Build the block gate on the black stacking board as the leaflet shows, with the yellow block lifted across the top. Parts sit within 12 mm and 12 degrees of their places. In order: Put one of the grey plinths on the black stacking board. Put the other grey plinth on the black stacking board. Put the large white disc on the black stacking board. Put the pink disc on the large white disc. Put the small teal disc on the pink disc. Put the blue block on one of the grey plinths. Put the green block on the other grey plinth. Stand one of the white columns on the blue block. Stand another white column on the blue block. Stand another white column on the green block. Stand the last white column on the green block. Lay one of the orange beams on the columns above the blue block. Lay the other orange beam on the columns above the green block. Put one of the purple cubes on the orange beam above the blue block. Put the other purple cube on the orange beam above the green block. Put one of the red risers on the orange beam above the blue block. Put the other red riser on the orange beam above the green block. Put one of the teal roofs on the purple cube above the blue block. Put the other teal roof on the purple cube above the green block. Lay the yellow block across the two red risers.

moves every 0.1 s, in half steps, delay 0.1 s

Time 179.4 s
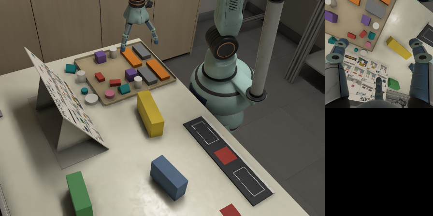C546 R494683519499600500547501412142t500418647i571541647m429541647e577601537

hold
B500501504
B499502515
B499504531
B499506545
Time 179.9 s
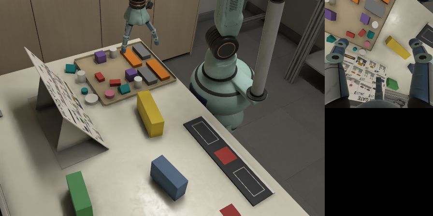C546 R496683515499600500551501414142t500418647i571541647m429541647e578601536

B498507557
B497508566
B497509571
B497509571
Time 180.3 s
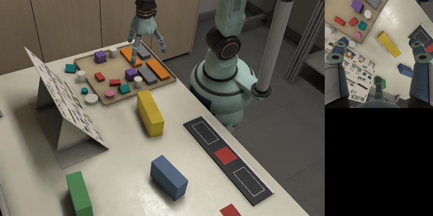C546 R505683498499600500566501425142t500418647i571541647m429541647e581601534

B497509570
B498508564
B498507556
B498505543
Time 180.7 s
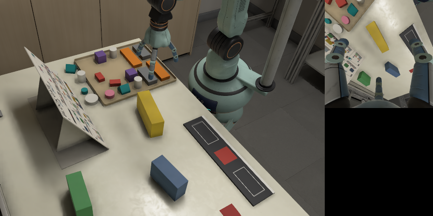C546 R516683483499600500578501438142t500418647i571541647m429541647e584601532

B499504529
B500502515
hold
hold
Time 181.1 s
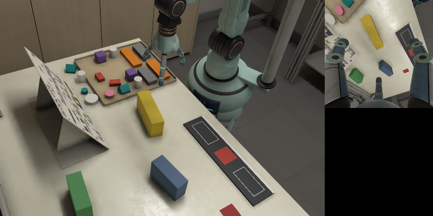C546 R521683477499600500583501444142t500418647i571541647m429541647e586601532

hold
hold
hold
R490500514t500508500i493496500m507496500
R482502532500502500500t500512500i490494500m510494500
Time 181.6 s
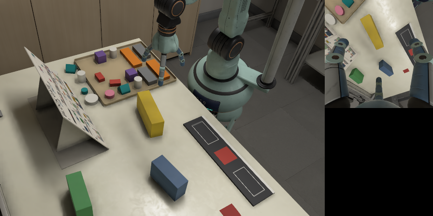C546 R521683478499600500583501444142t500418647i571541647m429541647e586601532

R470518556500506500500t500511500i490494500m510494500
R461534576500510500500t500509499i491495499m509495499
R459546585500512500500t500506500i491495500m509495500
R463550586500514500500t500505500i490495500m510495500
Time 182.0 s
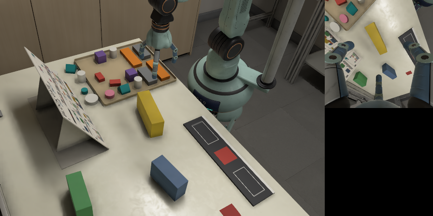C546 R514688491500600499580500439117t500433647i557533647m443533647e587602531

R466556592502514502500t500505500i490494500m510494500
R472556589502514502500t500507500i490494500m510494500
R476560590502514502500t500508500i490494500m510494500
R480562591502514502500t500508500i491495500m509495500
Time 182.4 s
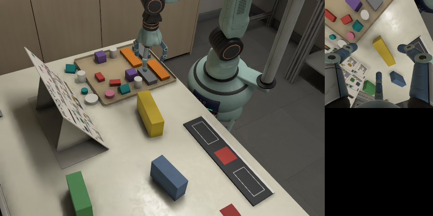C546 R507700510500600499573499432094t500440647i546526647m454526647e583602528

R484562590502516500500t500508500i496498500m504498500
R490564589502516500500t500508500i496498500m504498500
R494566589502514502500t500509500i498499500
R498568588502514502500t500499500i497498500m503498500
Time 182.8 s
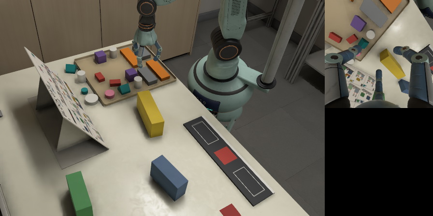C546 R504714530501600499565499424078t500450647i539523647m461523647e575603527

R502570585502514500500t500503500i492495499m508495499
R503574583502514500500i498499500m502499500
R506574576502512502500t500509499i494496499m506496499
R508572564502510502500t500503500i504502500m496502500
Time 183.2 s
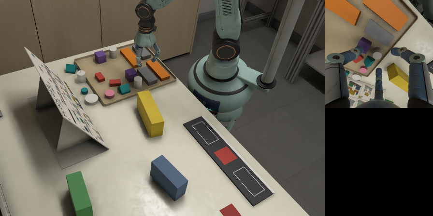C546 R504729548501600499557499418068t500454647i534520647m466520647e562606531

R506558542
R504540520
R503520506502502502500
hold
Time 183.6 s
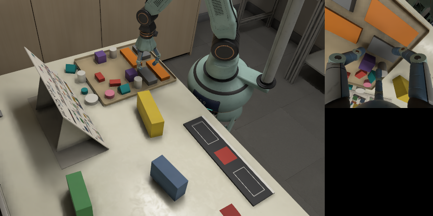C546 R506740555500600500554499416071t500456647i538521646m463521646e554609534

R500500500
hold
R500504500
R502524502
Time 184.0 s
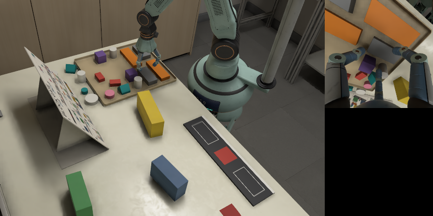C546 R506740555500600500553500415071t500456647i538522646m462522646e554609534

R503544504
R501554504
R498550502
R500534500
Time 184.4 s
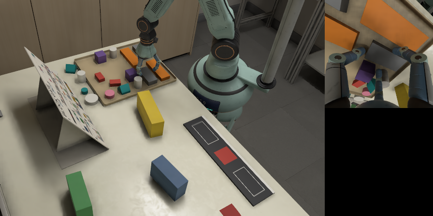C546 R506751556500600500553500415071t500456647i538522646m462522646e544613536

R500518500
R500508500500500500500
hold
hold
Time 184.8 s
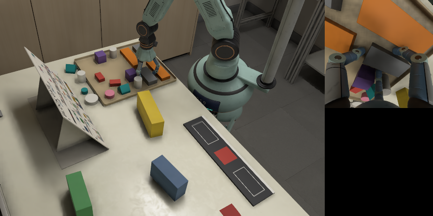C546 R506753556500600500553500415071t500456647i538522646m462522646e542615536

Rt500506500i495497500m505497500
Rt500502500i498499500m502499500
Rt500506499i493496499m507496499
Rt500505500i496498500m504498500
Rt500505500i496498500m504498500
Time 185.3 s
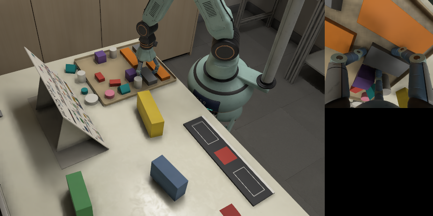C546 R506753556500600500553500415062t500461646i534519646m466519646e542615536

Rt500499500i501501500m500500501
Rt500503499i495497499m505497499
Rt500507498i489494497m511494497
R500496500t500511497i485492496m514492495
R500482500
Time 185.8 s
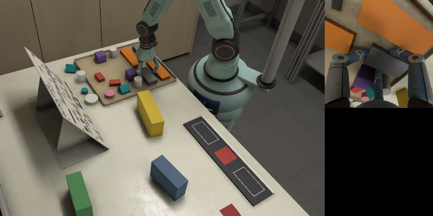C546 R506753556500600500553500415056t500464646i532518646m469517646e542614536

R502462500i487493496
R503438495
R507420484
R522424453
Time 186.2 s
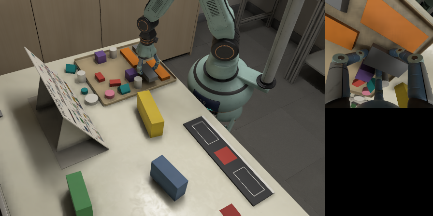C546 R506743555500600500553500415055t500464646i531517646m469517646e554609533

R540438419
R551458401
R556472394500498498500
R559482391
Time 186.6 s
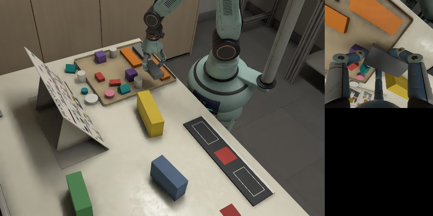C546 R515731538499600501553501415055t500464646i531517646m469517646e574603527

R563486391
R565490392
R565494392
R566496394
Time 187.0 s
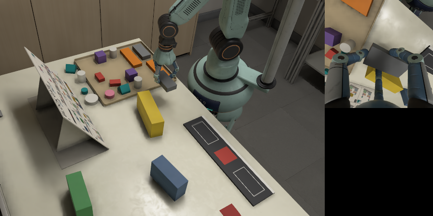C546 R528728515499600501554502416055t500464646i531517646m469517646e586602530

R569498391498500498500
R570502395m513494497
R572502393
R572504395
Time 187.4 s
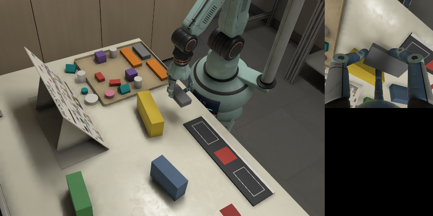C546 R543728492499600502554502416055t500464646i531517646m469517646e585601532

R574506397
R578508396
R577510400
R579512400
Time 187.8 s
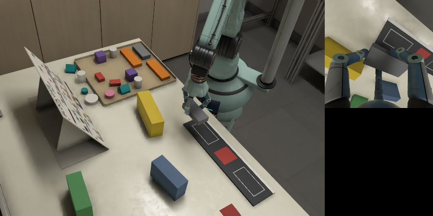C546 R559729470499600501554501416055t500465646i531517646m469517646e580603523

R583514399
R583516401
R584516403
R584518405500498498500
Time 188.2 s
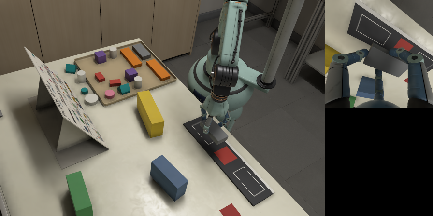C546 R576731449499600501554501416055t500465646i531517646m469517646e580608508

R584522407
R587526409
R587530411i486494496m513494496
R579534420
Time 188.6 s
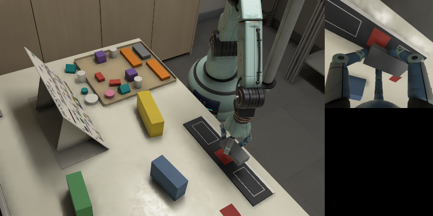C546 R592735432499600501554502416055t500465646i531517646m469517646e584614494

R567538433
R546536455
R524530477
R509518492
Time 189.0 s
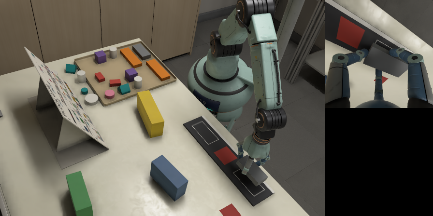C546 R606743417500600501554501416055t500465646i531518646m469517646e591624480

R504506497
hold
hold
R495512495498504500500
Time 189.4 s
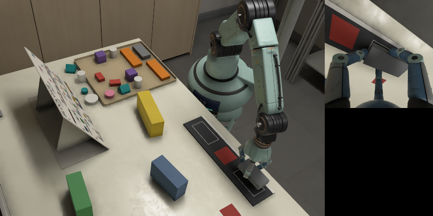C546 R607744417500600501554500416055t500465646i531518646m469517646e591625479

R490526492498506500500
R493530495500506500500
R498528498
R500524500
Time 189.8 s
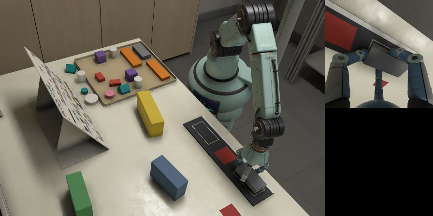C546 R606750415500600500551500414055t500465646i531518646m469517646e591628476

R500518500
R500510500
R500506500
R500506500
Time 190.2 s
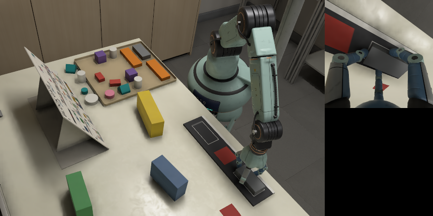C546 R606752415500600500551500414055t500465646i531518646m469517646e591629475

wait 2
R500504500t500504499i493497498m507498498
R500502500t500499500i499500500m501500500
Rt500498500i502501500m498501500
R500498500t500496500i503502500m497502500
R500482500t500493500i505504500m494504500
R496462503i505504500m494504500
R478444514t500496501
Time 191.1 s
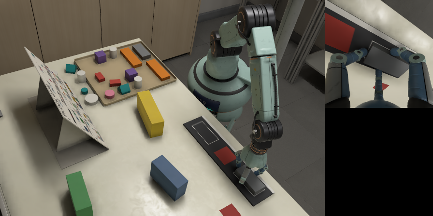C546 R606750415500600500551500414066t500459646i535520646m465520646e591627477

R457436530500502500500i502501501m498501501
R432444551500506500500
R413458569502512502500
R404468577502516502500
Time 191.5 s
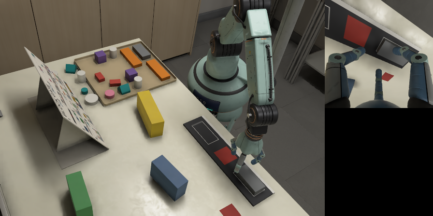C546 R594738424500600499548499412072t500456647i538522647m461522647e584617490

R403474581502518500500
R406480585500520500500
R405484589500520502500
R409488590502520502500
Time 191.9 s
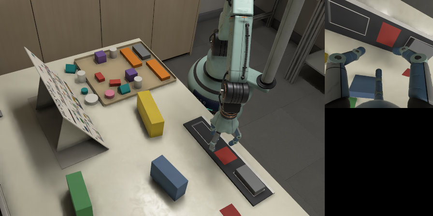C546 R574732442501600499536499407072t500456647i538522647m462522647e578609506

R412490594502520502500
R414492595502520502500
R415492599502520502500
R419494603502520502500
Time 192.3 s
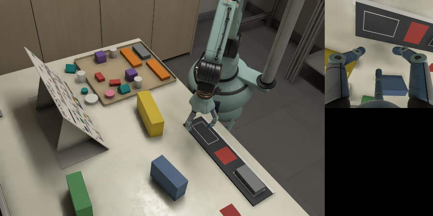C546 R555730462501600499522499402072t500456647i538522647m462522647e577605519

R426496603502520502500
R426498607502520502500
R429498609502520502500
R431500611502520502500
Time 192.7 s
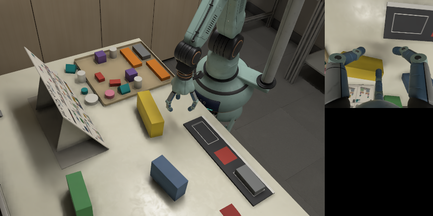C546 R539729485501600499507499400072t500456647i538522647m462522647e580603527

R435502612503520504500
R438502615503520504500
R442502617504520501500
R447506622504520501500
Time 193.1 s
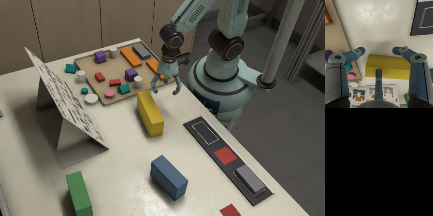C546 R525729509500600499492499400072t500456647i538522647m462522647e580603527

R451506621502520502500
R454508625502520502500
R456508624504520501500
R460510623504520501500
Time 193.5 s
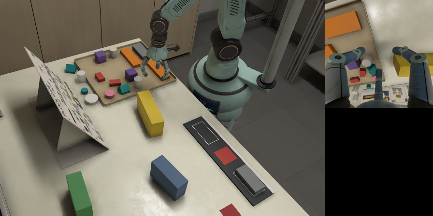C546 R515730535500600499478499403072t500456647i538522647m462522647e571604528

R466512624504520501500
R471514626502520500500
R473514627502520500500
R475518627504518501500
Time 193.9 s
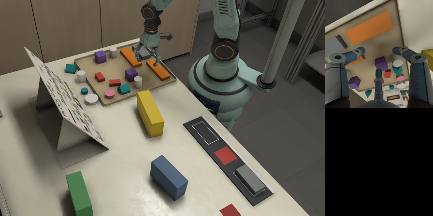C546 R508733561500600499463499407072t500456647i538522647m462522647e558607536

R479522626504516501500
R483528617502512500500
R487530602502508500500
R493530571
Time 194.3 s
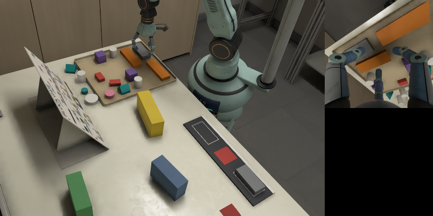C546 R504737587500600499454499411072t500456647i538522647m462522647e547612549

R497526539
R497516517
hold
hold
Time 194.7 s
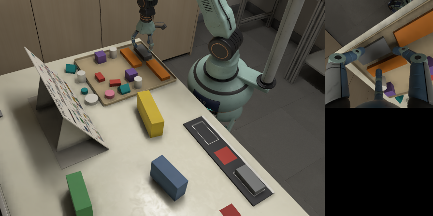C546 R503742594500600500453500412072t500456647i538522647m462522647e544614553

hold
R504490501501498496500
R511478506502494491500
R523474512503488485500
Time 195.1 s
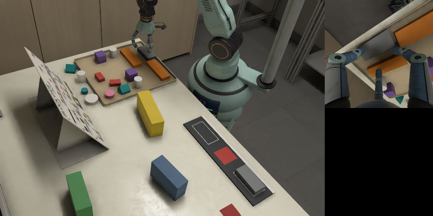C546 R504740595502600501454502411072t500456647i538522647m462522647e545613553

R534476518504484479500
R539486523503482475500
R539496523503482475500
R529508515503486481500
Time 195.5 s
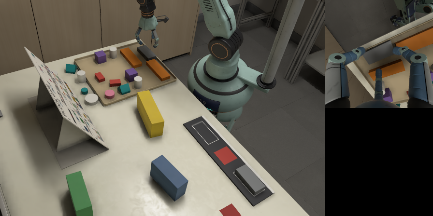C546 R512736599517598505466510406072t500456647i538522647m462522647e545614553

R516516507502492489500
R507512503
hold
hold
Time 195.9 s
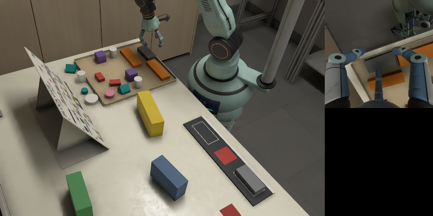C546 R515738601523597507472513405072t500456647i538522647m462522647e543615554

R504490499
R507484497498500500500
R507496497
R508512499
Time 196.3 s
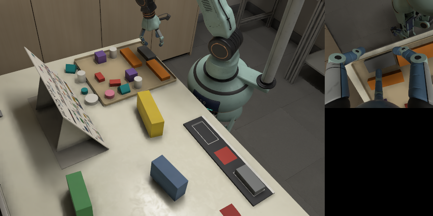C546 R516736600523597506472513405072t500456647i538522647m462522647e545614554

R504514499
hold
hold
hold
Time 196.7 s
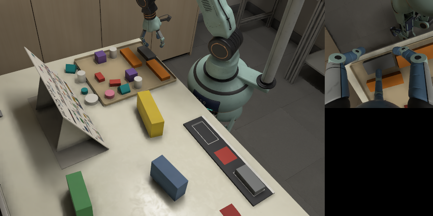C546 R517738600523597506472512405072t500456647i538522647m462522647e544614554

R500514500
R500530500500498498500
R500536500
R500534500
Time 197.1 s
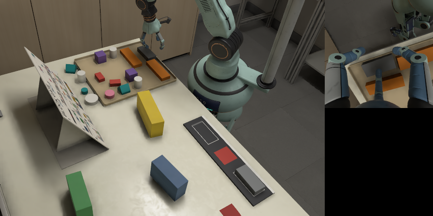C546 R517743600524597506473512405072t500456647i538522647m462522647e541616556

R500524500
R500514500
R500508500
R502506498m499501500
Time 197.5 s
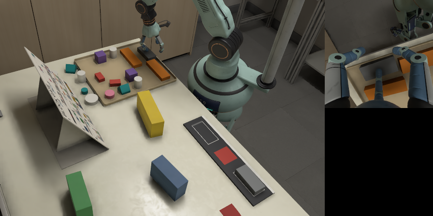C546 R517746600523597506473512405071t500456647i538522647m463521646e539618557

R499506492
R495504487m498502501
R493502483
R490502481m496505502
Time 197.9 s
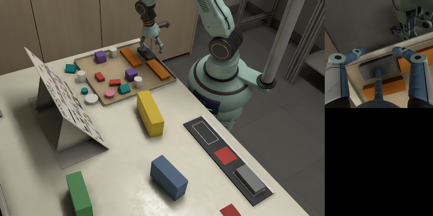C546 R516747598523597506473512405069t500456647i538522647m465519646e539618556

R490502481
R491502483m495506502
Rm494506502
R497500496m493507502
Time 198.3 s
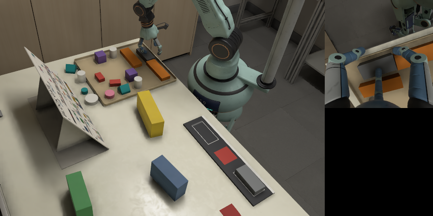C546 R514746595523597506473512405069t500456647i538522647m465520646e538618554

R500492498m493507501
R500480498m493506501
R500464500m497502500
R500456500m502498500
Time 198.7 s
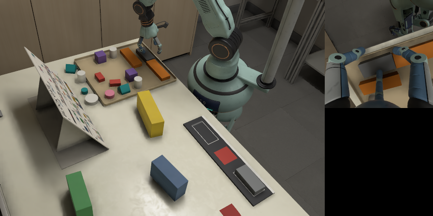C546 R514742594524597506473512405075t500456647i538522647m458526648e541616552

R500470500m503496499
Rm503497499
hold
R500500500m501499500
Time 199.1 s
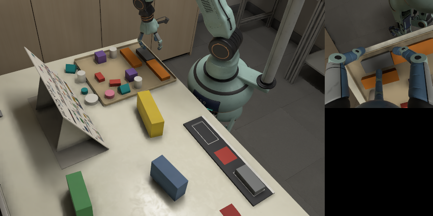C546 R514738594524597506473512405072t500456647i538522647m461523647e543614551

R500498500500502500500t500504500i497498500m504498500
R498492500500506502500t500504499i495497499m504497499
R496488503503514504500t500503500i497498500m503498500
R491488504505528507500t500504499i495497499m505497499
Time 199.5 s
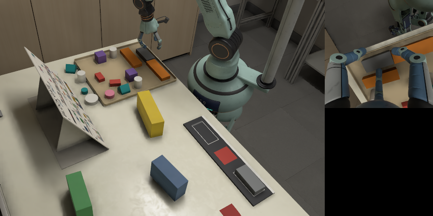C546 R514737595523597505468513406065t500460646i535520646m465520646e544614551

R487488506508540511500t500500501i500501500m500500501
R483492507508546513500t500499500i501501500
R479496508508548513500
R477500508508552513500
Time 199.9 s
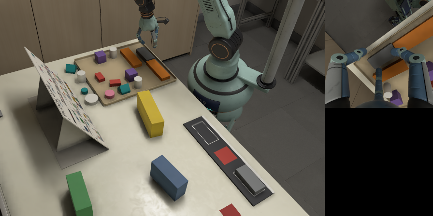C546 R510735596516599505438514423064t500459647i534520646m465520647e545613551

R479502508506552513500
R479504510506552513500
R481506510505552513500
R481508508503552514500
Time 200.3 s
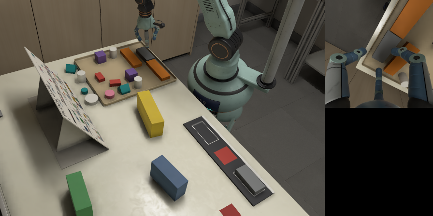C546 R505736598508600505412509453065t500459646i535520646m465520647e545613552

R483510507503550514500
R485514505502546512500
R489514504500540510500
R493514503499528506500
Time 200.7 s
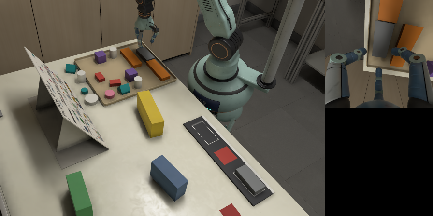C546 R502739599501600504401501487065t500459646i535520646m465520647e544614554

R496512503501516504500
R498508500
hold
hold
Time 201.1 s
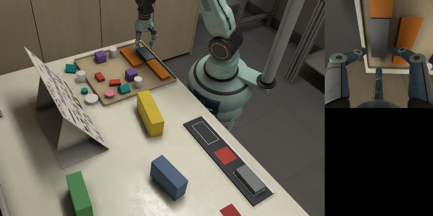C546 R501740599499600504400500494065t500459646i535520646m465520647e543615554

hold
R502522498498500500500
R501544496
R500554498
R500548498
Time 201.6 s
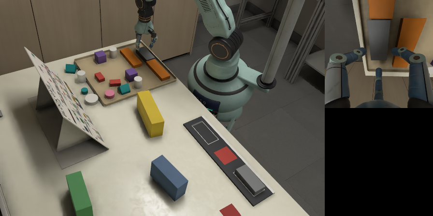C546 R501746599499600503400500494065t500459646i535520646m465520647e539618557

R502534500
R500520500
hold
hold
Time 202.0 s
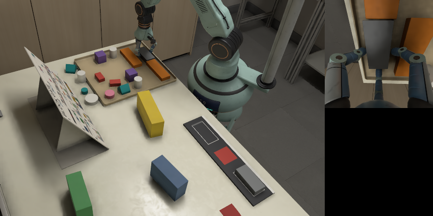C546 R501753599499600503400500494065t500459646i535520646m465520647e536620559

hold
Rt500512500i490494500m510494499
hold
Rt500502500i497498500m504498499
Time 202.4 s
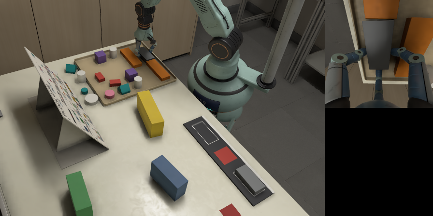C546 R501753599499600503400499494056t500464647i532519647m469518647e536620559

Rt500504498i493495497m507496497
Rt500508496i487492495m513493495
Rt500511496i486491495m514492495
R500490500m513493496
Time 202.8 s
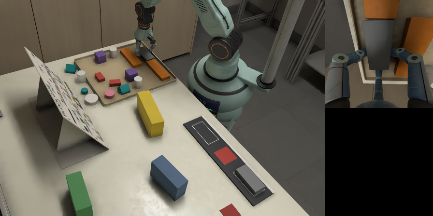C546 R501753599499600503400499494055t500464646i531518646m470517646e536620559

R502472500
R502450498
R503432493t500510498
R515430471
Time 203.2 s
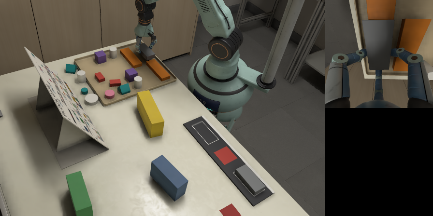C546 R502743598499600504400499494054t500464646i531518646m470517646e542615555

R530442433
R539456405
R542466388
R538476379
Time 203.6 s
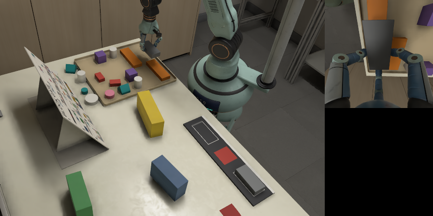C546 R509733580499600504400499494054t500464646i531518646m470517646e557607540

R536482377
R534484376498502498500
R531486374
R531490372
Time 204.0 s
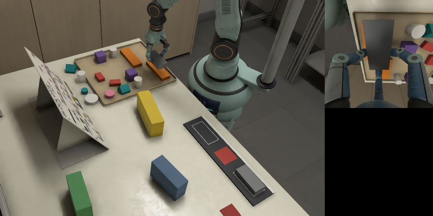C546 R517729553499600505400499495054t500464646i531518646m470517646e573603529

R531492374
R535494373
R538496377
R542500376
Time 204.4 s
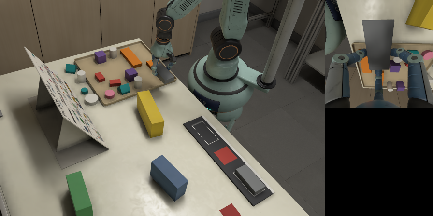C546 R524728527499600505400499495054t500464646i531518646m470517646e584602528

R548502377
R555504380t500510497i487491495m511494497
R564506382498500498500
R573512391
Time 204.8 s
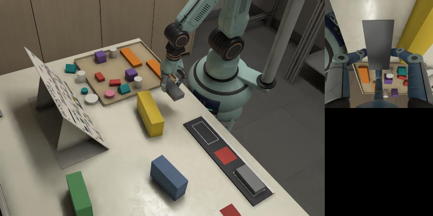C546 R536729501498600505400499495054t500464646i531518646m470517646e585602530

R583516397
R589522408496502499500
R598528417
R597536429
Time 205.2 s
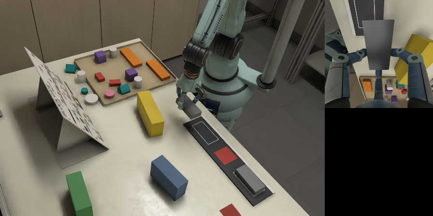C546 R554733482498600504400498496054t500464646i531518646m470517646e581603527

R589546443
R568548461
R541542480
R517528493
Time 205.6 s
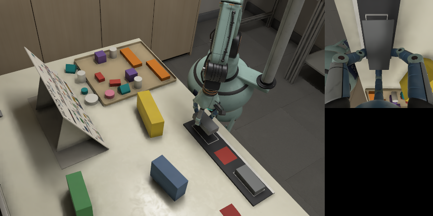C546 R569742473498600504400498496054t500464646i531518646m470517646e578606515

hold
Ri488490496
hold
hold
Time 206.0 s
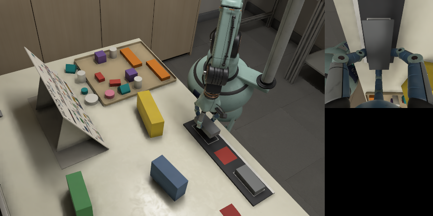C546 R569744473499600503400499496054t500464646i531517646m470517646e577606513

R500514500502502500500
R500528502502504500500
R500532502
R500530502
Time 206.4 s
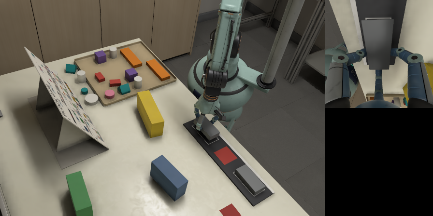C546 R569749473499600504400499498054t500464646i531517646m471517646e576608508

R500524500
R502518500
R502510500
R500506500
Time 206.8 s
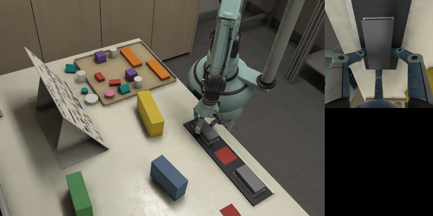C546 R569753473499600504400500498054t500464646i531517646m470517646e575610504

hold
hold
R500504500502500500500t500508498i490493497m508496498
R500502500t500503499i497498499m503499499
Rt500499500i501500500m499501500
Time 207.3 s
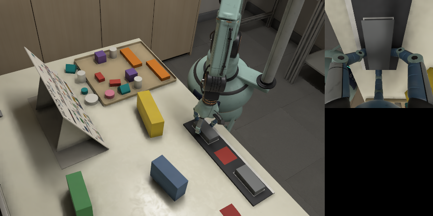C546 R569753473500600504400500498055t500464646i531517646m470517646e575610504

R500498500t500497500i503501500m497502500
R500482500t500495500i504502500m496502500
R496460501t500494500i505503500m494504500
R480434504500502500500t500496500
R457418510500504500500
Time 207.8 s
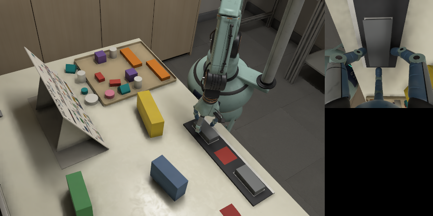C546 R569747473499600504400500498066t500458646i536520646m465520646e577606513

R426426520500508500500
R399440527500514500500i500500501
R384456532500518502500
R378468531500518502500
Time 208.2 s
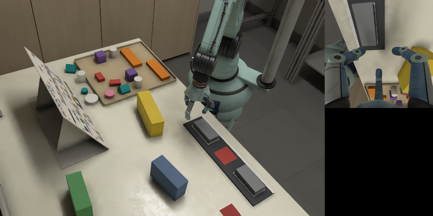C546 R551732478500600503400500506070t500457646i538521646m463521646e579603525

R376478531500518502500
R374484534500518502500
R372488536501518504500
R370492534501518504500
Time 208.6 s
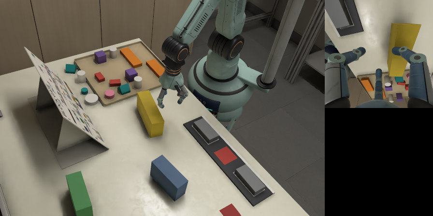C546 R524727485501600502402500519070t500457646i537521647m463521646e573605521

R374496534500518502500
R372500534500518502500
R370506534500518502500
R372510534501518504500
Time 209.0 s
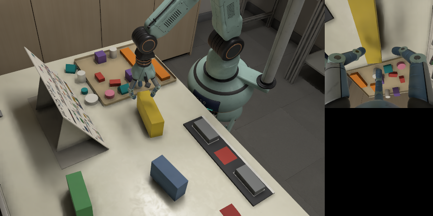C546 R497725492501600502405500532070t500457646i537521647m463521646e558611517

R372516536501518504500
R376520535498516502500
R376528533498518502500
R378538533500518502500
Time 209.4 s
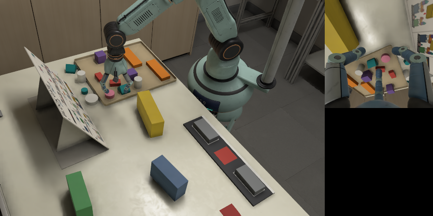C546 R470728499500600501410500544070t500457646i537521647m463521646e538621516

R393552528500514502500
R415560524498510502500
R448554516
R477542506
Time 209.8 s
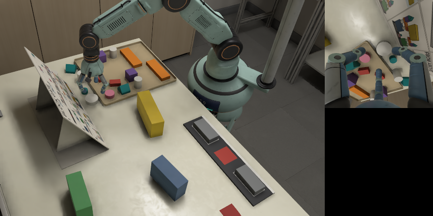C546 R449739505501600500415501553070t500457646i537521647m463521646e523635517

R492524501
hold
hold
hold
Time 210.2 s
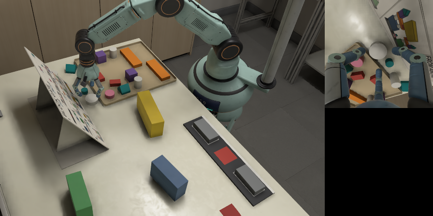C546 R448743505500600500415500553070t500457646i537521647m463521646e522637517

R502520502500502502500
R502542502
R500552500
R500550500
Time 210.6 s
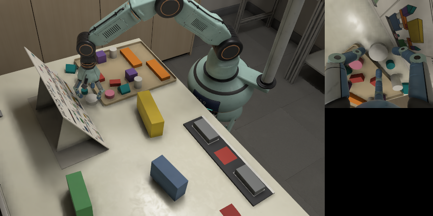C546 R448749505499600500415499553070t500457646i537521647m463521646e520639516

R500534500
R500518500
hold
Ri501501500
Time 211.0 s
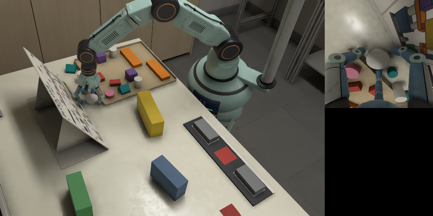C546 R448755506499600500415499553069t500457646i536521647m463521646e518642516

hold
Ri501501499
Rt500505501i495497500m505497501
Rt500511501i490494500m510494501
Rt500512500m510494500
Rt500503499i496498499m504498499
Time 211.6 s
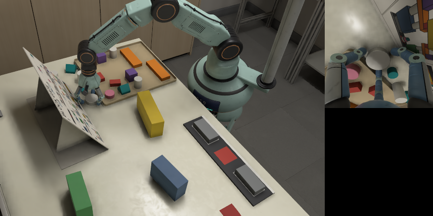C546 R448755505499600500415499553056t500464647i531517647m469518647e518642516

Rt500506498i492496497m508495497
Rt500510497i487493495m513492495
R500498500t500512497i486492495m514491495
R500482500t500511497
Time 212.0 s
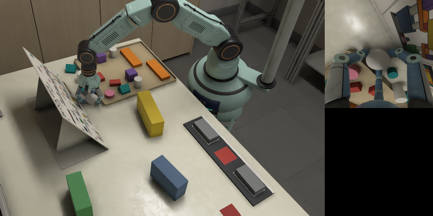C546 R448755505499600500415499553051t500466646i528516646m470517646e518642516

R502460500
R513432495
R528414487502498500500
R554416474502496500500
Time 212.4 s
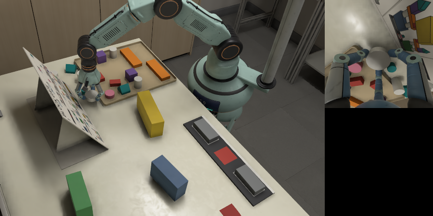C546 R450744505499600500415499553051t500466646i528516646m470517646e524634516

R577436463500494500500
R590452457500492498500
R595466454500492498500
R597476453500492498500
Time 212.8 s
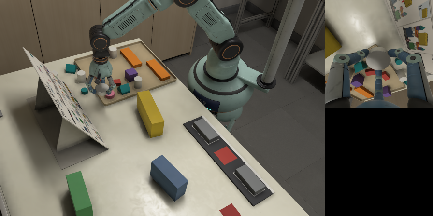C546 R467731497498600500413498549051t500466646i528516646m470517646e540621514

R601482453500490498500
R601486453500490498500
R603490452500490498500
R601496453500492498500
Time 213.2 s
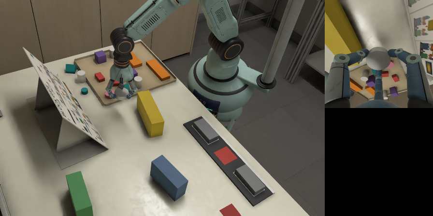C546 R486728488498600500410498543051t500466646i528516646m470517646e552614514

R599498453502492498500
R599500451500490498500
R599502451500490498500
R599506453500492498500
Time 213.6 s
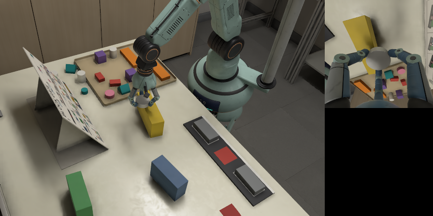C546 R510727476498600501407498536051t500466646i528516646m470517646e566608515

R599508453500492498500
R601508451500490498500
R603510450500490498500
R603512450500492498500
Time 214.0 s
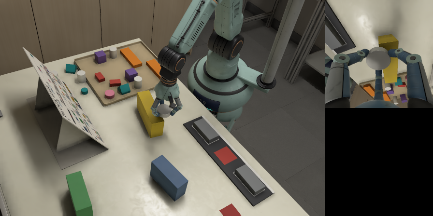C546 R532729466498600501404498529051t500466646i528516646m470517646e572607515

R599514453498492498500
R599516453498490498500
R601520451500490498500
R599522451500492498500
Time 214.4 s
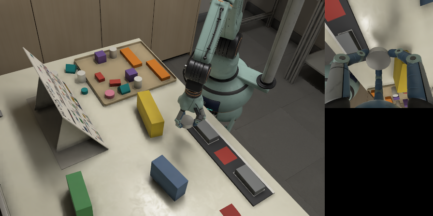C546 R554732456498600501403498523051t500466646i528516646m470517646e575607511

R601524451500492498500
R599526453499490496500
R597530453499492496500
R591538455498494498500
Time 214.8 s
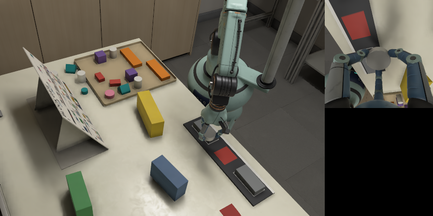C546 R575737446498600501401498516051t500466646i528516646m470517646e579611501

R580542459498496498500
R554538472500498498500
R528530485
R511518494
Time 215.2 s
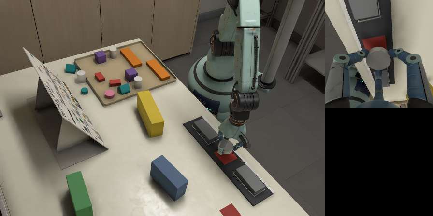C546 R589745439498600501401498514051t500466646i528516646m470517646e583615493

hold
hold
hold
R500508502498498498500
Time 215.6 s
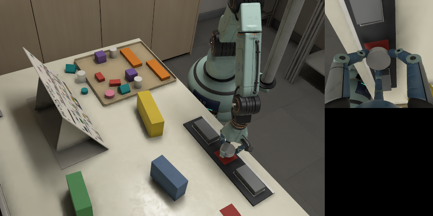C546 R591747438499600500401499514051t500466646i528516646m470517646e583616491

R501518504495498497500
R501522504
R500522502498500498500
R500520500
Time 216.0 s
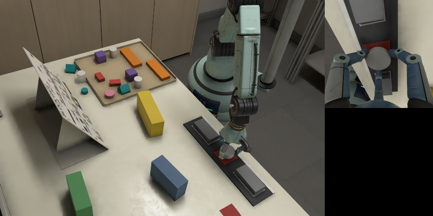C546 R591751439501600498401501513051t500466646i528516646m470517646e583618489

R500518500
R500512500
R500508500
Ri488492496m514493496
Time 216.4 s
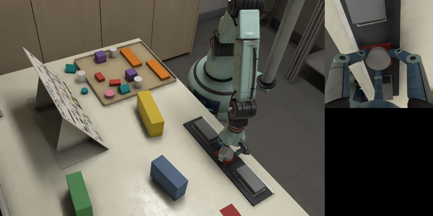C546 R591754439501600498401501513051t500466646i528516646m470517646e583619487

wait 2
R500500500t500506498i494496498m507496498
Rt500499500i499500500m500499500
R500500500t500498500i502501500m498501500
R500496500t500496500i503502500m496502500
R500480500t500495500i506504500m495503500
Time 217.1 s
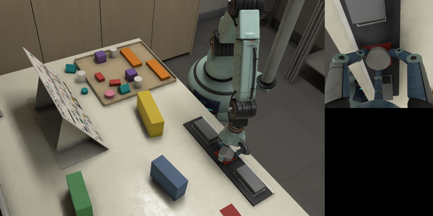C546 R591753439501600498401501513056t500463647i530517646m468518646e583619487

R498460502
R482440512
R462428523
R438432538500498500500
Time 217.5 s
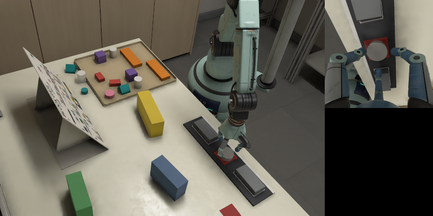C546 R587741441501600497401501513065t500459646i535520646m464520646e581612498

R424448549
R414460553502498502500
R409468556502498502500
R409476556502498502500
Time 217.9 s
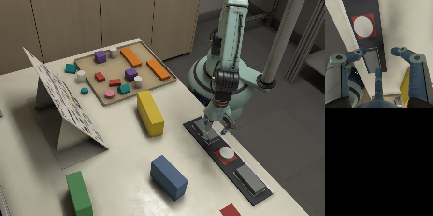C546 R569732452501600497401501511065t500459646i535520646m464520646e578606513

R407480556502498502500
R405484556502498502500
R405486558502498502500
R405488558
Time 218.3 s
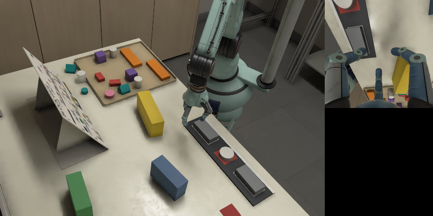C546 R549728465501600498400501510065t500459646i535520646m464520646e577604520

R407490556500498502500
R405494556502496502500
R401496559
R401498559503498504500
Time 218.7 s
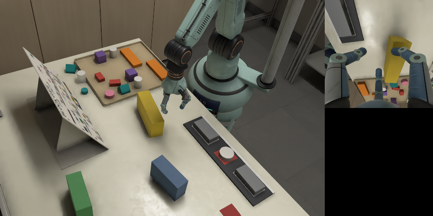C546 R529726477501600498400501508065t500459646i535520646m464520646e574605521

R403500559501498504500
R405504558
R401506559502498502500
R401508559502496502500
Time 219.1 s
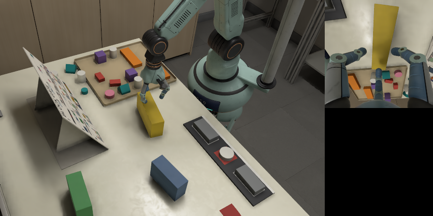C546 R508726490500600498400501506065t500459646i535520646m464520646e567607519

R401510559
R403514559
R403520559502498502500
R405526556
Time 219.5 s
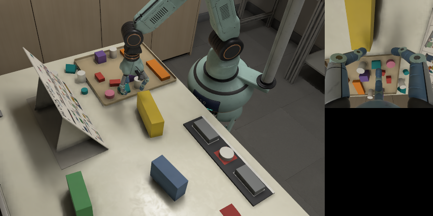C546 R487729502501600499400501504065t500459646i535520646m464520646e553612519

R409532556502498502500
R416542552
R430550541501498504500
R454548527
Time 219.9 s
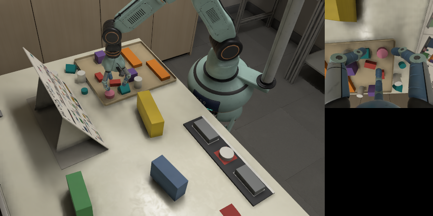C546 R470737513500600499400500503065t500459646i535520646m464520646e537621520

R478538512500500502500
R493522503
hold
hold
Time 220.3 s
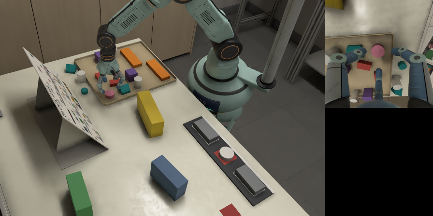C546 R467742514500600499400500503065t500459646i535520646m464520646e533624520

hold
R502522502t500505500i496498500m504498500
R505542503502500502500
R503550504t500505500
R502548502t500504500i496498500m504498500
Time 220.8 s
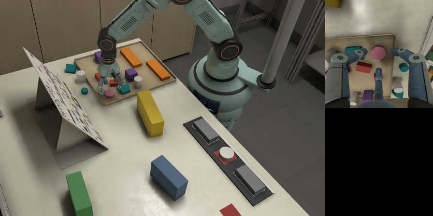C546 R467748515499600500400499503058t500463647i532519646m467519646e530627519

R500534500t500501500i499499500m501499500
R500518500t500505499i494496499m506497499
Rt500502500i498499500m502499500
Rt500506498i493496498m507496498
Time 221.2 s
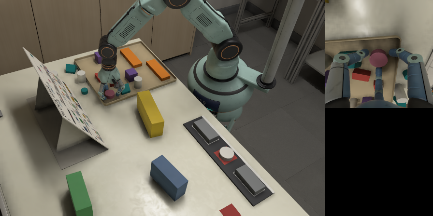C546 R467754515499600501400499503050t500467646i529516646m471517646e528629519

R500500500t500499501i501501501m499500501
hold
Rt500503501i497499501m502499501
Rt500501500i499499500m501500500
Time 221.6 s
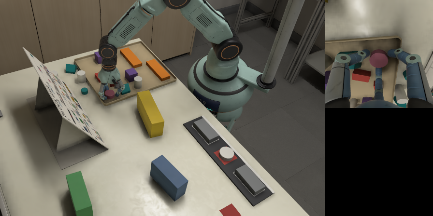C546 R467754515499600500400499503048t500468647i528516647m472516646e528629519

Rt500505498i493496498m507496498
Rt500505500i496497500m504498500
hold
Rt500501500i499499500m501499500
Rt500504498i493496497m507496497
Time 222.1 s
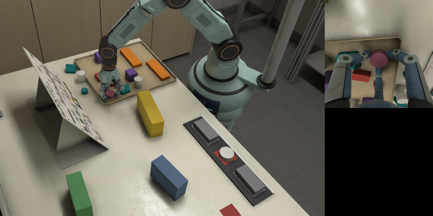C546 R467754515499600500400499503040t500472647i524514647m475514647e528629519

Rt500508496i488493494m512493494
R500498500t500509496i487493494m513493494
R500482500m512493495
R504462497i488494495m511494496
R517436485
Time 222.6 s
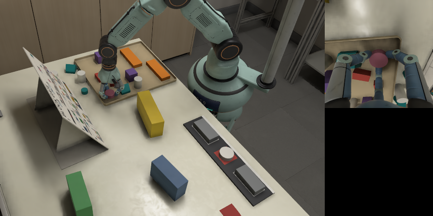C546 R467753515499600500400499503037t500473646i523513646m477513645e529628519

R535422467
R552428452
R566440441
R574456437500498498500
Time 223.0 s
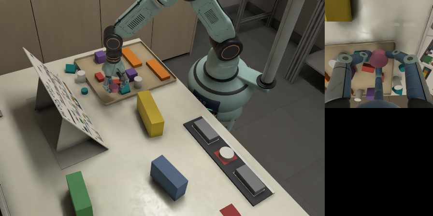C546 R476737507498600500400498503037t500473646i523513646m476513646e544617518

R579464434
R583474434500498498500
R585480433
R587484433500498498500
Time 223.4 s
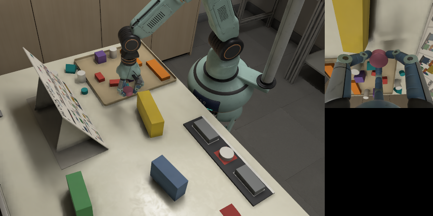C546 R494730493498600501400498502037t500473646i523513646m476513646e558611516

R590486434
R590492436500498498500
R590496438
R591498440498498498500
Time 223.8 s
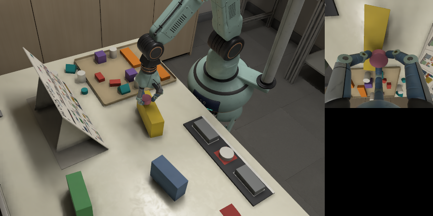C546 R511727480498600501400498501037t500473646i523513646m476513646e566608516

R593498440498498498500
R593500442500498498500
R595504442500498498500
R598508445
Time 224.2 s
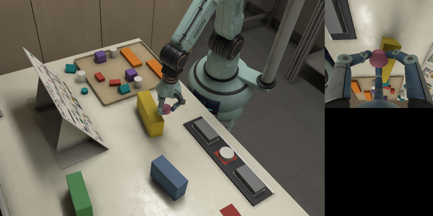C546 R533727466498600501400498499037t500473646i523513646m476513646e574606517

R596508448498498498500
R596510449
R598512449500498498500
R599516451
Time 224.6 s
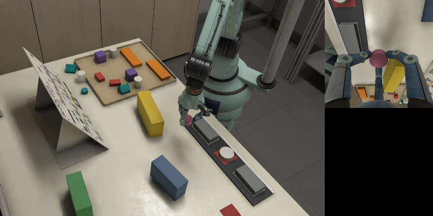C546 R554729455498600500400498498037t500473646i523513646m476513646e576606513

R599518453i489493495m512494495
R601522455498498498500
R598526457
R594534460499498496500
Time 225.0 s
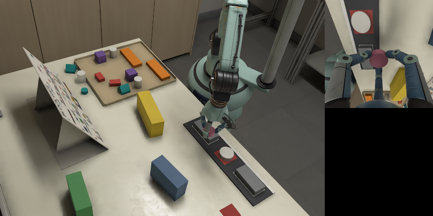C546 R576733445498600500400498497037t500473646i523513646m477513645e580609505

R583538466
R557536477
R530530488
hold
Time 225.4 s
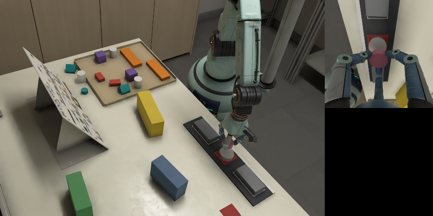C546 R590739440499600500400499496037t500473646i523513646m477513645e583613497

R502504498
R500502500
hold
hold
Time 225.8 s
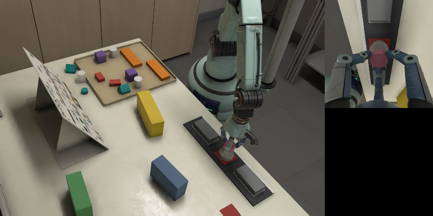C546 R591741439500600500400500496037t500473646i523513646m477513645e583614496

hold
R498510498503500504500
R497520496503500506500
R500524498
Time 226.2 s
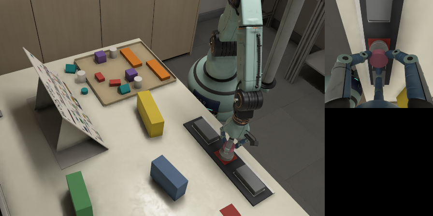C546 R591743439498600501400498496037t500473646i523513646m477513645e584615493

R500524500500500502500
R498522500
R500516500
R500512500
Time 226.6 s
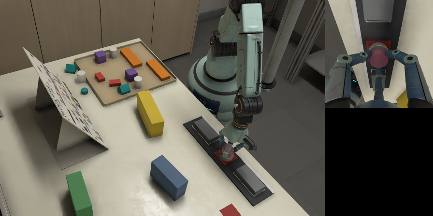C546 R591748439497600501400497496037t500473646i523513646m477513645e584617490

R500508500
hold
hold
R500500500t500504499i494497498m506497498
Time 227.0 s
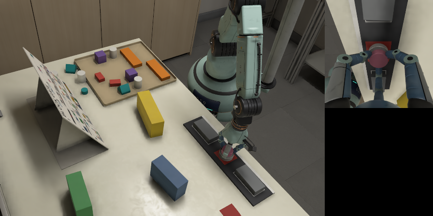C546 R591749439497600501400497496037t500473645i523513645m477513645e584617489

Rt500500501i499500500m501500500
R500500500t500498500i502501500m498501500
R500496500t500496500i503502500m497502500
R500480500
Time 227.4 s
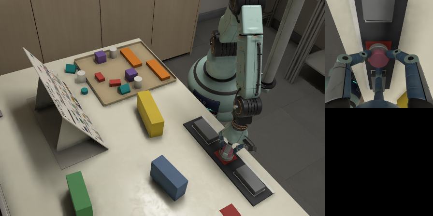C546 R591749439497600501400497496041t500471646i524514646m475514646e584617490

R498462500i502501500m498501500
R485448509t500498500i503502500m498501500
R469442518i503502501m498501501
R441450531m498501501
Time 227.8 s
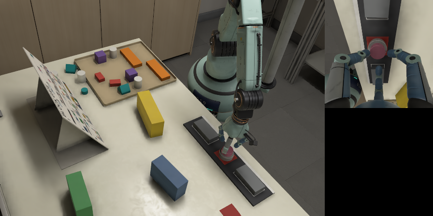C546 R589740440497600501400497496047t500468646i527516646m473516646e583614495

R416462542t500499501
R405472548
R400478551500502500500
R400482553
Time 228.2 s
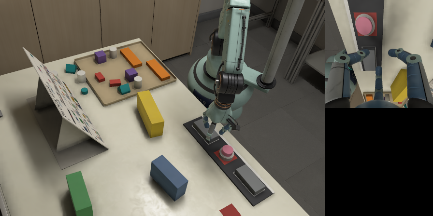C546 R568731450498600501400498496051t500466647i529517647m471517647e578607510

R400486553
R400488551502502502500
R400490551
R400492551500502502500
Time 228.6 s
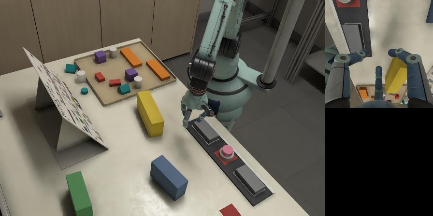C546 R550729460498600501400498498051t500466647i529517647m471517647e576606516

R400492553
R400494551500502502500i501500500
R398494552
R398496552502502500500
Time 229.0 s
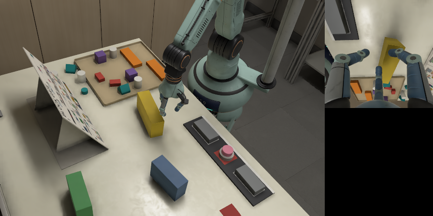C546 R525727473498600500400498499051t500466647i529517647m471517647e572606518

R398498554
R400500551500502502500
R400502551
R400502551
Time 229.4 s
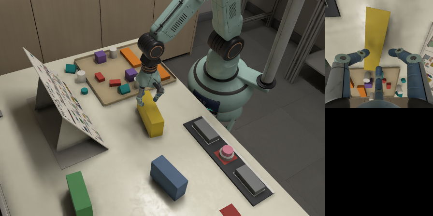C546 R504726484499600500400499500051t500466647i530517647m471517647e563609516

R396504552502502502500
R398506552
R400508551500502502500
R400508551
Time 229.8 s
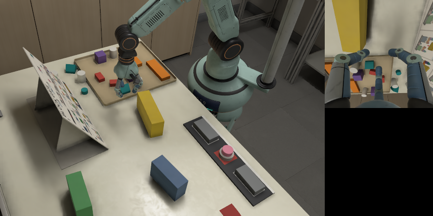C546 R482727496499600500400499501051t500466647i530517647m471517647e550614516

R400512553500502500500
R402514551
R400518551
R402522551500502502500
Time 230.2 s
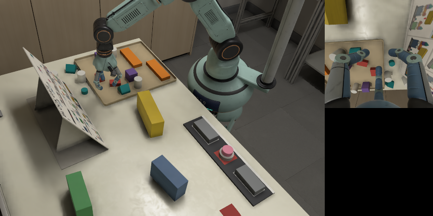C546 R460730507500600500400500502051t500466647i530517647m471517647e534624519

R404528551
R413538545
R424548539
R449546524
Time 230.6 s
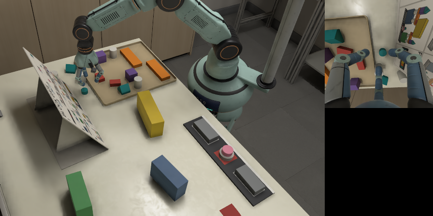C546 R443736516500600500400500503051t500466647i530517647m471517647e522634522

R476536511
R493518503
hold
hold
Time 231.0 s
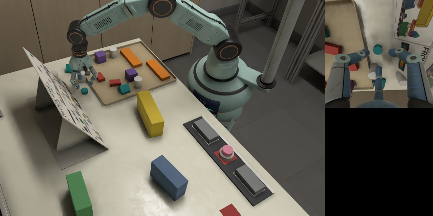C546 R438742518499600500400499503051t500466647i530517647m471517647e516641523

hold
R504524499t500506500i495498500m505497500
R506546501500502498500
R504556501t500506500i495498500
R500552502t500502499i498499499
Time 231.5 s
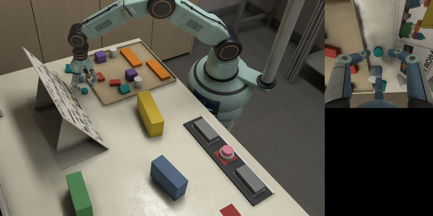C546 R439748518500600500400500504042t500471647i526515647m475514647e514645523

R500536500t500505498i494496498m506497498
R500518498t500501500i498499500m501499500
R500508500
Rt500498501
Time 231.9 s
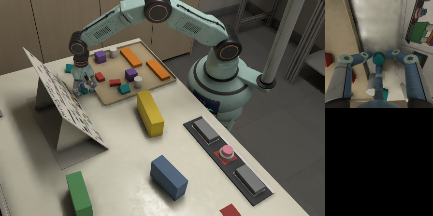C546 R439755518500600500400500504034t500475646i522513646m478512646e512647523

hold
hold
Rt500511500i491494500m509495500
Rt500503499i496498499m504498499
Rt500504500i497498500m504498500
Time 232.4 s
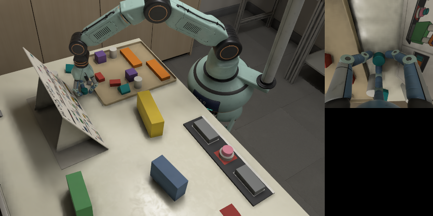C546 R439755519500600500400500504027t500479647i519511647m481511647e512647523

Rt500502499i497498499m503499499
Rt500508498i492495497m508496497
Rt500511496i487492494m513493494
R502490500t500512495i485492492m515491492
R502472498
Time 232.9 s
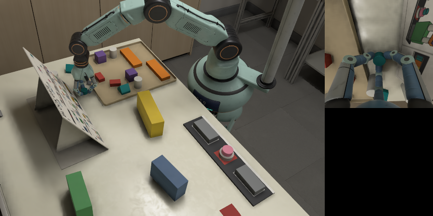C546 R439754519500600500400500504024t500480646i518511646m482510646e513647523

R519450490i486492493m514492493
R548434475
R578430459
R596440449500502500500
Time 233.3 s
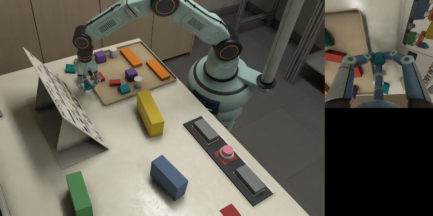C546 R446744515499600500400499504024t500481646i518511646m482510646e518639522

R607452443
R611460441500502498500
R611466443500502498500
R611470443500502498500
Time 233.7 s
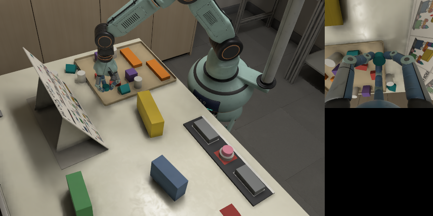C546 R471733501498600500400498506024t500480646i518511646m482510646e541620516

R615472440500502498500
R613476440
R615480438500502498500
R611482441500504498500
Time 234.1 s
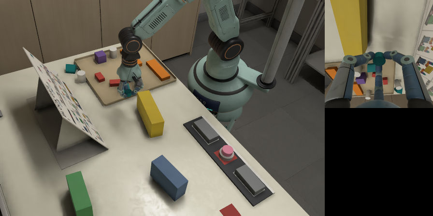C546 R493728490498600500400498507024t500480646i518511646m482510646e554612516

R611484441
R615486440499502496500
R617488440499502496500
R615490440500502498500
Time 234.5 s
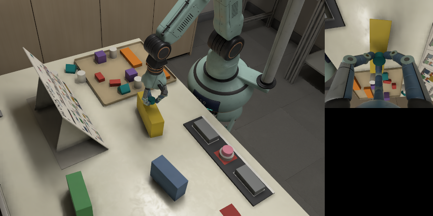C546 R520725476498600500400498509024t500480646i518511646m482510646e571606519

R617492438500502498500
R615494438499502496500
R615496438499502496500
R617498440500502498500
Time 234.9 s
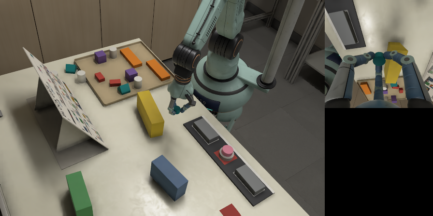C546 R545723463499600500401499511024t500480646i518511646m482510646e577604520

R615502440500504498500
R613508438
R617512438
R615518438498502498500
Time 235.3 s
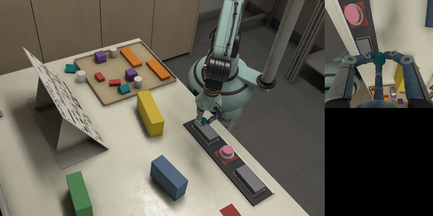C546 R569724450498600500401498512024t500480646i518511646m482510646e579606515

R607528441
R594540448
R568544463
R539540479
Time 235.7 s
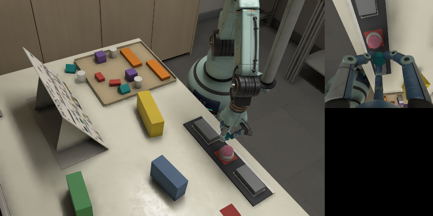C546 R588731440498600500401498513024t500480646i518511646m482510646e582609505

R517528491m514494493
hold
R500504500500502498500
hold
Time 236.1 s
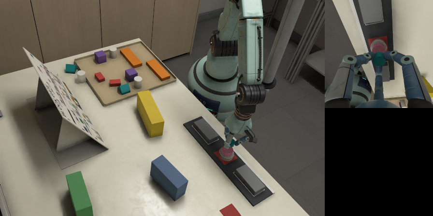C546 R591735438499600500401499514024t500481646i518511646m483510646e583612499

R500500500
R502506500
R504516499503498504500
R502524500505498505500
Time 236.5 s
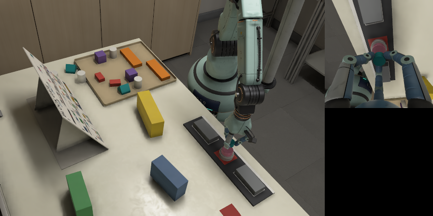C546 R591737439499600500401499514024t500481646i518511646m483510646e583612498

R502528500
R500524500
R500520500
R500514500i486493493
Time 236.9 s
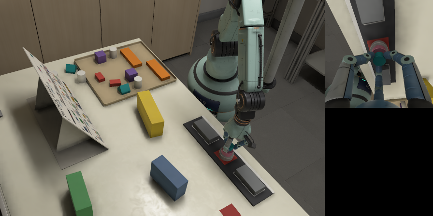C546 R592742439497600502401497513024t500481646i518511646m483510646e584615494

R500510500
R500506500
hold
hold
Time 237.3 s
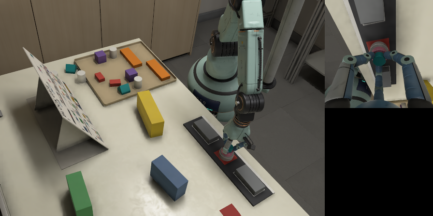C546 R592744438497600502401497513024t500481646i518511646m483510646e584615493

hold
R500498500t500505498i493496497m507496497
Rt500499500i499500500m501500500
R500498500t500498500i502501500m498501500
R498496498t500496500i503502500m497502500
R493482495t500489500i509505500m491505500
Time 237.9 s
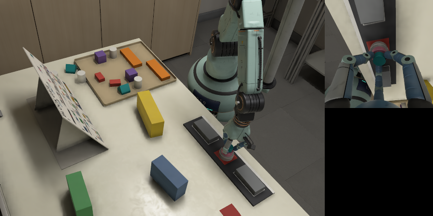C546 R591743438497600502401497513029t500478646i520512646m480511646e584615493

R485468486t500478500i520511500m481511500
R463456466500494498500t500480500i517510500
R439452446500488498500
R423458437500486500500i504502500
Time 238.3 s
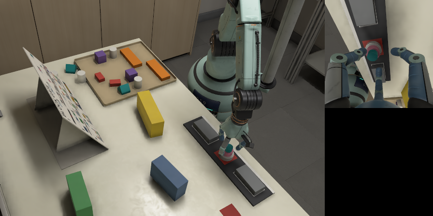C546 R584734431498600501400498509070t500457647i537522647m463521647e581614495

R415466438500486500500
R408472444498486498500
R403478449498486500500
R402484455498486500500
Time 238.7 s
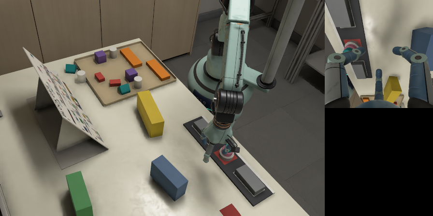C546 R564728419499600501400499498073t500455646i539522647m462522647e575618490

R397488460498484500500
R397490470498484500500
R394494477498486500500
R397502485498488500500
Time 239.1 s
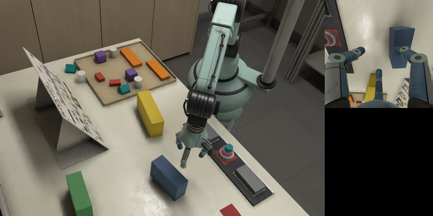C546 R542726412500600500401500487073t500455646i539522647m462522647e567624485

R402508490498490500500
R432514494500494500500
R461516497500496502500
R484512499
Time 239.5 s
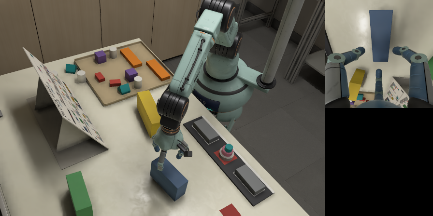C546 R526728411500600500402500481073t500455646i539522647m462522647e560630482

hold
hold
hold
R502520502
R502542502500502500500
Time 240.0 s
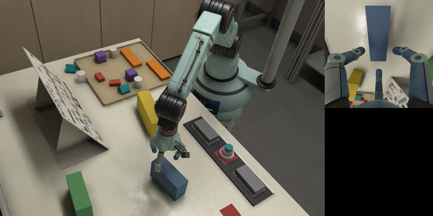C546 R526729411499600500402499481073t500455646i539522647m462522647e560630482

R500552502
R500550502
R500534500
R500518500
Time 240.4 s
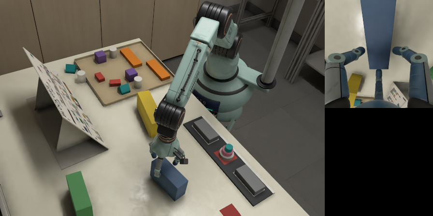C546 R526740411500600500402500482073t500455646i539522647m462522647e558634479

R500506500
R500502500
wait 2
Rt500506500i495497500m505497500
Rt500512500i489494500m510494500
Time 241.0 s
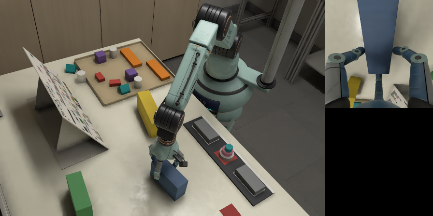C546 R526741411499600500402499482073t500455646i538522647m462522647e558634478

Rt500512500i489494500m510494500
Rt500502499i497498499m503498499
Rt500505498i492495497m508495497
Rt500511496i485491494m515491494
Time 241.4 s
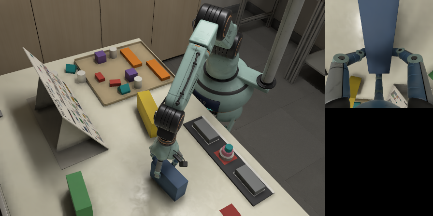C546 R526741411499600500402499482058t500463646i532518647m468518646e558634478

R500496500t500514496i483490494m517490494
R500480500m516491495
R504462501
R527444503i484490494m513493496
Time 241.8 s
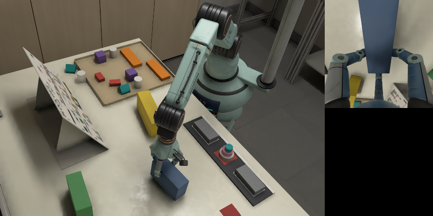C546 R526737411499600500402499482054t500464646i530518646m471517645e559632480

R556432504500502500500i484489494
R583438507500504500500
R595452509500506500500
R603464509500506500500
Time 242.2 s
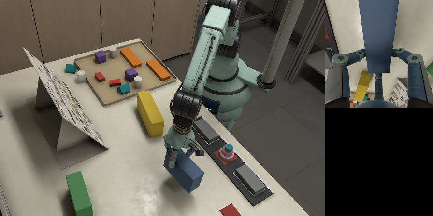C546 R542725413499600499401499485054t500464646i530518646m471517645e567623486

R610470510500506498500
R608476510500506498500i485488494
R607480508502506498500
R610486510502506498500
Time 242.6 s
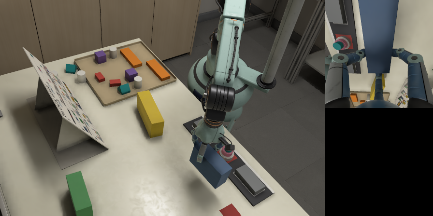C546 R566719415499600499401499489054t500464646i531517646m471517645e576617491

R612490510500506498500
R612496510500506498500
R610502510500506498500
R605514509500506498500
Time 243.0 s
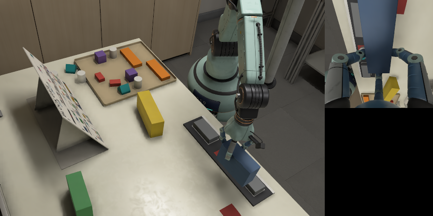C546 R590718417499600499400499494053t500464646i531517646m471517645e584615493

R591524509
R560530505502502498500
R529528503
R508518500
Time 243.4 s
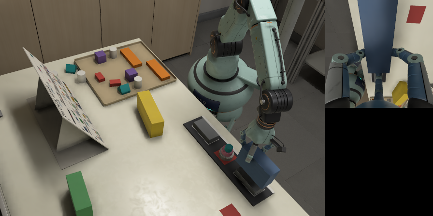C546 R603724418499600500400499496053t500464646i531517646m471517645e588616491

Rt500513496i485487494
R500500500
hold
R500502500498502500500
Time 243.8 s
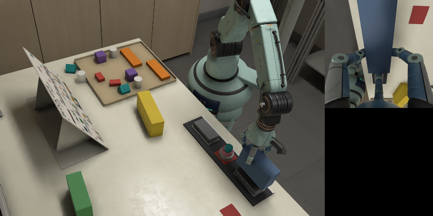C546 R604725418500600500400500496053t500464646i531517646m472517645e588617490

R499510504496502499500t500514496m511492497
R497520507496502499500
R496526503496502499500
R498528500
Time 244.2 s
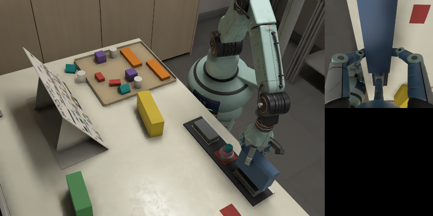C546 R604728419500600497400500497053t500464646i531517646m471516646e588616490

R500522500
R500516500
R500510500
R500506500
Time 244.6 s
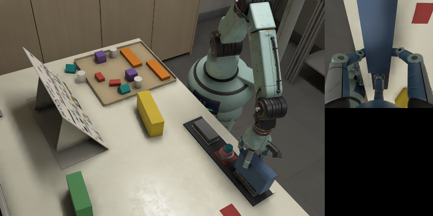C546 R604733419501600496400501498053t500464646i531517646m471516646e588618488

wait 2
Rt500511497i489490496m508494497
Rt500504499i496497499m503498499
R500498500t500499500i501501500m499501500
R500496500t500497500i503501500m497502500
R500480500t500495500i504502500m496502500
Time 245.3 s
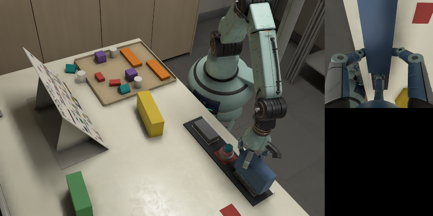C546 R604733419501600496400501498058t500462646i533518646m470517646e588618488

R498462500t500488500i510506500m488507500
R492444500t500491500i508506500
R479436496m492505500
R443444488498502502500i502502500
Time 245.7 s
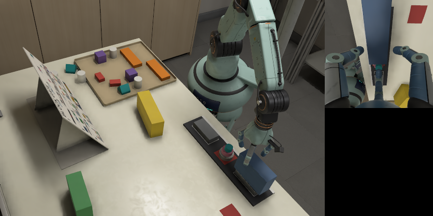C546 R602722418501600496400501498079t500452646i541524646m459523646e587615493

R405460483496502503500m499501500
R384472479495504505500m500500501
R376482478491504508500
R374488479489504508500
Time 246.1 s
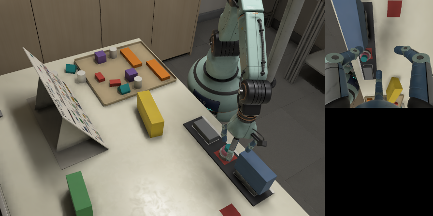C546 R579715414498600492400498500080t500452646i542524646m459524646e581613496

R374490479489506508500
R376494478489506508500
R376498476489506508500
R372500477489506508500
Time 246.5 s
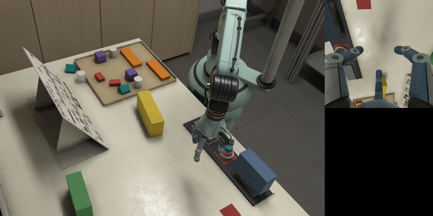C546 R551713409493599485400493505080t500452646i542524646m459524647e574615495

R372502477489504508500
R376502476489504508500
R376504476489506508500
R376506476487506508500
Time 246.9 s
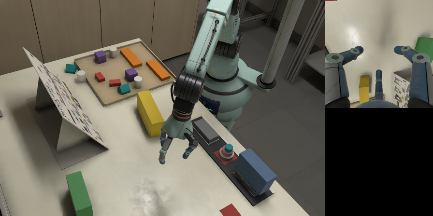C546 R524713404487597478401489509080t500452646i542524646m459524647e565620491

R376508476487506506500
R374510477487504506500
R374512477487504508500
R376514476489506508500
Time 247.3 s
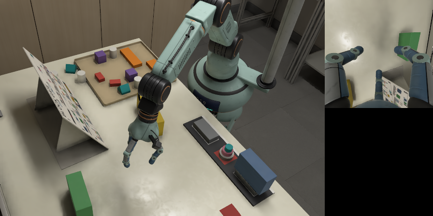C546 R496715399482594470402486513080t500452646i542524646m459524647e554630486

R376516476489506506500
R376522476487504506500
R378526478487504506500
R386532479489504506500
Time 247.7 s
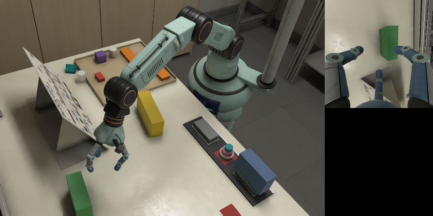C546 R469719394478590464403483518080t500452646i542524646m459524647e540646481

R401536480493504505500
R434536484
R468530490
R489516496
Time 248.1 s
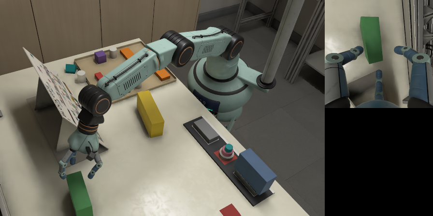C546 R454725391476589462404482520080t500452646i542524646m459524647e530665477

R496506499
hold
hold
R502524498500498500500
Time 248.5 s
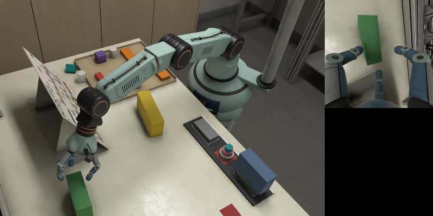C546 R454726391475589461404482520080t500452646i542524646m459524647e530665477

R502546498
R500558498
R500554500
R500556500
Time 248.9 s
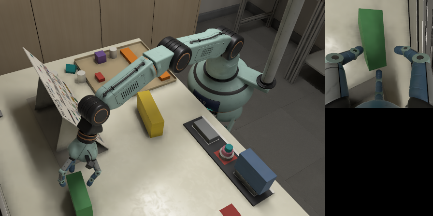C546 R454737391476589461404482519080t500452646i542524646m459524647e529669476

R500552500
R500536500
R500520500
hold
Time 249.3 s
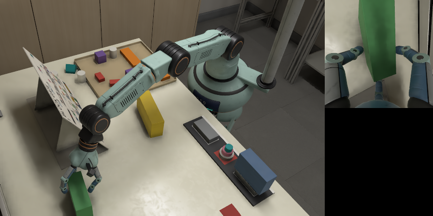C546 R454745391476589461404482519080t500452646i542524646m459524647e529672476

hold
hold
Rt500512501i490494500m510494500
hold
Rt500512500i490494500m510494500
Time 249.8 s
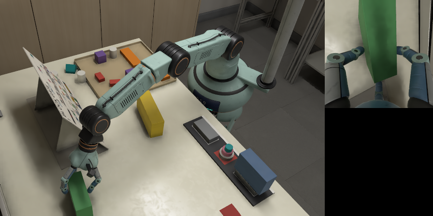C546 R454745391476589461404482519070t500457647i538522647m463522647e529672476

Rt500502499i497498499m503498499
Rt500507497i490494497m509495497
Rt500512496i483490494m516491494
R500490500t500514496i482489494m517490494
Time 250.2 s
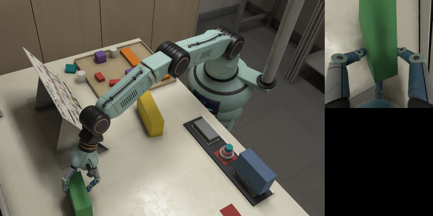C546 R454745391476589461404482519058t500462646i532519646m469518646e529672476

R500472500t500515497i483489495m516491495
R514454508502496502500m513493496
R539446521505488503500i484489495
R561448533511476506500i484488495
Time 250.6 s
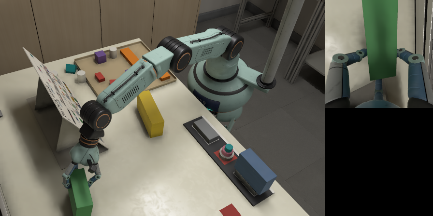C546 R457737393476589462403480515054t500464646i531519646m471516645e532662477

R574458539522460508500
R577470541526450509500
R572478537528446509500
R570482536528446509500t500514496i485487495
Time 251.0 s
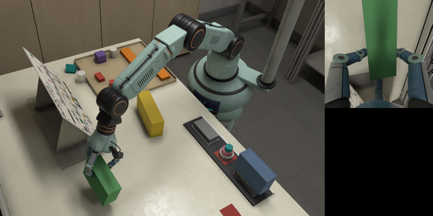C546 R473730402480593470406473478054t500464646i531519646m471516645e540644482

R567484534526446507500
R568486536525444503500
R568488536525444501500
R568488536525444501500i484487494m512494497
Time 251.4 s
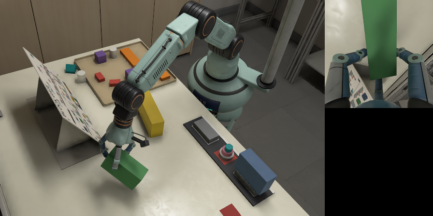C546 R488727410486597480425477439054t500464646i532518646m472516645e547635485

R570488536523442502500
R568490536522442500500
R568492536522444496500
R570492536521442494500
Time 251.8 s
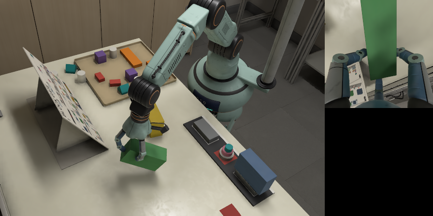C546 R503725418491599491458488410054t500464646i532518646m472516646e554628488

R568492536519442494500i485486494m511494496
R570492536519442492500
R567494534519444490500
R567494534516444489500
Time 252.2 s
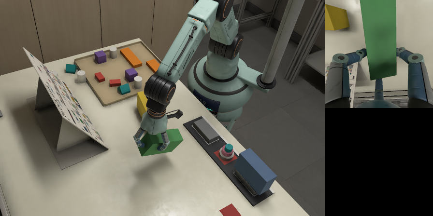C546 R516724425496600501495501400054t500464646i532518646m473516645e558623490

R567494534516444487500
R570496536515442485500m510494497
R568498536515442485500
R568498536513444483500
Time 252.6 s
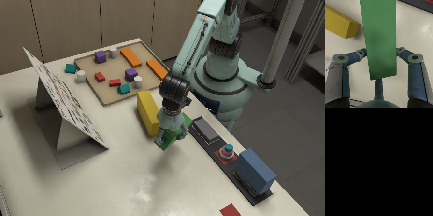C546 R533723434502599514543511410054t500464646i532517646m473516646e565619494

R567498534513444481500
R568498536512444479500
R568500536510446478500m509494497
R568502536510446478500
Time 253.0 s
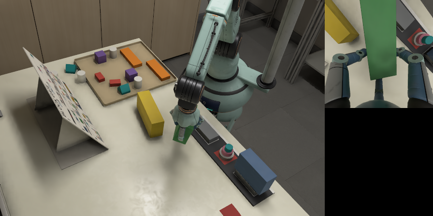C546 R548723443508597524577509437054t500464646i532518646m472516646e569616496

R568502536510446476500
R568504536509446474500
R570506536507446472500
R572512537505452475500
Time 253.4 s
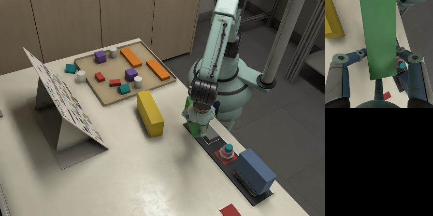C546 R563724451514593535596496473054t500464646i532517646m472516646e573615497

R579520542506460477500m508494498
R568524536505472481500
R541526521502486489500
R518520511
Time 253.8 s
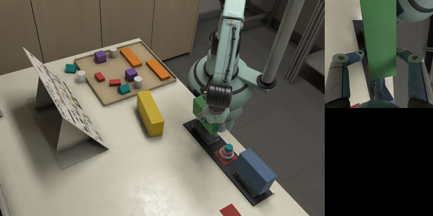C546 R577729458517590541599483495054t500464646i532518646m472516646e575614496

R505510503t501513496i486486494m507494497
R502502502
hold
Rt501515495i484486493
R500500498499500504500
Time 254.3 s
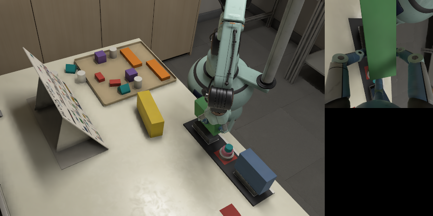C546 R578730459517590541598483495054t500463646i532517646m472515646e576615496

R504504497496498513500
R506508497495496519500
R507512495494494521500
R505518495495496517500
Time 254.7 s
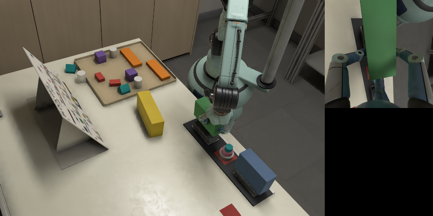C546 R578732458508592538600493497054t500463646i532517646m472515646e578614496

R502524498t501515496i484485493
R498524500
R500518500
R500512500
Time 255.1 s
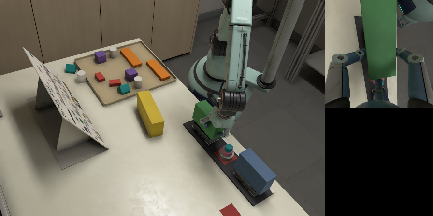C546 R578736458502593537600498499054t500463646i532517646m472515646e579615494

R500508500t501515495m507496498
R500506500
hold
Rt501515496i486485494
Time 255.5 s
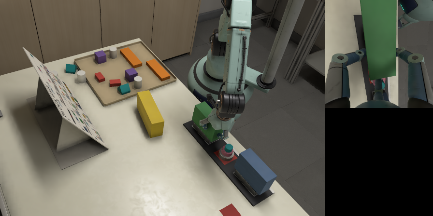C546 R578738458502593537600498499054t500463646i532517646m472515646e578616493

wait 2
Rt500508498i492492497m503498499
R500498500t500501500i499500500m500500501
Rt500498500i502501500m498501500
R500494500t500496500i503502500m496502500
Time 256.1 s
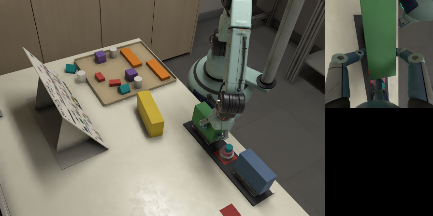C546 R578738458502593537600498499056t500462646i533518646m471516646e578616493

R500482500t500493500i506503500m491505500
R500464500t500494500i506504500m492505500
R500436500t500497500i503502500
R498412502
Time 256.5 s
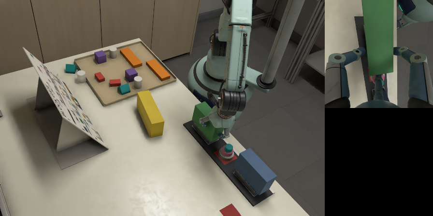C546 R578734458502593537600498499069t500456646i537521646m464520646e579614495

R490418510498502502500
R476436523499506504500
R452458548498520509500
R429476568494536513500
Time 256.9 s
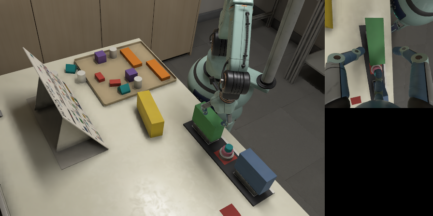C546 R575716461501594535600501495072t500455646i539522646m462521646e579607512

R419490578491546516500
R419498580491550518500
R419502580491552518500
R417506581491552518500
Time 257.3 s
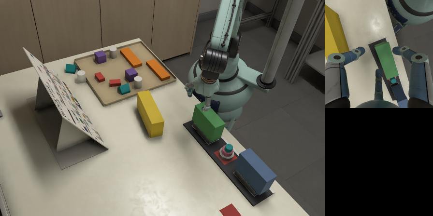C546 R557714478502596528591510460072t500455646i539522646m462521646e581602527

R419510578491552516500
R419512578491554516500
R419514578490554514500
R417516579490554514500
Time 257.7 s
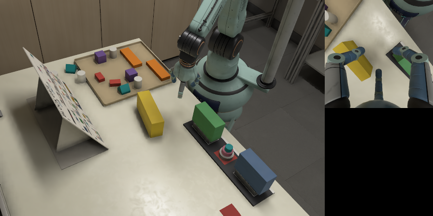C546 R540717495501598519567514427072t500455646i539522646m462521646e586601532

R419520578490554512500
R419524578490556512500
R417526581492556510500
R419528578491554508500
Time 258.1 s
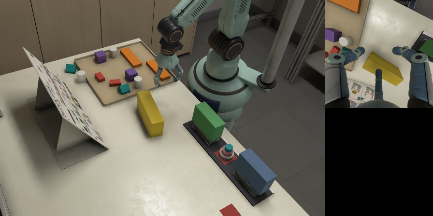C546 R525720510501599511535510407072t500455646i539522646m462521646e584602529

R421532576491556508500
R421538578491556506500
R430542570493544505500
R440546558494532503500
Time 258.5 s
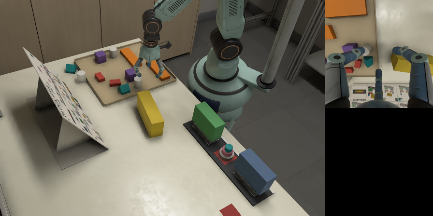C546 R506728528500600503491503400072t500455646i539522646m462521646e566606526

R460542538496518503500
R479532518
R493516505
R498506502
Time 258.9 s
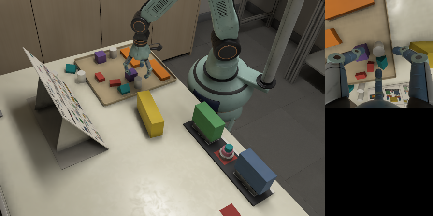C546 R498736535499600500479500402072t500455646i539522646m462521646e556609527

hold
hold
Rt500506500i495498500m505498500
Rt500512500i490495500m510495500
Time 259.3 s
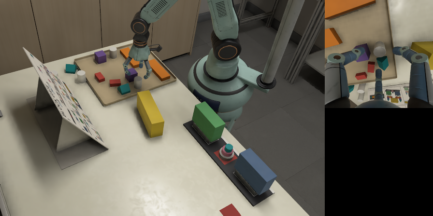C546 R498736535499600500480500402071t500456646i538521646m463521646e556609527

Rt500512500i490495500
Rt500503500i496498500m504498500
Rt500503500i498499500m502499500
Rt500503499i497498499m503498499
Rt500508498i491495498m509495498
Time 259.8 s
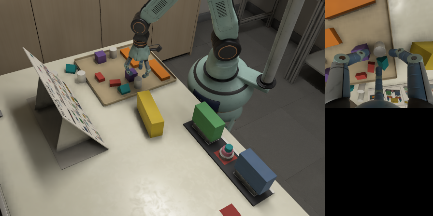C546 R498736535499600500480500402052t500466646i530517646m471517646e556609527

Rt500501500i498499500m502499500
R500504500t500504499i495497499m505497499
R502522500502502500500t500497502i503502502m496502502
R504544499502502498500
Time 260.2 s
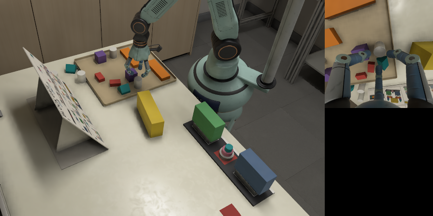C546 R498737535499600501479500402040t500471645i524514645m476514645e555609527

R502554500t500497501
R500552500
R502536500
R502520500
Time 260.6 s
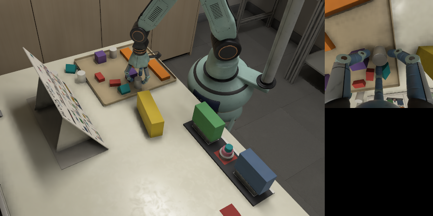C546 R499748535500600501479501402047t500468647i527516647m472516647e546614526

hold
hold
hold
Rt500512500i490494500m511494500
hold
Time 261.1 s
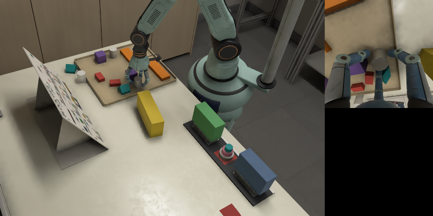C546 R499749535500600501479501402047t500469647i527516647m472516647e545614526

Rt500501500i497498499m503498499
Rt500503498i493496497m506496497
Rt500507496i488493494m511493494
Rt500511495i486492493m514492493
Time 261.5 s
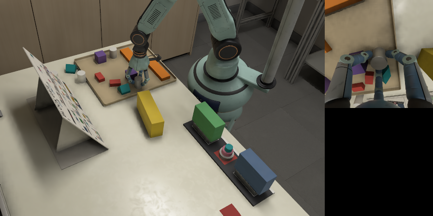C546 R499749535500600501479501402034t500475646i522512647m478512647e546614526

R500490500t500510496m514493494
R500474500i487493494
R512454490
R535434471
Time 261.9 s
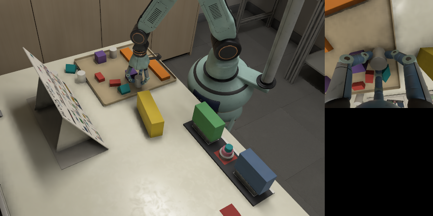C546 R499746534500600501479501402032t500476646i521512646m478512646e551611526

R559430454
R576436439500502500500
R584448429
R588456427
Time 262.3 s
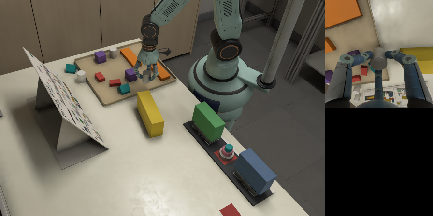C546 R513732524499600501478501402032t500476646i521512646m478512646e574604526

R589462422500502498500
R589466420
R591468418498502498500
R589470418497502496500
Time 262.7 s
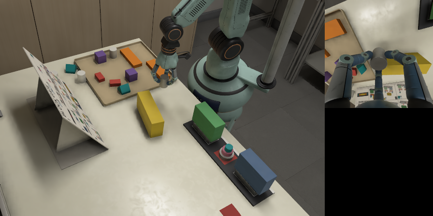C546 R532724507498600502477501403032t500476646i521512646m478512646e591601534

R586474417497502496500
R587476411
R587476409497502496500
R585476409497504496500
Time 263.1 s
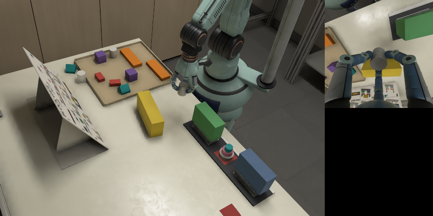C546 R548719491498600501475501403032t500476646i521512646m478512646e592601541

R584480407
R582482405
R580484404500502498500
R579484402
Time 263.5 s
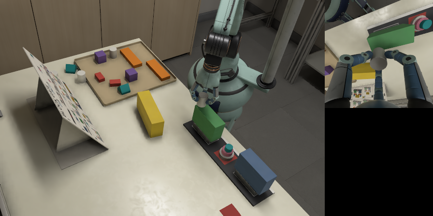C546 R568713469498600501474501404032t500476646i521512646m478512646e583601536

R579486402497502496500
R577488402497502496500
R575488399
R574490395500502498500
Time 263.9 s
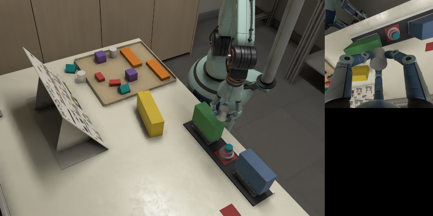C546 R584710448499600501472501404032t500476646i521512646m478512646e581604520

R572494397
R572496395498502498500
R568498396498502498500
R567502392498502498500
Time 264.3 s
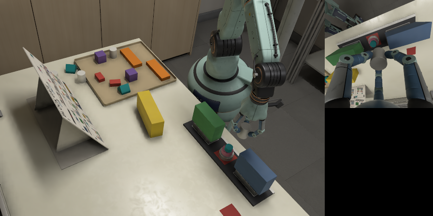C546 R600708426499600501470501405032t500476646i521512646m478512646e586611500

R563510399498502498500
R556516408
R543520427
R524524457
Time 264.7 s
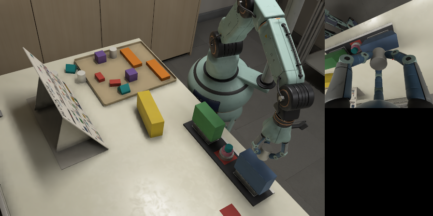C546 R612710405499600501469501405032t500476646i521512646m478512646e593622483

R512520479
hold
hold
hold
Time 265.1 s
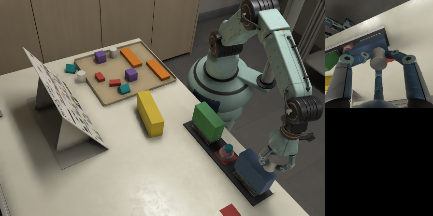C546 R615713401500600500469500405032t500476646i521512646m478512646e594624481

R500510500500500498500
R500522500501500496500
R500526498
R500524498
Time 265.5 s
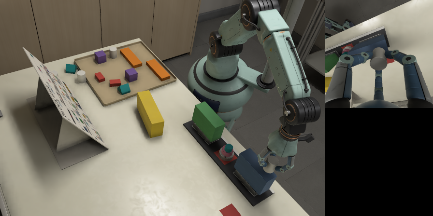C546 R615716401501600501469501405032t500476646i521512646m478512646e594625480

R500522502
R500518502i488492494m514494494
R500512500
R500506498
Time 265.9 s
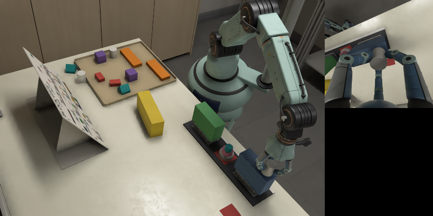C546 R615720401501600501469501405032t500476646i521512646m479512646e594626479

R500502500
R500502500
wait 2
R500500500t500505499i493496498m507497498
Rt500501500i499500500m501500500
R500498500t500498500i502501500m498501500
R500496500t500496500i503502500m496502500
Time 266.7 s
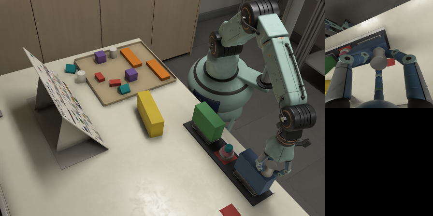C546 R615720401501600501469501405035t500474646i523512647m478513646e594626479

R500484500t500493500i506504500m494503500
R500466500t500493500m494503500
R500444500t500496500m496502500
R500434500
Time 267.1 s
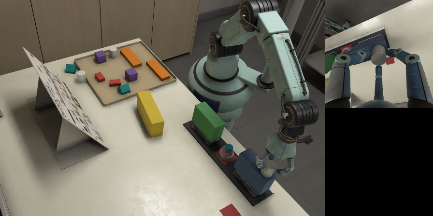C546 R615715401501600501469501405048t500467646i528515647m473516646e594625480

R500446500
R500474500
hold
hold
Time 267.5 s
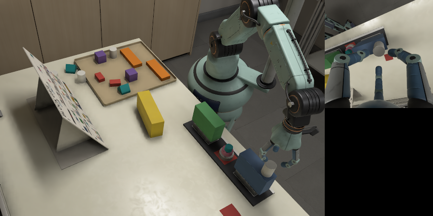C546 R615706401501600501469501405050t500467646i529516647m472516646e594622482

R500500500
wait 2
B498495500
B494487500
B490479501
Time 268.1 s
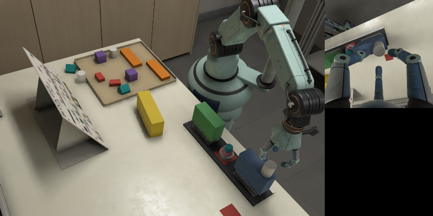C546 R614706403501600501469501405050t500467646i529516647m472516646e592623484

B487473502
B487471502
B488473501
B490478501
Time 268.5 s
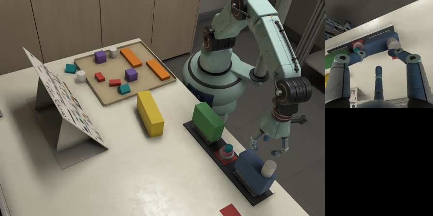C546 R607706415501600501470501405050t500467646i529516647m472516646e586622496

B493486501
B497494500
hold
hold
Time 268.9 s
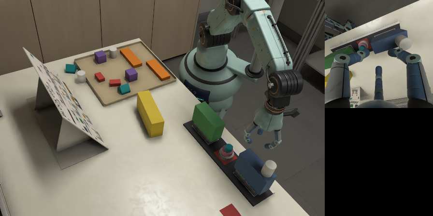C546 R605706418502600501470501405050t500467646i529516647m472516646e584622499

hold
hold
hold
hold
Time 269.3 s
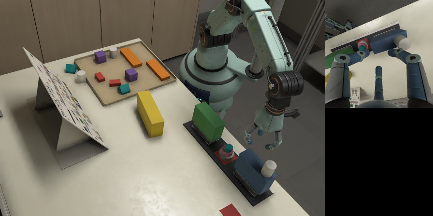C546 R605706418501600501470501405050t500467646i529516647m472516646e584622499

R487490508i499500500
R471480522t500504499i494497498m505497499
R441480542t500499500i499500500m500501500
R413486559t500503500i495498499m504498499
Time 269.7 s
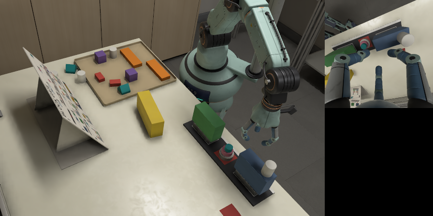C546 R598703423501600501470501405044t500469646i526515646m474515646e580618504

R399494570t500499501i502501501m499501501
R394500575500498502500
R392504575m498501501
R394508575
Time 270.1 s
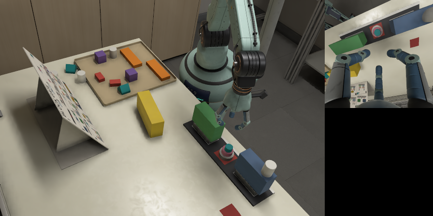C546 R576703438501600500471500404047t500468647i527515647m473516647e572610519

R394510575502498500500
R396512572
R394514573500498502500
R392514575501498504500
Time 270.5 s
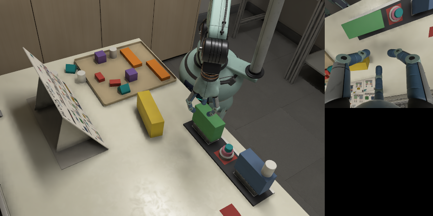C546 R553705455502600500472500404047t500468647i527516647m473516647e568606531

R396514572
R394516573500498502500
R394518573
R394518573500498502500
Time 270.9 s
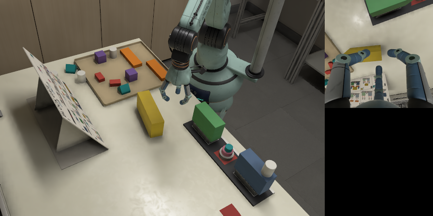C546 R533708469502600499473500404047t500468647i527516647m473516647e567605536

R394518573503498504500
R392520573503498504500
R394522573
R394522573500498502500
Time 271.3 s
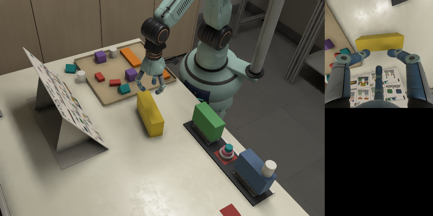C546 R507713487501600500475500403047t500468647i527516647m473516647e562606536

R392522573
R394524573501498504500
R394526573503498504500
R396526572502498502500
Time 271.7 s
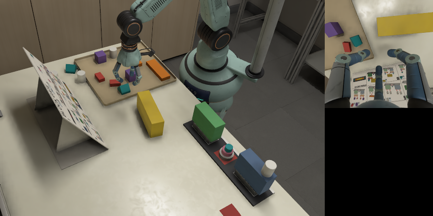C546 R485718503500600500476500403047t500468647i527516647m473516647e551609534

R392528573500498502500
R390530573500498502500
R394530573
R394532573500498502500
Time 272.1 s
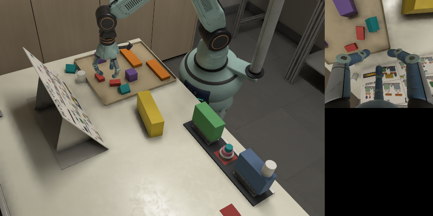C546 R465723516501600500477500403047t500468647i527516647m473516647e538615534

R394536573
R397538568501498504500
R406542562
R417544556
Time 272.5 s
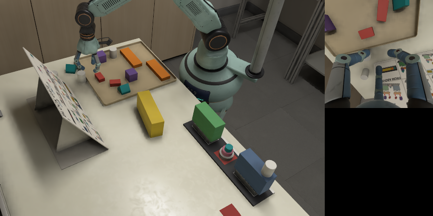C546 R440731533500600500479500402047t500468647i527516647m473516647e517629539

R444538537
R471530518
R487518506
hold
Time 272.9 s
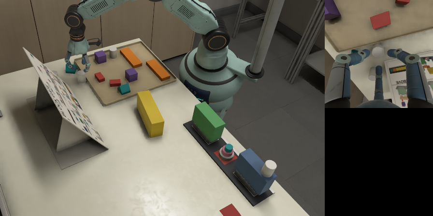C546 R432738539500600500479500402047t500468647i527516647m472516647e509636542

hold
hold
hold
R500522500502498500500
R500542500
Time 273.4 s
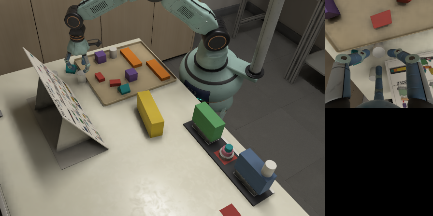C546 R432738539499600500479500402047t500468647i527516647m472516647e510636542

R500552500
R502548500
R502534500
R500520500
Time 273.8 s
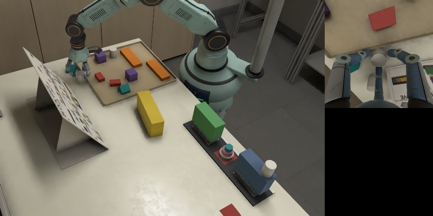C546 R432749539500600501479501402047t500468647i527516647m472516647e506641541

hold
hold
hold
Rt500512500i490494500m511494500
Rt500504499i496498499m504497499
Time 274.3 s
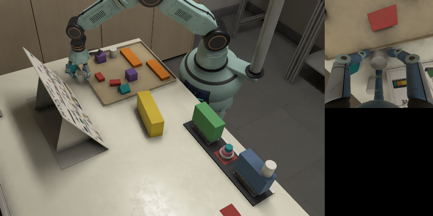C546 R432750539499600501479501402044t500470647i526515647m474515647e506641541

Rt500504500i496498500m504498500
Rt500502499i498499499m502499499
Rt500507498i493496497m508496497
Rt500511497i488493495m513492495
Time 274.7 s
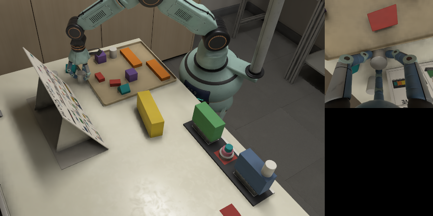C546 R432750539499600501479501402034t500475646i522513646m478513647e506641541

Rt500510497i487493495m513492495
Rt500508497i490494496m510493496
R500490500
R500472500m510494496
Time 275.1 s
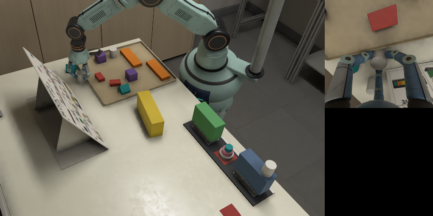C546 R432749539499600501479501402033t500476646i521512646m478512647e506641541

R502450498i490495496
R507430495
R529430480
R559438458m511493495
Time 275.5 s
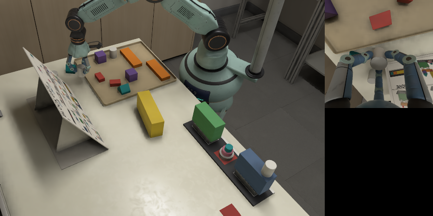C546 R435736537499600501479500402033t500476646i521512646m478513647e512633540

R585454441
R595462433
R603466428500502498500t500509496i488493495m513493494
R604468428t500510496i487493495m514492494
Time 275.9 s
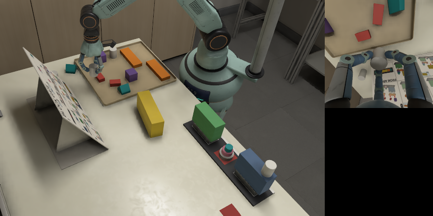C546 R455727523499600501479500402032t500476646i521512646m479513646e529620535

R604472428500502498500t500511496i486492494m515492493
R606474427500502498500
R604476428500502498500
R604478428500502498500
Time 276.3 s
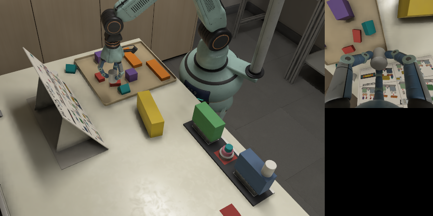C546 R475722509498600501478501403032t500476646i521512646m479513646e542613533

R606480425500502498500
R608480425500502498500
R606480425
R604482426497502496500
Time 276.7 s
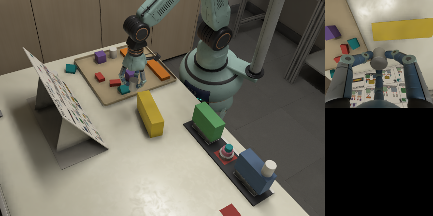C546 R500717492498600501476501403032t500476646i521512646m479513646e559607535

R606484425
R606484425500502498500
R608484425500504498500
R606486425
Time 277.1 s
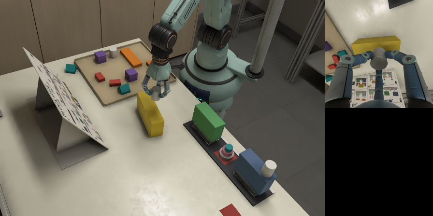C546 R524714476498600501474500403032t500476646i521512646m479513646e565605536

R606486425
R606486425500502498500
R610488423
R608490423
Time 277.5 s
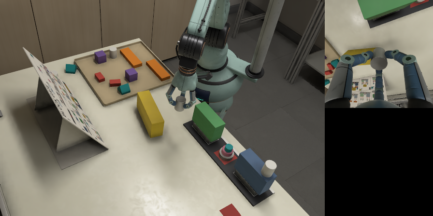C546 R546711460498600501473501404032t500476646i521512646m479513646e567606532

R610490423497502496500
R610492423
R610492423500502498500i486494494m514491494
R610494423500502498500
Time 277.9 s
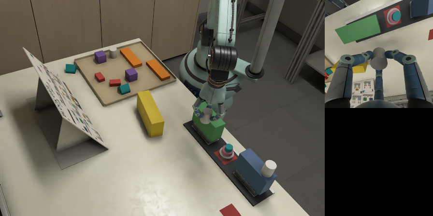C546 R569708444499600501472500404032t500476646i521512646m479513646e571609522

R610498423
R606502423498502498500
R604506426
R597512433500502498500
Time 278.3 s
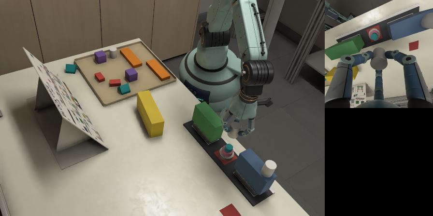C546 R593708428499600500470500405032t500477646i521513646m478513647e578616507

R574518448
R545524467
R523520483
R509508494t500509496i489494495m513492494
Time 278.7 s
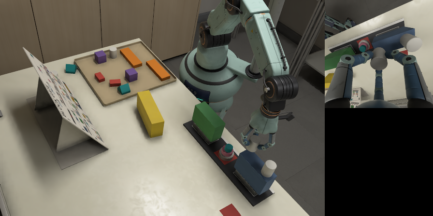C546 R603712420499600501470501405032t500477646i521513646m478513647e583622500

Rt500507497i491495496m511494495
hold
hold
R497512496
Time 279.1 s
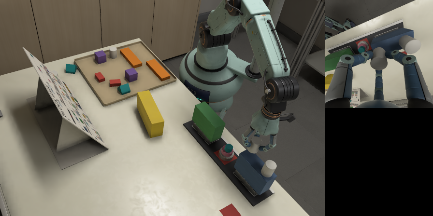C546 R604712420500600500470500405033t500476646i521512646m479513646e584622499

R495522497500500498500
R497528496
R500526498
R500520500
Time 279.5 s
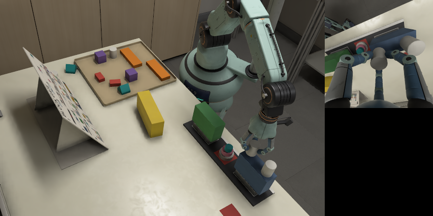C546 R604718419501600500470501405033t500476646i521512646m479513646e584624497

R498516500
R498512500
R500508500
hold
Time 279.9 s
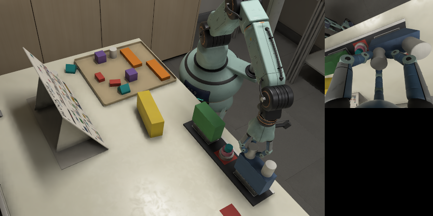C546 R603720419501600500470500405032t500476646i521512646m479513646e584625497

hold
Rt500506498i492496497m508495497
R500498500t500502499i497499499m503498499
Rt500499500i501501500m499500500
R500496500t500497500i503502500m497502500
R500480500t500495500i504502500m496502500
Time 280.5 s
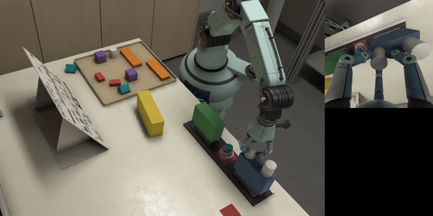C546 R603720419501600500470500405035t500475646i522513646m477513647e584624497

R500460500t500493500i505503500m495503500
R497444505t500495500i504502500
R488438512m498501500
R460452536
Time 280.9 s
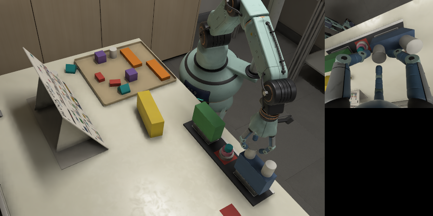C546 R603711420501600500470500405047t500468646i527516646m472516647e582621501

R432470561500502500500
R415486581500504500500
R411496588
R409500590502504502500
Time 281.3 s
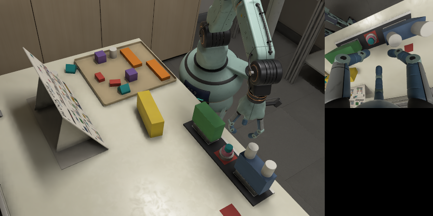C546 R588705434501600499468500405048t500468646i528516646m472516647e574611517

R409502590502504502500
R411506592502504502500
R411508592502506502500
R410510594
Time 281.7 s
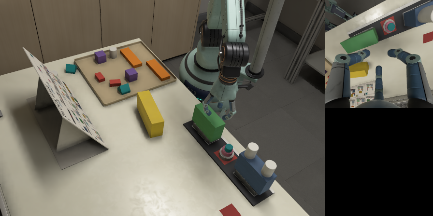C546 R569706454501600500465500406048t500468646i528516646m472516647e570605534

R410512596500504502500
R412512594500506502500
R416512593502506502500
R416514595502504502500
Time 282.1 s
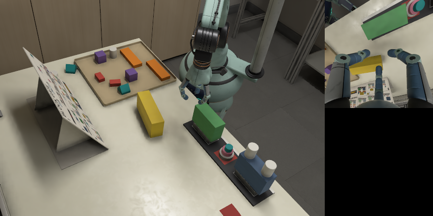C546 R549709474501600499462499408048t500468646i528516646m472516647e572602547

R414514597502504502500
R414514597502504502500
R415516599502506502500
R415518599500506502500
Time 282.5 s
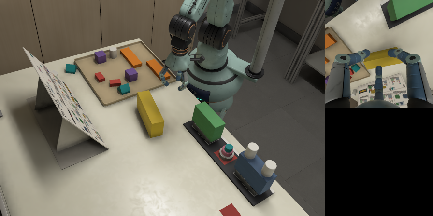C546 R531712495501600499459500409048t500468646i528516646m472516647e577601551

R419518599503504504500
R417518603503504504500
R419518601502506502500
R417520603502506502500
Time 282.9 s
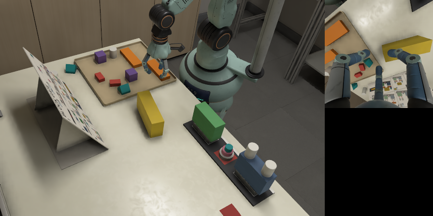C546 R516715514501600499456499410048t500468646i528516646m472516647e577601548

R417522603502504502500
R420522604502504502500
R424524604503506504500
R424526606
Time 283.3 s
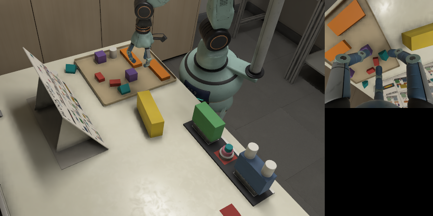C546 R497720539501600499452499412048t500468646i528516646m472516647e563604543

R426526603502504502500
R424526606502506502500
R424528606
R428532607502504502500
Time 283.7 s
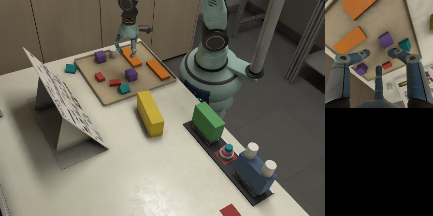C546 R483724558500600499450499414048t500468646i528516646m472516647e549607546

R430536607502504502500
R436538595
R444540582502502502500
R462536556
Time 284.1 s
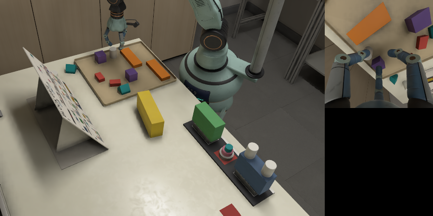C546 R468732582500600499448499415048t500468646i528516646m472516647e528617558

R478532533
R492518514
hold
R500500500
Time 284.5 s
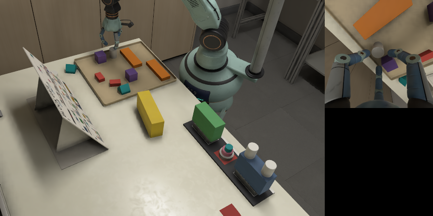C546 R464738589500600500447500415048t500468646i528516646m472516647e524620560

hold
R500504500
R500520502
R502538502
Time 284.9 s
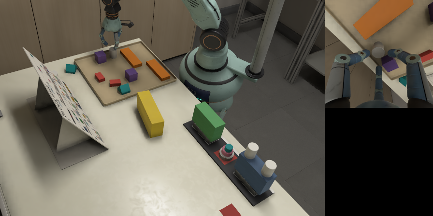C546 R464738589500600500447500415048t500468646i528516646m472516647e523620561

R500548502502500500500
R500546500
R500532500
R500516500
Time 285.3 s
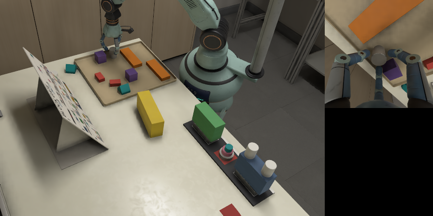C546 R464748589500600501447501415048t500468646i528516646m472516647e519624562

R500508500
hold
hold
hold
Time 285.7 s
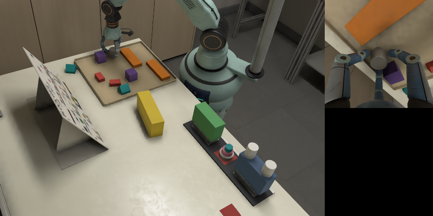C546 R464749589500600501447501415048t500468646i528516646m472516647e518625562

Rt500511500i490494500m510494500
hold
Rt500508500i493496500m507496500
Rt500502499i496497498m505497498
Rt500506497i490494495m510494495
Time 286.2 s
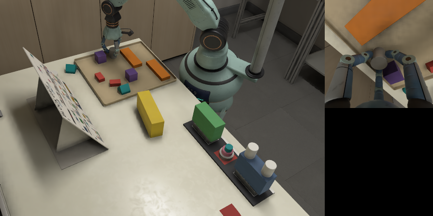C546 R464749589500600501447501415034t500475647i522513647m478513648e518625562

Rt500510495i486492493m514491492
R502490500m513492493
R504474497i487494494
R512458479
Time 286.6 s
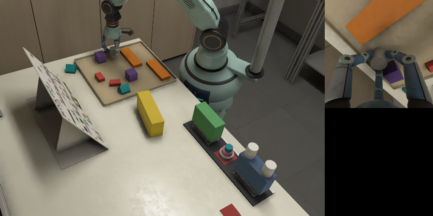C546 R464748589500600501447501415032t500476646i521512646m479512646e519624562

R531446449i488493494
R548446422500502500500
R560450405
R565458402
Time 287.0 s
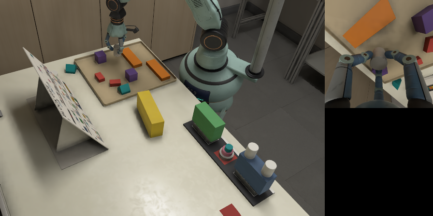C546 R473736574499600501446501416032t500476646i521512646m479512646e533614552

R569460400498502498500
R572462397
R573466399500502498500
R577468398500502498500
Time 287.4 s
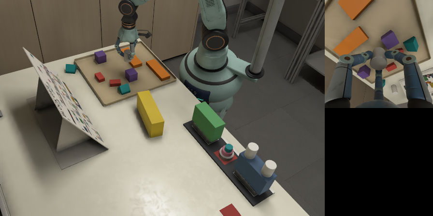C546 R489728552499600501445501416032t500476646i521512646m479512646e552606544

R579468398498502498500
R577470402498502498500
R577472402498504498500
R581474401
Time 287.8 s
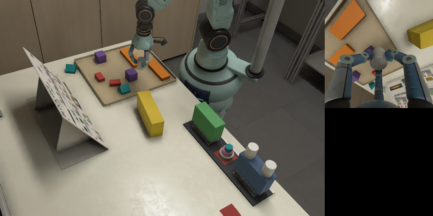C546 R505721531499600501443500418032t500476646i521512646m479512646e571602544

R584474403
R584474405498502498500
R586476403
R586478405497502496500
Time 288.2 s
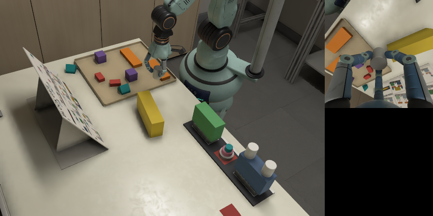C546 R523716510498600501442500418032t500476646i521512646m479512646e579601551

R590478404497502496500
R590480406498502498500
R591482408498502498500
R593484409497504496500
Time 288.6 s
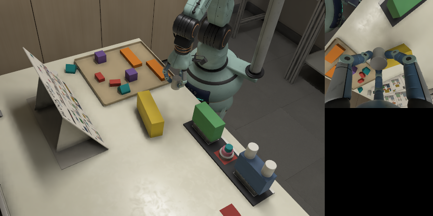C546 R543712490498600501441499419032t500476646i521512646m479512646e576601554

R593484411
R595488411
R598492413500502498500
R594498415
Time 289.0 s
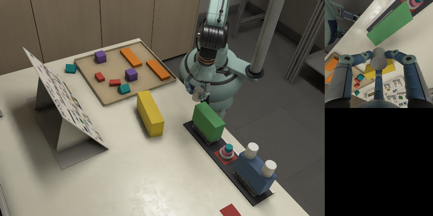C546 R563709472498600501439500421032t500476646i521512646m479512646e571602545

R588506425
R570512440497500496500
R542518464
R519518482
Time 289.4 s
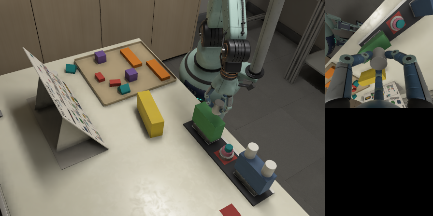C546 R578711459499600500439500421032t500476646i521512646m479512646e571605534

hold
hold
R500500500
Rt500510496i489492495m512493495
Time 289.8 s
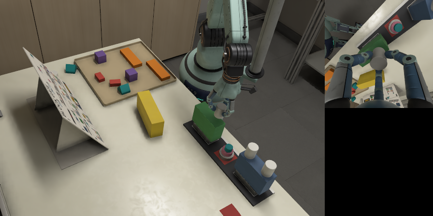C546 R579712459500600500439500421032t500476646i521512646m479512646e571605532

R500506500500502498500
R500516500499502496500
R500526500
R500528500
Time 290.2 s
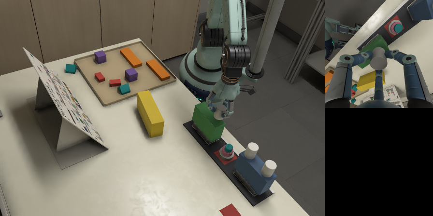C546 R579715459502600500438501421032t500476646i521511646m479512646e571605532

R500524498
R500520500
R500514500
R500510500
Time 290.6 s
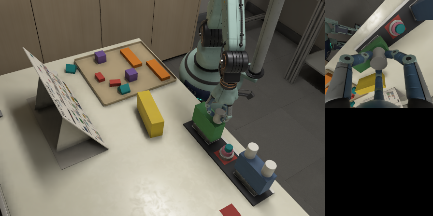C546 R579720458502600500438501421032t500476646i521511646m479512646e571606528

R500506500
hold
hold
R500500500t500505498i494496498m506496498
R500498500t500500499i499500500m501500500
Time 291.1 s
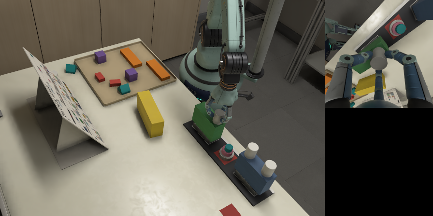C546 R579721458502600500438501421033t500475646i521512646m479512646e571607528

Rt500498500i502501500m498501500
R500496500t500496500i503502500m496502500
R500482500t500494501i505503500m495503500
R498464500i505503500m495503500
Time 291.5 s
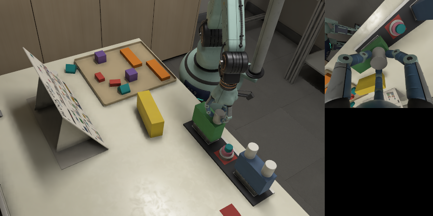C546 R579719458502600499438501421041t500471646i525513646m475514647e571606529

R493450503m497502500
R481446510t500499500
R450458526500498500500i500501500
R418474542500494500500
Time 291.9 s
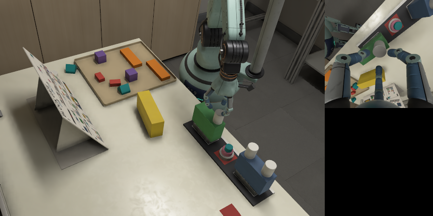C546 R573708461502600499439500421048t500468647i528516646m473516647e571604537

R400488553500490502500
R395496560501486504500
R394502566501482504500
R397506568501480504500
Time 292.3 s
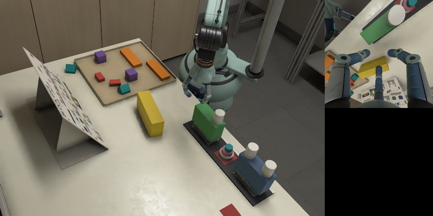C546 R551707474501600499447500415048t500468647i528516646m472516647e572602547

R399508570501480506500
R399510572501480506500
R400512574501482506500
R400512574501482506500
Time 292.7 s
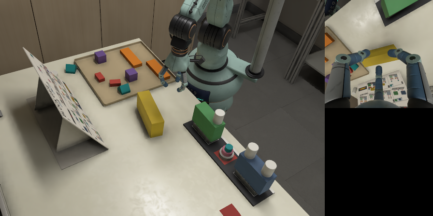C546 R530709489499600498460498408048t500468647i528516646m472516647e575601549

R398514576501480506500
R400516574501480506500
R400516574503480506500
R399518572503482506500
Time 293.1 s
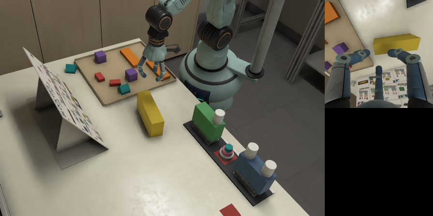C546 R511711503497600498472497404048t500468647i528516646m472516647e573602546

R395518570503482507500
R397518568503480507500
R394520565503480506500
R390522563503480506500
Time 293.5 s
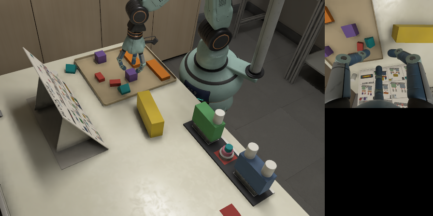C546 R486715519494600498488498401048t500468647i528516646m472516647e559605540

R387522558503480506500
R388522553501482506500
R385524548501482506500
R385526540503480506500
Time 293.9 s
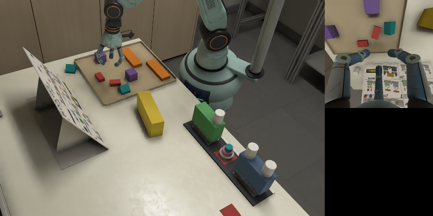C546 R462720531492600498502498400048t500468647i528516646m472516647e540612540

R380528535503480506500
R379528527503482506500
R378530521501482506500
R378532513501480506500
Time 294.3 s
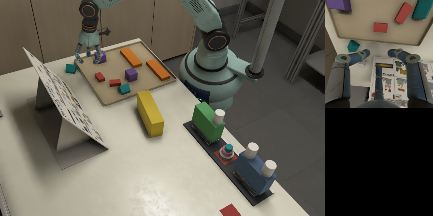C546 R439724537490599499515500401048t500468647i528516646m472516647e525621541

R377534505501482506500
R379538496503484506500
R393540492501488506500
R410540488501492504500
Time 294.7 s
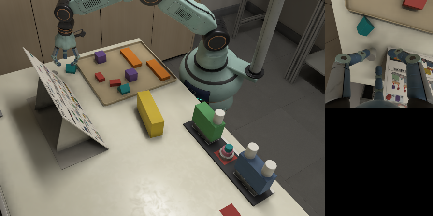C546 R411732537488599498528502404048t500468647i528516646m472516647e502646543

R437536489
R466530492
R485516495
hold
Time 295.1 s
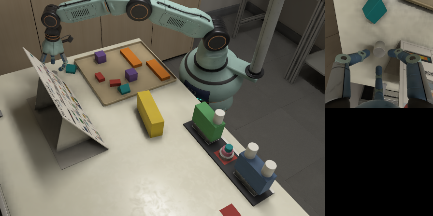C546 R402738536487599499530502405048t500468647i528516646m472516647e495660543

hold
hold
R498522500500500502500
R498544500500498502500
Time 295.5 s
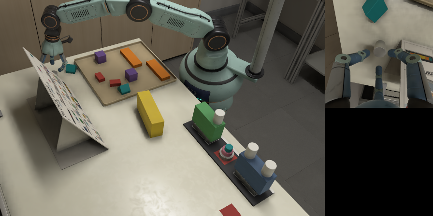C546 R402738535486599498529503404048t500468647i528516646m472516647e495659543

R498554500
R500550500
R500534500
R500518500
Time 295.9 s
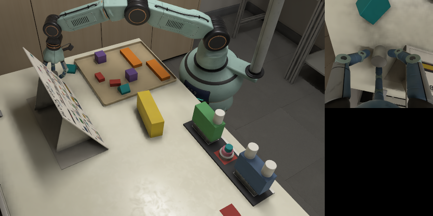C546 R401750536486599498530503405048t500468647i528516646m472516647e493664543

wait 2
R500500500
hold
Rt500506500i495497500m505497500
Rt500512500i490494500m510494500
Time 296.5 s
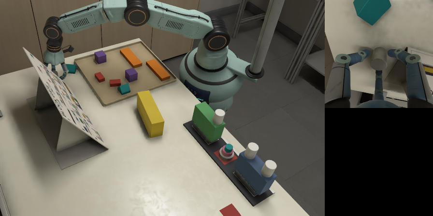C546 R401750535486599498530503405046t500469647i527516646m473516647e493664543

Ri490494500m510494500
Rt500503499i495497499m505497499
Rt500505496i491495495m509495495
Rt500510494i486492492m514492492
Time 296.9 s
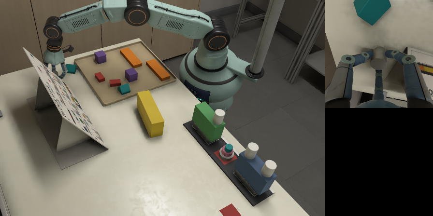C546 R401750535486599498530503405034t500475647i522512647m478512647e493664543

R500498500i487493493m513493493
R502482500t500510496i488493494
R508464500t500509497m512493495
R534444510
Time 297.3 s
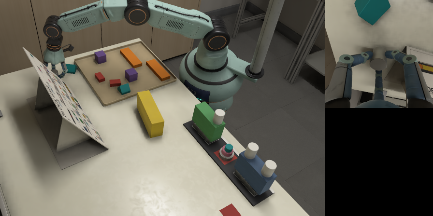C546 R402748535486599498530503405032t500476646i522512646m479512646e494663543

R569436520500502500500
R597434520
R609446518
R618452511500502498500
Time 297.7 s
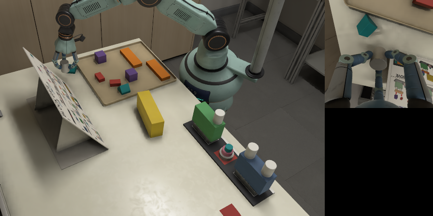C546 R421733540485599498530503405033t500475646i521512646m479512646e509636543

R619460504
R621462496502502498500
R624464487
R620468476499502496500
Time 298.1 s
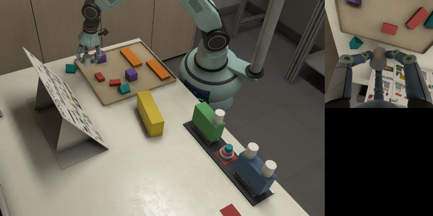C546 R447725539484599499528503404033t500475646i521512646m479512646e530617541

R616470470499502496500
R617472462502502498500
R618474456502502498500
R612476449500502498500
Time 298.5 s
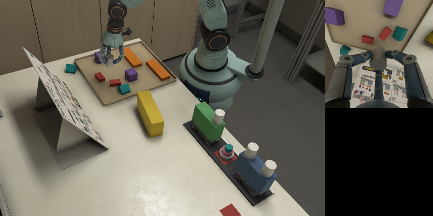C546 R472719531484599499526503404033t500475646i521512646m479512646e552607540

R612476445499502496500
R609478439499502496500
R608480435500502498500
R606480434500502498500
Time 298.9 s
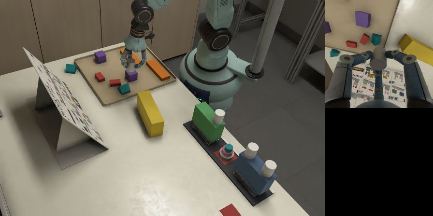C546 R496715519484599499525503403033t500475646i521512646m479512646e571602544

R607482431
R607484429499502496500
R606484427
R604486428498502498500
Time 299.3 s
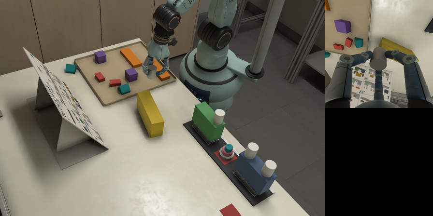C546 R519711504485599500524503403033t500475646i521512646m479512646e580601554

R605490430498502498500
R605492432499502496500
R607492431499502496500
R610496435
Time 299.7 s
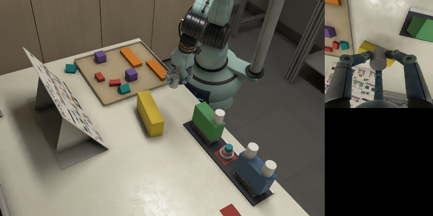C546 R541709490484599500522503402033t500475646i521512646m479512646e576601559

R613500438497502496500
R606506446
R592514456
R564520470500500498500
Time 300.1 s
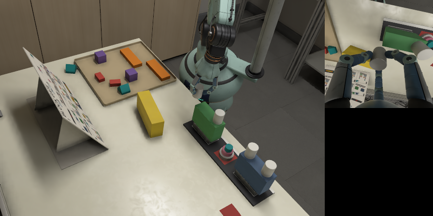C546 R563710479485599499521502402033t500475646i521512646m479512646e571601552

R536522483
R515514493
hold
hold
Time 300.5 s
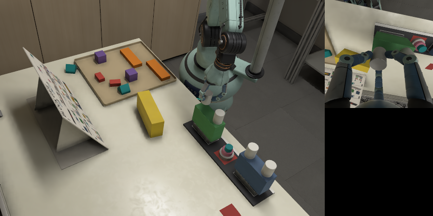C546 R568713477485599499521502402033t500475646i521512646m479512646e571602548

hold
R497510496501500496500
R495520495500502492500
R495526497i489492495m511492495
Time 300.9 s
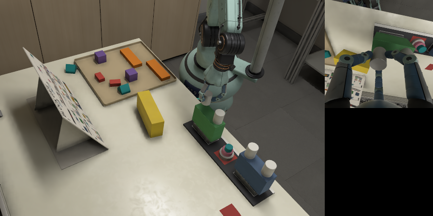C546 R568716476489599499520502402033t500475646i521512646m479512646e571602546

R500524500
R502520500
R500518500
R500512500
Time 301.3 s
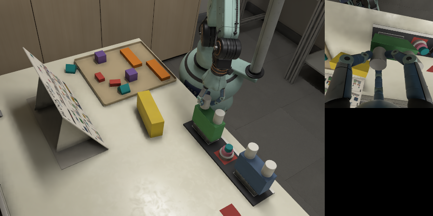C546 R568720476489599499520501402033t500475646i522511646m479511646e571603543

R500506500
hold
R500502500
hold
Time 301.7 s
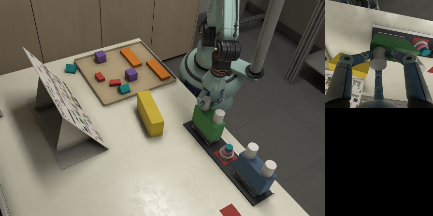C546 R568721476489599499520501402033t500475646i522511646m479511646e571603542

hold
R500500500t500508497i491495496m508495496
R500498500t500503499i497498499m503498499
Rt500499500i501500500m499500500
R500496500t500497500i503501500m497501500
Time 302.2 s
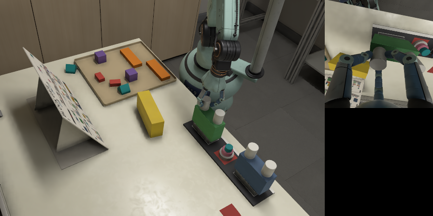C546 R568721476489599499520501402034t500475646i522512646m478512646e571603543

R500480500t500495500i504502500m496502500
R496460501t500482500i515509500m485510500
R483430505502498500500t500484500
R465412511m489507500
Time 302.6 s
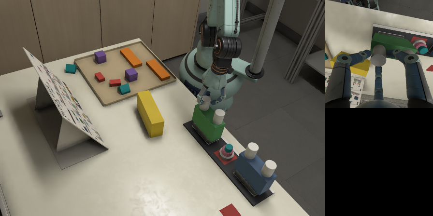C546 R567715476489599499520502402055t500463647i531517646m470517646e571602549

R435416524502496500500t500497500
R409436535502494498500
R394458544502492498500
R390480553502492500500
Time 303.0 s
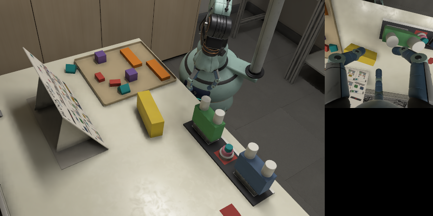C546 R551698482491600499524502403071t500457646i538521646m462521646e575601560

R389496561502492500500
R392506567502492500500
R396516574502492500500
R403522579502492500500
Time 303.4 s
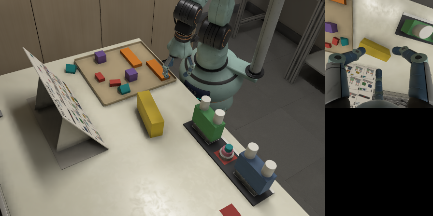C546 R528698496493600499530502405071t500457646i538521646m462521646e582601557

R408526584502492500500
R413532589502492502500
R420538596502492502500
R429540599502492500500
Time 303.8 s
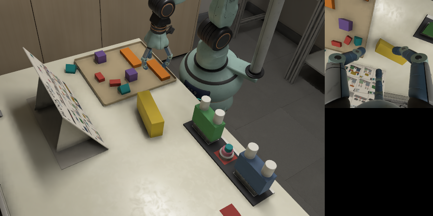C546 R509704514495600499536501407071t500457646i538521646m462521646e580601549

R436542604502492500500
R441544607502492500500
R447546608504492499500
R453548608504492499500
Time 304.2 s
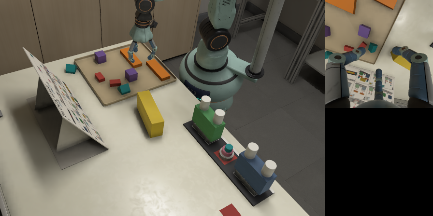C546 R496713536497600499542500409071t500457646i538521646m462521646e568603544

R458550612502492500500
R462550615502494500500
R468550614504494499500
R475554615504492499500
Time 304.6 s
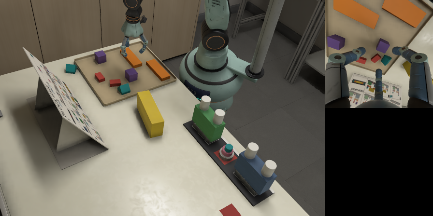C546 R487723560498600499547500412071t500457646i538521646m462521646e552606547

R477556616504492497500
R481558615502492498500
R485554605502494500500
R491552591
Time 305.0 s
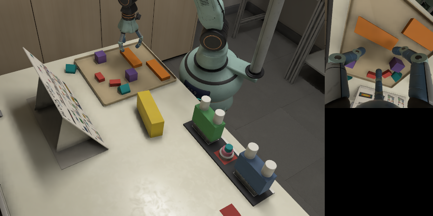C546 R482734584500600499552499415071t500457646i538521646m462521646e536612557

R496542564
R499530537
R499516516
R501506504502498500500
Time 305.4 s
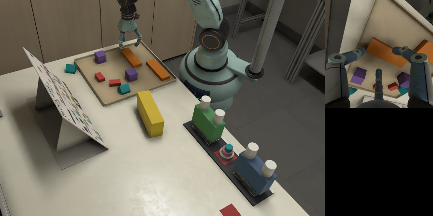C546 R481741595500600500553500415071t500457646i538521646m462521646e530615563

R500500500
hold
R500504500
R500522500
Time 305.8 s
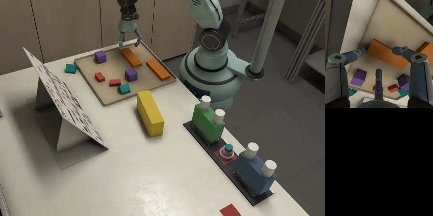C546 R481742596500600501554500416071t500457646i538521646m462521646e530616563

R498540500500500502500
R498550500
R500546500
R500534500
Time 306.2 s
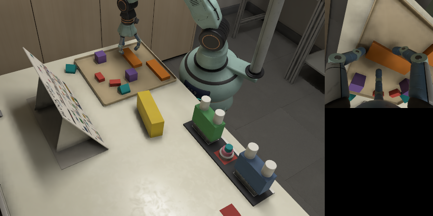C546 R481751596500600501554501416071t500457646i538521646m462521646e524620565

R500518500
R500508500
hold
hold
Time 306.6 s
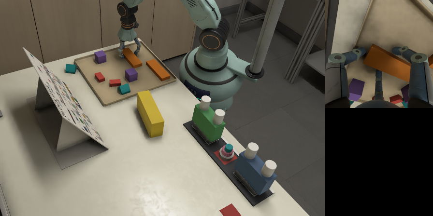C546 R481754596500600501554501416071t500457646i538521646m462521646e522621566

hold
Rt500512500i490495500m510495500
hold
Rt500510500i490495500m510495500
Rt500500499i497499499m503498499
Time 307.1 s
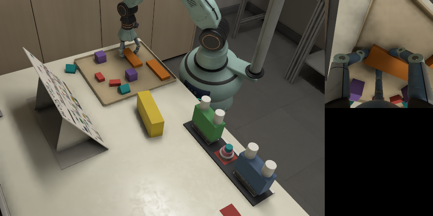C546 R481754596499600501554501416056t500465647i532518647m468518647e522621566

Rt500504498i492496497m508495497
Rt500508496i487493495m513493495
R500490500t500509497i488494496
R500474500
R505456493
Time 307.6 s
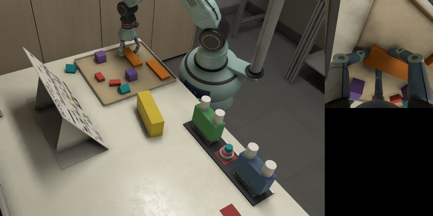C546 R481752596499600501554501416054t500466645i531517646m469517646e524620565

R514446479
R530444454
R547448426
R556454408
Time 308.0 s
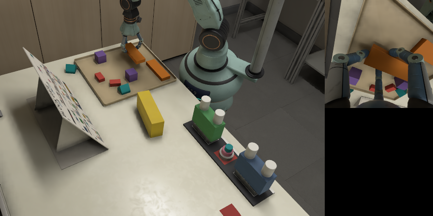C546 R487740586499600501553502416054t500466645i531517646m469517646e536612557

R557460402
R558464396
R556468394
R554470394
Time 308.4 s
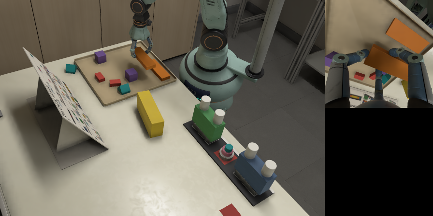C546 R499732565499600502553502416054t500466645i531517646m469517646e555605546

R554470388
R553470390
R551472391
R551474391
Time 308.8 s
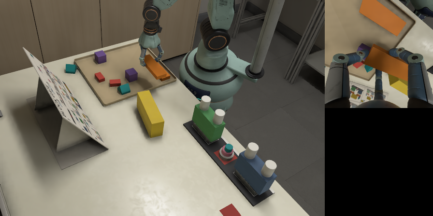C546 R510727544498600502553502416054t500466645i531517646m469517646e570603544

R550474387
R550476389
R552476387
R554474386
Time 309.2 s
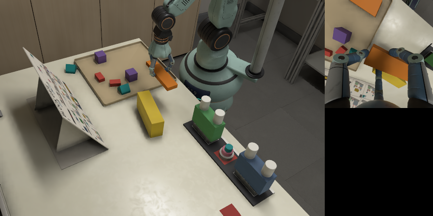C546 R522721517498600502553502415054t500466645i531517646m469517646e579601550

R554476388
R554478388
R556478388
R559478391
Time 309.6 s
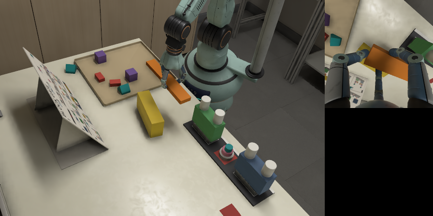C546 R534715494498600501553502415054t500466645i531517646m469517646e575601550

R563478389
R563480393
R568480394
R572480395
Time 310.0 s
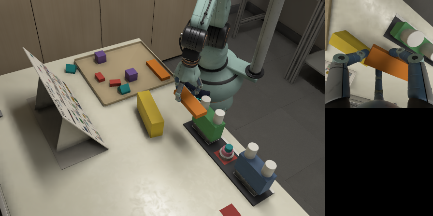C546 R548711471498600501553502415054t500466645i531517646m469517646e570603541

R573482401
R579482402
R582482405
R587484411
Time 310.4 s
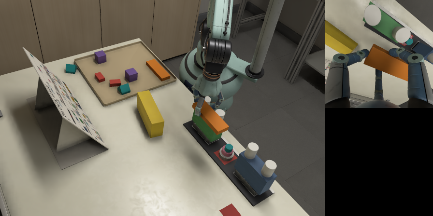C546 R564706450499600501553501415054t500466645i531517646m469517646e570607528

R592486414
R594486417t500507499m513495497
R599488420
R597492431
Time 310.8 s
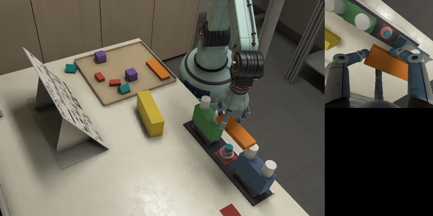C546 R585703432499600501553501415054t500466646i531517646m469518646e575613513

R591496440
R573500454
R548506473
R528506487
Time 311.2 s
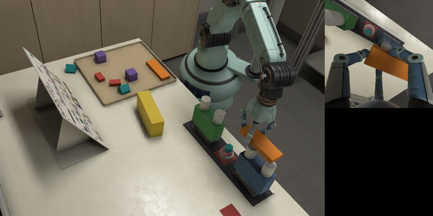C546 R600703422499600500553501415054t500466646i531517646m469518646e582619504

hold
hold
hold
R498514500500502498500
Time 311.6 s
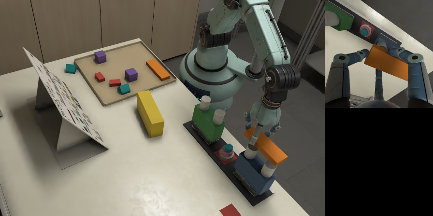C546 R602703422499600500553500415054t500466646i531517646m469518646e582619503

R498528502502504498500
R500534502
R500532502
R500526500
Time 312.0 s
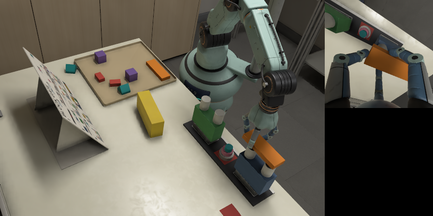C546 R602710422500600501552500415054t500466646i531517646m469518646e582620502

R498518500
R500510500
R500506500
hold
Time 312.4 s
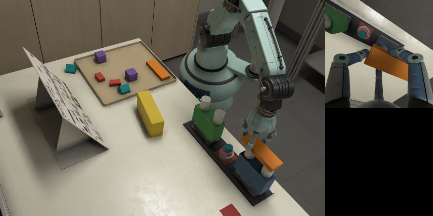C546 R602713422501600501552500414054t500466646i531517646m469518646e582621501

hold
R500500500
hold
Rt500505499i490496498m509496497
Rt500502499i497499499m503498499
R500498500t500499500i501501500m499501500
Rt500497500i503502500m497502500
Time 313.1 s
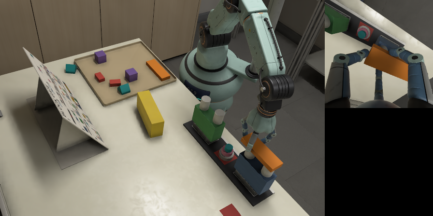C546 R602713422501600501552500415055t500465646i532517646m469518646e582621501

R500496500t500495500i504502500m496503500
R500486500t500491500i507505500m493504500
R500472500i504503500m495503500
R500452500
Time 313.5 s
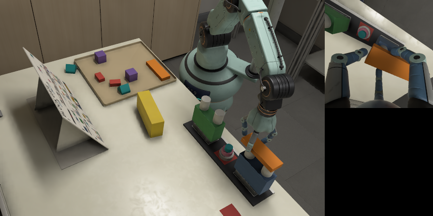C546 R602711422501600501552500414065t500460646i536520646m465520646e582621501

R500442500
R500456500
R500480500i500501501
R500494500
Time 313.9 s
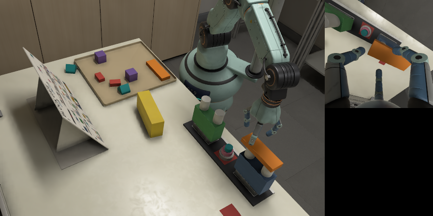C546 R601701422501600501552500414072t500456646i538522646m462522646e582619504

R500498500
hold
hold
hold
B498504498
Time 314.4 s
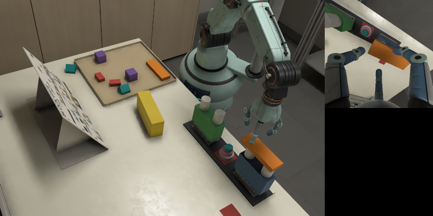C546 R601700422501600501552500414072t500456646i538523647m462522646e582619504

B496510494
B492517490
B489524486
B487528483
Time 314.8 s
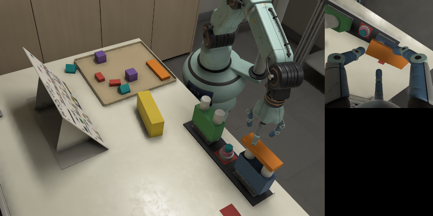C546 R605700420501600501549500413072t500456646i538523647m462522646e588619502

B486531481
B485533480
B485534480
B485533480
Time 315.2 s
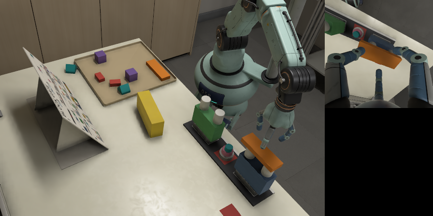C546 R613700416501600501544500410072t500456646i538523647m462522646e600619499

B486531481
B488526484
B491519488
B494513492
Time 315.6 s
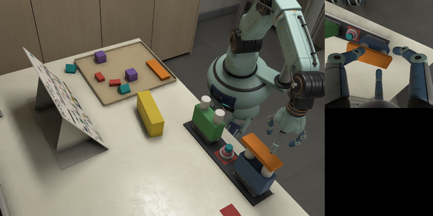C546 R619700412500600501540500408072t500456646i538523647m462522646e610619496

B497507496
hold
hold
hold
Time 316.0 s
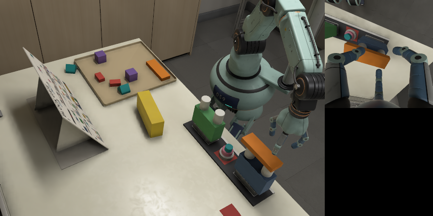C546 R619700412501600501539500408072t500456646i538523647m462522646e612619495

hold
R492490510t500502501i498498500m502499501
R477482527t500502500i497498499m503498500
R453482555t500506499i492495498m508495499
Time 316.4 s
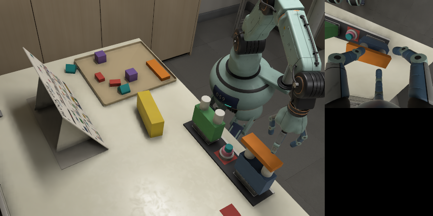C546 R617698414501600500539500408070t500457647i537521647m463522647e610617498

R433492580500498500500t500502500i497498500m503498500
R422500594t500507499i492496499m507496499
R421508598500498500500t500499501i502501501m498501501
R419514601502496502500
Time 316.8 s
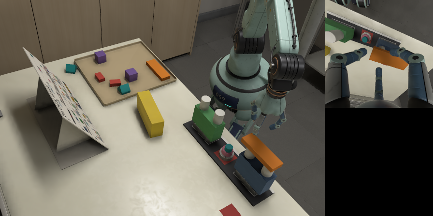C546 R601698433501600500540499409057t500462646i531518646m469518646e605608515

R421516602502496502500
R423518600500496502500t500499500
R423520602500496502500
R426520603
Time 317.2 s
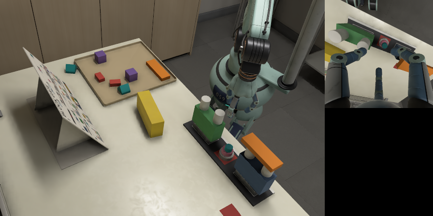C546 R584703455501600499543499410064t500459647i534520647m465520647e605604532

R428522603502496502500
R428524603
R430524603502496502500
R428526607
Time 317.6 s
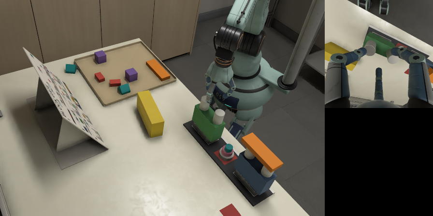C546 R569708478501600500546499411064t500459647i535520647m465520647e609602541

R430526607502496502500
R431528609
R432528606502496502500
R434528606
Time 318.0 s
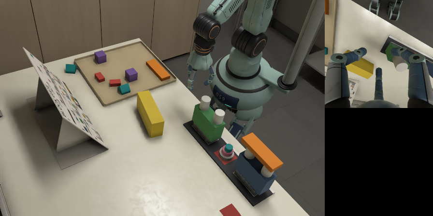C546 R554714501501600500548499412064t500459647i535520647m465520647e612601541

R436530605501498504500
R437532611503496504500
R437532609502496502500
R439534609502496502500
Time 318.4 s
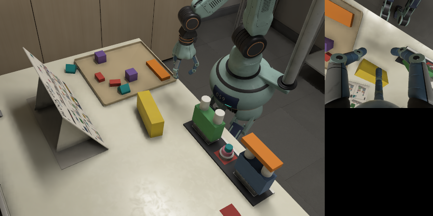C546 R541720525500600499550499414064t500459647i535520647m465520647e607602537

R439536611502496502500
R441536609
R442540613502496502500
R444544612
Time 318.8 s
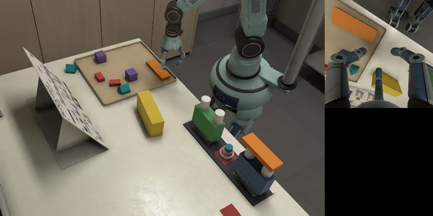C546 R529728549500600499553499415064t500459647i535520647m465520647e590606538

R447546608502498502500
R450548603502498502500
R459548587502498502500
R472542558
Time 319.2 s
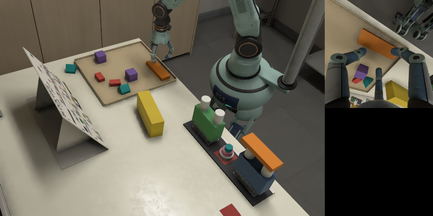C546 R519738570500600499554499416064t500459647i535520647m465520647e573612546

R484532532
R492518512
hold
R500502500
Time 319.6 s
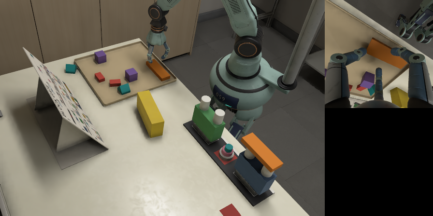C546 R517742574500600500554500416064t500459647i535520647m465520647e569615549

hold
hold
hold
R496520503
R495540507502500500500
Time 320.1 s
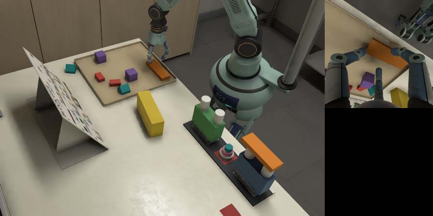C546 R517743574499600500554500416064t500459647i535520647m465520647e569615549

R495548505
R498546502
R500532500
R500518500
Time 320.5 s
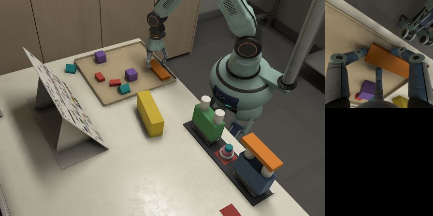C546 R516753575500600501554501416064t500459647i535520647m465520647e561620551

R500506500
hold
hold
Rt500505500i496498500m505497500
hold
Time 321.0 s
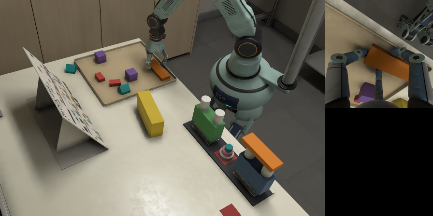C546 R516754575500600501554501416063t500460647i534520647m466520647e560621551

Rt500505500i496498500
Rt500501500i498499500
Rt500505499i493496498m507496498
Rt500509497i488493496m513493495
Rt500512496i485491495m515492494
Rt500511497m515492495
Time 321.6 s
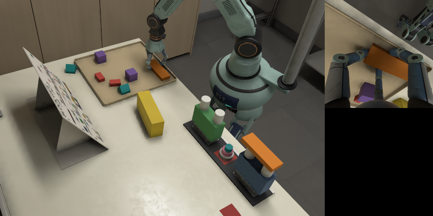C546 R516754575500600501554501416055t500465646i532518646m470517646e560621551

R500490500m514493496
R500474500t500506498i484495495
R504452491t500505499m515495496
R512430477i484497496m515496496
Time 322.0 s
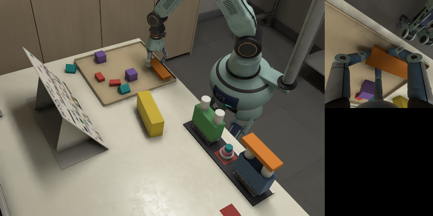C546 R516748574499600501554501416050t500469645i531515646m470515646e565618550

R523422457m516496495
R533428437
R541434423i484497495
R544438419i483497495m516497495
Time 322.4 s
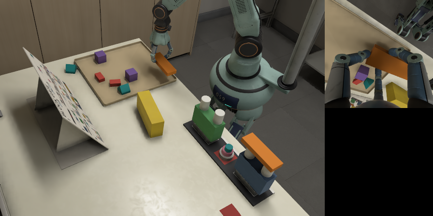C546 R523732562499600501554502416050t500469645i531516646m470516646e582609542

R543442417t500504499
R543444415i484497496m516497496
R545448414t500503499i484497496
R545450414m516497496
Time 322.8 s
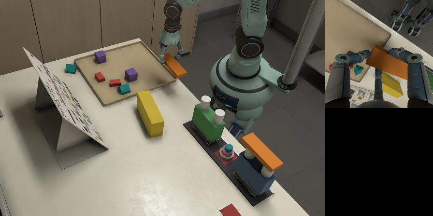C546 R533720544499600502554502416051t500470645i531517646m469516646e600603537

R547452412i483497495m517497495
R546454410t500502499
R546456408m517497495
R546458410i484498495m517498495
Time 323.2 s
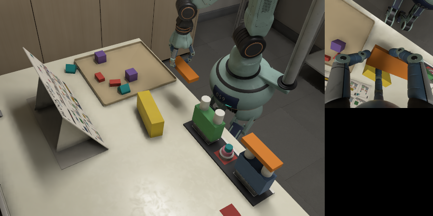C546 R543711525499600502554502416051t500470645i531517646m469517646e615601539

R548458406
R548462406t500501500
R548466408
R548468406
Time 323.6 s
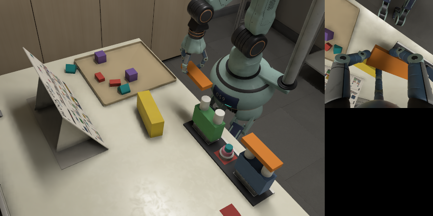C546 R553702505498600502554502416051t500470645i531517646m470517646e619601546

R549474403i483498496
R549480403
R548494406m517498495
R544512410i483498495
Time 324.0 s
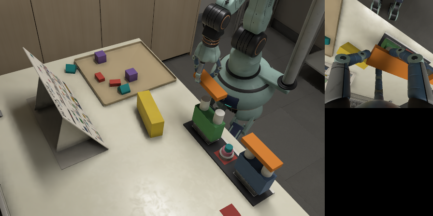C546 R564698485498600501554502416051t500470645i531518646m470517646e614601546

R536526432
R520532464
R508526486
R501512496
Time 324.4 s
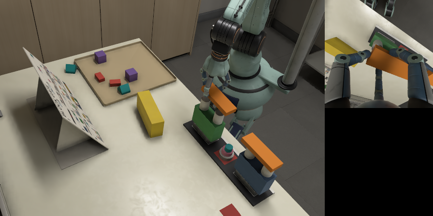C546 R569704475499600501554501416051t500470645i531518646m470517646e609602541

hold
hold
R496504503496502499500
R493508505493502497500t500500501
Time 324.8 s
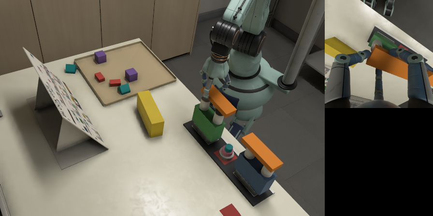C546 R568704475500600499553500415051t500470645i531518646m470517646e609602541

R493514505493500497500
R493518505493500497500
R497524505t500501499
R498528502
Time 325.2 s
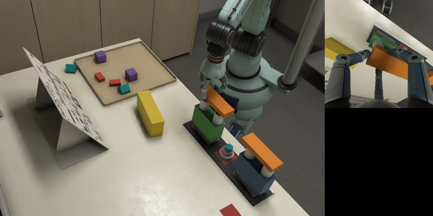C546 R567708476502600495553495415051t500469646i531518646m470517646e609602541

R500524500
R500518498
R500510500
R500506500
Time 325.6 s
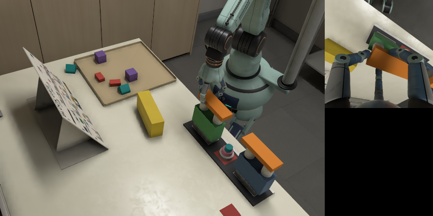C546 R567712476502600495553495415051t500470645i531518646m470517646e607602539

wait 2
Ri488497497m512497497
Rt500501500i495499499m505499499
R500498500t500499500i501501500m499501500
R500494500t500497500i503502500m497502500
R500480500t500494500i504503500m496503500
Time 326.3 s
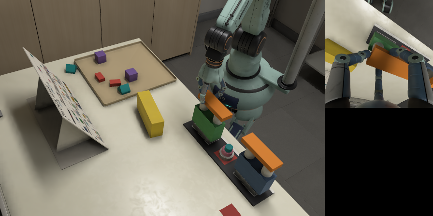C546 R567712476502600495553495415055t500469645i533518646m468518646e607602539

R498466502t500489501i507505500m493505500
R486458515i505504500m495504500
R469458530t500493501i502502500m497502500
R446474549
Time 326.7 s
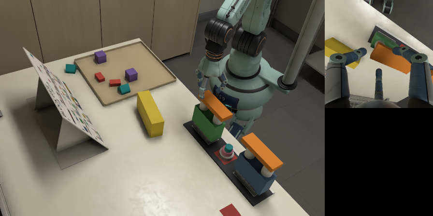C546 R564704480502600495553495415071t500458646i539522646m462522646e611601543

R429496564502500502500
R422510572t500499500
R420516574
R422522574504500501500
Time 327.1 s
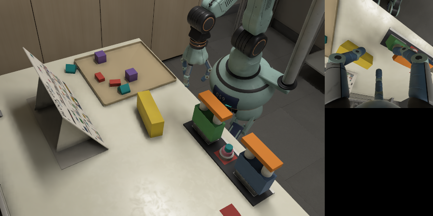C546 R550704492502600495553495415071t500456646i538522646m462522646e611601541

R421526576
R422528574
R422530574503500504500
R424532571
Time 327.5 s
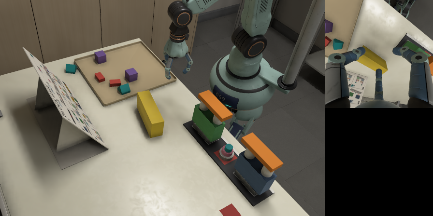C546 R531710510501600497553496415072t500456646i538522646m462522646e601604535

R424534571
R424536571504500501500
R423540569
R425542569503500504500
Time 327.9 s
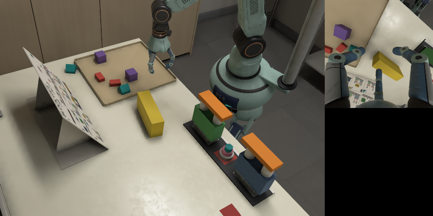C546 R514717526501600498553498415072t500456646i538522646m462522646e586608534

R425544569503500504500
R427548568
R427552567
R434556561502500502500
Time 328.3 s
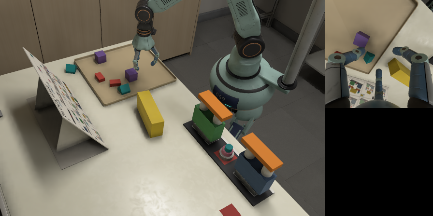C546 R498727541501600499553498415072t500456646i538522646m462522646e569616537

R445558553
R462550536503500504500
R481536516
R494520503
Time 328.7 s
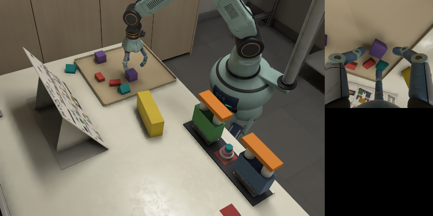C546 R490737549500600500553500415072t500456646i538522646m462522646e559623540

hold
hold
hold
R500522500
R500544500502500500500
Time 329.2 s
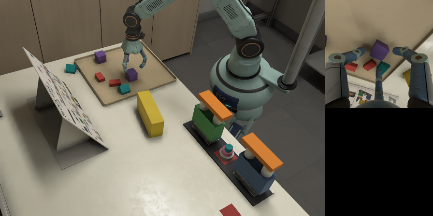C546 R490738549499600500553500415072t500456646i538522646m462522646e557624540

R500552500
R500548500
R500534500
R500518500
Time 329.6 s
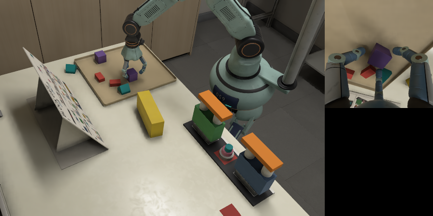C546 R490749549500600501553501415072t500456646i538522646m462522646e553628540

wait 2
R500500500
hold
Rt500506500i495497500m505497500
Rt500512500i490494500m510494500
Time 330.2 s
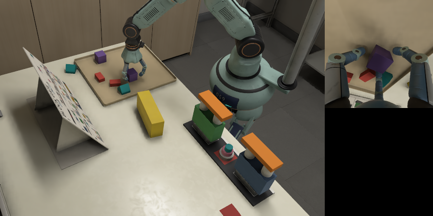C546 R490750549499600501553501415071t500456646i538522646m462522646e552628540

Rt500512500m510494500
Rt500512500i490494500m510494500
Rt500501500i499499500m502499500
Rt500502499i495497499m505497498
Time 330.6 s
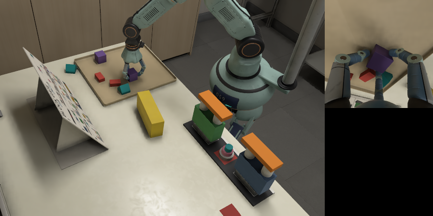C546 R490750549499600501553501415049t500469647i530517646m471516647e552628540

Rt500505497i490495496m510495496
Rt500509497i486493495m514493495
R500498500
R500482500
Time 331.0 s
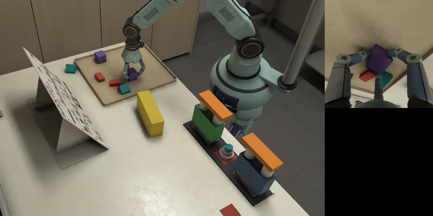C546 R490750549499600501553501415045t500471645i529515646m472514646e552628540

R505462493t500506498
R519440470
R536426444
R549426424
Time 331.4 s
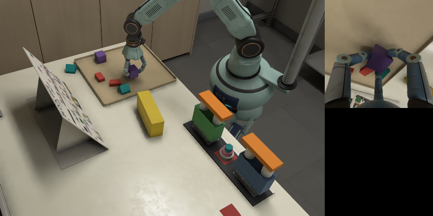C546 R491743546499600501553501415045t500472645i529515646m472514646e557624539

R556432410
R562440405
R564446405
R568450404
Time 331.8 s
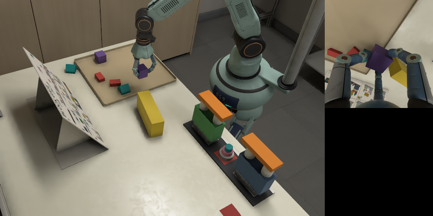C546 R505727525499600501553502415045t500472645i529515646m472514646e577612531

R568454404
R570456404
R571456401
R573458403
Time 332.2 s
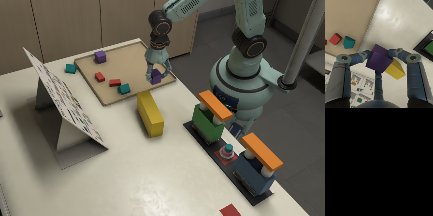C546 R520716504498600501553502415045t500472645i529515646m472514646e591607530

R574460405
R577462400
R575464403
R578466404
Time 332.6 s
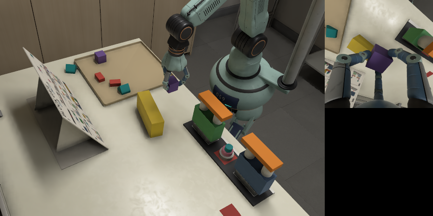C546 R536708483498600501553502415045t500472645i529515646m472514646e598605530

R578466406i487495496m513496496
R580468406
R580470406
R584470405
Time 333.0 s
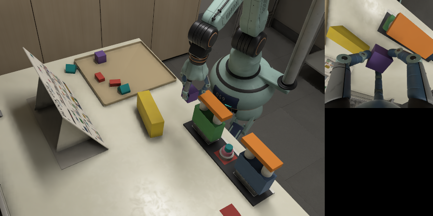C546 R553701464498600501553502415045t500472645i529515646m473515646e600605528

R586472405
R588474404
R588476406
R589480408
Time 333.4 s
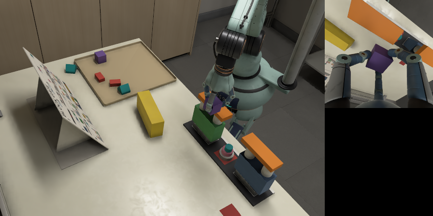C546 R571694444498600501553501415045t500472645i529515646m473515646e601608520

R591482408
R591484410
R593486409
R593494411
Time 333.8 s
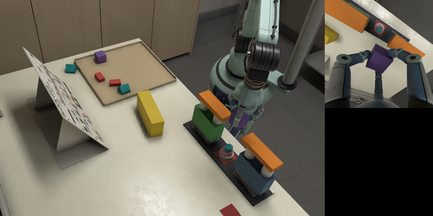C546 R591690424499600501553501415045t500472645i529515646m473515646e604613506

R592502416
R585512423
R573524435
R547530459
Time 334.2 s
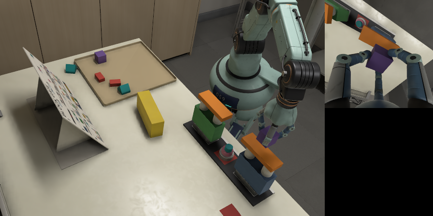C546 R610691407499600501553501415045t500472645i529515646m473515646e610622491

R521530480
R507518495
hold
R500500500
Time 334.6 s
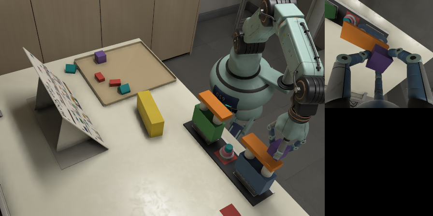C546 R615696403499600500553501415045t500472645i529515646m473515646e611624488

Ri486496496
hold
hold
R497510496500500498500m514495495
R495520495
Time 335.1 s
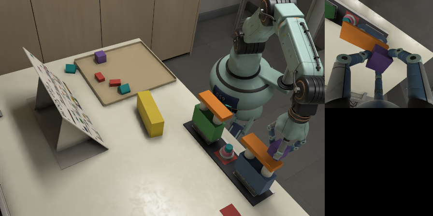C546 R615696402500600500553500415045t500472645i528516646m472515646e611625488

R495526497500500498500
R498526498m514496495
R500522500
R500518500
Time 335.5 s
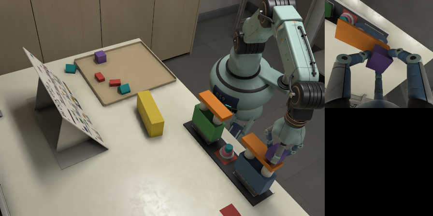C546 R614701402501600500553499415045t500472645i528516646m473515646e611625487

R500512500
R500506500
R500502500
hold
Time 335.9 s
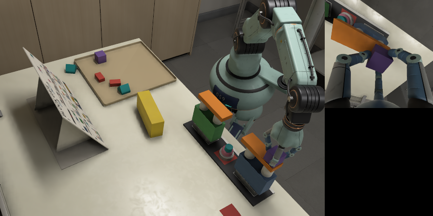C546 R614704402501600500553499415045t500472645i528516646m473515646e610626487

hold
Rt500503499i493498498m507498498
R500498500t500499500i499500500m501500500
Rt500498500i502501500m498501500
R500494500t500496500i503502500m497502500
R500480500t500491501i507504500m493504500
R500464502t500491501i506504500m494505500
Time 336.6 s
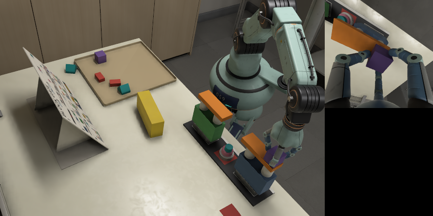C546 R614703402501600500553499415051t500469645i531517646m470516646e610625487

R493450507t500493501i503502500m496503500
R483448517t500496500
R459462542t500498500
R436482569
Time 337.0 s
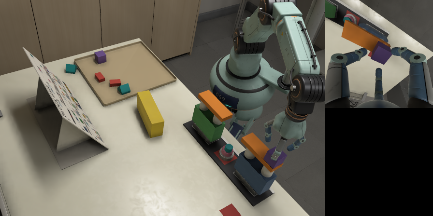C546 R611693405501600499553499415064t500460646i535520646m465520646e609621493

R420496584
R413502591
R414508593
R414510593
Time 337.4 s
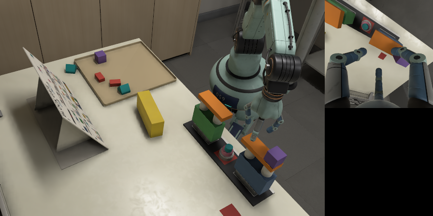C546 R594693423501600499553499415064t500460646i535520646m465520646e603611510

R413512591
R415514589
R415514589
R413516591
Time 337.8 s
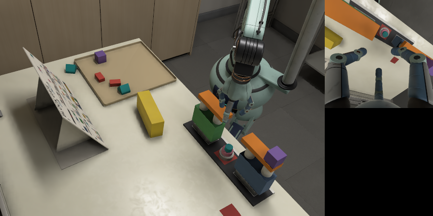C546 R575695443501600499553498415064t500460646i535520646m465520646e601606523

R414518593
R415518591
R413518589
R413518589501498504500
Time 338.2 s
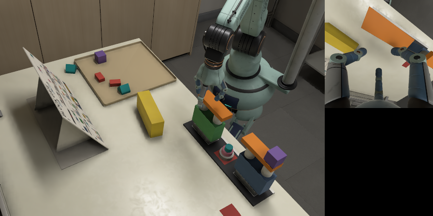C546 R557699463501600499553498415064t500460646i535520646m465520646e601604530

R411520592
R413520591502500502500
R413522589
R415522589
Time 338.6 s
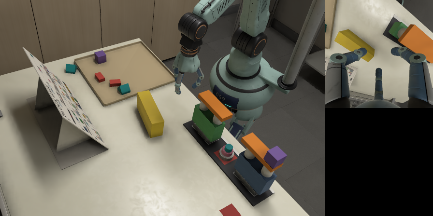C546 R538703483501600499554499416064t500460646i535520646m465520646e599605531

R415522589
R411524592
R411526590
R411526590
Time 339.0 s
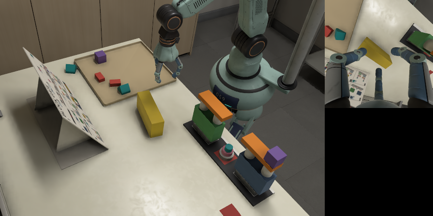C546 R522708500501600499554499416064t500460646i535520646m465520646e593606531

R413526589
R413526589
R413526589
R411528592
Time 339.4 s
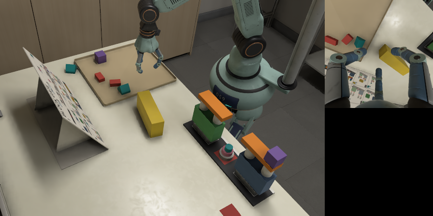C546 R501714522501600499554499416064t500460646i535520646m465520646e575613533

R411530592
R411530590
R413530589501498504500
R413532589
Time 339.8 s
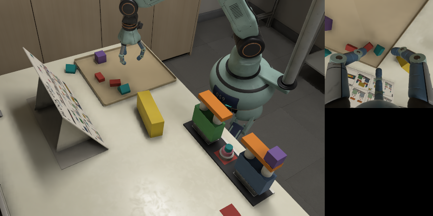C546 R483719541501600500554499416064t500460646i535520646m465520646e559622539

R413534589
R413536589
R413540589
R416542587
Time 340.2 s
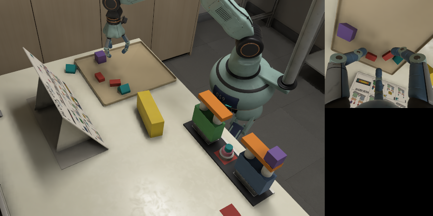C546 R464726561500600500554500416064t500460646i535520646m465520646e543638550

R425544577
R433544567
R454538545
R476530523
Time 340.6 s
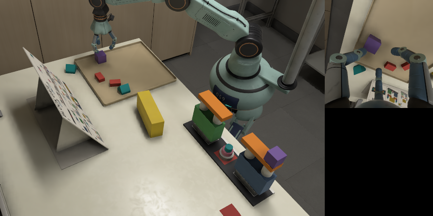C546 R449735577500600500554500416064t500460646i535520646m465520646e532658559

R489516508
hold
hold
hold
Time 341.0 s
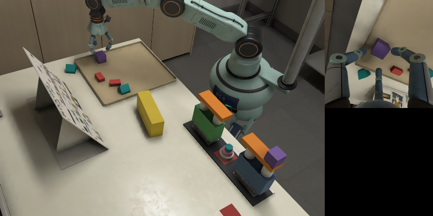C546 R447738579500600500554500416064t500460646i535520646m465520646e531661560

R505524503502502500500
R509546504502504500500
R507554503
R502546502
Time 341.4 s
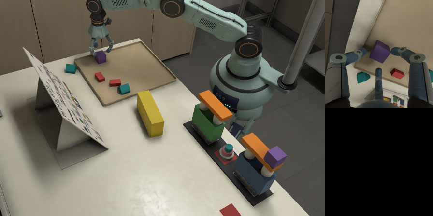C546 R448744579500600501553501415064t500460646i535520646m465520646e531662560

R500534502
R500518500
R500508500
hold
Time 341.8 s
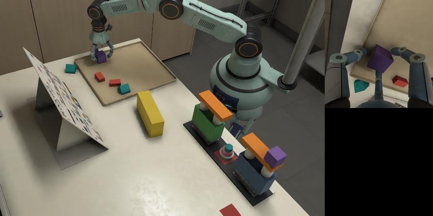C546 R449750580500600501553501415064t500460646i535520646m465520646e530664560

hold
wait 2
Rt500505500i495498500m505498500
Rt500511500i490495500m510495500
Rt500511500i490495500m510495500
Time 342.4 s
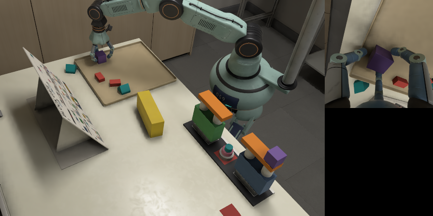C546 R448750580500600501553501415056t500464646i532518646m469518646e530664560

Rm506496500
Rt500500499i497499499m503499499
Rt500502498i492496497m507496497
Rt500506497i487494495m513494495
hold
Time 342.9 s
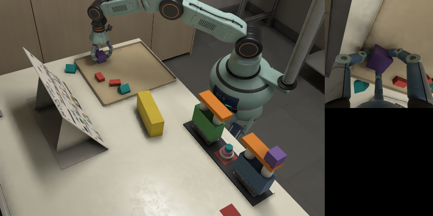C546 R448750580500600501553501415046t500471645i529515646m471515646e530664560

R500496500
R502482498
R507464493
R532446474
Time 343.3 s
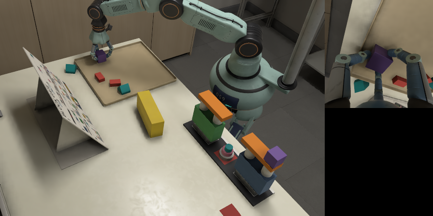C546 R449748579499600501553501415045t500471645i528515646m472514646e531661560

R558434451
R575434433
R582440426
R587444423
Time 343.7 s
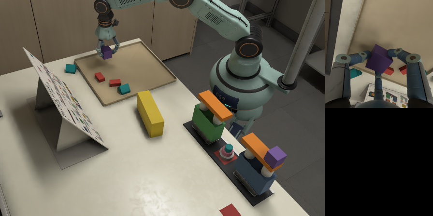C546 R461735568499600501553502415045t500472645i528515646m472514646e543638550

R591446422
R591450422m512496496
R591452420
R591454420
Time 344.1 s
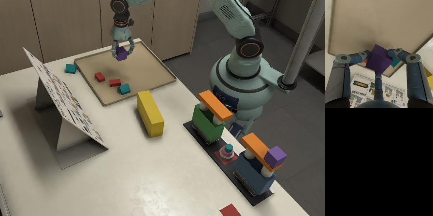C546 R481724552498600501553502415045t500472645i528515646m472514646e561621541

R593454420
R591456420
R591458420
R594458417
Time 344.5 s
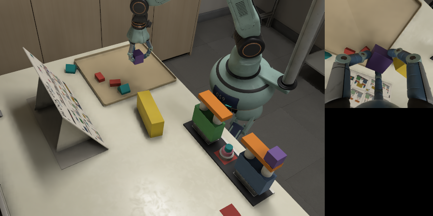C546 R501714534498600501553502415045t500472645i528515646m472514646e581610535

R594460417
R592462418i488496496
R592462418
R594464417
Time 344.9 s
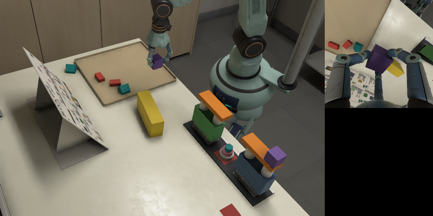C546 R521706517498600501553502415045t500472645i528515646m472514646e599604535

R596466415
R594468417
R592470418m513497496
R596472415
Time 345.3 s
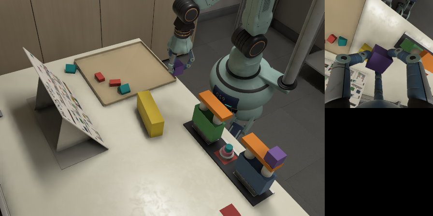C546 R542699499498600501553502415045t500472645i528515646m472514646e611601541

R596476415
R591486420
R578496428i487496496m512496496
R552506452
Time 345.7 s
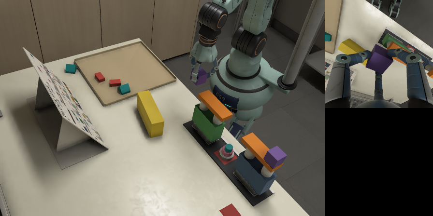C546 R561695482498600501553502415045t500472645i528515646m472515646e612601545

R531514472
R514512487
hold
R500500498
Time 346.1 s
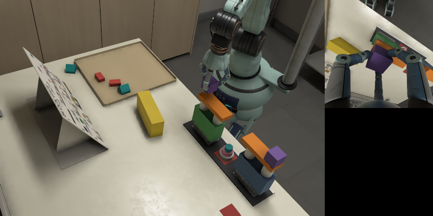C546 R567697477499600501553501415045t500472645i528515646m472515646e611601544

hold
hold
R500500500
R500506500i487497496
R500516500500500498500
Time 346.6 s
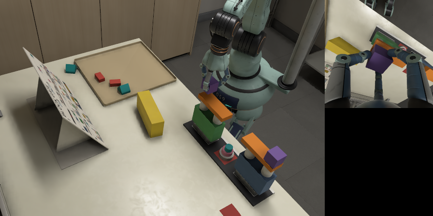C546 R567697477499600500553500415045t500472645i528515646m472515646e611601544

R500522500
R500524500
R500522500t500504499m513496496
R500518500
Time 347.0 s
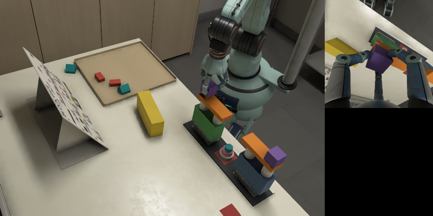C546 R567702477500600500553500415045t500472645i528515646m472515646e609602542

R500514500
R500510502
hold
hold
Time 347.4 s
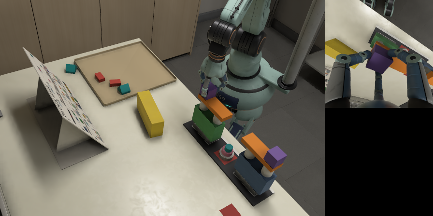C546 R567705477500600500553500415045t500472645i528515646m472515646e609602541

hold
Rt500503499i490497497m510497497
R500498498t500501499i497499499m503499499
Rt500499500i501501500m499501500
R500496500t500497500i503502500m497502500
R500480500t500495500i504502500m496502500
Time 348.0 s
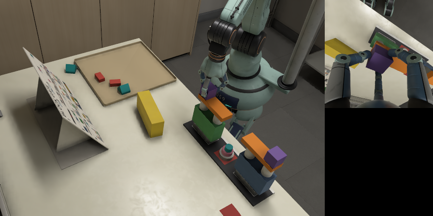C546 R567704477500600500553500415048t500471645i529516646m471516646e609602541

R500460500t500492501i505504500m495504500
R496444503t500493502m497503501
R487438508500498500500t500494502i502502501
R460460526t500497501
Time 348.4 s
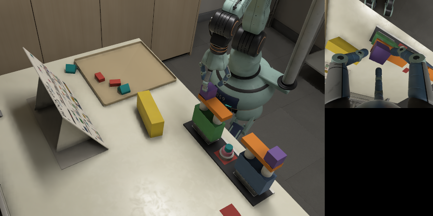C546 R566693477500600500553500415061t500462646i534520646m466519646e612601545

R431488543500498500500
R413512555500498500500
R409526556500496500500
R409532556502496502500
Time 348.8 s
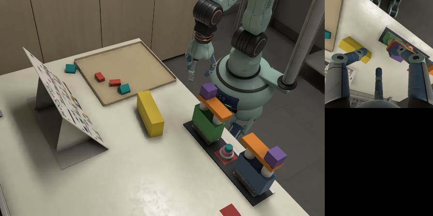C546 R549694488501600499555499416062t500461647i534520647m466519647e611601541

R409536558503496504500
R409538558500494502500
R411540557500494502500
R411544555
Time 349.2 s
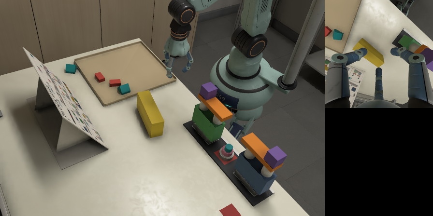C546 R530701500501600499558499419062t500461647i534520647m466519647e601604534

R411546555502496502500
R411548555502494502500
R413550555501494504500
R415550555501496504500
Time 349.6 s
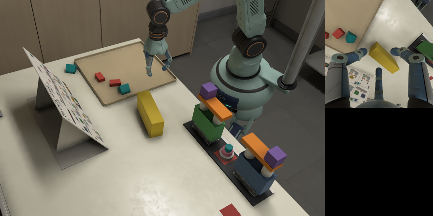C546 R510711512500600500561500421062t500461647i534520647m466519647e585609531

R413552555500496502500
R414554553500496502500
R414558553502496502500
R416560552502494502500
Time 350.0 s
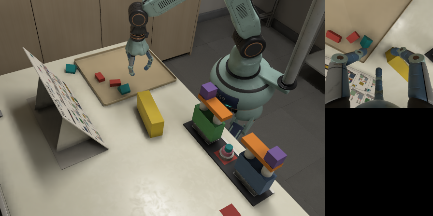C546 R492723524501600500563500423062t500461647i534520647m466519647e567618532

R420562550501494504500
R425568546
R434568541500498502500
R456558526
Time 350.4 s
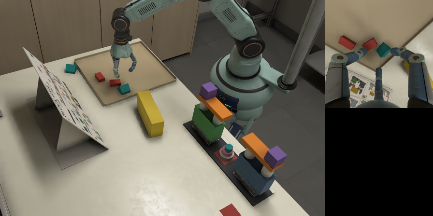C546 R476736534500600500566500425062t500461647i534520647m466519647e551631535

R478540512
R493520503
hold
hold
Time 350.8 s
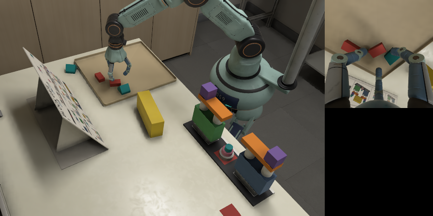C546 R473741536500600500566501425062t500461647i534520647m466519647e548634536

hold
R500524500t500505500i495497500m505498500
R502546502500502502500
R502554502t500505500m505497500
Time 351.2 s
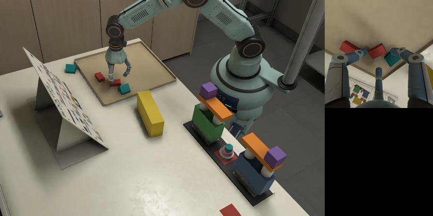C546 R473745536499600501566501425058t500463647i532518647m468519647e547635536

R502550502t500501500m501499500
R500536500t500505499i494497498m506496498
R500520500t500501500i499500500m501500500
Rt500505499i494497499m506497499
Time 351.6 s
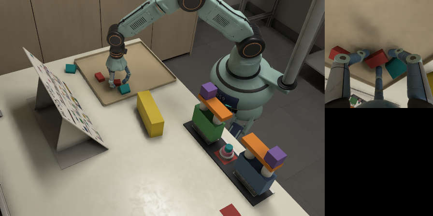C546 R473754536499600501565501424046t500468646i527516646m473515646e543640535

Rt500500501i500500501m499500500
Rm499500500
Rm498501501
Rt500506500i495497500m504498501
Rt500513500i490494500m509495501
Ri490494500m510494500
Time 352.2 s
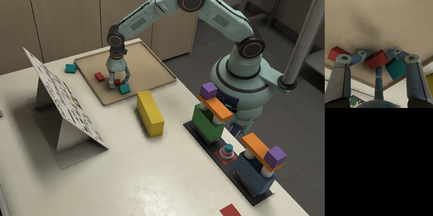C546 R473754536499600501565501424041t500472647i524514647m475515647e543640535

Rt500504499i496497499m504497499
Rt500505497i493496496m508495496
R500502500t500509495i488493493m512493493
R500498500t500510495m513492494
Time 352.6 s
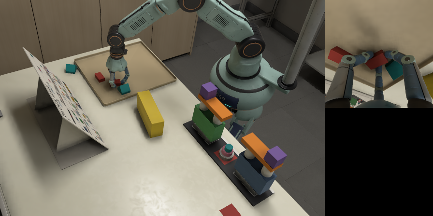C546 R473754536499600501565501424032t500476647i520512647m478513647e543640535

R500482500m511492494
R502462498m511492494
R514434485t500510496
R527416469500498500500m512492494
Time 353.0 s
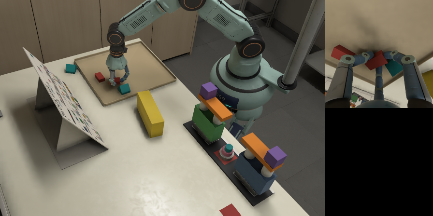C546 R474748535499600501565501424030t500477646i519511646m479512646e547635535

R543412447500496498500
R557420432500494498500
R567430424500492498500
R572438419500492498500
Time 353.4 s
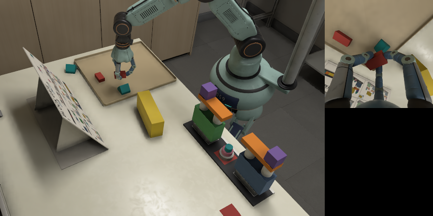C546 R484730523498600501568502427030t500477646i519511646m479512646e561623530

R576446417500492498500
R578452416500492498500m511491495
R580456416500492498500
R580458418500492498500
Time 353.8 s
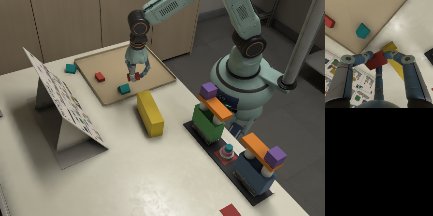C546 R501719506498600501572502431030t500477646i519511646m479512646e576614526

R582462418500492498500
R586464417500490498500
R588466416500490498500
R589470418498492498500
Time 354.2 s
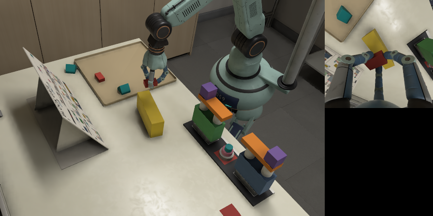C546 R519711488498600501577502436030t500477646i518511645m479512646e588609526

R589470420498492498500
R591472422500492498500
R593474420500492498500
R593478422500492498500
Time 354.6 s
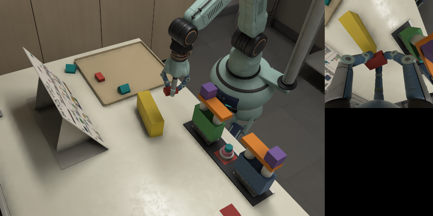C546 R538704471498600501580502440030t500477646i518511645m479512646e596607526

R596478423498492498500
R596480425498492498500m511490494
R598482425500492498500
R598484425499492496500
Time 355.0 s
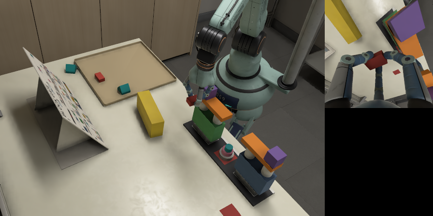C546 R559699455498600500584502445030t500477646i518511645m479512646e600606525

R602488426499492496500
R603490428500492498500
R603494430498492498500i492493496m512491494
R601498432498492498500
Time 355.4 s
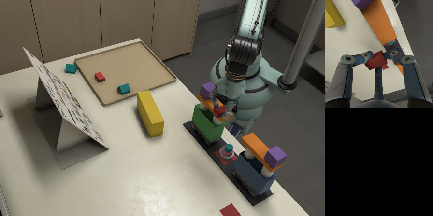C546 R581696439498600500587502450030t500477646i518511645m478512646e602608518

R595506440500494498500
R583514446500496498500
R558520463
R529522482
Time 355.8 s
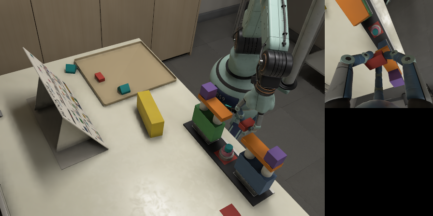C546 R600698427498600500588502453030t500477646i519510645m479512646e605611509

R511514494
hold
hold
hold
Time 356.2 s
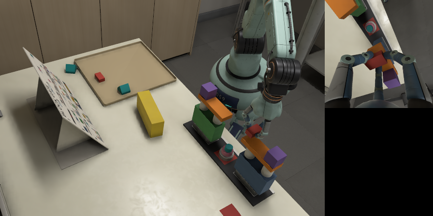C546 R602700426499600500588501453030t500477646i519510645m479512646e606612508

R500510500498500502500
R500520500497500505500
R500526500
R500526500
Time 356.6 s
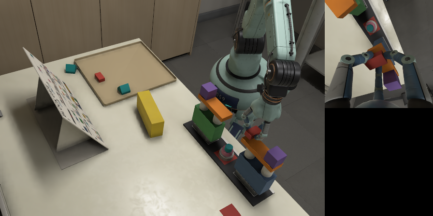C546 R602704426497600499589502454030t500477646i519510645m479512646e606612508

R500522500
R500516500
R500512500t500511495i492495497m511490494
R500508500
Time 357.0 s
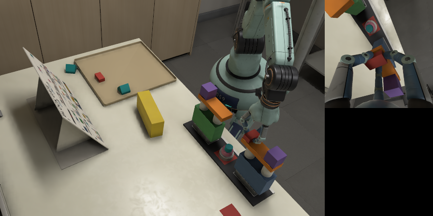C546 R602708426497600498588502453030t500477646i519510645m479512646e606612507

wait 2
Rt500508497i494496498m509492496
R500498500t500503499i498498499m503497499
Rt500499500i501500500m499501500
R500494500t500497500i503502500m497502500
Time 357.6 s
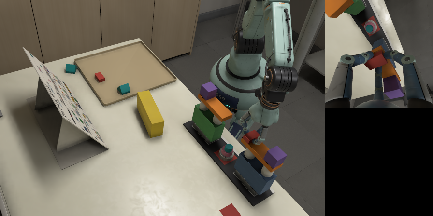C546 R602708426497600498588502453031t500476646i519511646m478512646e606612507

R500480500t500495500i504503500m496502500
R498464502t500493500i507504500m494503500
R487454508t500495500m497502500
R470454516500502502500
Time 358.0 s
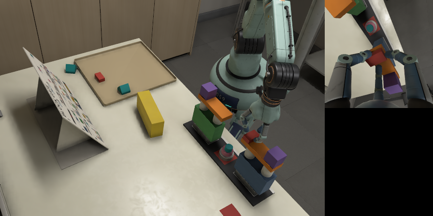C546 R602704426497600498588502453040t500471646i523513646m474514646e606612508

R439470534502504500500
R410488551502504500500
R392502565500506500500
R392510567500508500500
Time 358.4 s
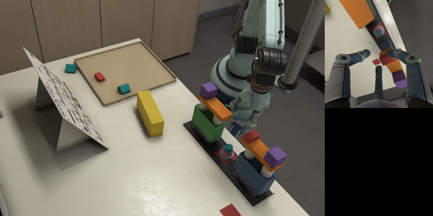C546 R587697435497600499587502451046t500469646i527515646m473515646e602608518

R393514569500510500500
R391516569500512502500
R391518571502512502500
R395520570502510502500
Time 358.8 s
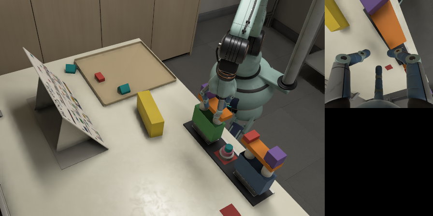C546 R563700450498600499583501444046t500468646i527515646m473515646e599607524

R394524573500510500500
R396524574500510502500
R398524574500510502500
R398526576502512502500
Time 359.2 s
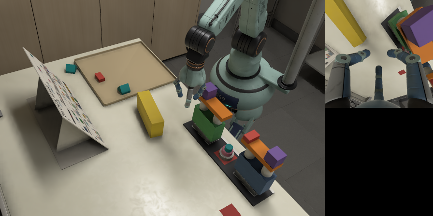C546 R541705466498600499579501438046t500468646i527515646m473515646e594607525

R398528576502512502500
R399528578500510502500
R401528578500510500500
R403530579502510500500
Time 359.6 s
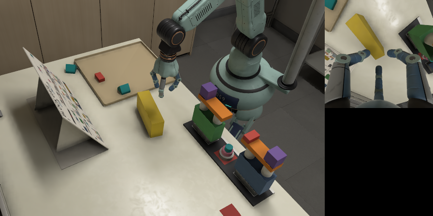C546 R519711482499600499574500432046t500468646i527515646m473515646e584611524

R403532581502510502500
R403532581502510502500
R405534581500512502500
R406536583500512502500
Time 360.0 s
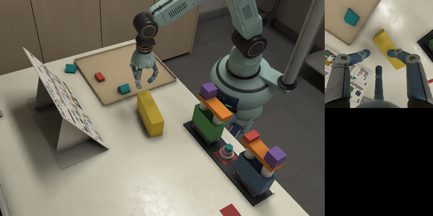C546 R501716498499600499569500427046t500468646i527515646m473515646e574616525

R408536584502510502500
R408536582502510500500
R408538584500512500500
R410542586500510502500
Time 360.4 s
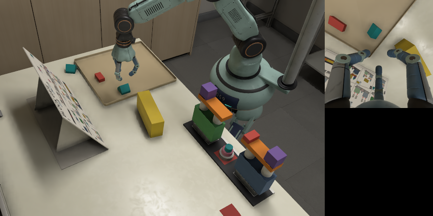C546 R478724518500600500562500421046t500468646i527515646m473515646e555629530

R411544588502510502500
R414548585502510502500
R423550577500508502500
R435550567
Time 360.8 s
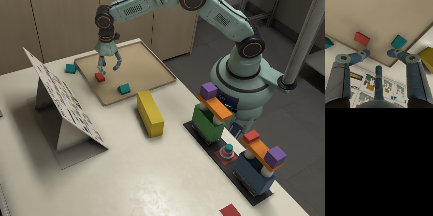C546 R459734536500600500556500417046t500468646i527515646m473515646e539645539

R457542545500502502500
R476534525
R489518508
hold
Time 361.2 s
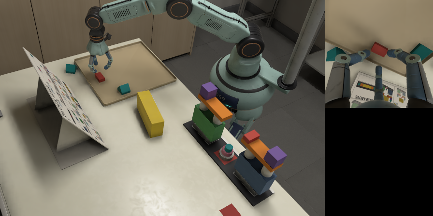C546 R451742545500600500555500416046t500468646i527515646m473515646e534654542

hold
hold
R502522500500498500500
R502542502
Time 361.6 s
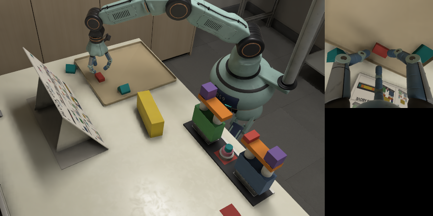C546 R451742545499600500555501416046t500468646i527515646m473515646e534654542

R500550502500498502500
R500548500
R500532498
R500518500
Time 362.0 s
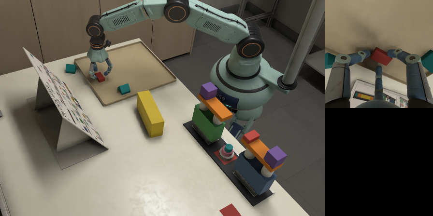C546 R451752545499600500556501417046t500468646i527515646m473515646e532658542

hold
R502502500
hold
hold
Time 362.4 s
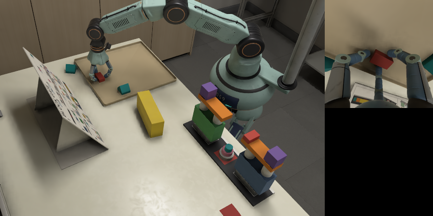C546 R451754545499600500556501417046t500468646i527515646m473515646e532658542

Rt500505500i496498500m505497500
Rt500511500i491495500m510494500
Rt500511500i491495500m510494500
Rt500501500i499500500m502499500
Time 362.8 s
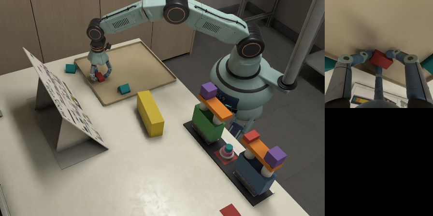C546 R451754545499600500556501417032t500476647i522512647m479512647e532658542

Rt500503498i495497497m506497497
Rt500507496i489494495m511494494
R500498500t500510496i487493494m513493493
R500482500
R507464495500502500500t500508497
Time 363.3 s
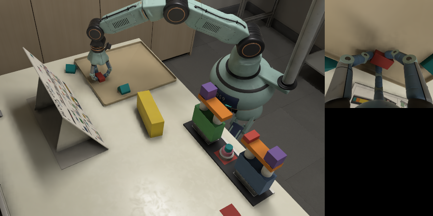C546 R451753545499600500556501417030t500477646i521512646m480511646e532657542

R530446476500506500500
R557434457500510500500m512495495
R575432441502520498500
R581436432502528498500
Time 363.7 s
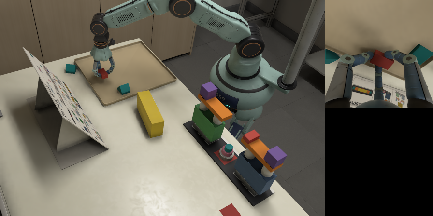C546 R460741539498600501551501414030t500477646i521511646m480511646e542641537

R581440424500534498500
R583442419500536498500
R584446415500538498500
R580450416500536498500
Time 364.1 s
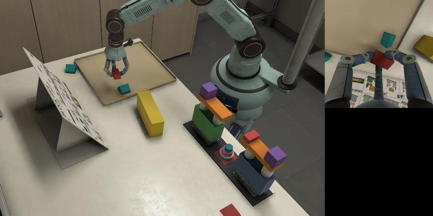C546 R478729522498600501527501404030t500477646i521511646m480511646e558626530

R580450414500536498500
R579452412500538498500
R581454412498538498500
R582456414498536498500
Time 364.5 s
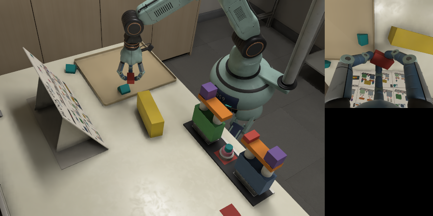C546 R495718504498600501500501400030t500477646i521511646m480511646e572617525

R584456413500538498500
R584458415500536498500
R588458414500538498500
R591460420500538498500
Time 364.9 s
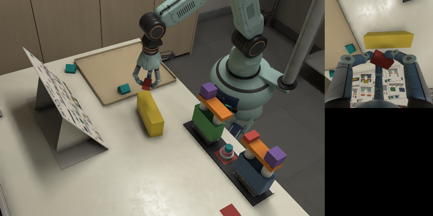C546 R513709485498600501473500404030t500477646i521511646m480511646e585611524

R594462424498536498500
R598464427498536498500i487495495
R605466432500538498500
R608468437500538498500
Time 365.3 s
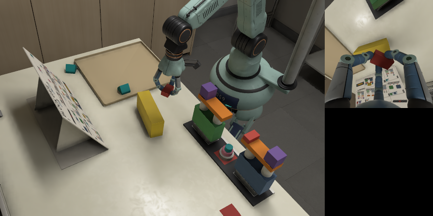C546 R534701469498600501447500415030t500477646i521512646m480511646e595607525

R612472447498536498500
R616476454498536498500
R621482463500536498500
R623490471500534498500
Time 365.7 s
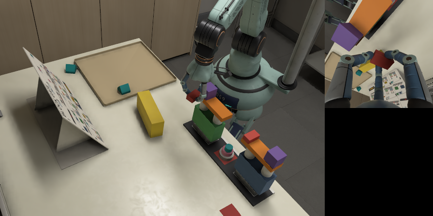C546 R559695459498600500426499433030t500477646i521512646m480511646e602604529

R613504483500526498500
R598518490500518498500
R566526496
R532528498
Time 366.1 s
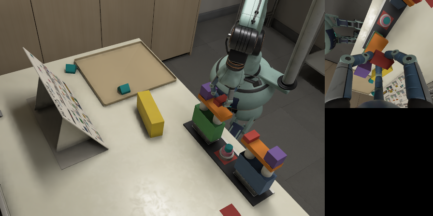C546 R581697455498600500416499446030t500477646i521512646m480511646e605603532

R510518498
hold
R500500500500500498500
hold
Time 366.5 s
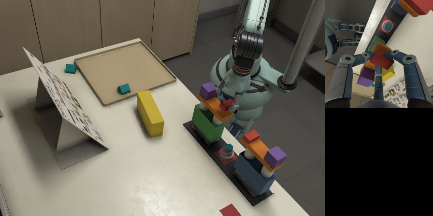C546 R583700455499600500416499446030t500477646i521512646m480511646e605604532

R500502500
R500512500498502500500
R500522502498504500500
R500524502
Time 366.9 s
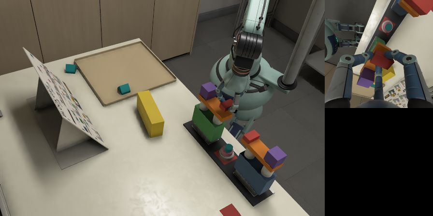C546 R584702455499600500415499447030t500477646i521512646m480511646e605604531

R500524500
R500522500498500500500
R500518500
R500510500
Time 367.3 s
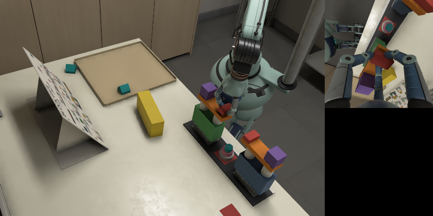C546 R583707455499600499415499448030t500477646i521512646m480511646e604604530

R500506500
hold
hold
hold
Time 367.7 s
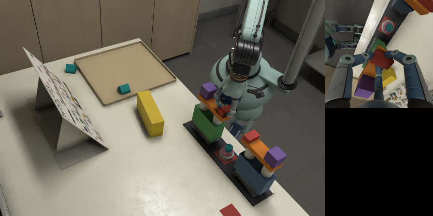C546 R583708455499600499415499448030t500477646i521512646m480511646e604604529

Rt500504499i493497498m506498498
Rt500501500i499500500m501500500
R500498500t500498500i502501500m498501500
R500494500t500496500i503502500m497502500
R500480500t500488500i509505500m491506500
R498462502t500485500i513508500m487508500
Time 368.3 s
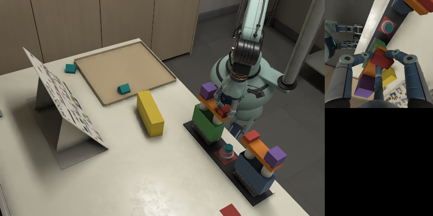C546 R583707455499600499415499448036t500474646i524513646m477513646e604604530

R484438511500502500500i510506500m489506500
R464422525500504500500t500494500
R441436542502508500500i501501500
R423462555502510500500
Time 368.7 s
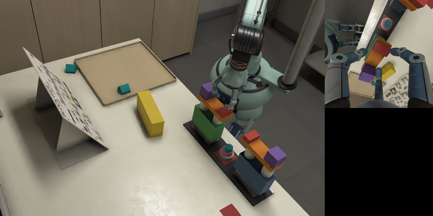C546 R578693459499600498414498450063t500461646i535520646m466519646e607602538

R414486561502512500500
R412502561500512500500
R410512564500512500500
R408520564502512502500
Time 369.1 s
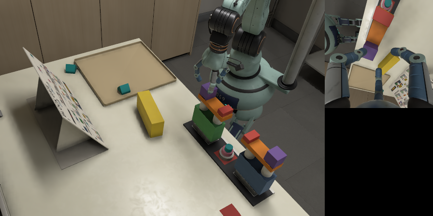C546 R560690472500600498410499457063t500461646i534520646m465520646e608602540

R408526564502514502500
R410530562502514502500
R414534561502512502500
R412538561502512502500
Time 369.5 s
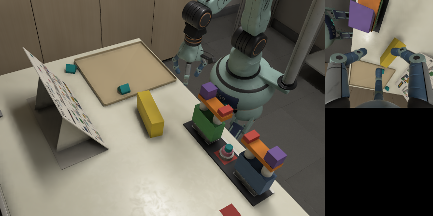C546 R541696486501600499406500466063t500461646i534520646m465520646e604603535

R414542561500514502500
R414546561500514502500
R416548560502512502500
R415550559502512502500
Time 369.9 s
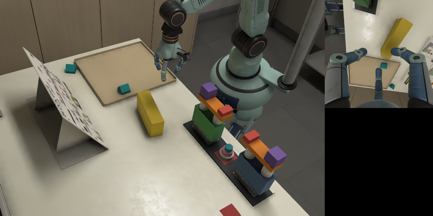C546 R522704499501600499403500476063t500461646i534520646m465520646e592607531

R417552558502514502500
R419554556500514502500
R421558555500512502500
R423564555502512502500
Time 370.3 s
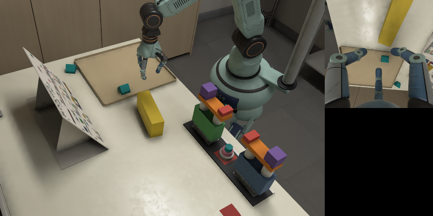C546 R504715511501600499401501485063t500461646i534520646m465520646e576613529

R426568552502512502500
R430572550500512502500
R437578544500510502500
R450578536500508502500
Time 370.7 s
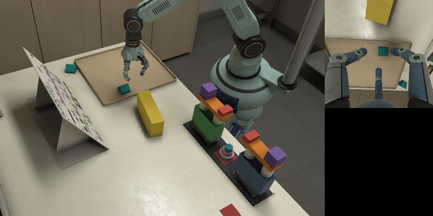C546 R489730522501600499400501494063t500461646i534520646m465520646e560624531

R469562520
R487544508
R496522503
R500508502
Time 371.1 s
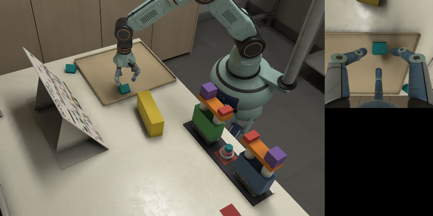C546 R483741526501600499400501496063t500461646i534520646m465520646e554629531

hold
hold
R498522498502500502500
R498546498
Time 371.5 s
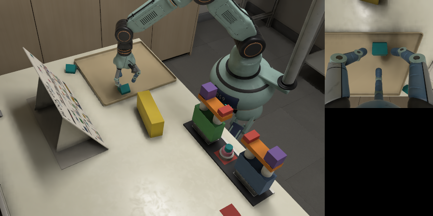C546 R483742526500600500400500496063t500461646i534520646m465520646e553630531

R498556498
R498548500
R500534500
R502518500
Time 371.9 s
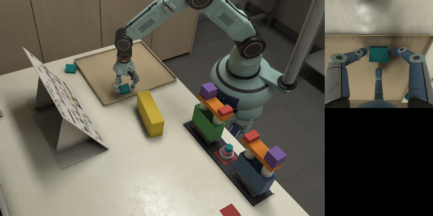C546 R482753526500600500400500496063t500461646i534520646m465520646e549635530

R500508500
hold
hold
hold
Rt500511500i490494500m510495500
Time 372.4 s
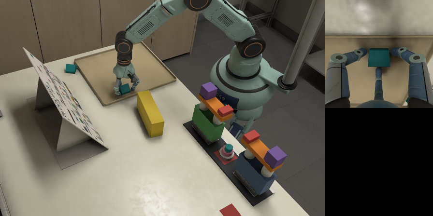C546 R482754526499600500400500496063t500461646i534520646m465520646e548635530

hold
Rt500511500i490494500m510495500
Rt500500499i498498499m501500499
Rt500503498i493494497m504498498
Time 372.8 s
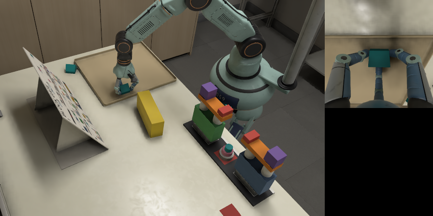C546 R482754526499600500400499496047t500468647i528518647m474515646e548635530

Rt500508497i488491495m508495496
R500490498t500510497i489491495m509495496
R502470498t500512497i488490496m509494497
R512444490
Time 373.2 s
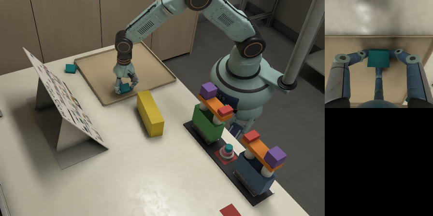C546 R483752525499600500400499496045t500468646i527517646m476514644e550634530

R528418474m508495498
R548408454i489489495
R566412439
R575424431
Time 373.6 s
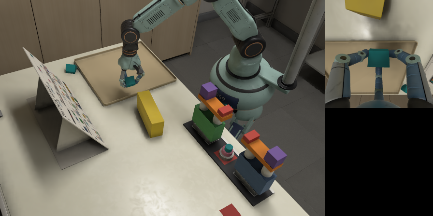C546 R492733517499600500400499496045t500468646i527517646m476514645e563622528

R579430424
R583438421
R587442419
R587446419
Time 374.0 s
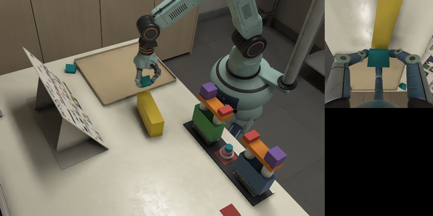C546 R510719500498600501400498496045t500468646i527517646m476514645e580612526

R588450416
R588454416i489488495m508495497
R590456414
R592456414
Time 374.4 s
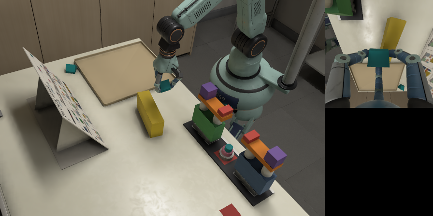C546 R529709482499600501400499496045t500468646i527516646m477514645e593607527

R591458412
R591462412
R590466414
R591466412
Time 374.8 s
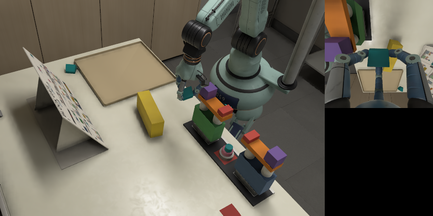C546 R549701464499600501400499496044t500467646i527516646m477514645e599606527

R593466409i490488495m507495497
R593468411
R593472411
R593474411
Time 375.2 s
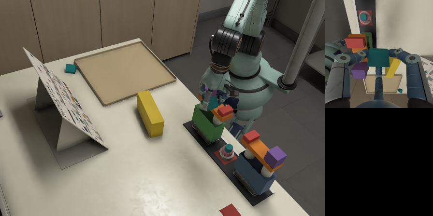C546 R569693445499600500400499496045t500467646i528516646m477514645e600607522

R593476409
R597476407
R595478409
R595482411i489488495m506495498
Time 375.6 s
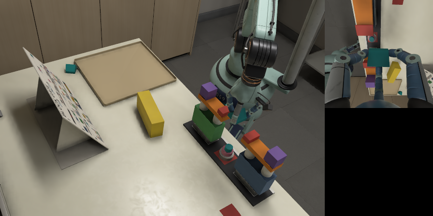C546 R589688426499600500400499496045t500467646i528515646m477514645e603611510

R595488409
R592494414
R585500419
R564510437
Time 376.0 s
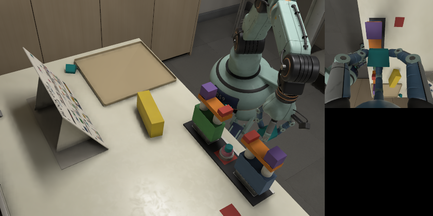C546 R609686407499600500400499496045t500467646i528515646m477514645e609620493

R540518462
R519516482
R505508495m505494498
hold
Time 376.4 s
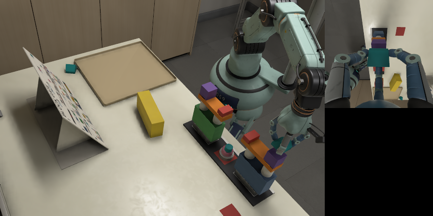C546 R614689402500600500400500496045t500467647i528515646m477513645e611624488

hold
R500500500
R500506500
R498516502498498498500
R498522502497496496500
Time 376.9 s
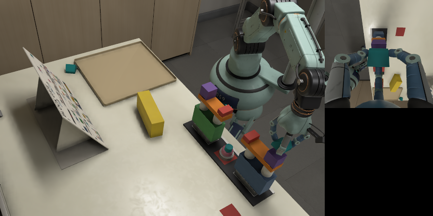C546 R614689402500600500400500496045t500467647i528515646m477513645e611624488

R498524502i490487495m505495498
R500524500
R500518498
R500514500
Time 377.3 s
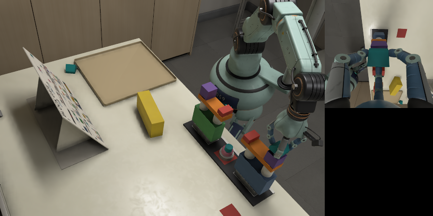C546 R614695402501600499400501495045t500467647i528515646m477513645e610624489

R500510500
hold
hold
hold
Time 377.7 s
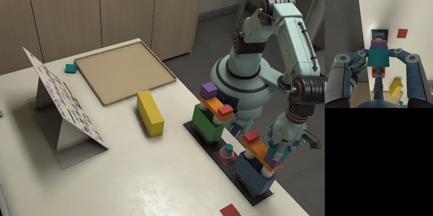C546 R614697402501600499400501495045t500467647i528515646m477513645e610624489

Rt500506498i495494498m502498499
R500498500t500501500i499500500m501500500
Rt500498500i502501500m498501500
R500496500t500496500i504502500m496502500
R500480500t500492500i507504500m489506501
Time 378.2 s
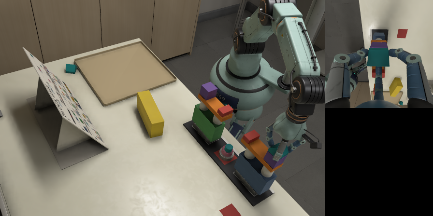C546 R614696402501600499400501495049t500464647i530517647m475514645e610624489

R500462500t500492500i507504500
R500438500t500496500i504503500
R500422500
R500438502t500501500m498501500
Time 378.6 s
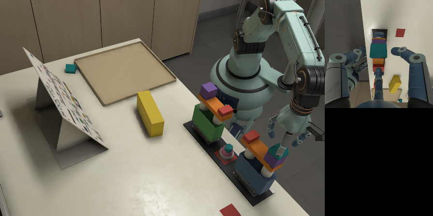C546 R614684402501600498400501495065t500458647i536520647m466519646e611623490

R500466502m499501500
R500488500
hold
hold
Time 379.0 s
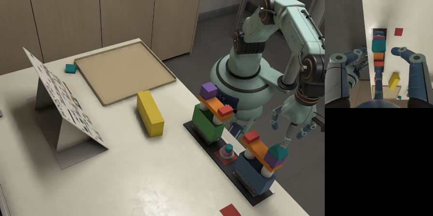C546 R614679402501600498400501495066t500458647i536520647m465520646e611623489

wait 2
B501496500
B504490500
B506484500
B508478501
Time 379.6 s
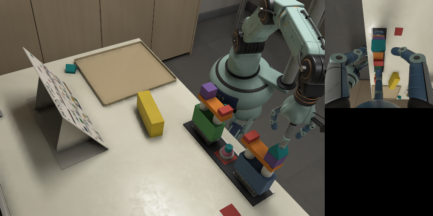C546 R612679403501600499400501495066t500458647i536520647m465520646e607624491

B509473501
B511468500
B512466500
B512466501
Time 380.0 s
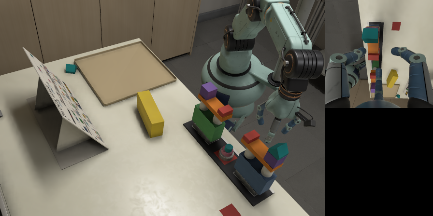C546 R602679407501600499400501495066t500458647i536520647m465520646e598624495

B512466501
B511469500
B510472500
B508477500
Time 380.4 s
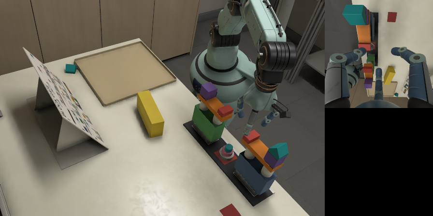C546 R585679414501600498400501494066t500458647i536520647m465520646e581624502

B506482501
B504489500
B502495500
hold
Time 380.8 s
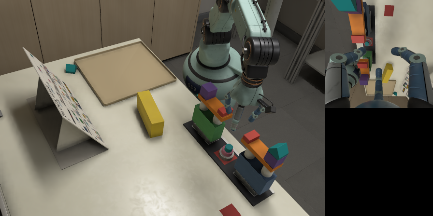C546 R579679417501600498400501494066t500458647i536520647m465520646e576624504

hold
hold
hold
R488492510t500499500i501501500m498501500
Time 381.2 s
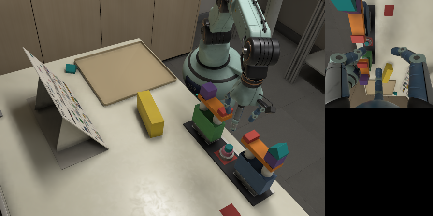C546 R579679417501600499400501494066t500458647i536520647m465520646e576624504

R472486524
R446490547500502500500
R421500568500504500500
R409510578500506500500
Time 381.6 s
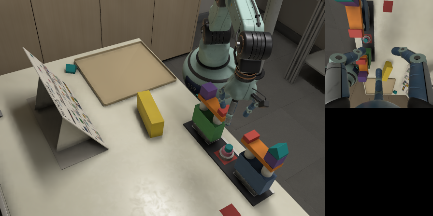C546 R571678424501600498400501495068t500458647i536521647m463521646e571617514

R405518581500508500500
R404524583502510502500
R404526583502512502500
R405526581500512502500
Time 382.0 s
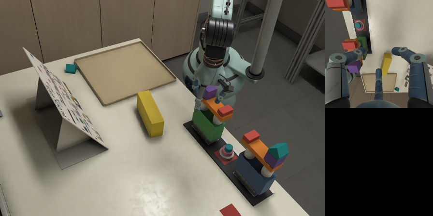C546 R552682439501600498400501501068t500458647i536521647m463521646e567611525

R404528583500512502500
R407530580502510502500
R407530578502510502500
R403532581502512502500
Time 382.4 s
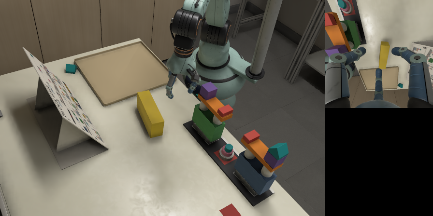C546 R529689459501600499401501510068t500458647i536521647m463521646e564607537

R405532581502512502500
R407534578500510502500
R405536579500510502500
R407534578502512502500
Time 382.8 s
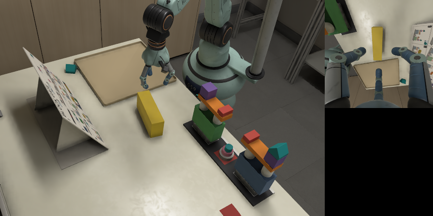C546 R509696477501600498402501518068t500458647i536521647m463521646e561607540

R405536579502512502500
R407538578502510502500
R405538581500510502500
R405538579500510502500
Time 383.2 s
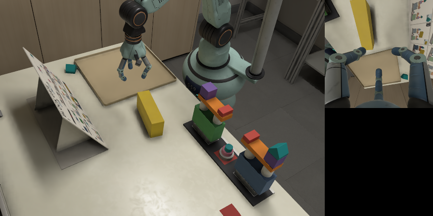C546 R489704494501600499404501526068t500458647i536521647m463521646e553609540

R404538577502512502500
R405540579502512502500
R405542579500510502500
R405542579501510504500
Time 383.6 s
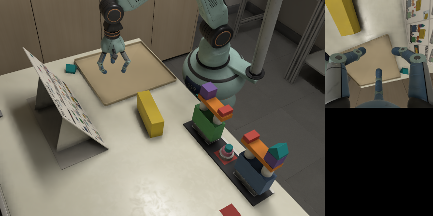C546 R468712512501600499406501535068t500458647i536521647m463521646e540615540

R406542576503512504500
R408544576502512502500
R404546577500510502500
R404548577500510502500
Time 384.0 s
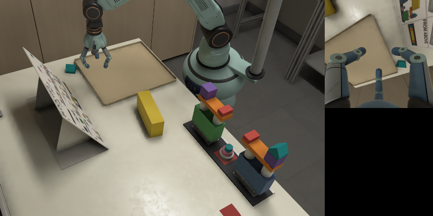C546 R451720527500600500409501541068t500458647i536521647m463521646e528622542

R408548574500510502500
R410550574500510502500
R412554573502510502500
R417556568
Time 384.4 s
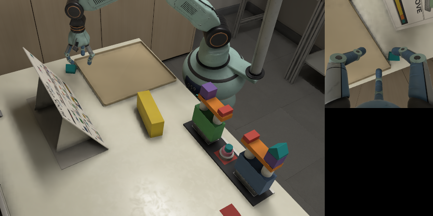C546 R429731545500600499413501549068t500458647i536521647m463521646e507641550

R429554556500504502500
R452546537
R475534517
R489518504
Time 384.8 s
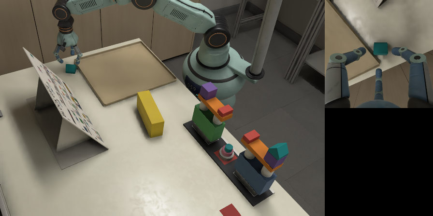C546 R416741556501600500414501552068t500458647i536521647m463521646e499653555

hold
hold
hold
hold
hold
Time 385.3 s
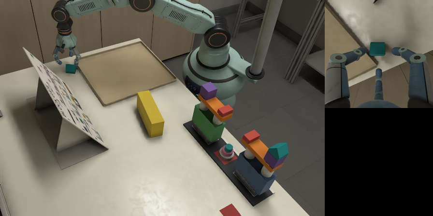C546 R415743557500600500414500551068t500458647i536521647m463521646e498655556

R502522500
R504544501500500502500
R504552501
R502546500
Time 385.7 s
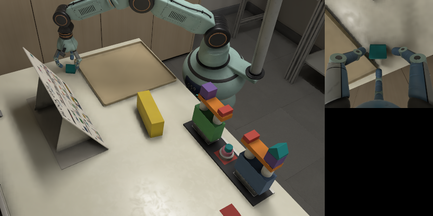C546 R416750557499600500414499551068t500458647i536521647m463521646e497657555

R500532500
R500520500
hold
R500502500
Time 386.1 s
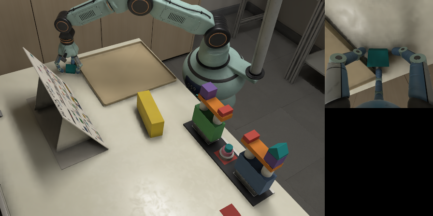C546 R416755557499600500414499551068t500458647i536521647m463521646e496659555

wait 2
Rt500512500i490494500m510494500
hold
Rt500513500i490494500m510494500
Rt500503500i498498500
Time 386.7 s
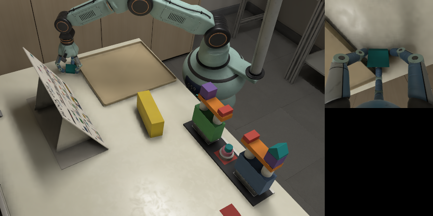C546 R416755557499600500414499551051t500467647i529517647m471517646e496659555

Rt500504498i495496498m503498499
Rt500508497i490492496m507496497
Rt500512496i485490494m511494495
Ri486490494
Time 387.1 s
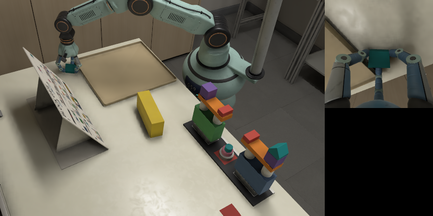C546 R416755557499600500414499551047t500468647i528517647m474515646e496659555

R500490500
R500472500i487490495m509496497
R502450498t500511496
R507430497
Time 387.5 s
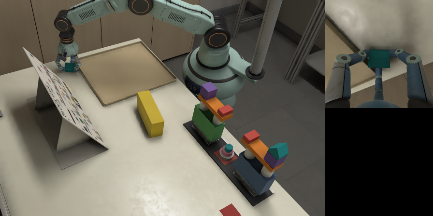C546 R416752557499600500414499551045t500469647i528517646m475514645e497658555

R528420487500498500500
R559426469500496500500
R583432454500494498500
R598438447500490498500i488489495
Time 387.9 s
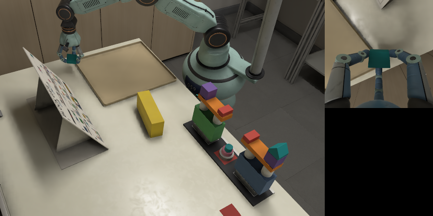C546 R425735552498600500413498550045t500469646i528517646m475514645e509639551

R602446446502488498500
R603448444502486498500
R605450444500486498500
R607452443500488498500
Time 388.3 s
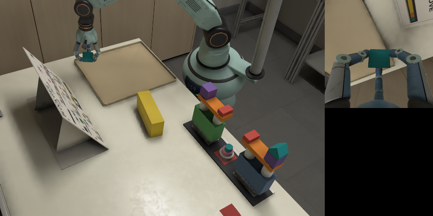C546 R447723540498600500409498541045t500469646i528517646m475514645e528621546

R605454444500488498500
R605454442500486498500
R607456441500486498500
R607458443499486496500
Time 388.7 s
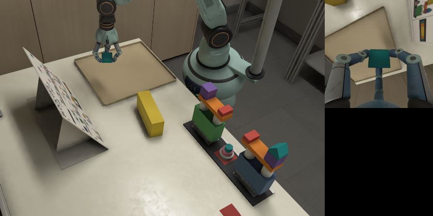C546 R470714528497600500405497532045t500469646i528517646m475515645e548610545

R607460443499486496500i488488494
R607460441500486498500
R607462441500488498500
R609462441500488498500
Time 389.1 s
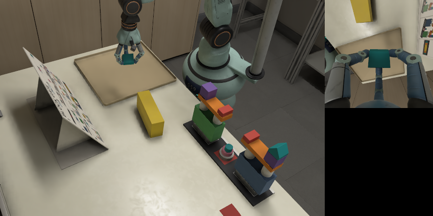C546 R493705516498600500403498523045t500469646i528516646m476515645e567603549

R609462441500486498500
R607464441499486496500
R611464439499486496500
R609466441500488498500
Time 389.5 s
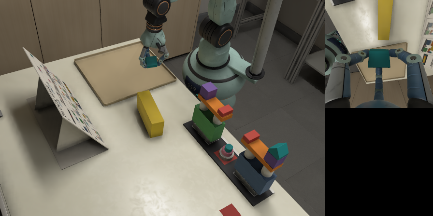C546 R517697503498600500401498513045t500469646i529516646m476515645e578601558

R609468441500488498500
R611470439499486496500
R613472438499486496500i488489495m507495497
R613474438499488496500
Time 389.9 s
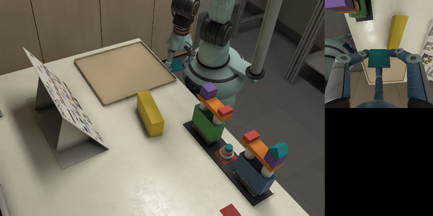C546 R537691493498600500400498505045t500469646i529516646m476515645e578601564

R609480439500490498500
R600490445500492498500
R579502457
R550514472499498496500i487488495m507496498
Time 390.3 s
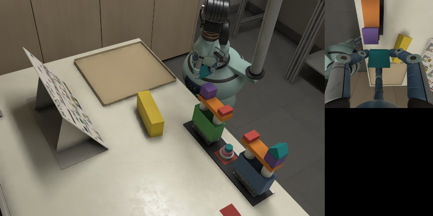C546 R562687479498600500400498496045t500469646i529516646m476514645e572601561

R524514485
hold
hold
R502500498
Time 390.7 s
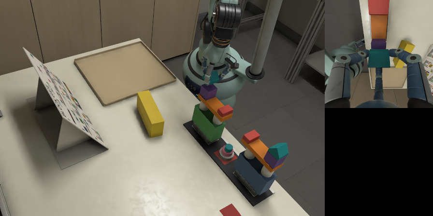C546 R567689477499600500400499496046t500469646i529516646m476514645e572602559

hold
R502506498498500498500
R504516497496498499500
R506524499498498498500
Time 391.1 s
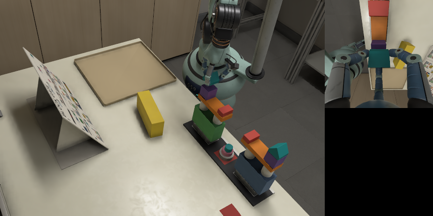C546 R567691476500600498400500496046t500469646i529516646m476514645e572602559

R504526497m506496498
R500524498
R500520500
R500514502
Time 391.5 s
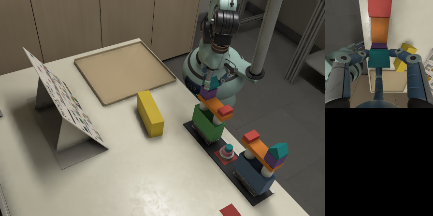C546 R568696476500600498400500495046t500469646i529516646m475514645e571602557

R500510500
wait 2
Rt500509498i490491497m504497499
R500500500t500503499i497497499m501499500
R500498500t500499500i501500500m499501500
R500496500t500497500i503501500m497502500
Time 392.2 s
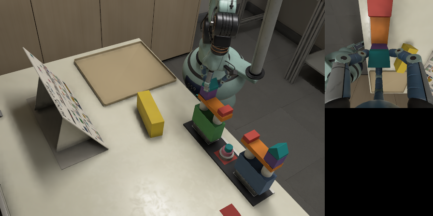C546 R568697476500600498400500495047t500468647i529517646m475515646e571602557

R500482500t500495500i504502500m496503500
R498464502t500483500i515509500m484509501
R485440507500494500500t500483500m484509501
R468430514500486500500t500488500i509506500
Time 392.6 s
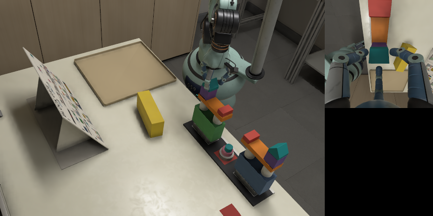C546 R567692476500600498400500495068t500457647i538522647m466520646e572601560

R439454522500476500500t500496500
R417494524500468502500
R406528518500466502500
R408550507500464502500
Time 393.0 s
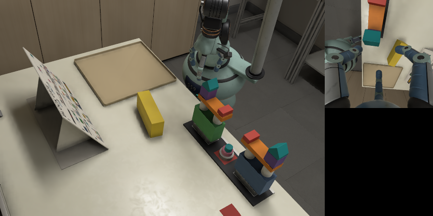C546 R553685481501600498403500476084t500449647i543525647m457525647e574601562

R413564494502464502500m499500500
R419572482500464502500
R426578473501464504500
R431582468501464504500
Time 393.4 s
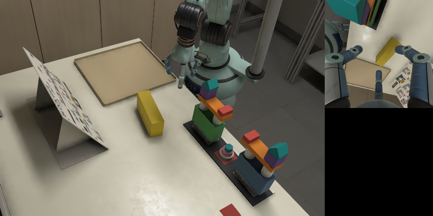C546 R535698479501600499413500451084t500449647i543525647m457525647e570603549

R440584462500464502500
R448586461498466502500
R457588463498470502500
R468584469498474502500
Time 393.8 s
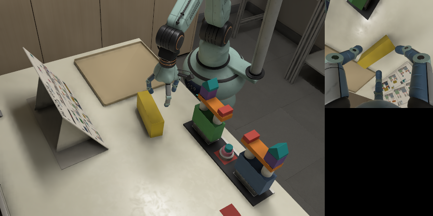C546 R522716471501600499429500430084t500449647i543525647m457525647e559610533

R482566481498484502500
R492544491
R499520496498498500500
hold
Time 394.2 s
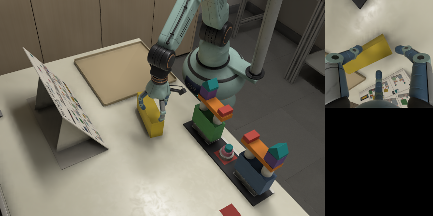C546 R519728467500600499436499423084t500449647i543525647m457525647e555614526

R500502500
hold
R500504500
R500522502502500502500
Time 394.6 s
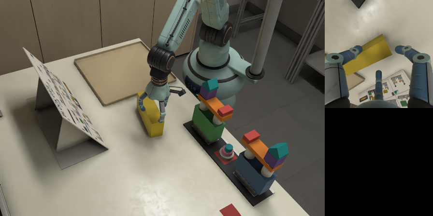C546 R519729467500600499436499423084t500449647i543525647m457525647e555614526

R499542506
R499552504
R500550502
R500534500
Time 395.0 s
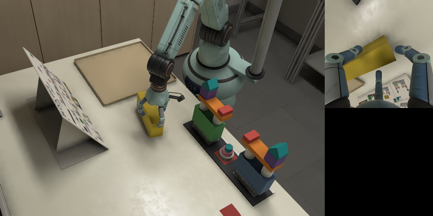C546 R518739468500600500436499423084t500449647i543525647m457525647e552617522

R500518500
hold
hold
R500500500
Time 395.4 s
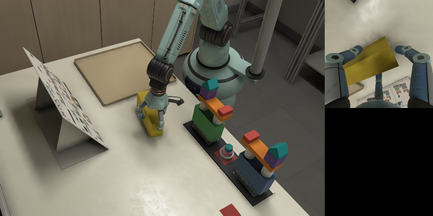C546 R518741468499600500436499423084t500449647i543525647m457525647e552618521

hold
Rt500506500i495497500m505497500
Rt500512500i490494500m511494500
Rt500512500i490494500
Rt500512500i490494500m511494500
Rt500501499i498499499m501499499
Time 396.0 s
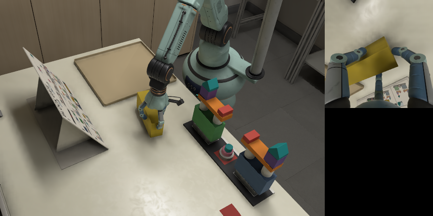C546 R518741468499600500436499423062t500461647i535520647m466520647e552618521

Rt500504498i494496498m506497498
Rt500509497i487492496m513492496
Rt500513497i484491495m517490495
R500496500t500512497m515491495
R500482500t500515497i483491495m517489495
R502464498t500515496
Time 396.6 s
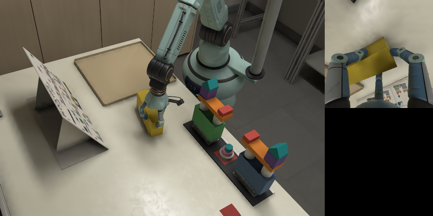C546 R518741468499600500436499423058t500462646i532518646m468519646e552617521

R509440484m517489494
R520426468502498500500
R533422449502496500500
R541428437502496500500
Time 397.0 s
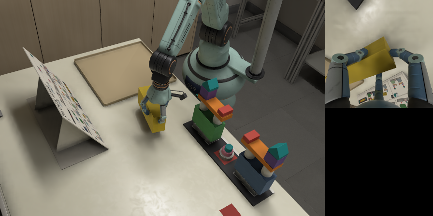C546 R522727463499600500437499422057t500463646i531518645m468519646e557614525

R549434434500494500500
R555436433500494500500
R559438436500494500500i486491496m517488494
R562440440500494500500
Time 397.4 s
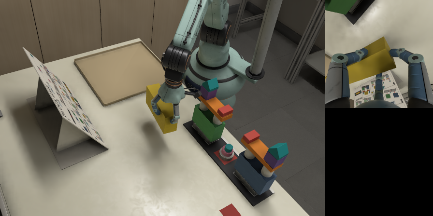C546 R533713449499600500440499420057t500463646i531518645m468519646e561614522

R566440441500494500500
R571442446500494498500
R576444451500492498500
R579446457500492500500m517487494
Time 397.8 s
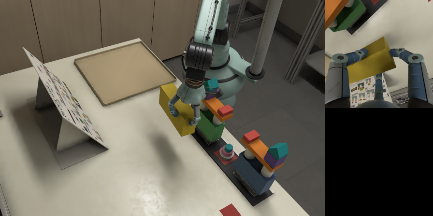C546 R548700436499600500444499417057t500463646i531518646m468519646e566615518

R584446462500494500500
R589448465502494500500
R591452473502494500500
R594452478500494498500
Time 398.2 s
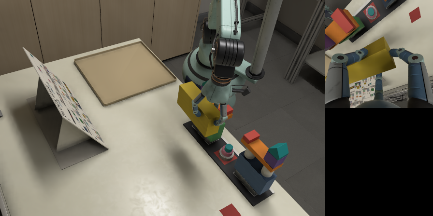C546 R566688428499600500448500414057t500463646i531518646m468518646e572617514

R595458486500494498500
R598462492500494500500
R597474498500494500500m517486493
R592486501
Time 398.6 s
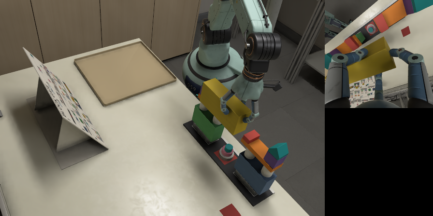C546 R587680426499600500452499412057t500463646i531518646m468518646e579617512

R562502503
R533514502
R511512502
R502504502
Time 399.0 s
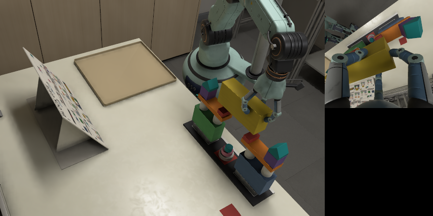C546 R599680426499600500453499412057t500462646i530518645m467518646e582617511

hold
hold
R503510493504498501500
R504520489509498504500
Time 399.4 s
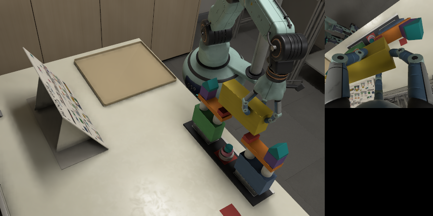C546 R599682426499600501453500412057t500462646i530518645m467518646e582618510

R502526491
R500526498
R498520502i488492497
R500516502
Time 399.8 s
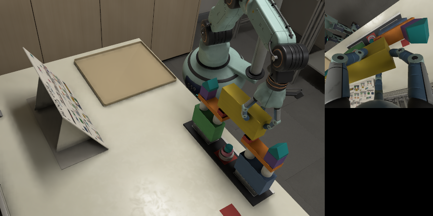C546 R599687425498600503454502411057t500462646i530518646m467518646e583620507

R502512500
R500506500
hold
hold
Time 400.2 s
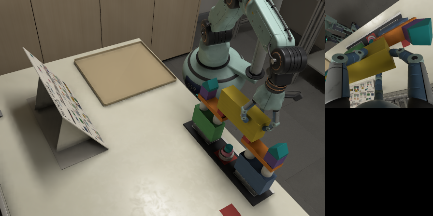C546 R599689425498600503454502411057t500462646i531518646m467518646e583620507

R500500500
hold
R500502500t500512497i491494498m513489495
R500500500t500504499i497498499m504496499
Rt500499500i501501500m499501500
R500498500t500497500i503502500m497502500
R500496500t500495500i504502500m496502500
R500484500t500483500i516509500m486508500
R498468498t500473500i524514501m477513500
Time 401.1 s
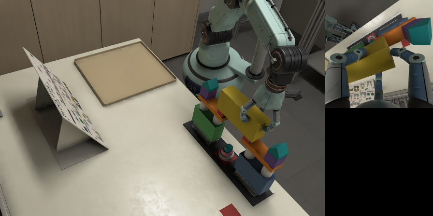C546 R599688425498600503454502411066t500458646i534520646m464520646e583620507

R489442494t500479500m481512500
R479424488
R465428478
R456448472
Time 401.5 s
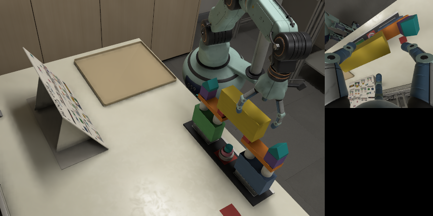C546 R595673422498600503454502411115t500434647i557533647m443533647e583622505

R459474475
R472498483
R486504490
hold
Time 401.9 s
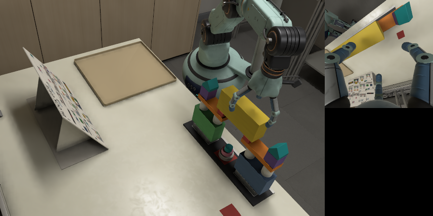C546 R589670418498600504453502412116t500434647i557533647m443533647e582626500

R500502500
hold
hold
hold
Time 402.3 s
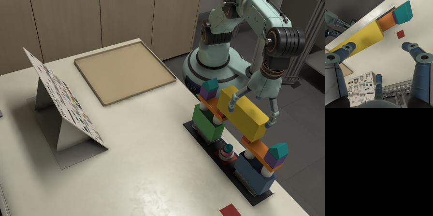C546 R589670418498600504454502411116t500434647i557533647m443533647e582626500

hold
hold
hold
hold
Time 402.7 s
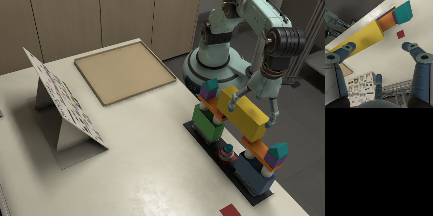C546 R589670418497600504454502411116t500434647i557533647m443533647e582626500

hold
hold
hold
hold
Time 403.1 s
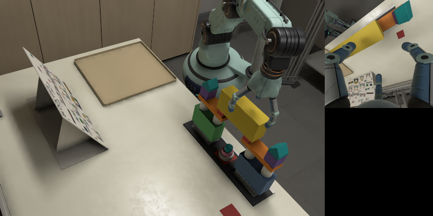C546 R589670418497600504454502411116t500434647i557533647m443533647e582626500

done
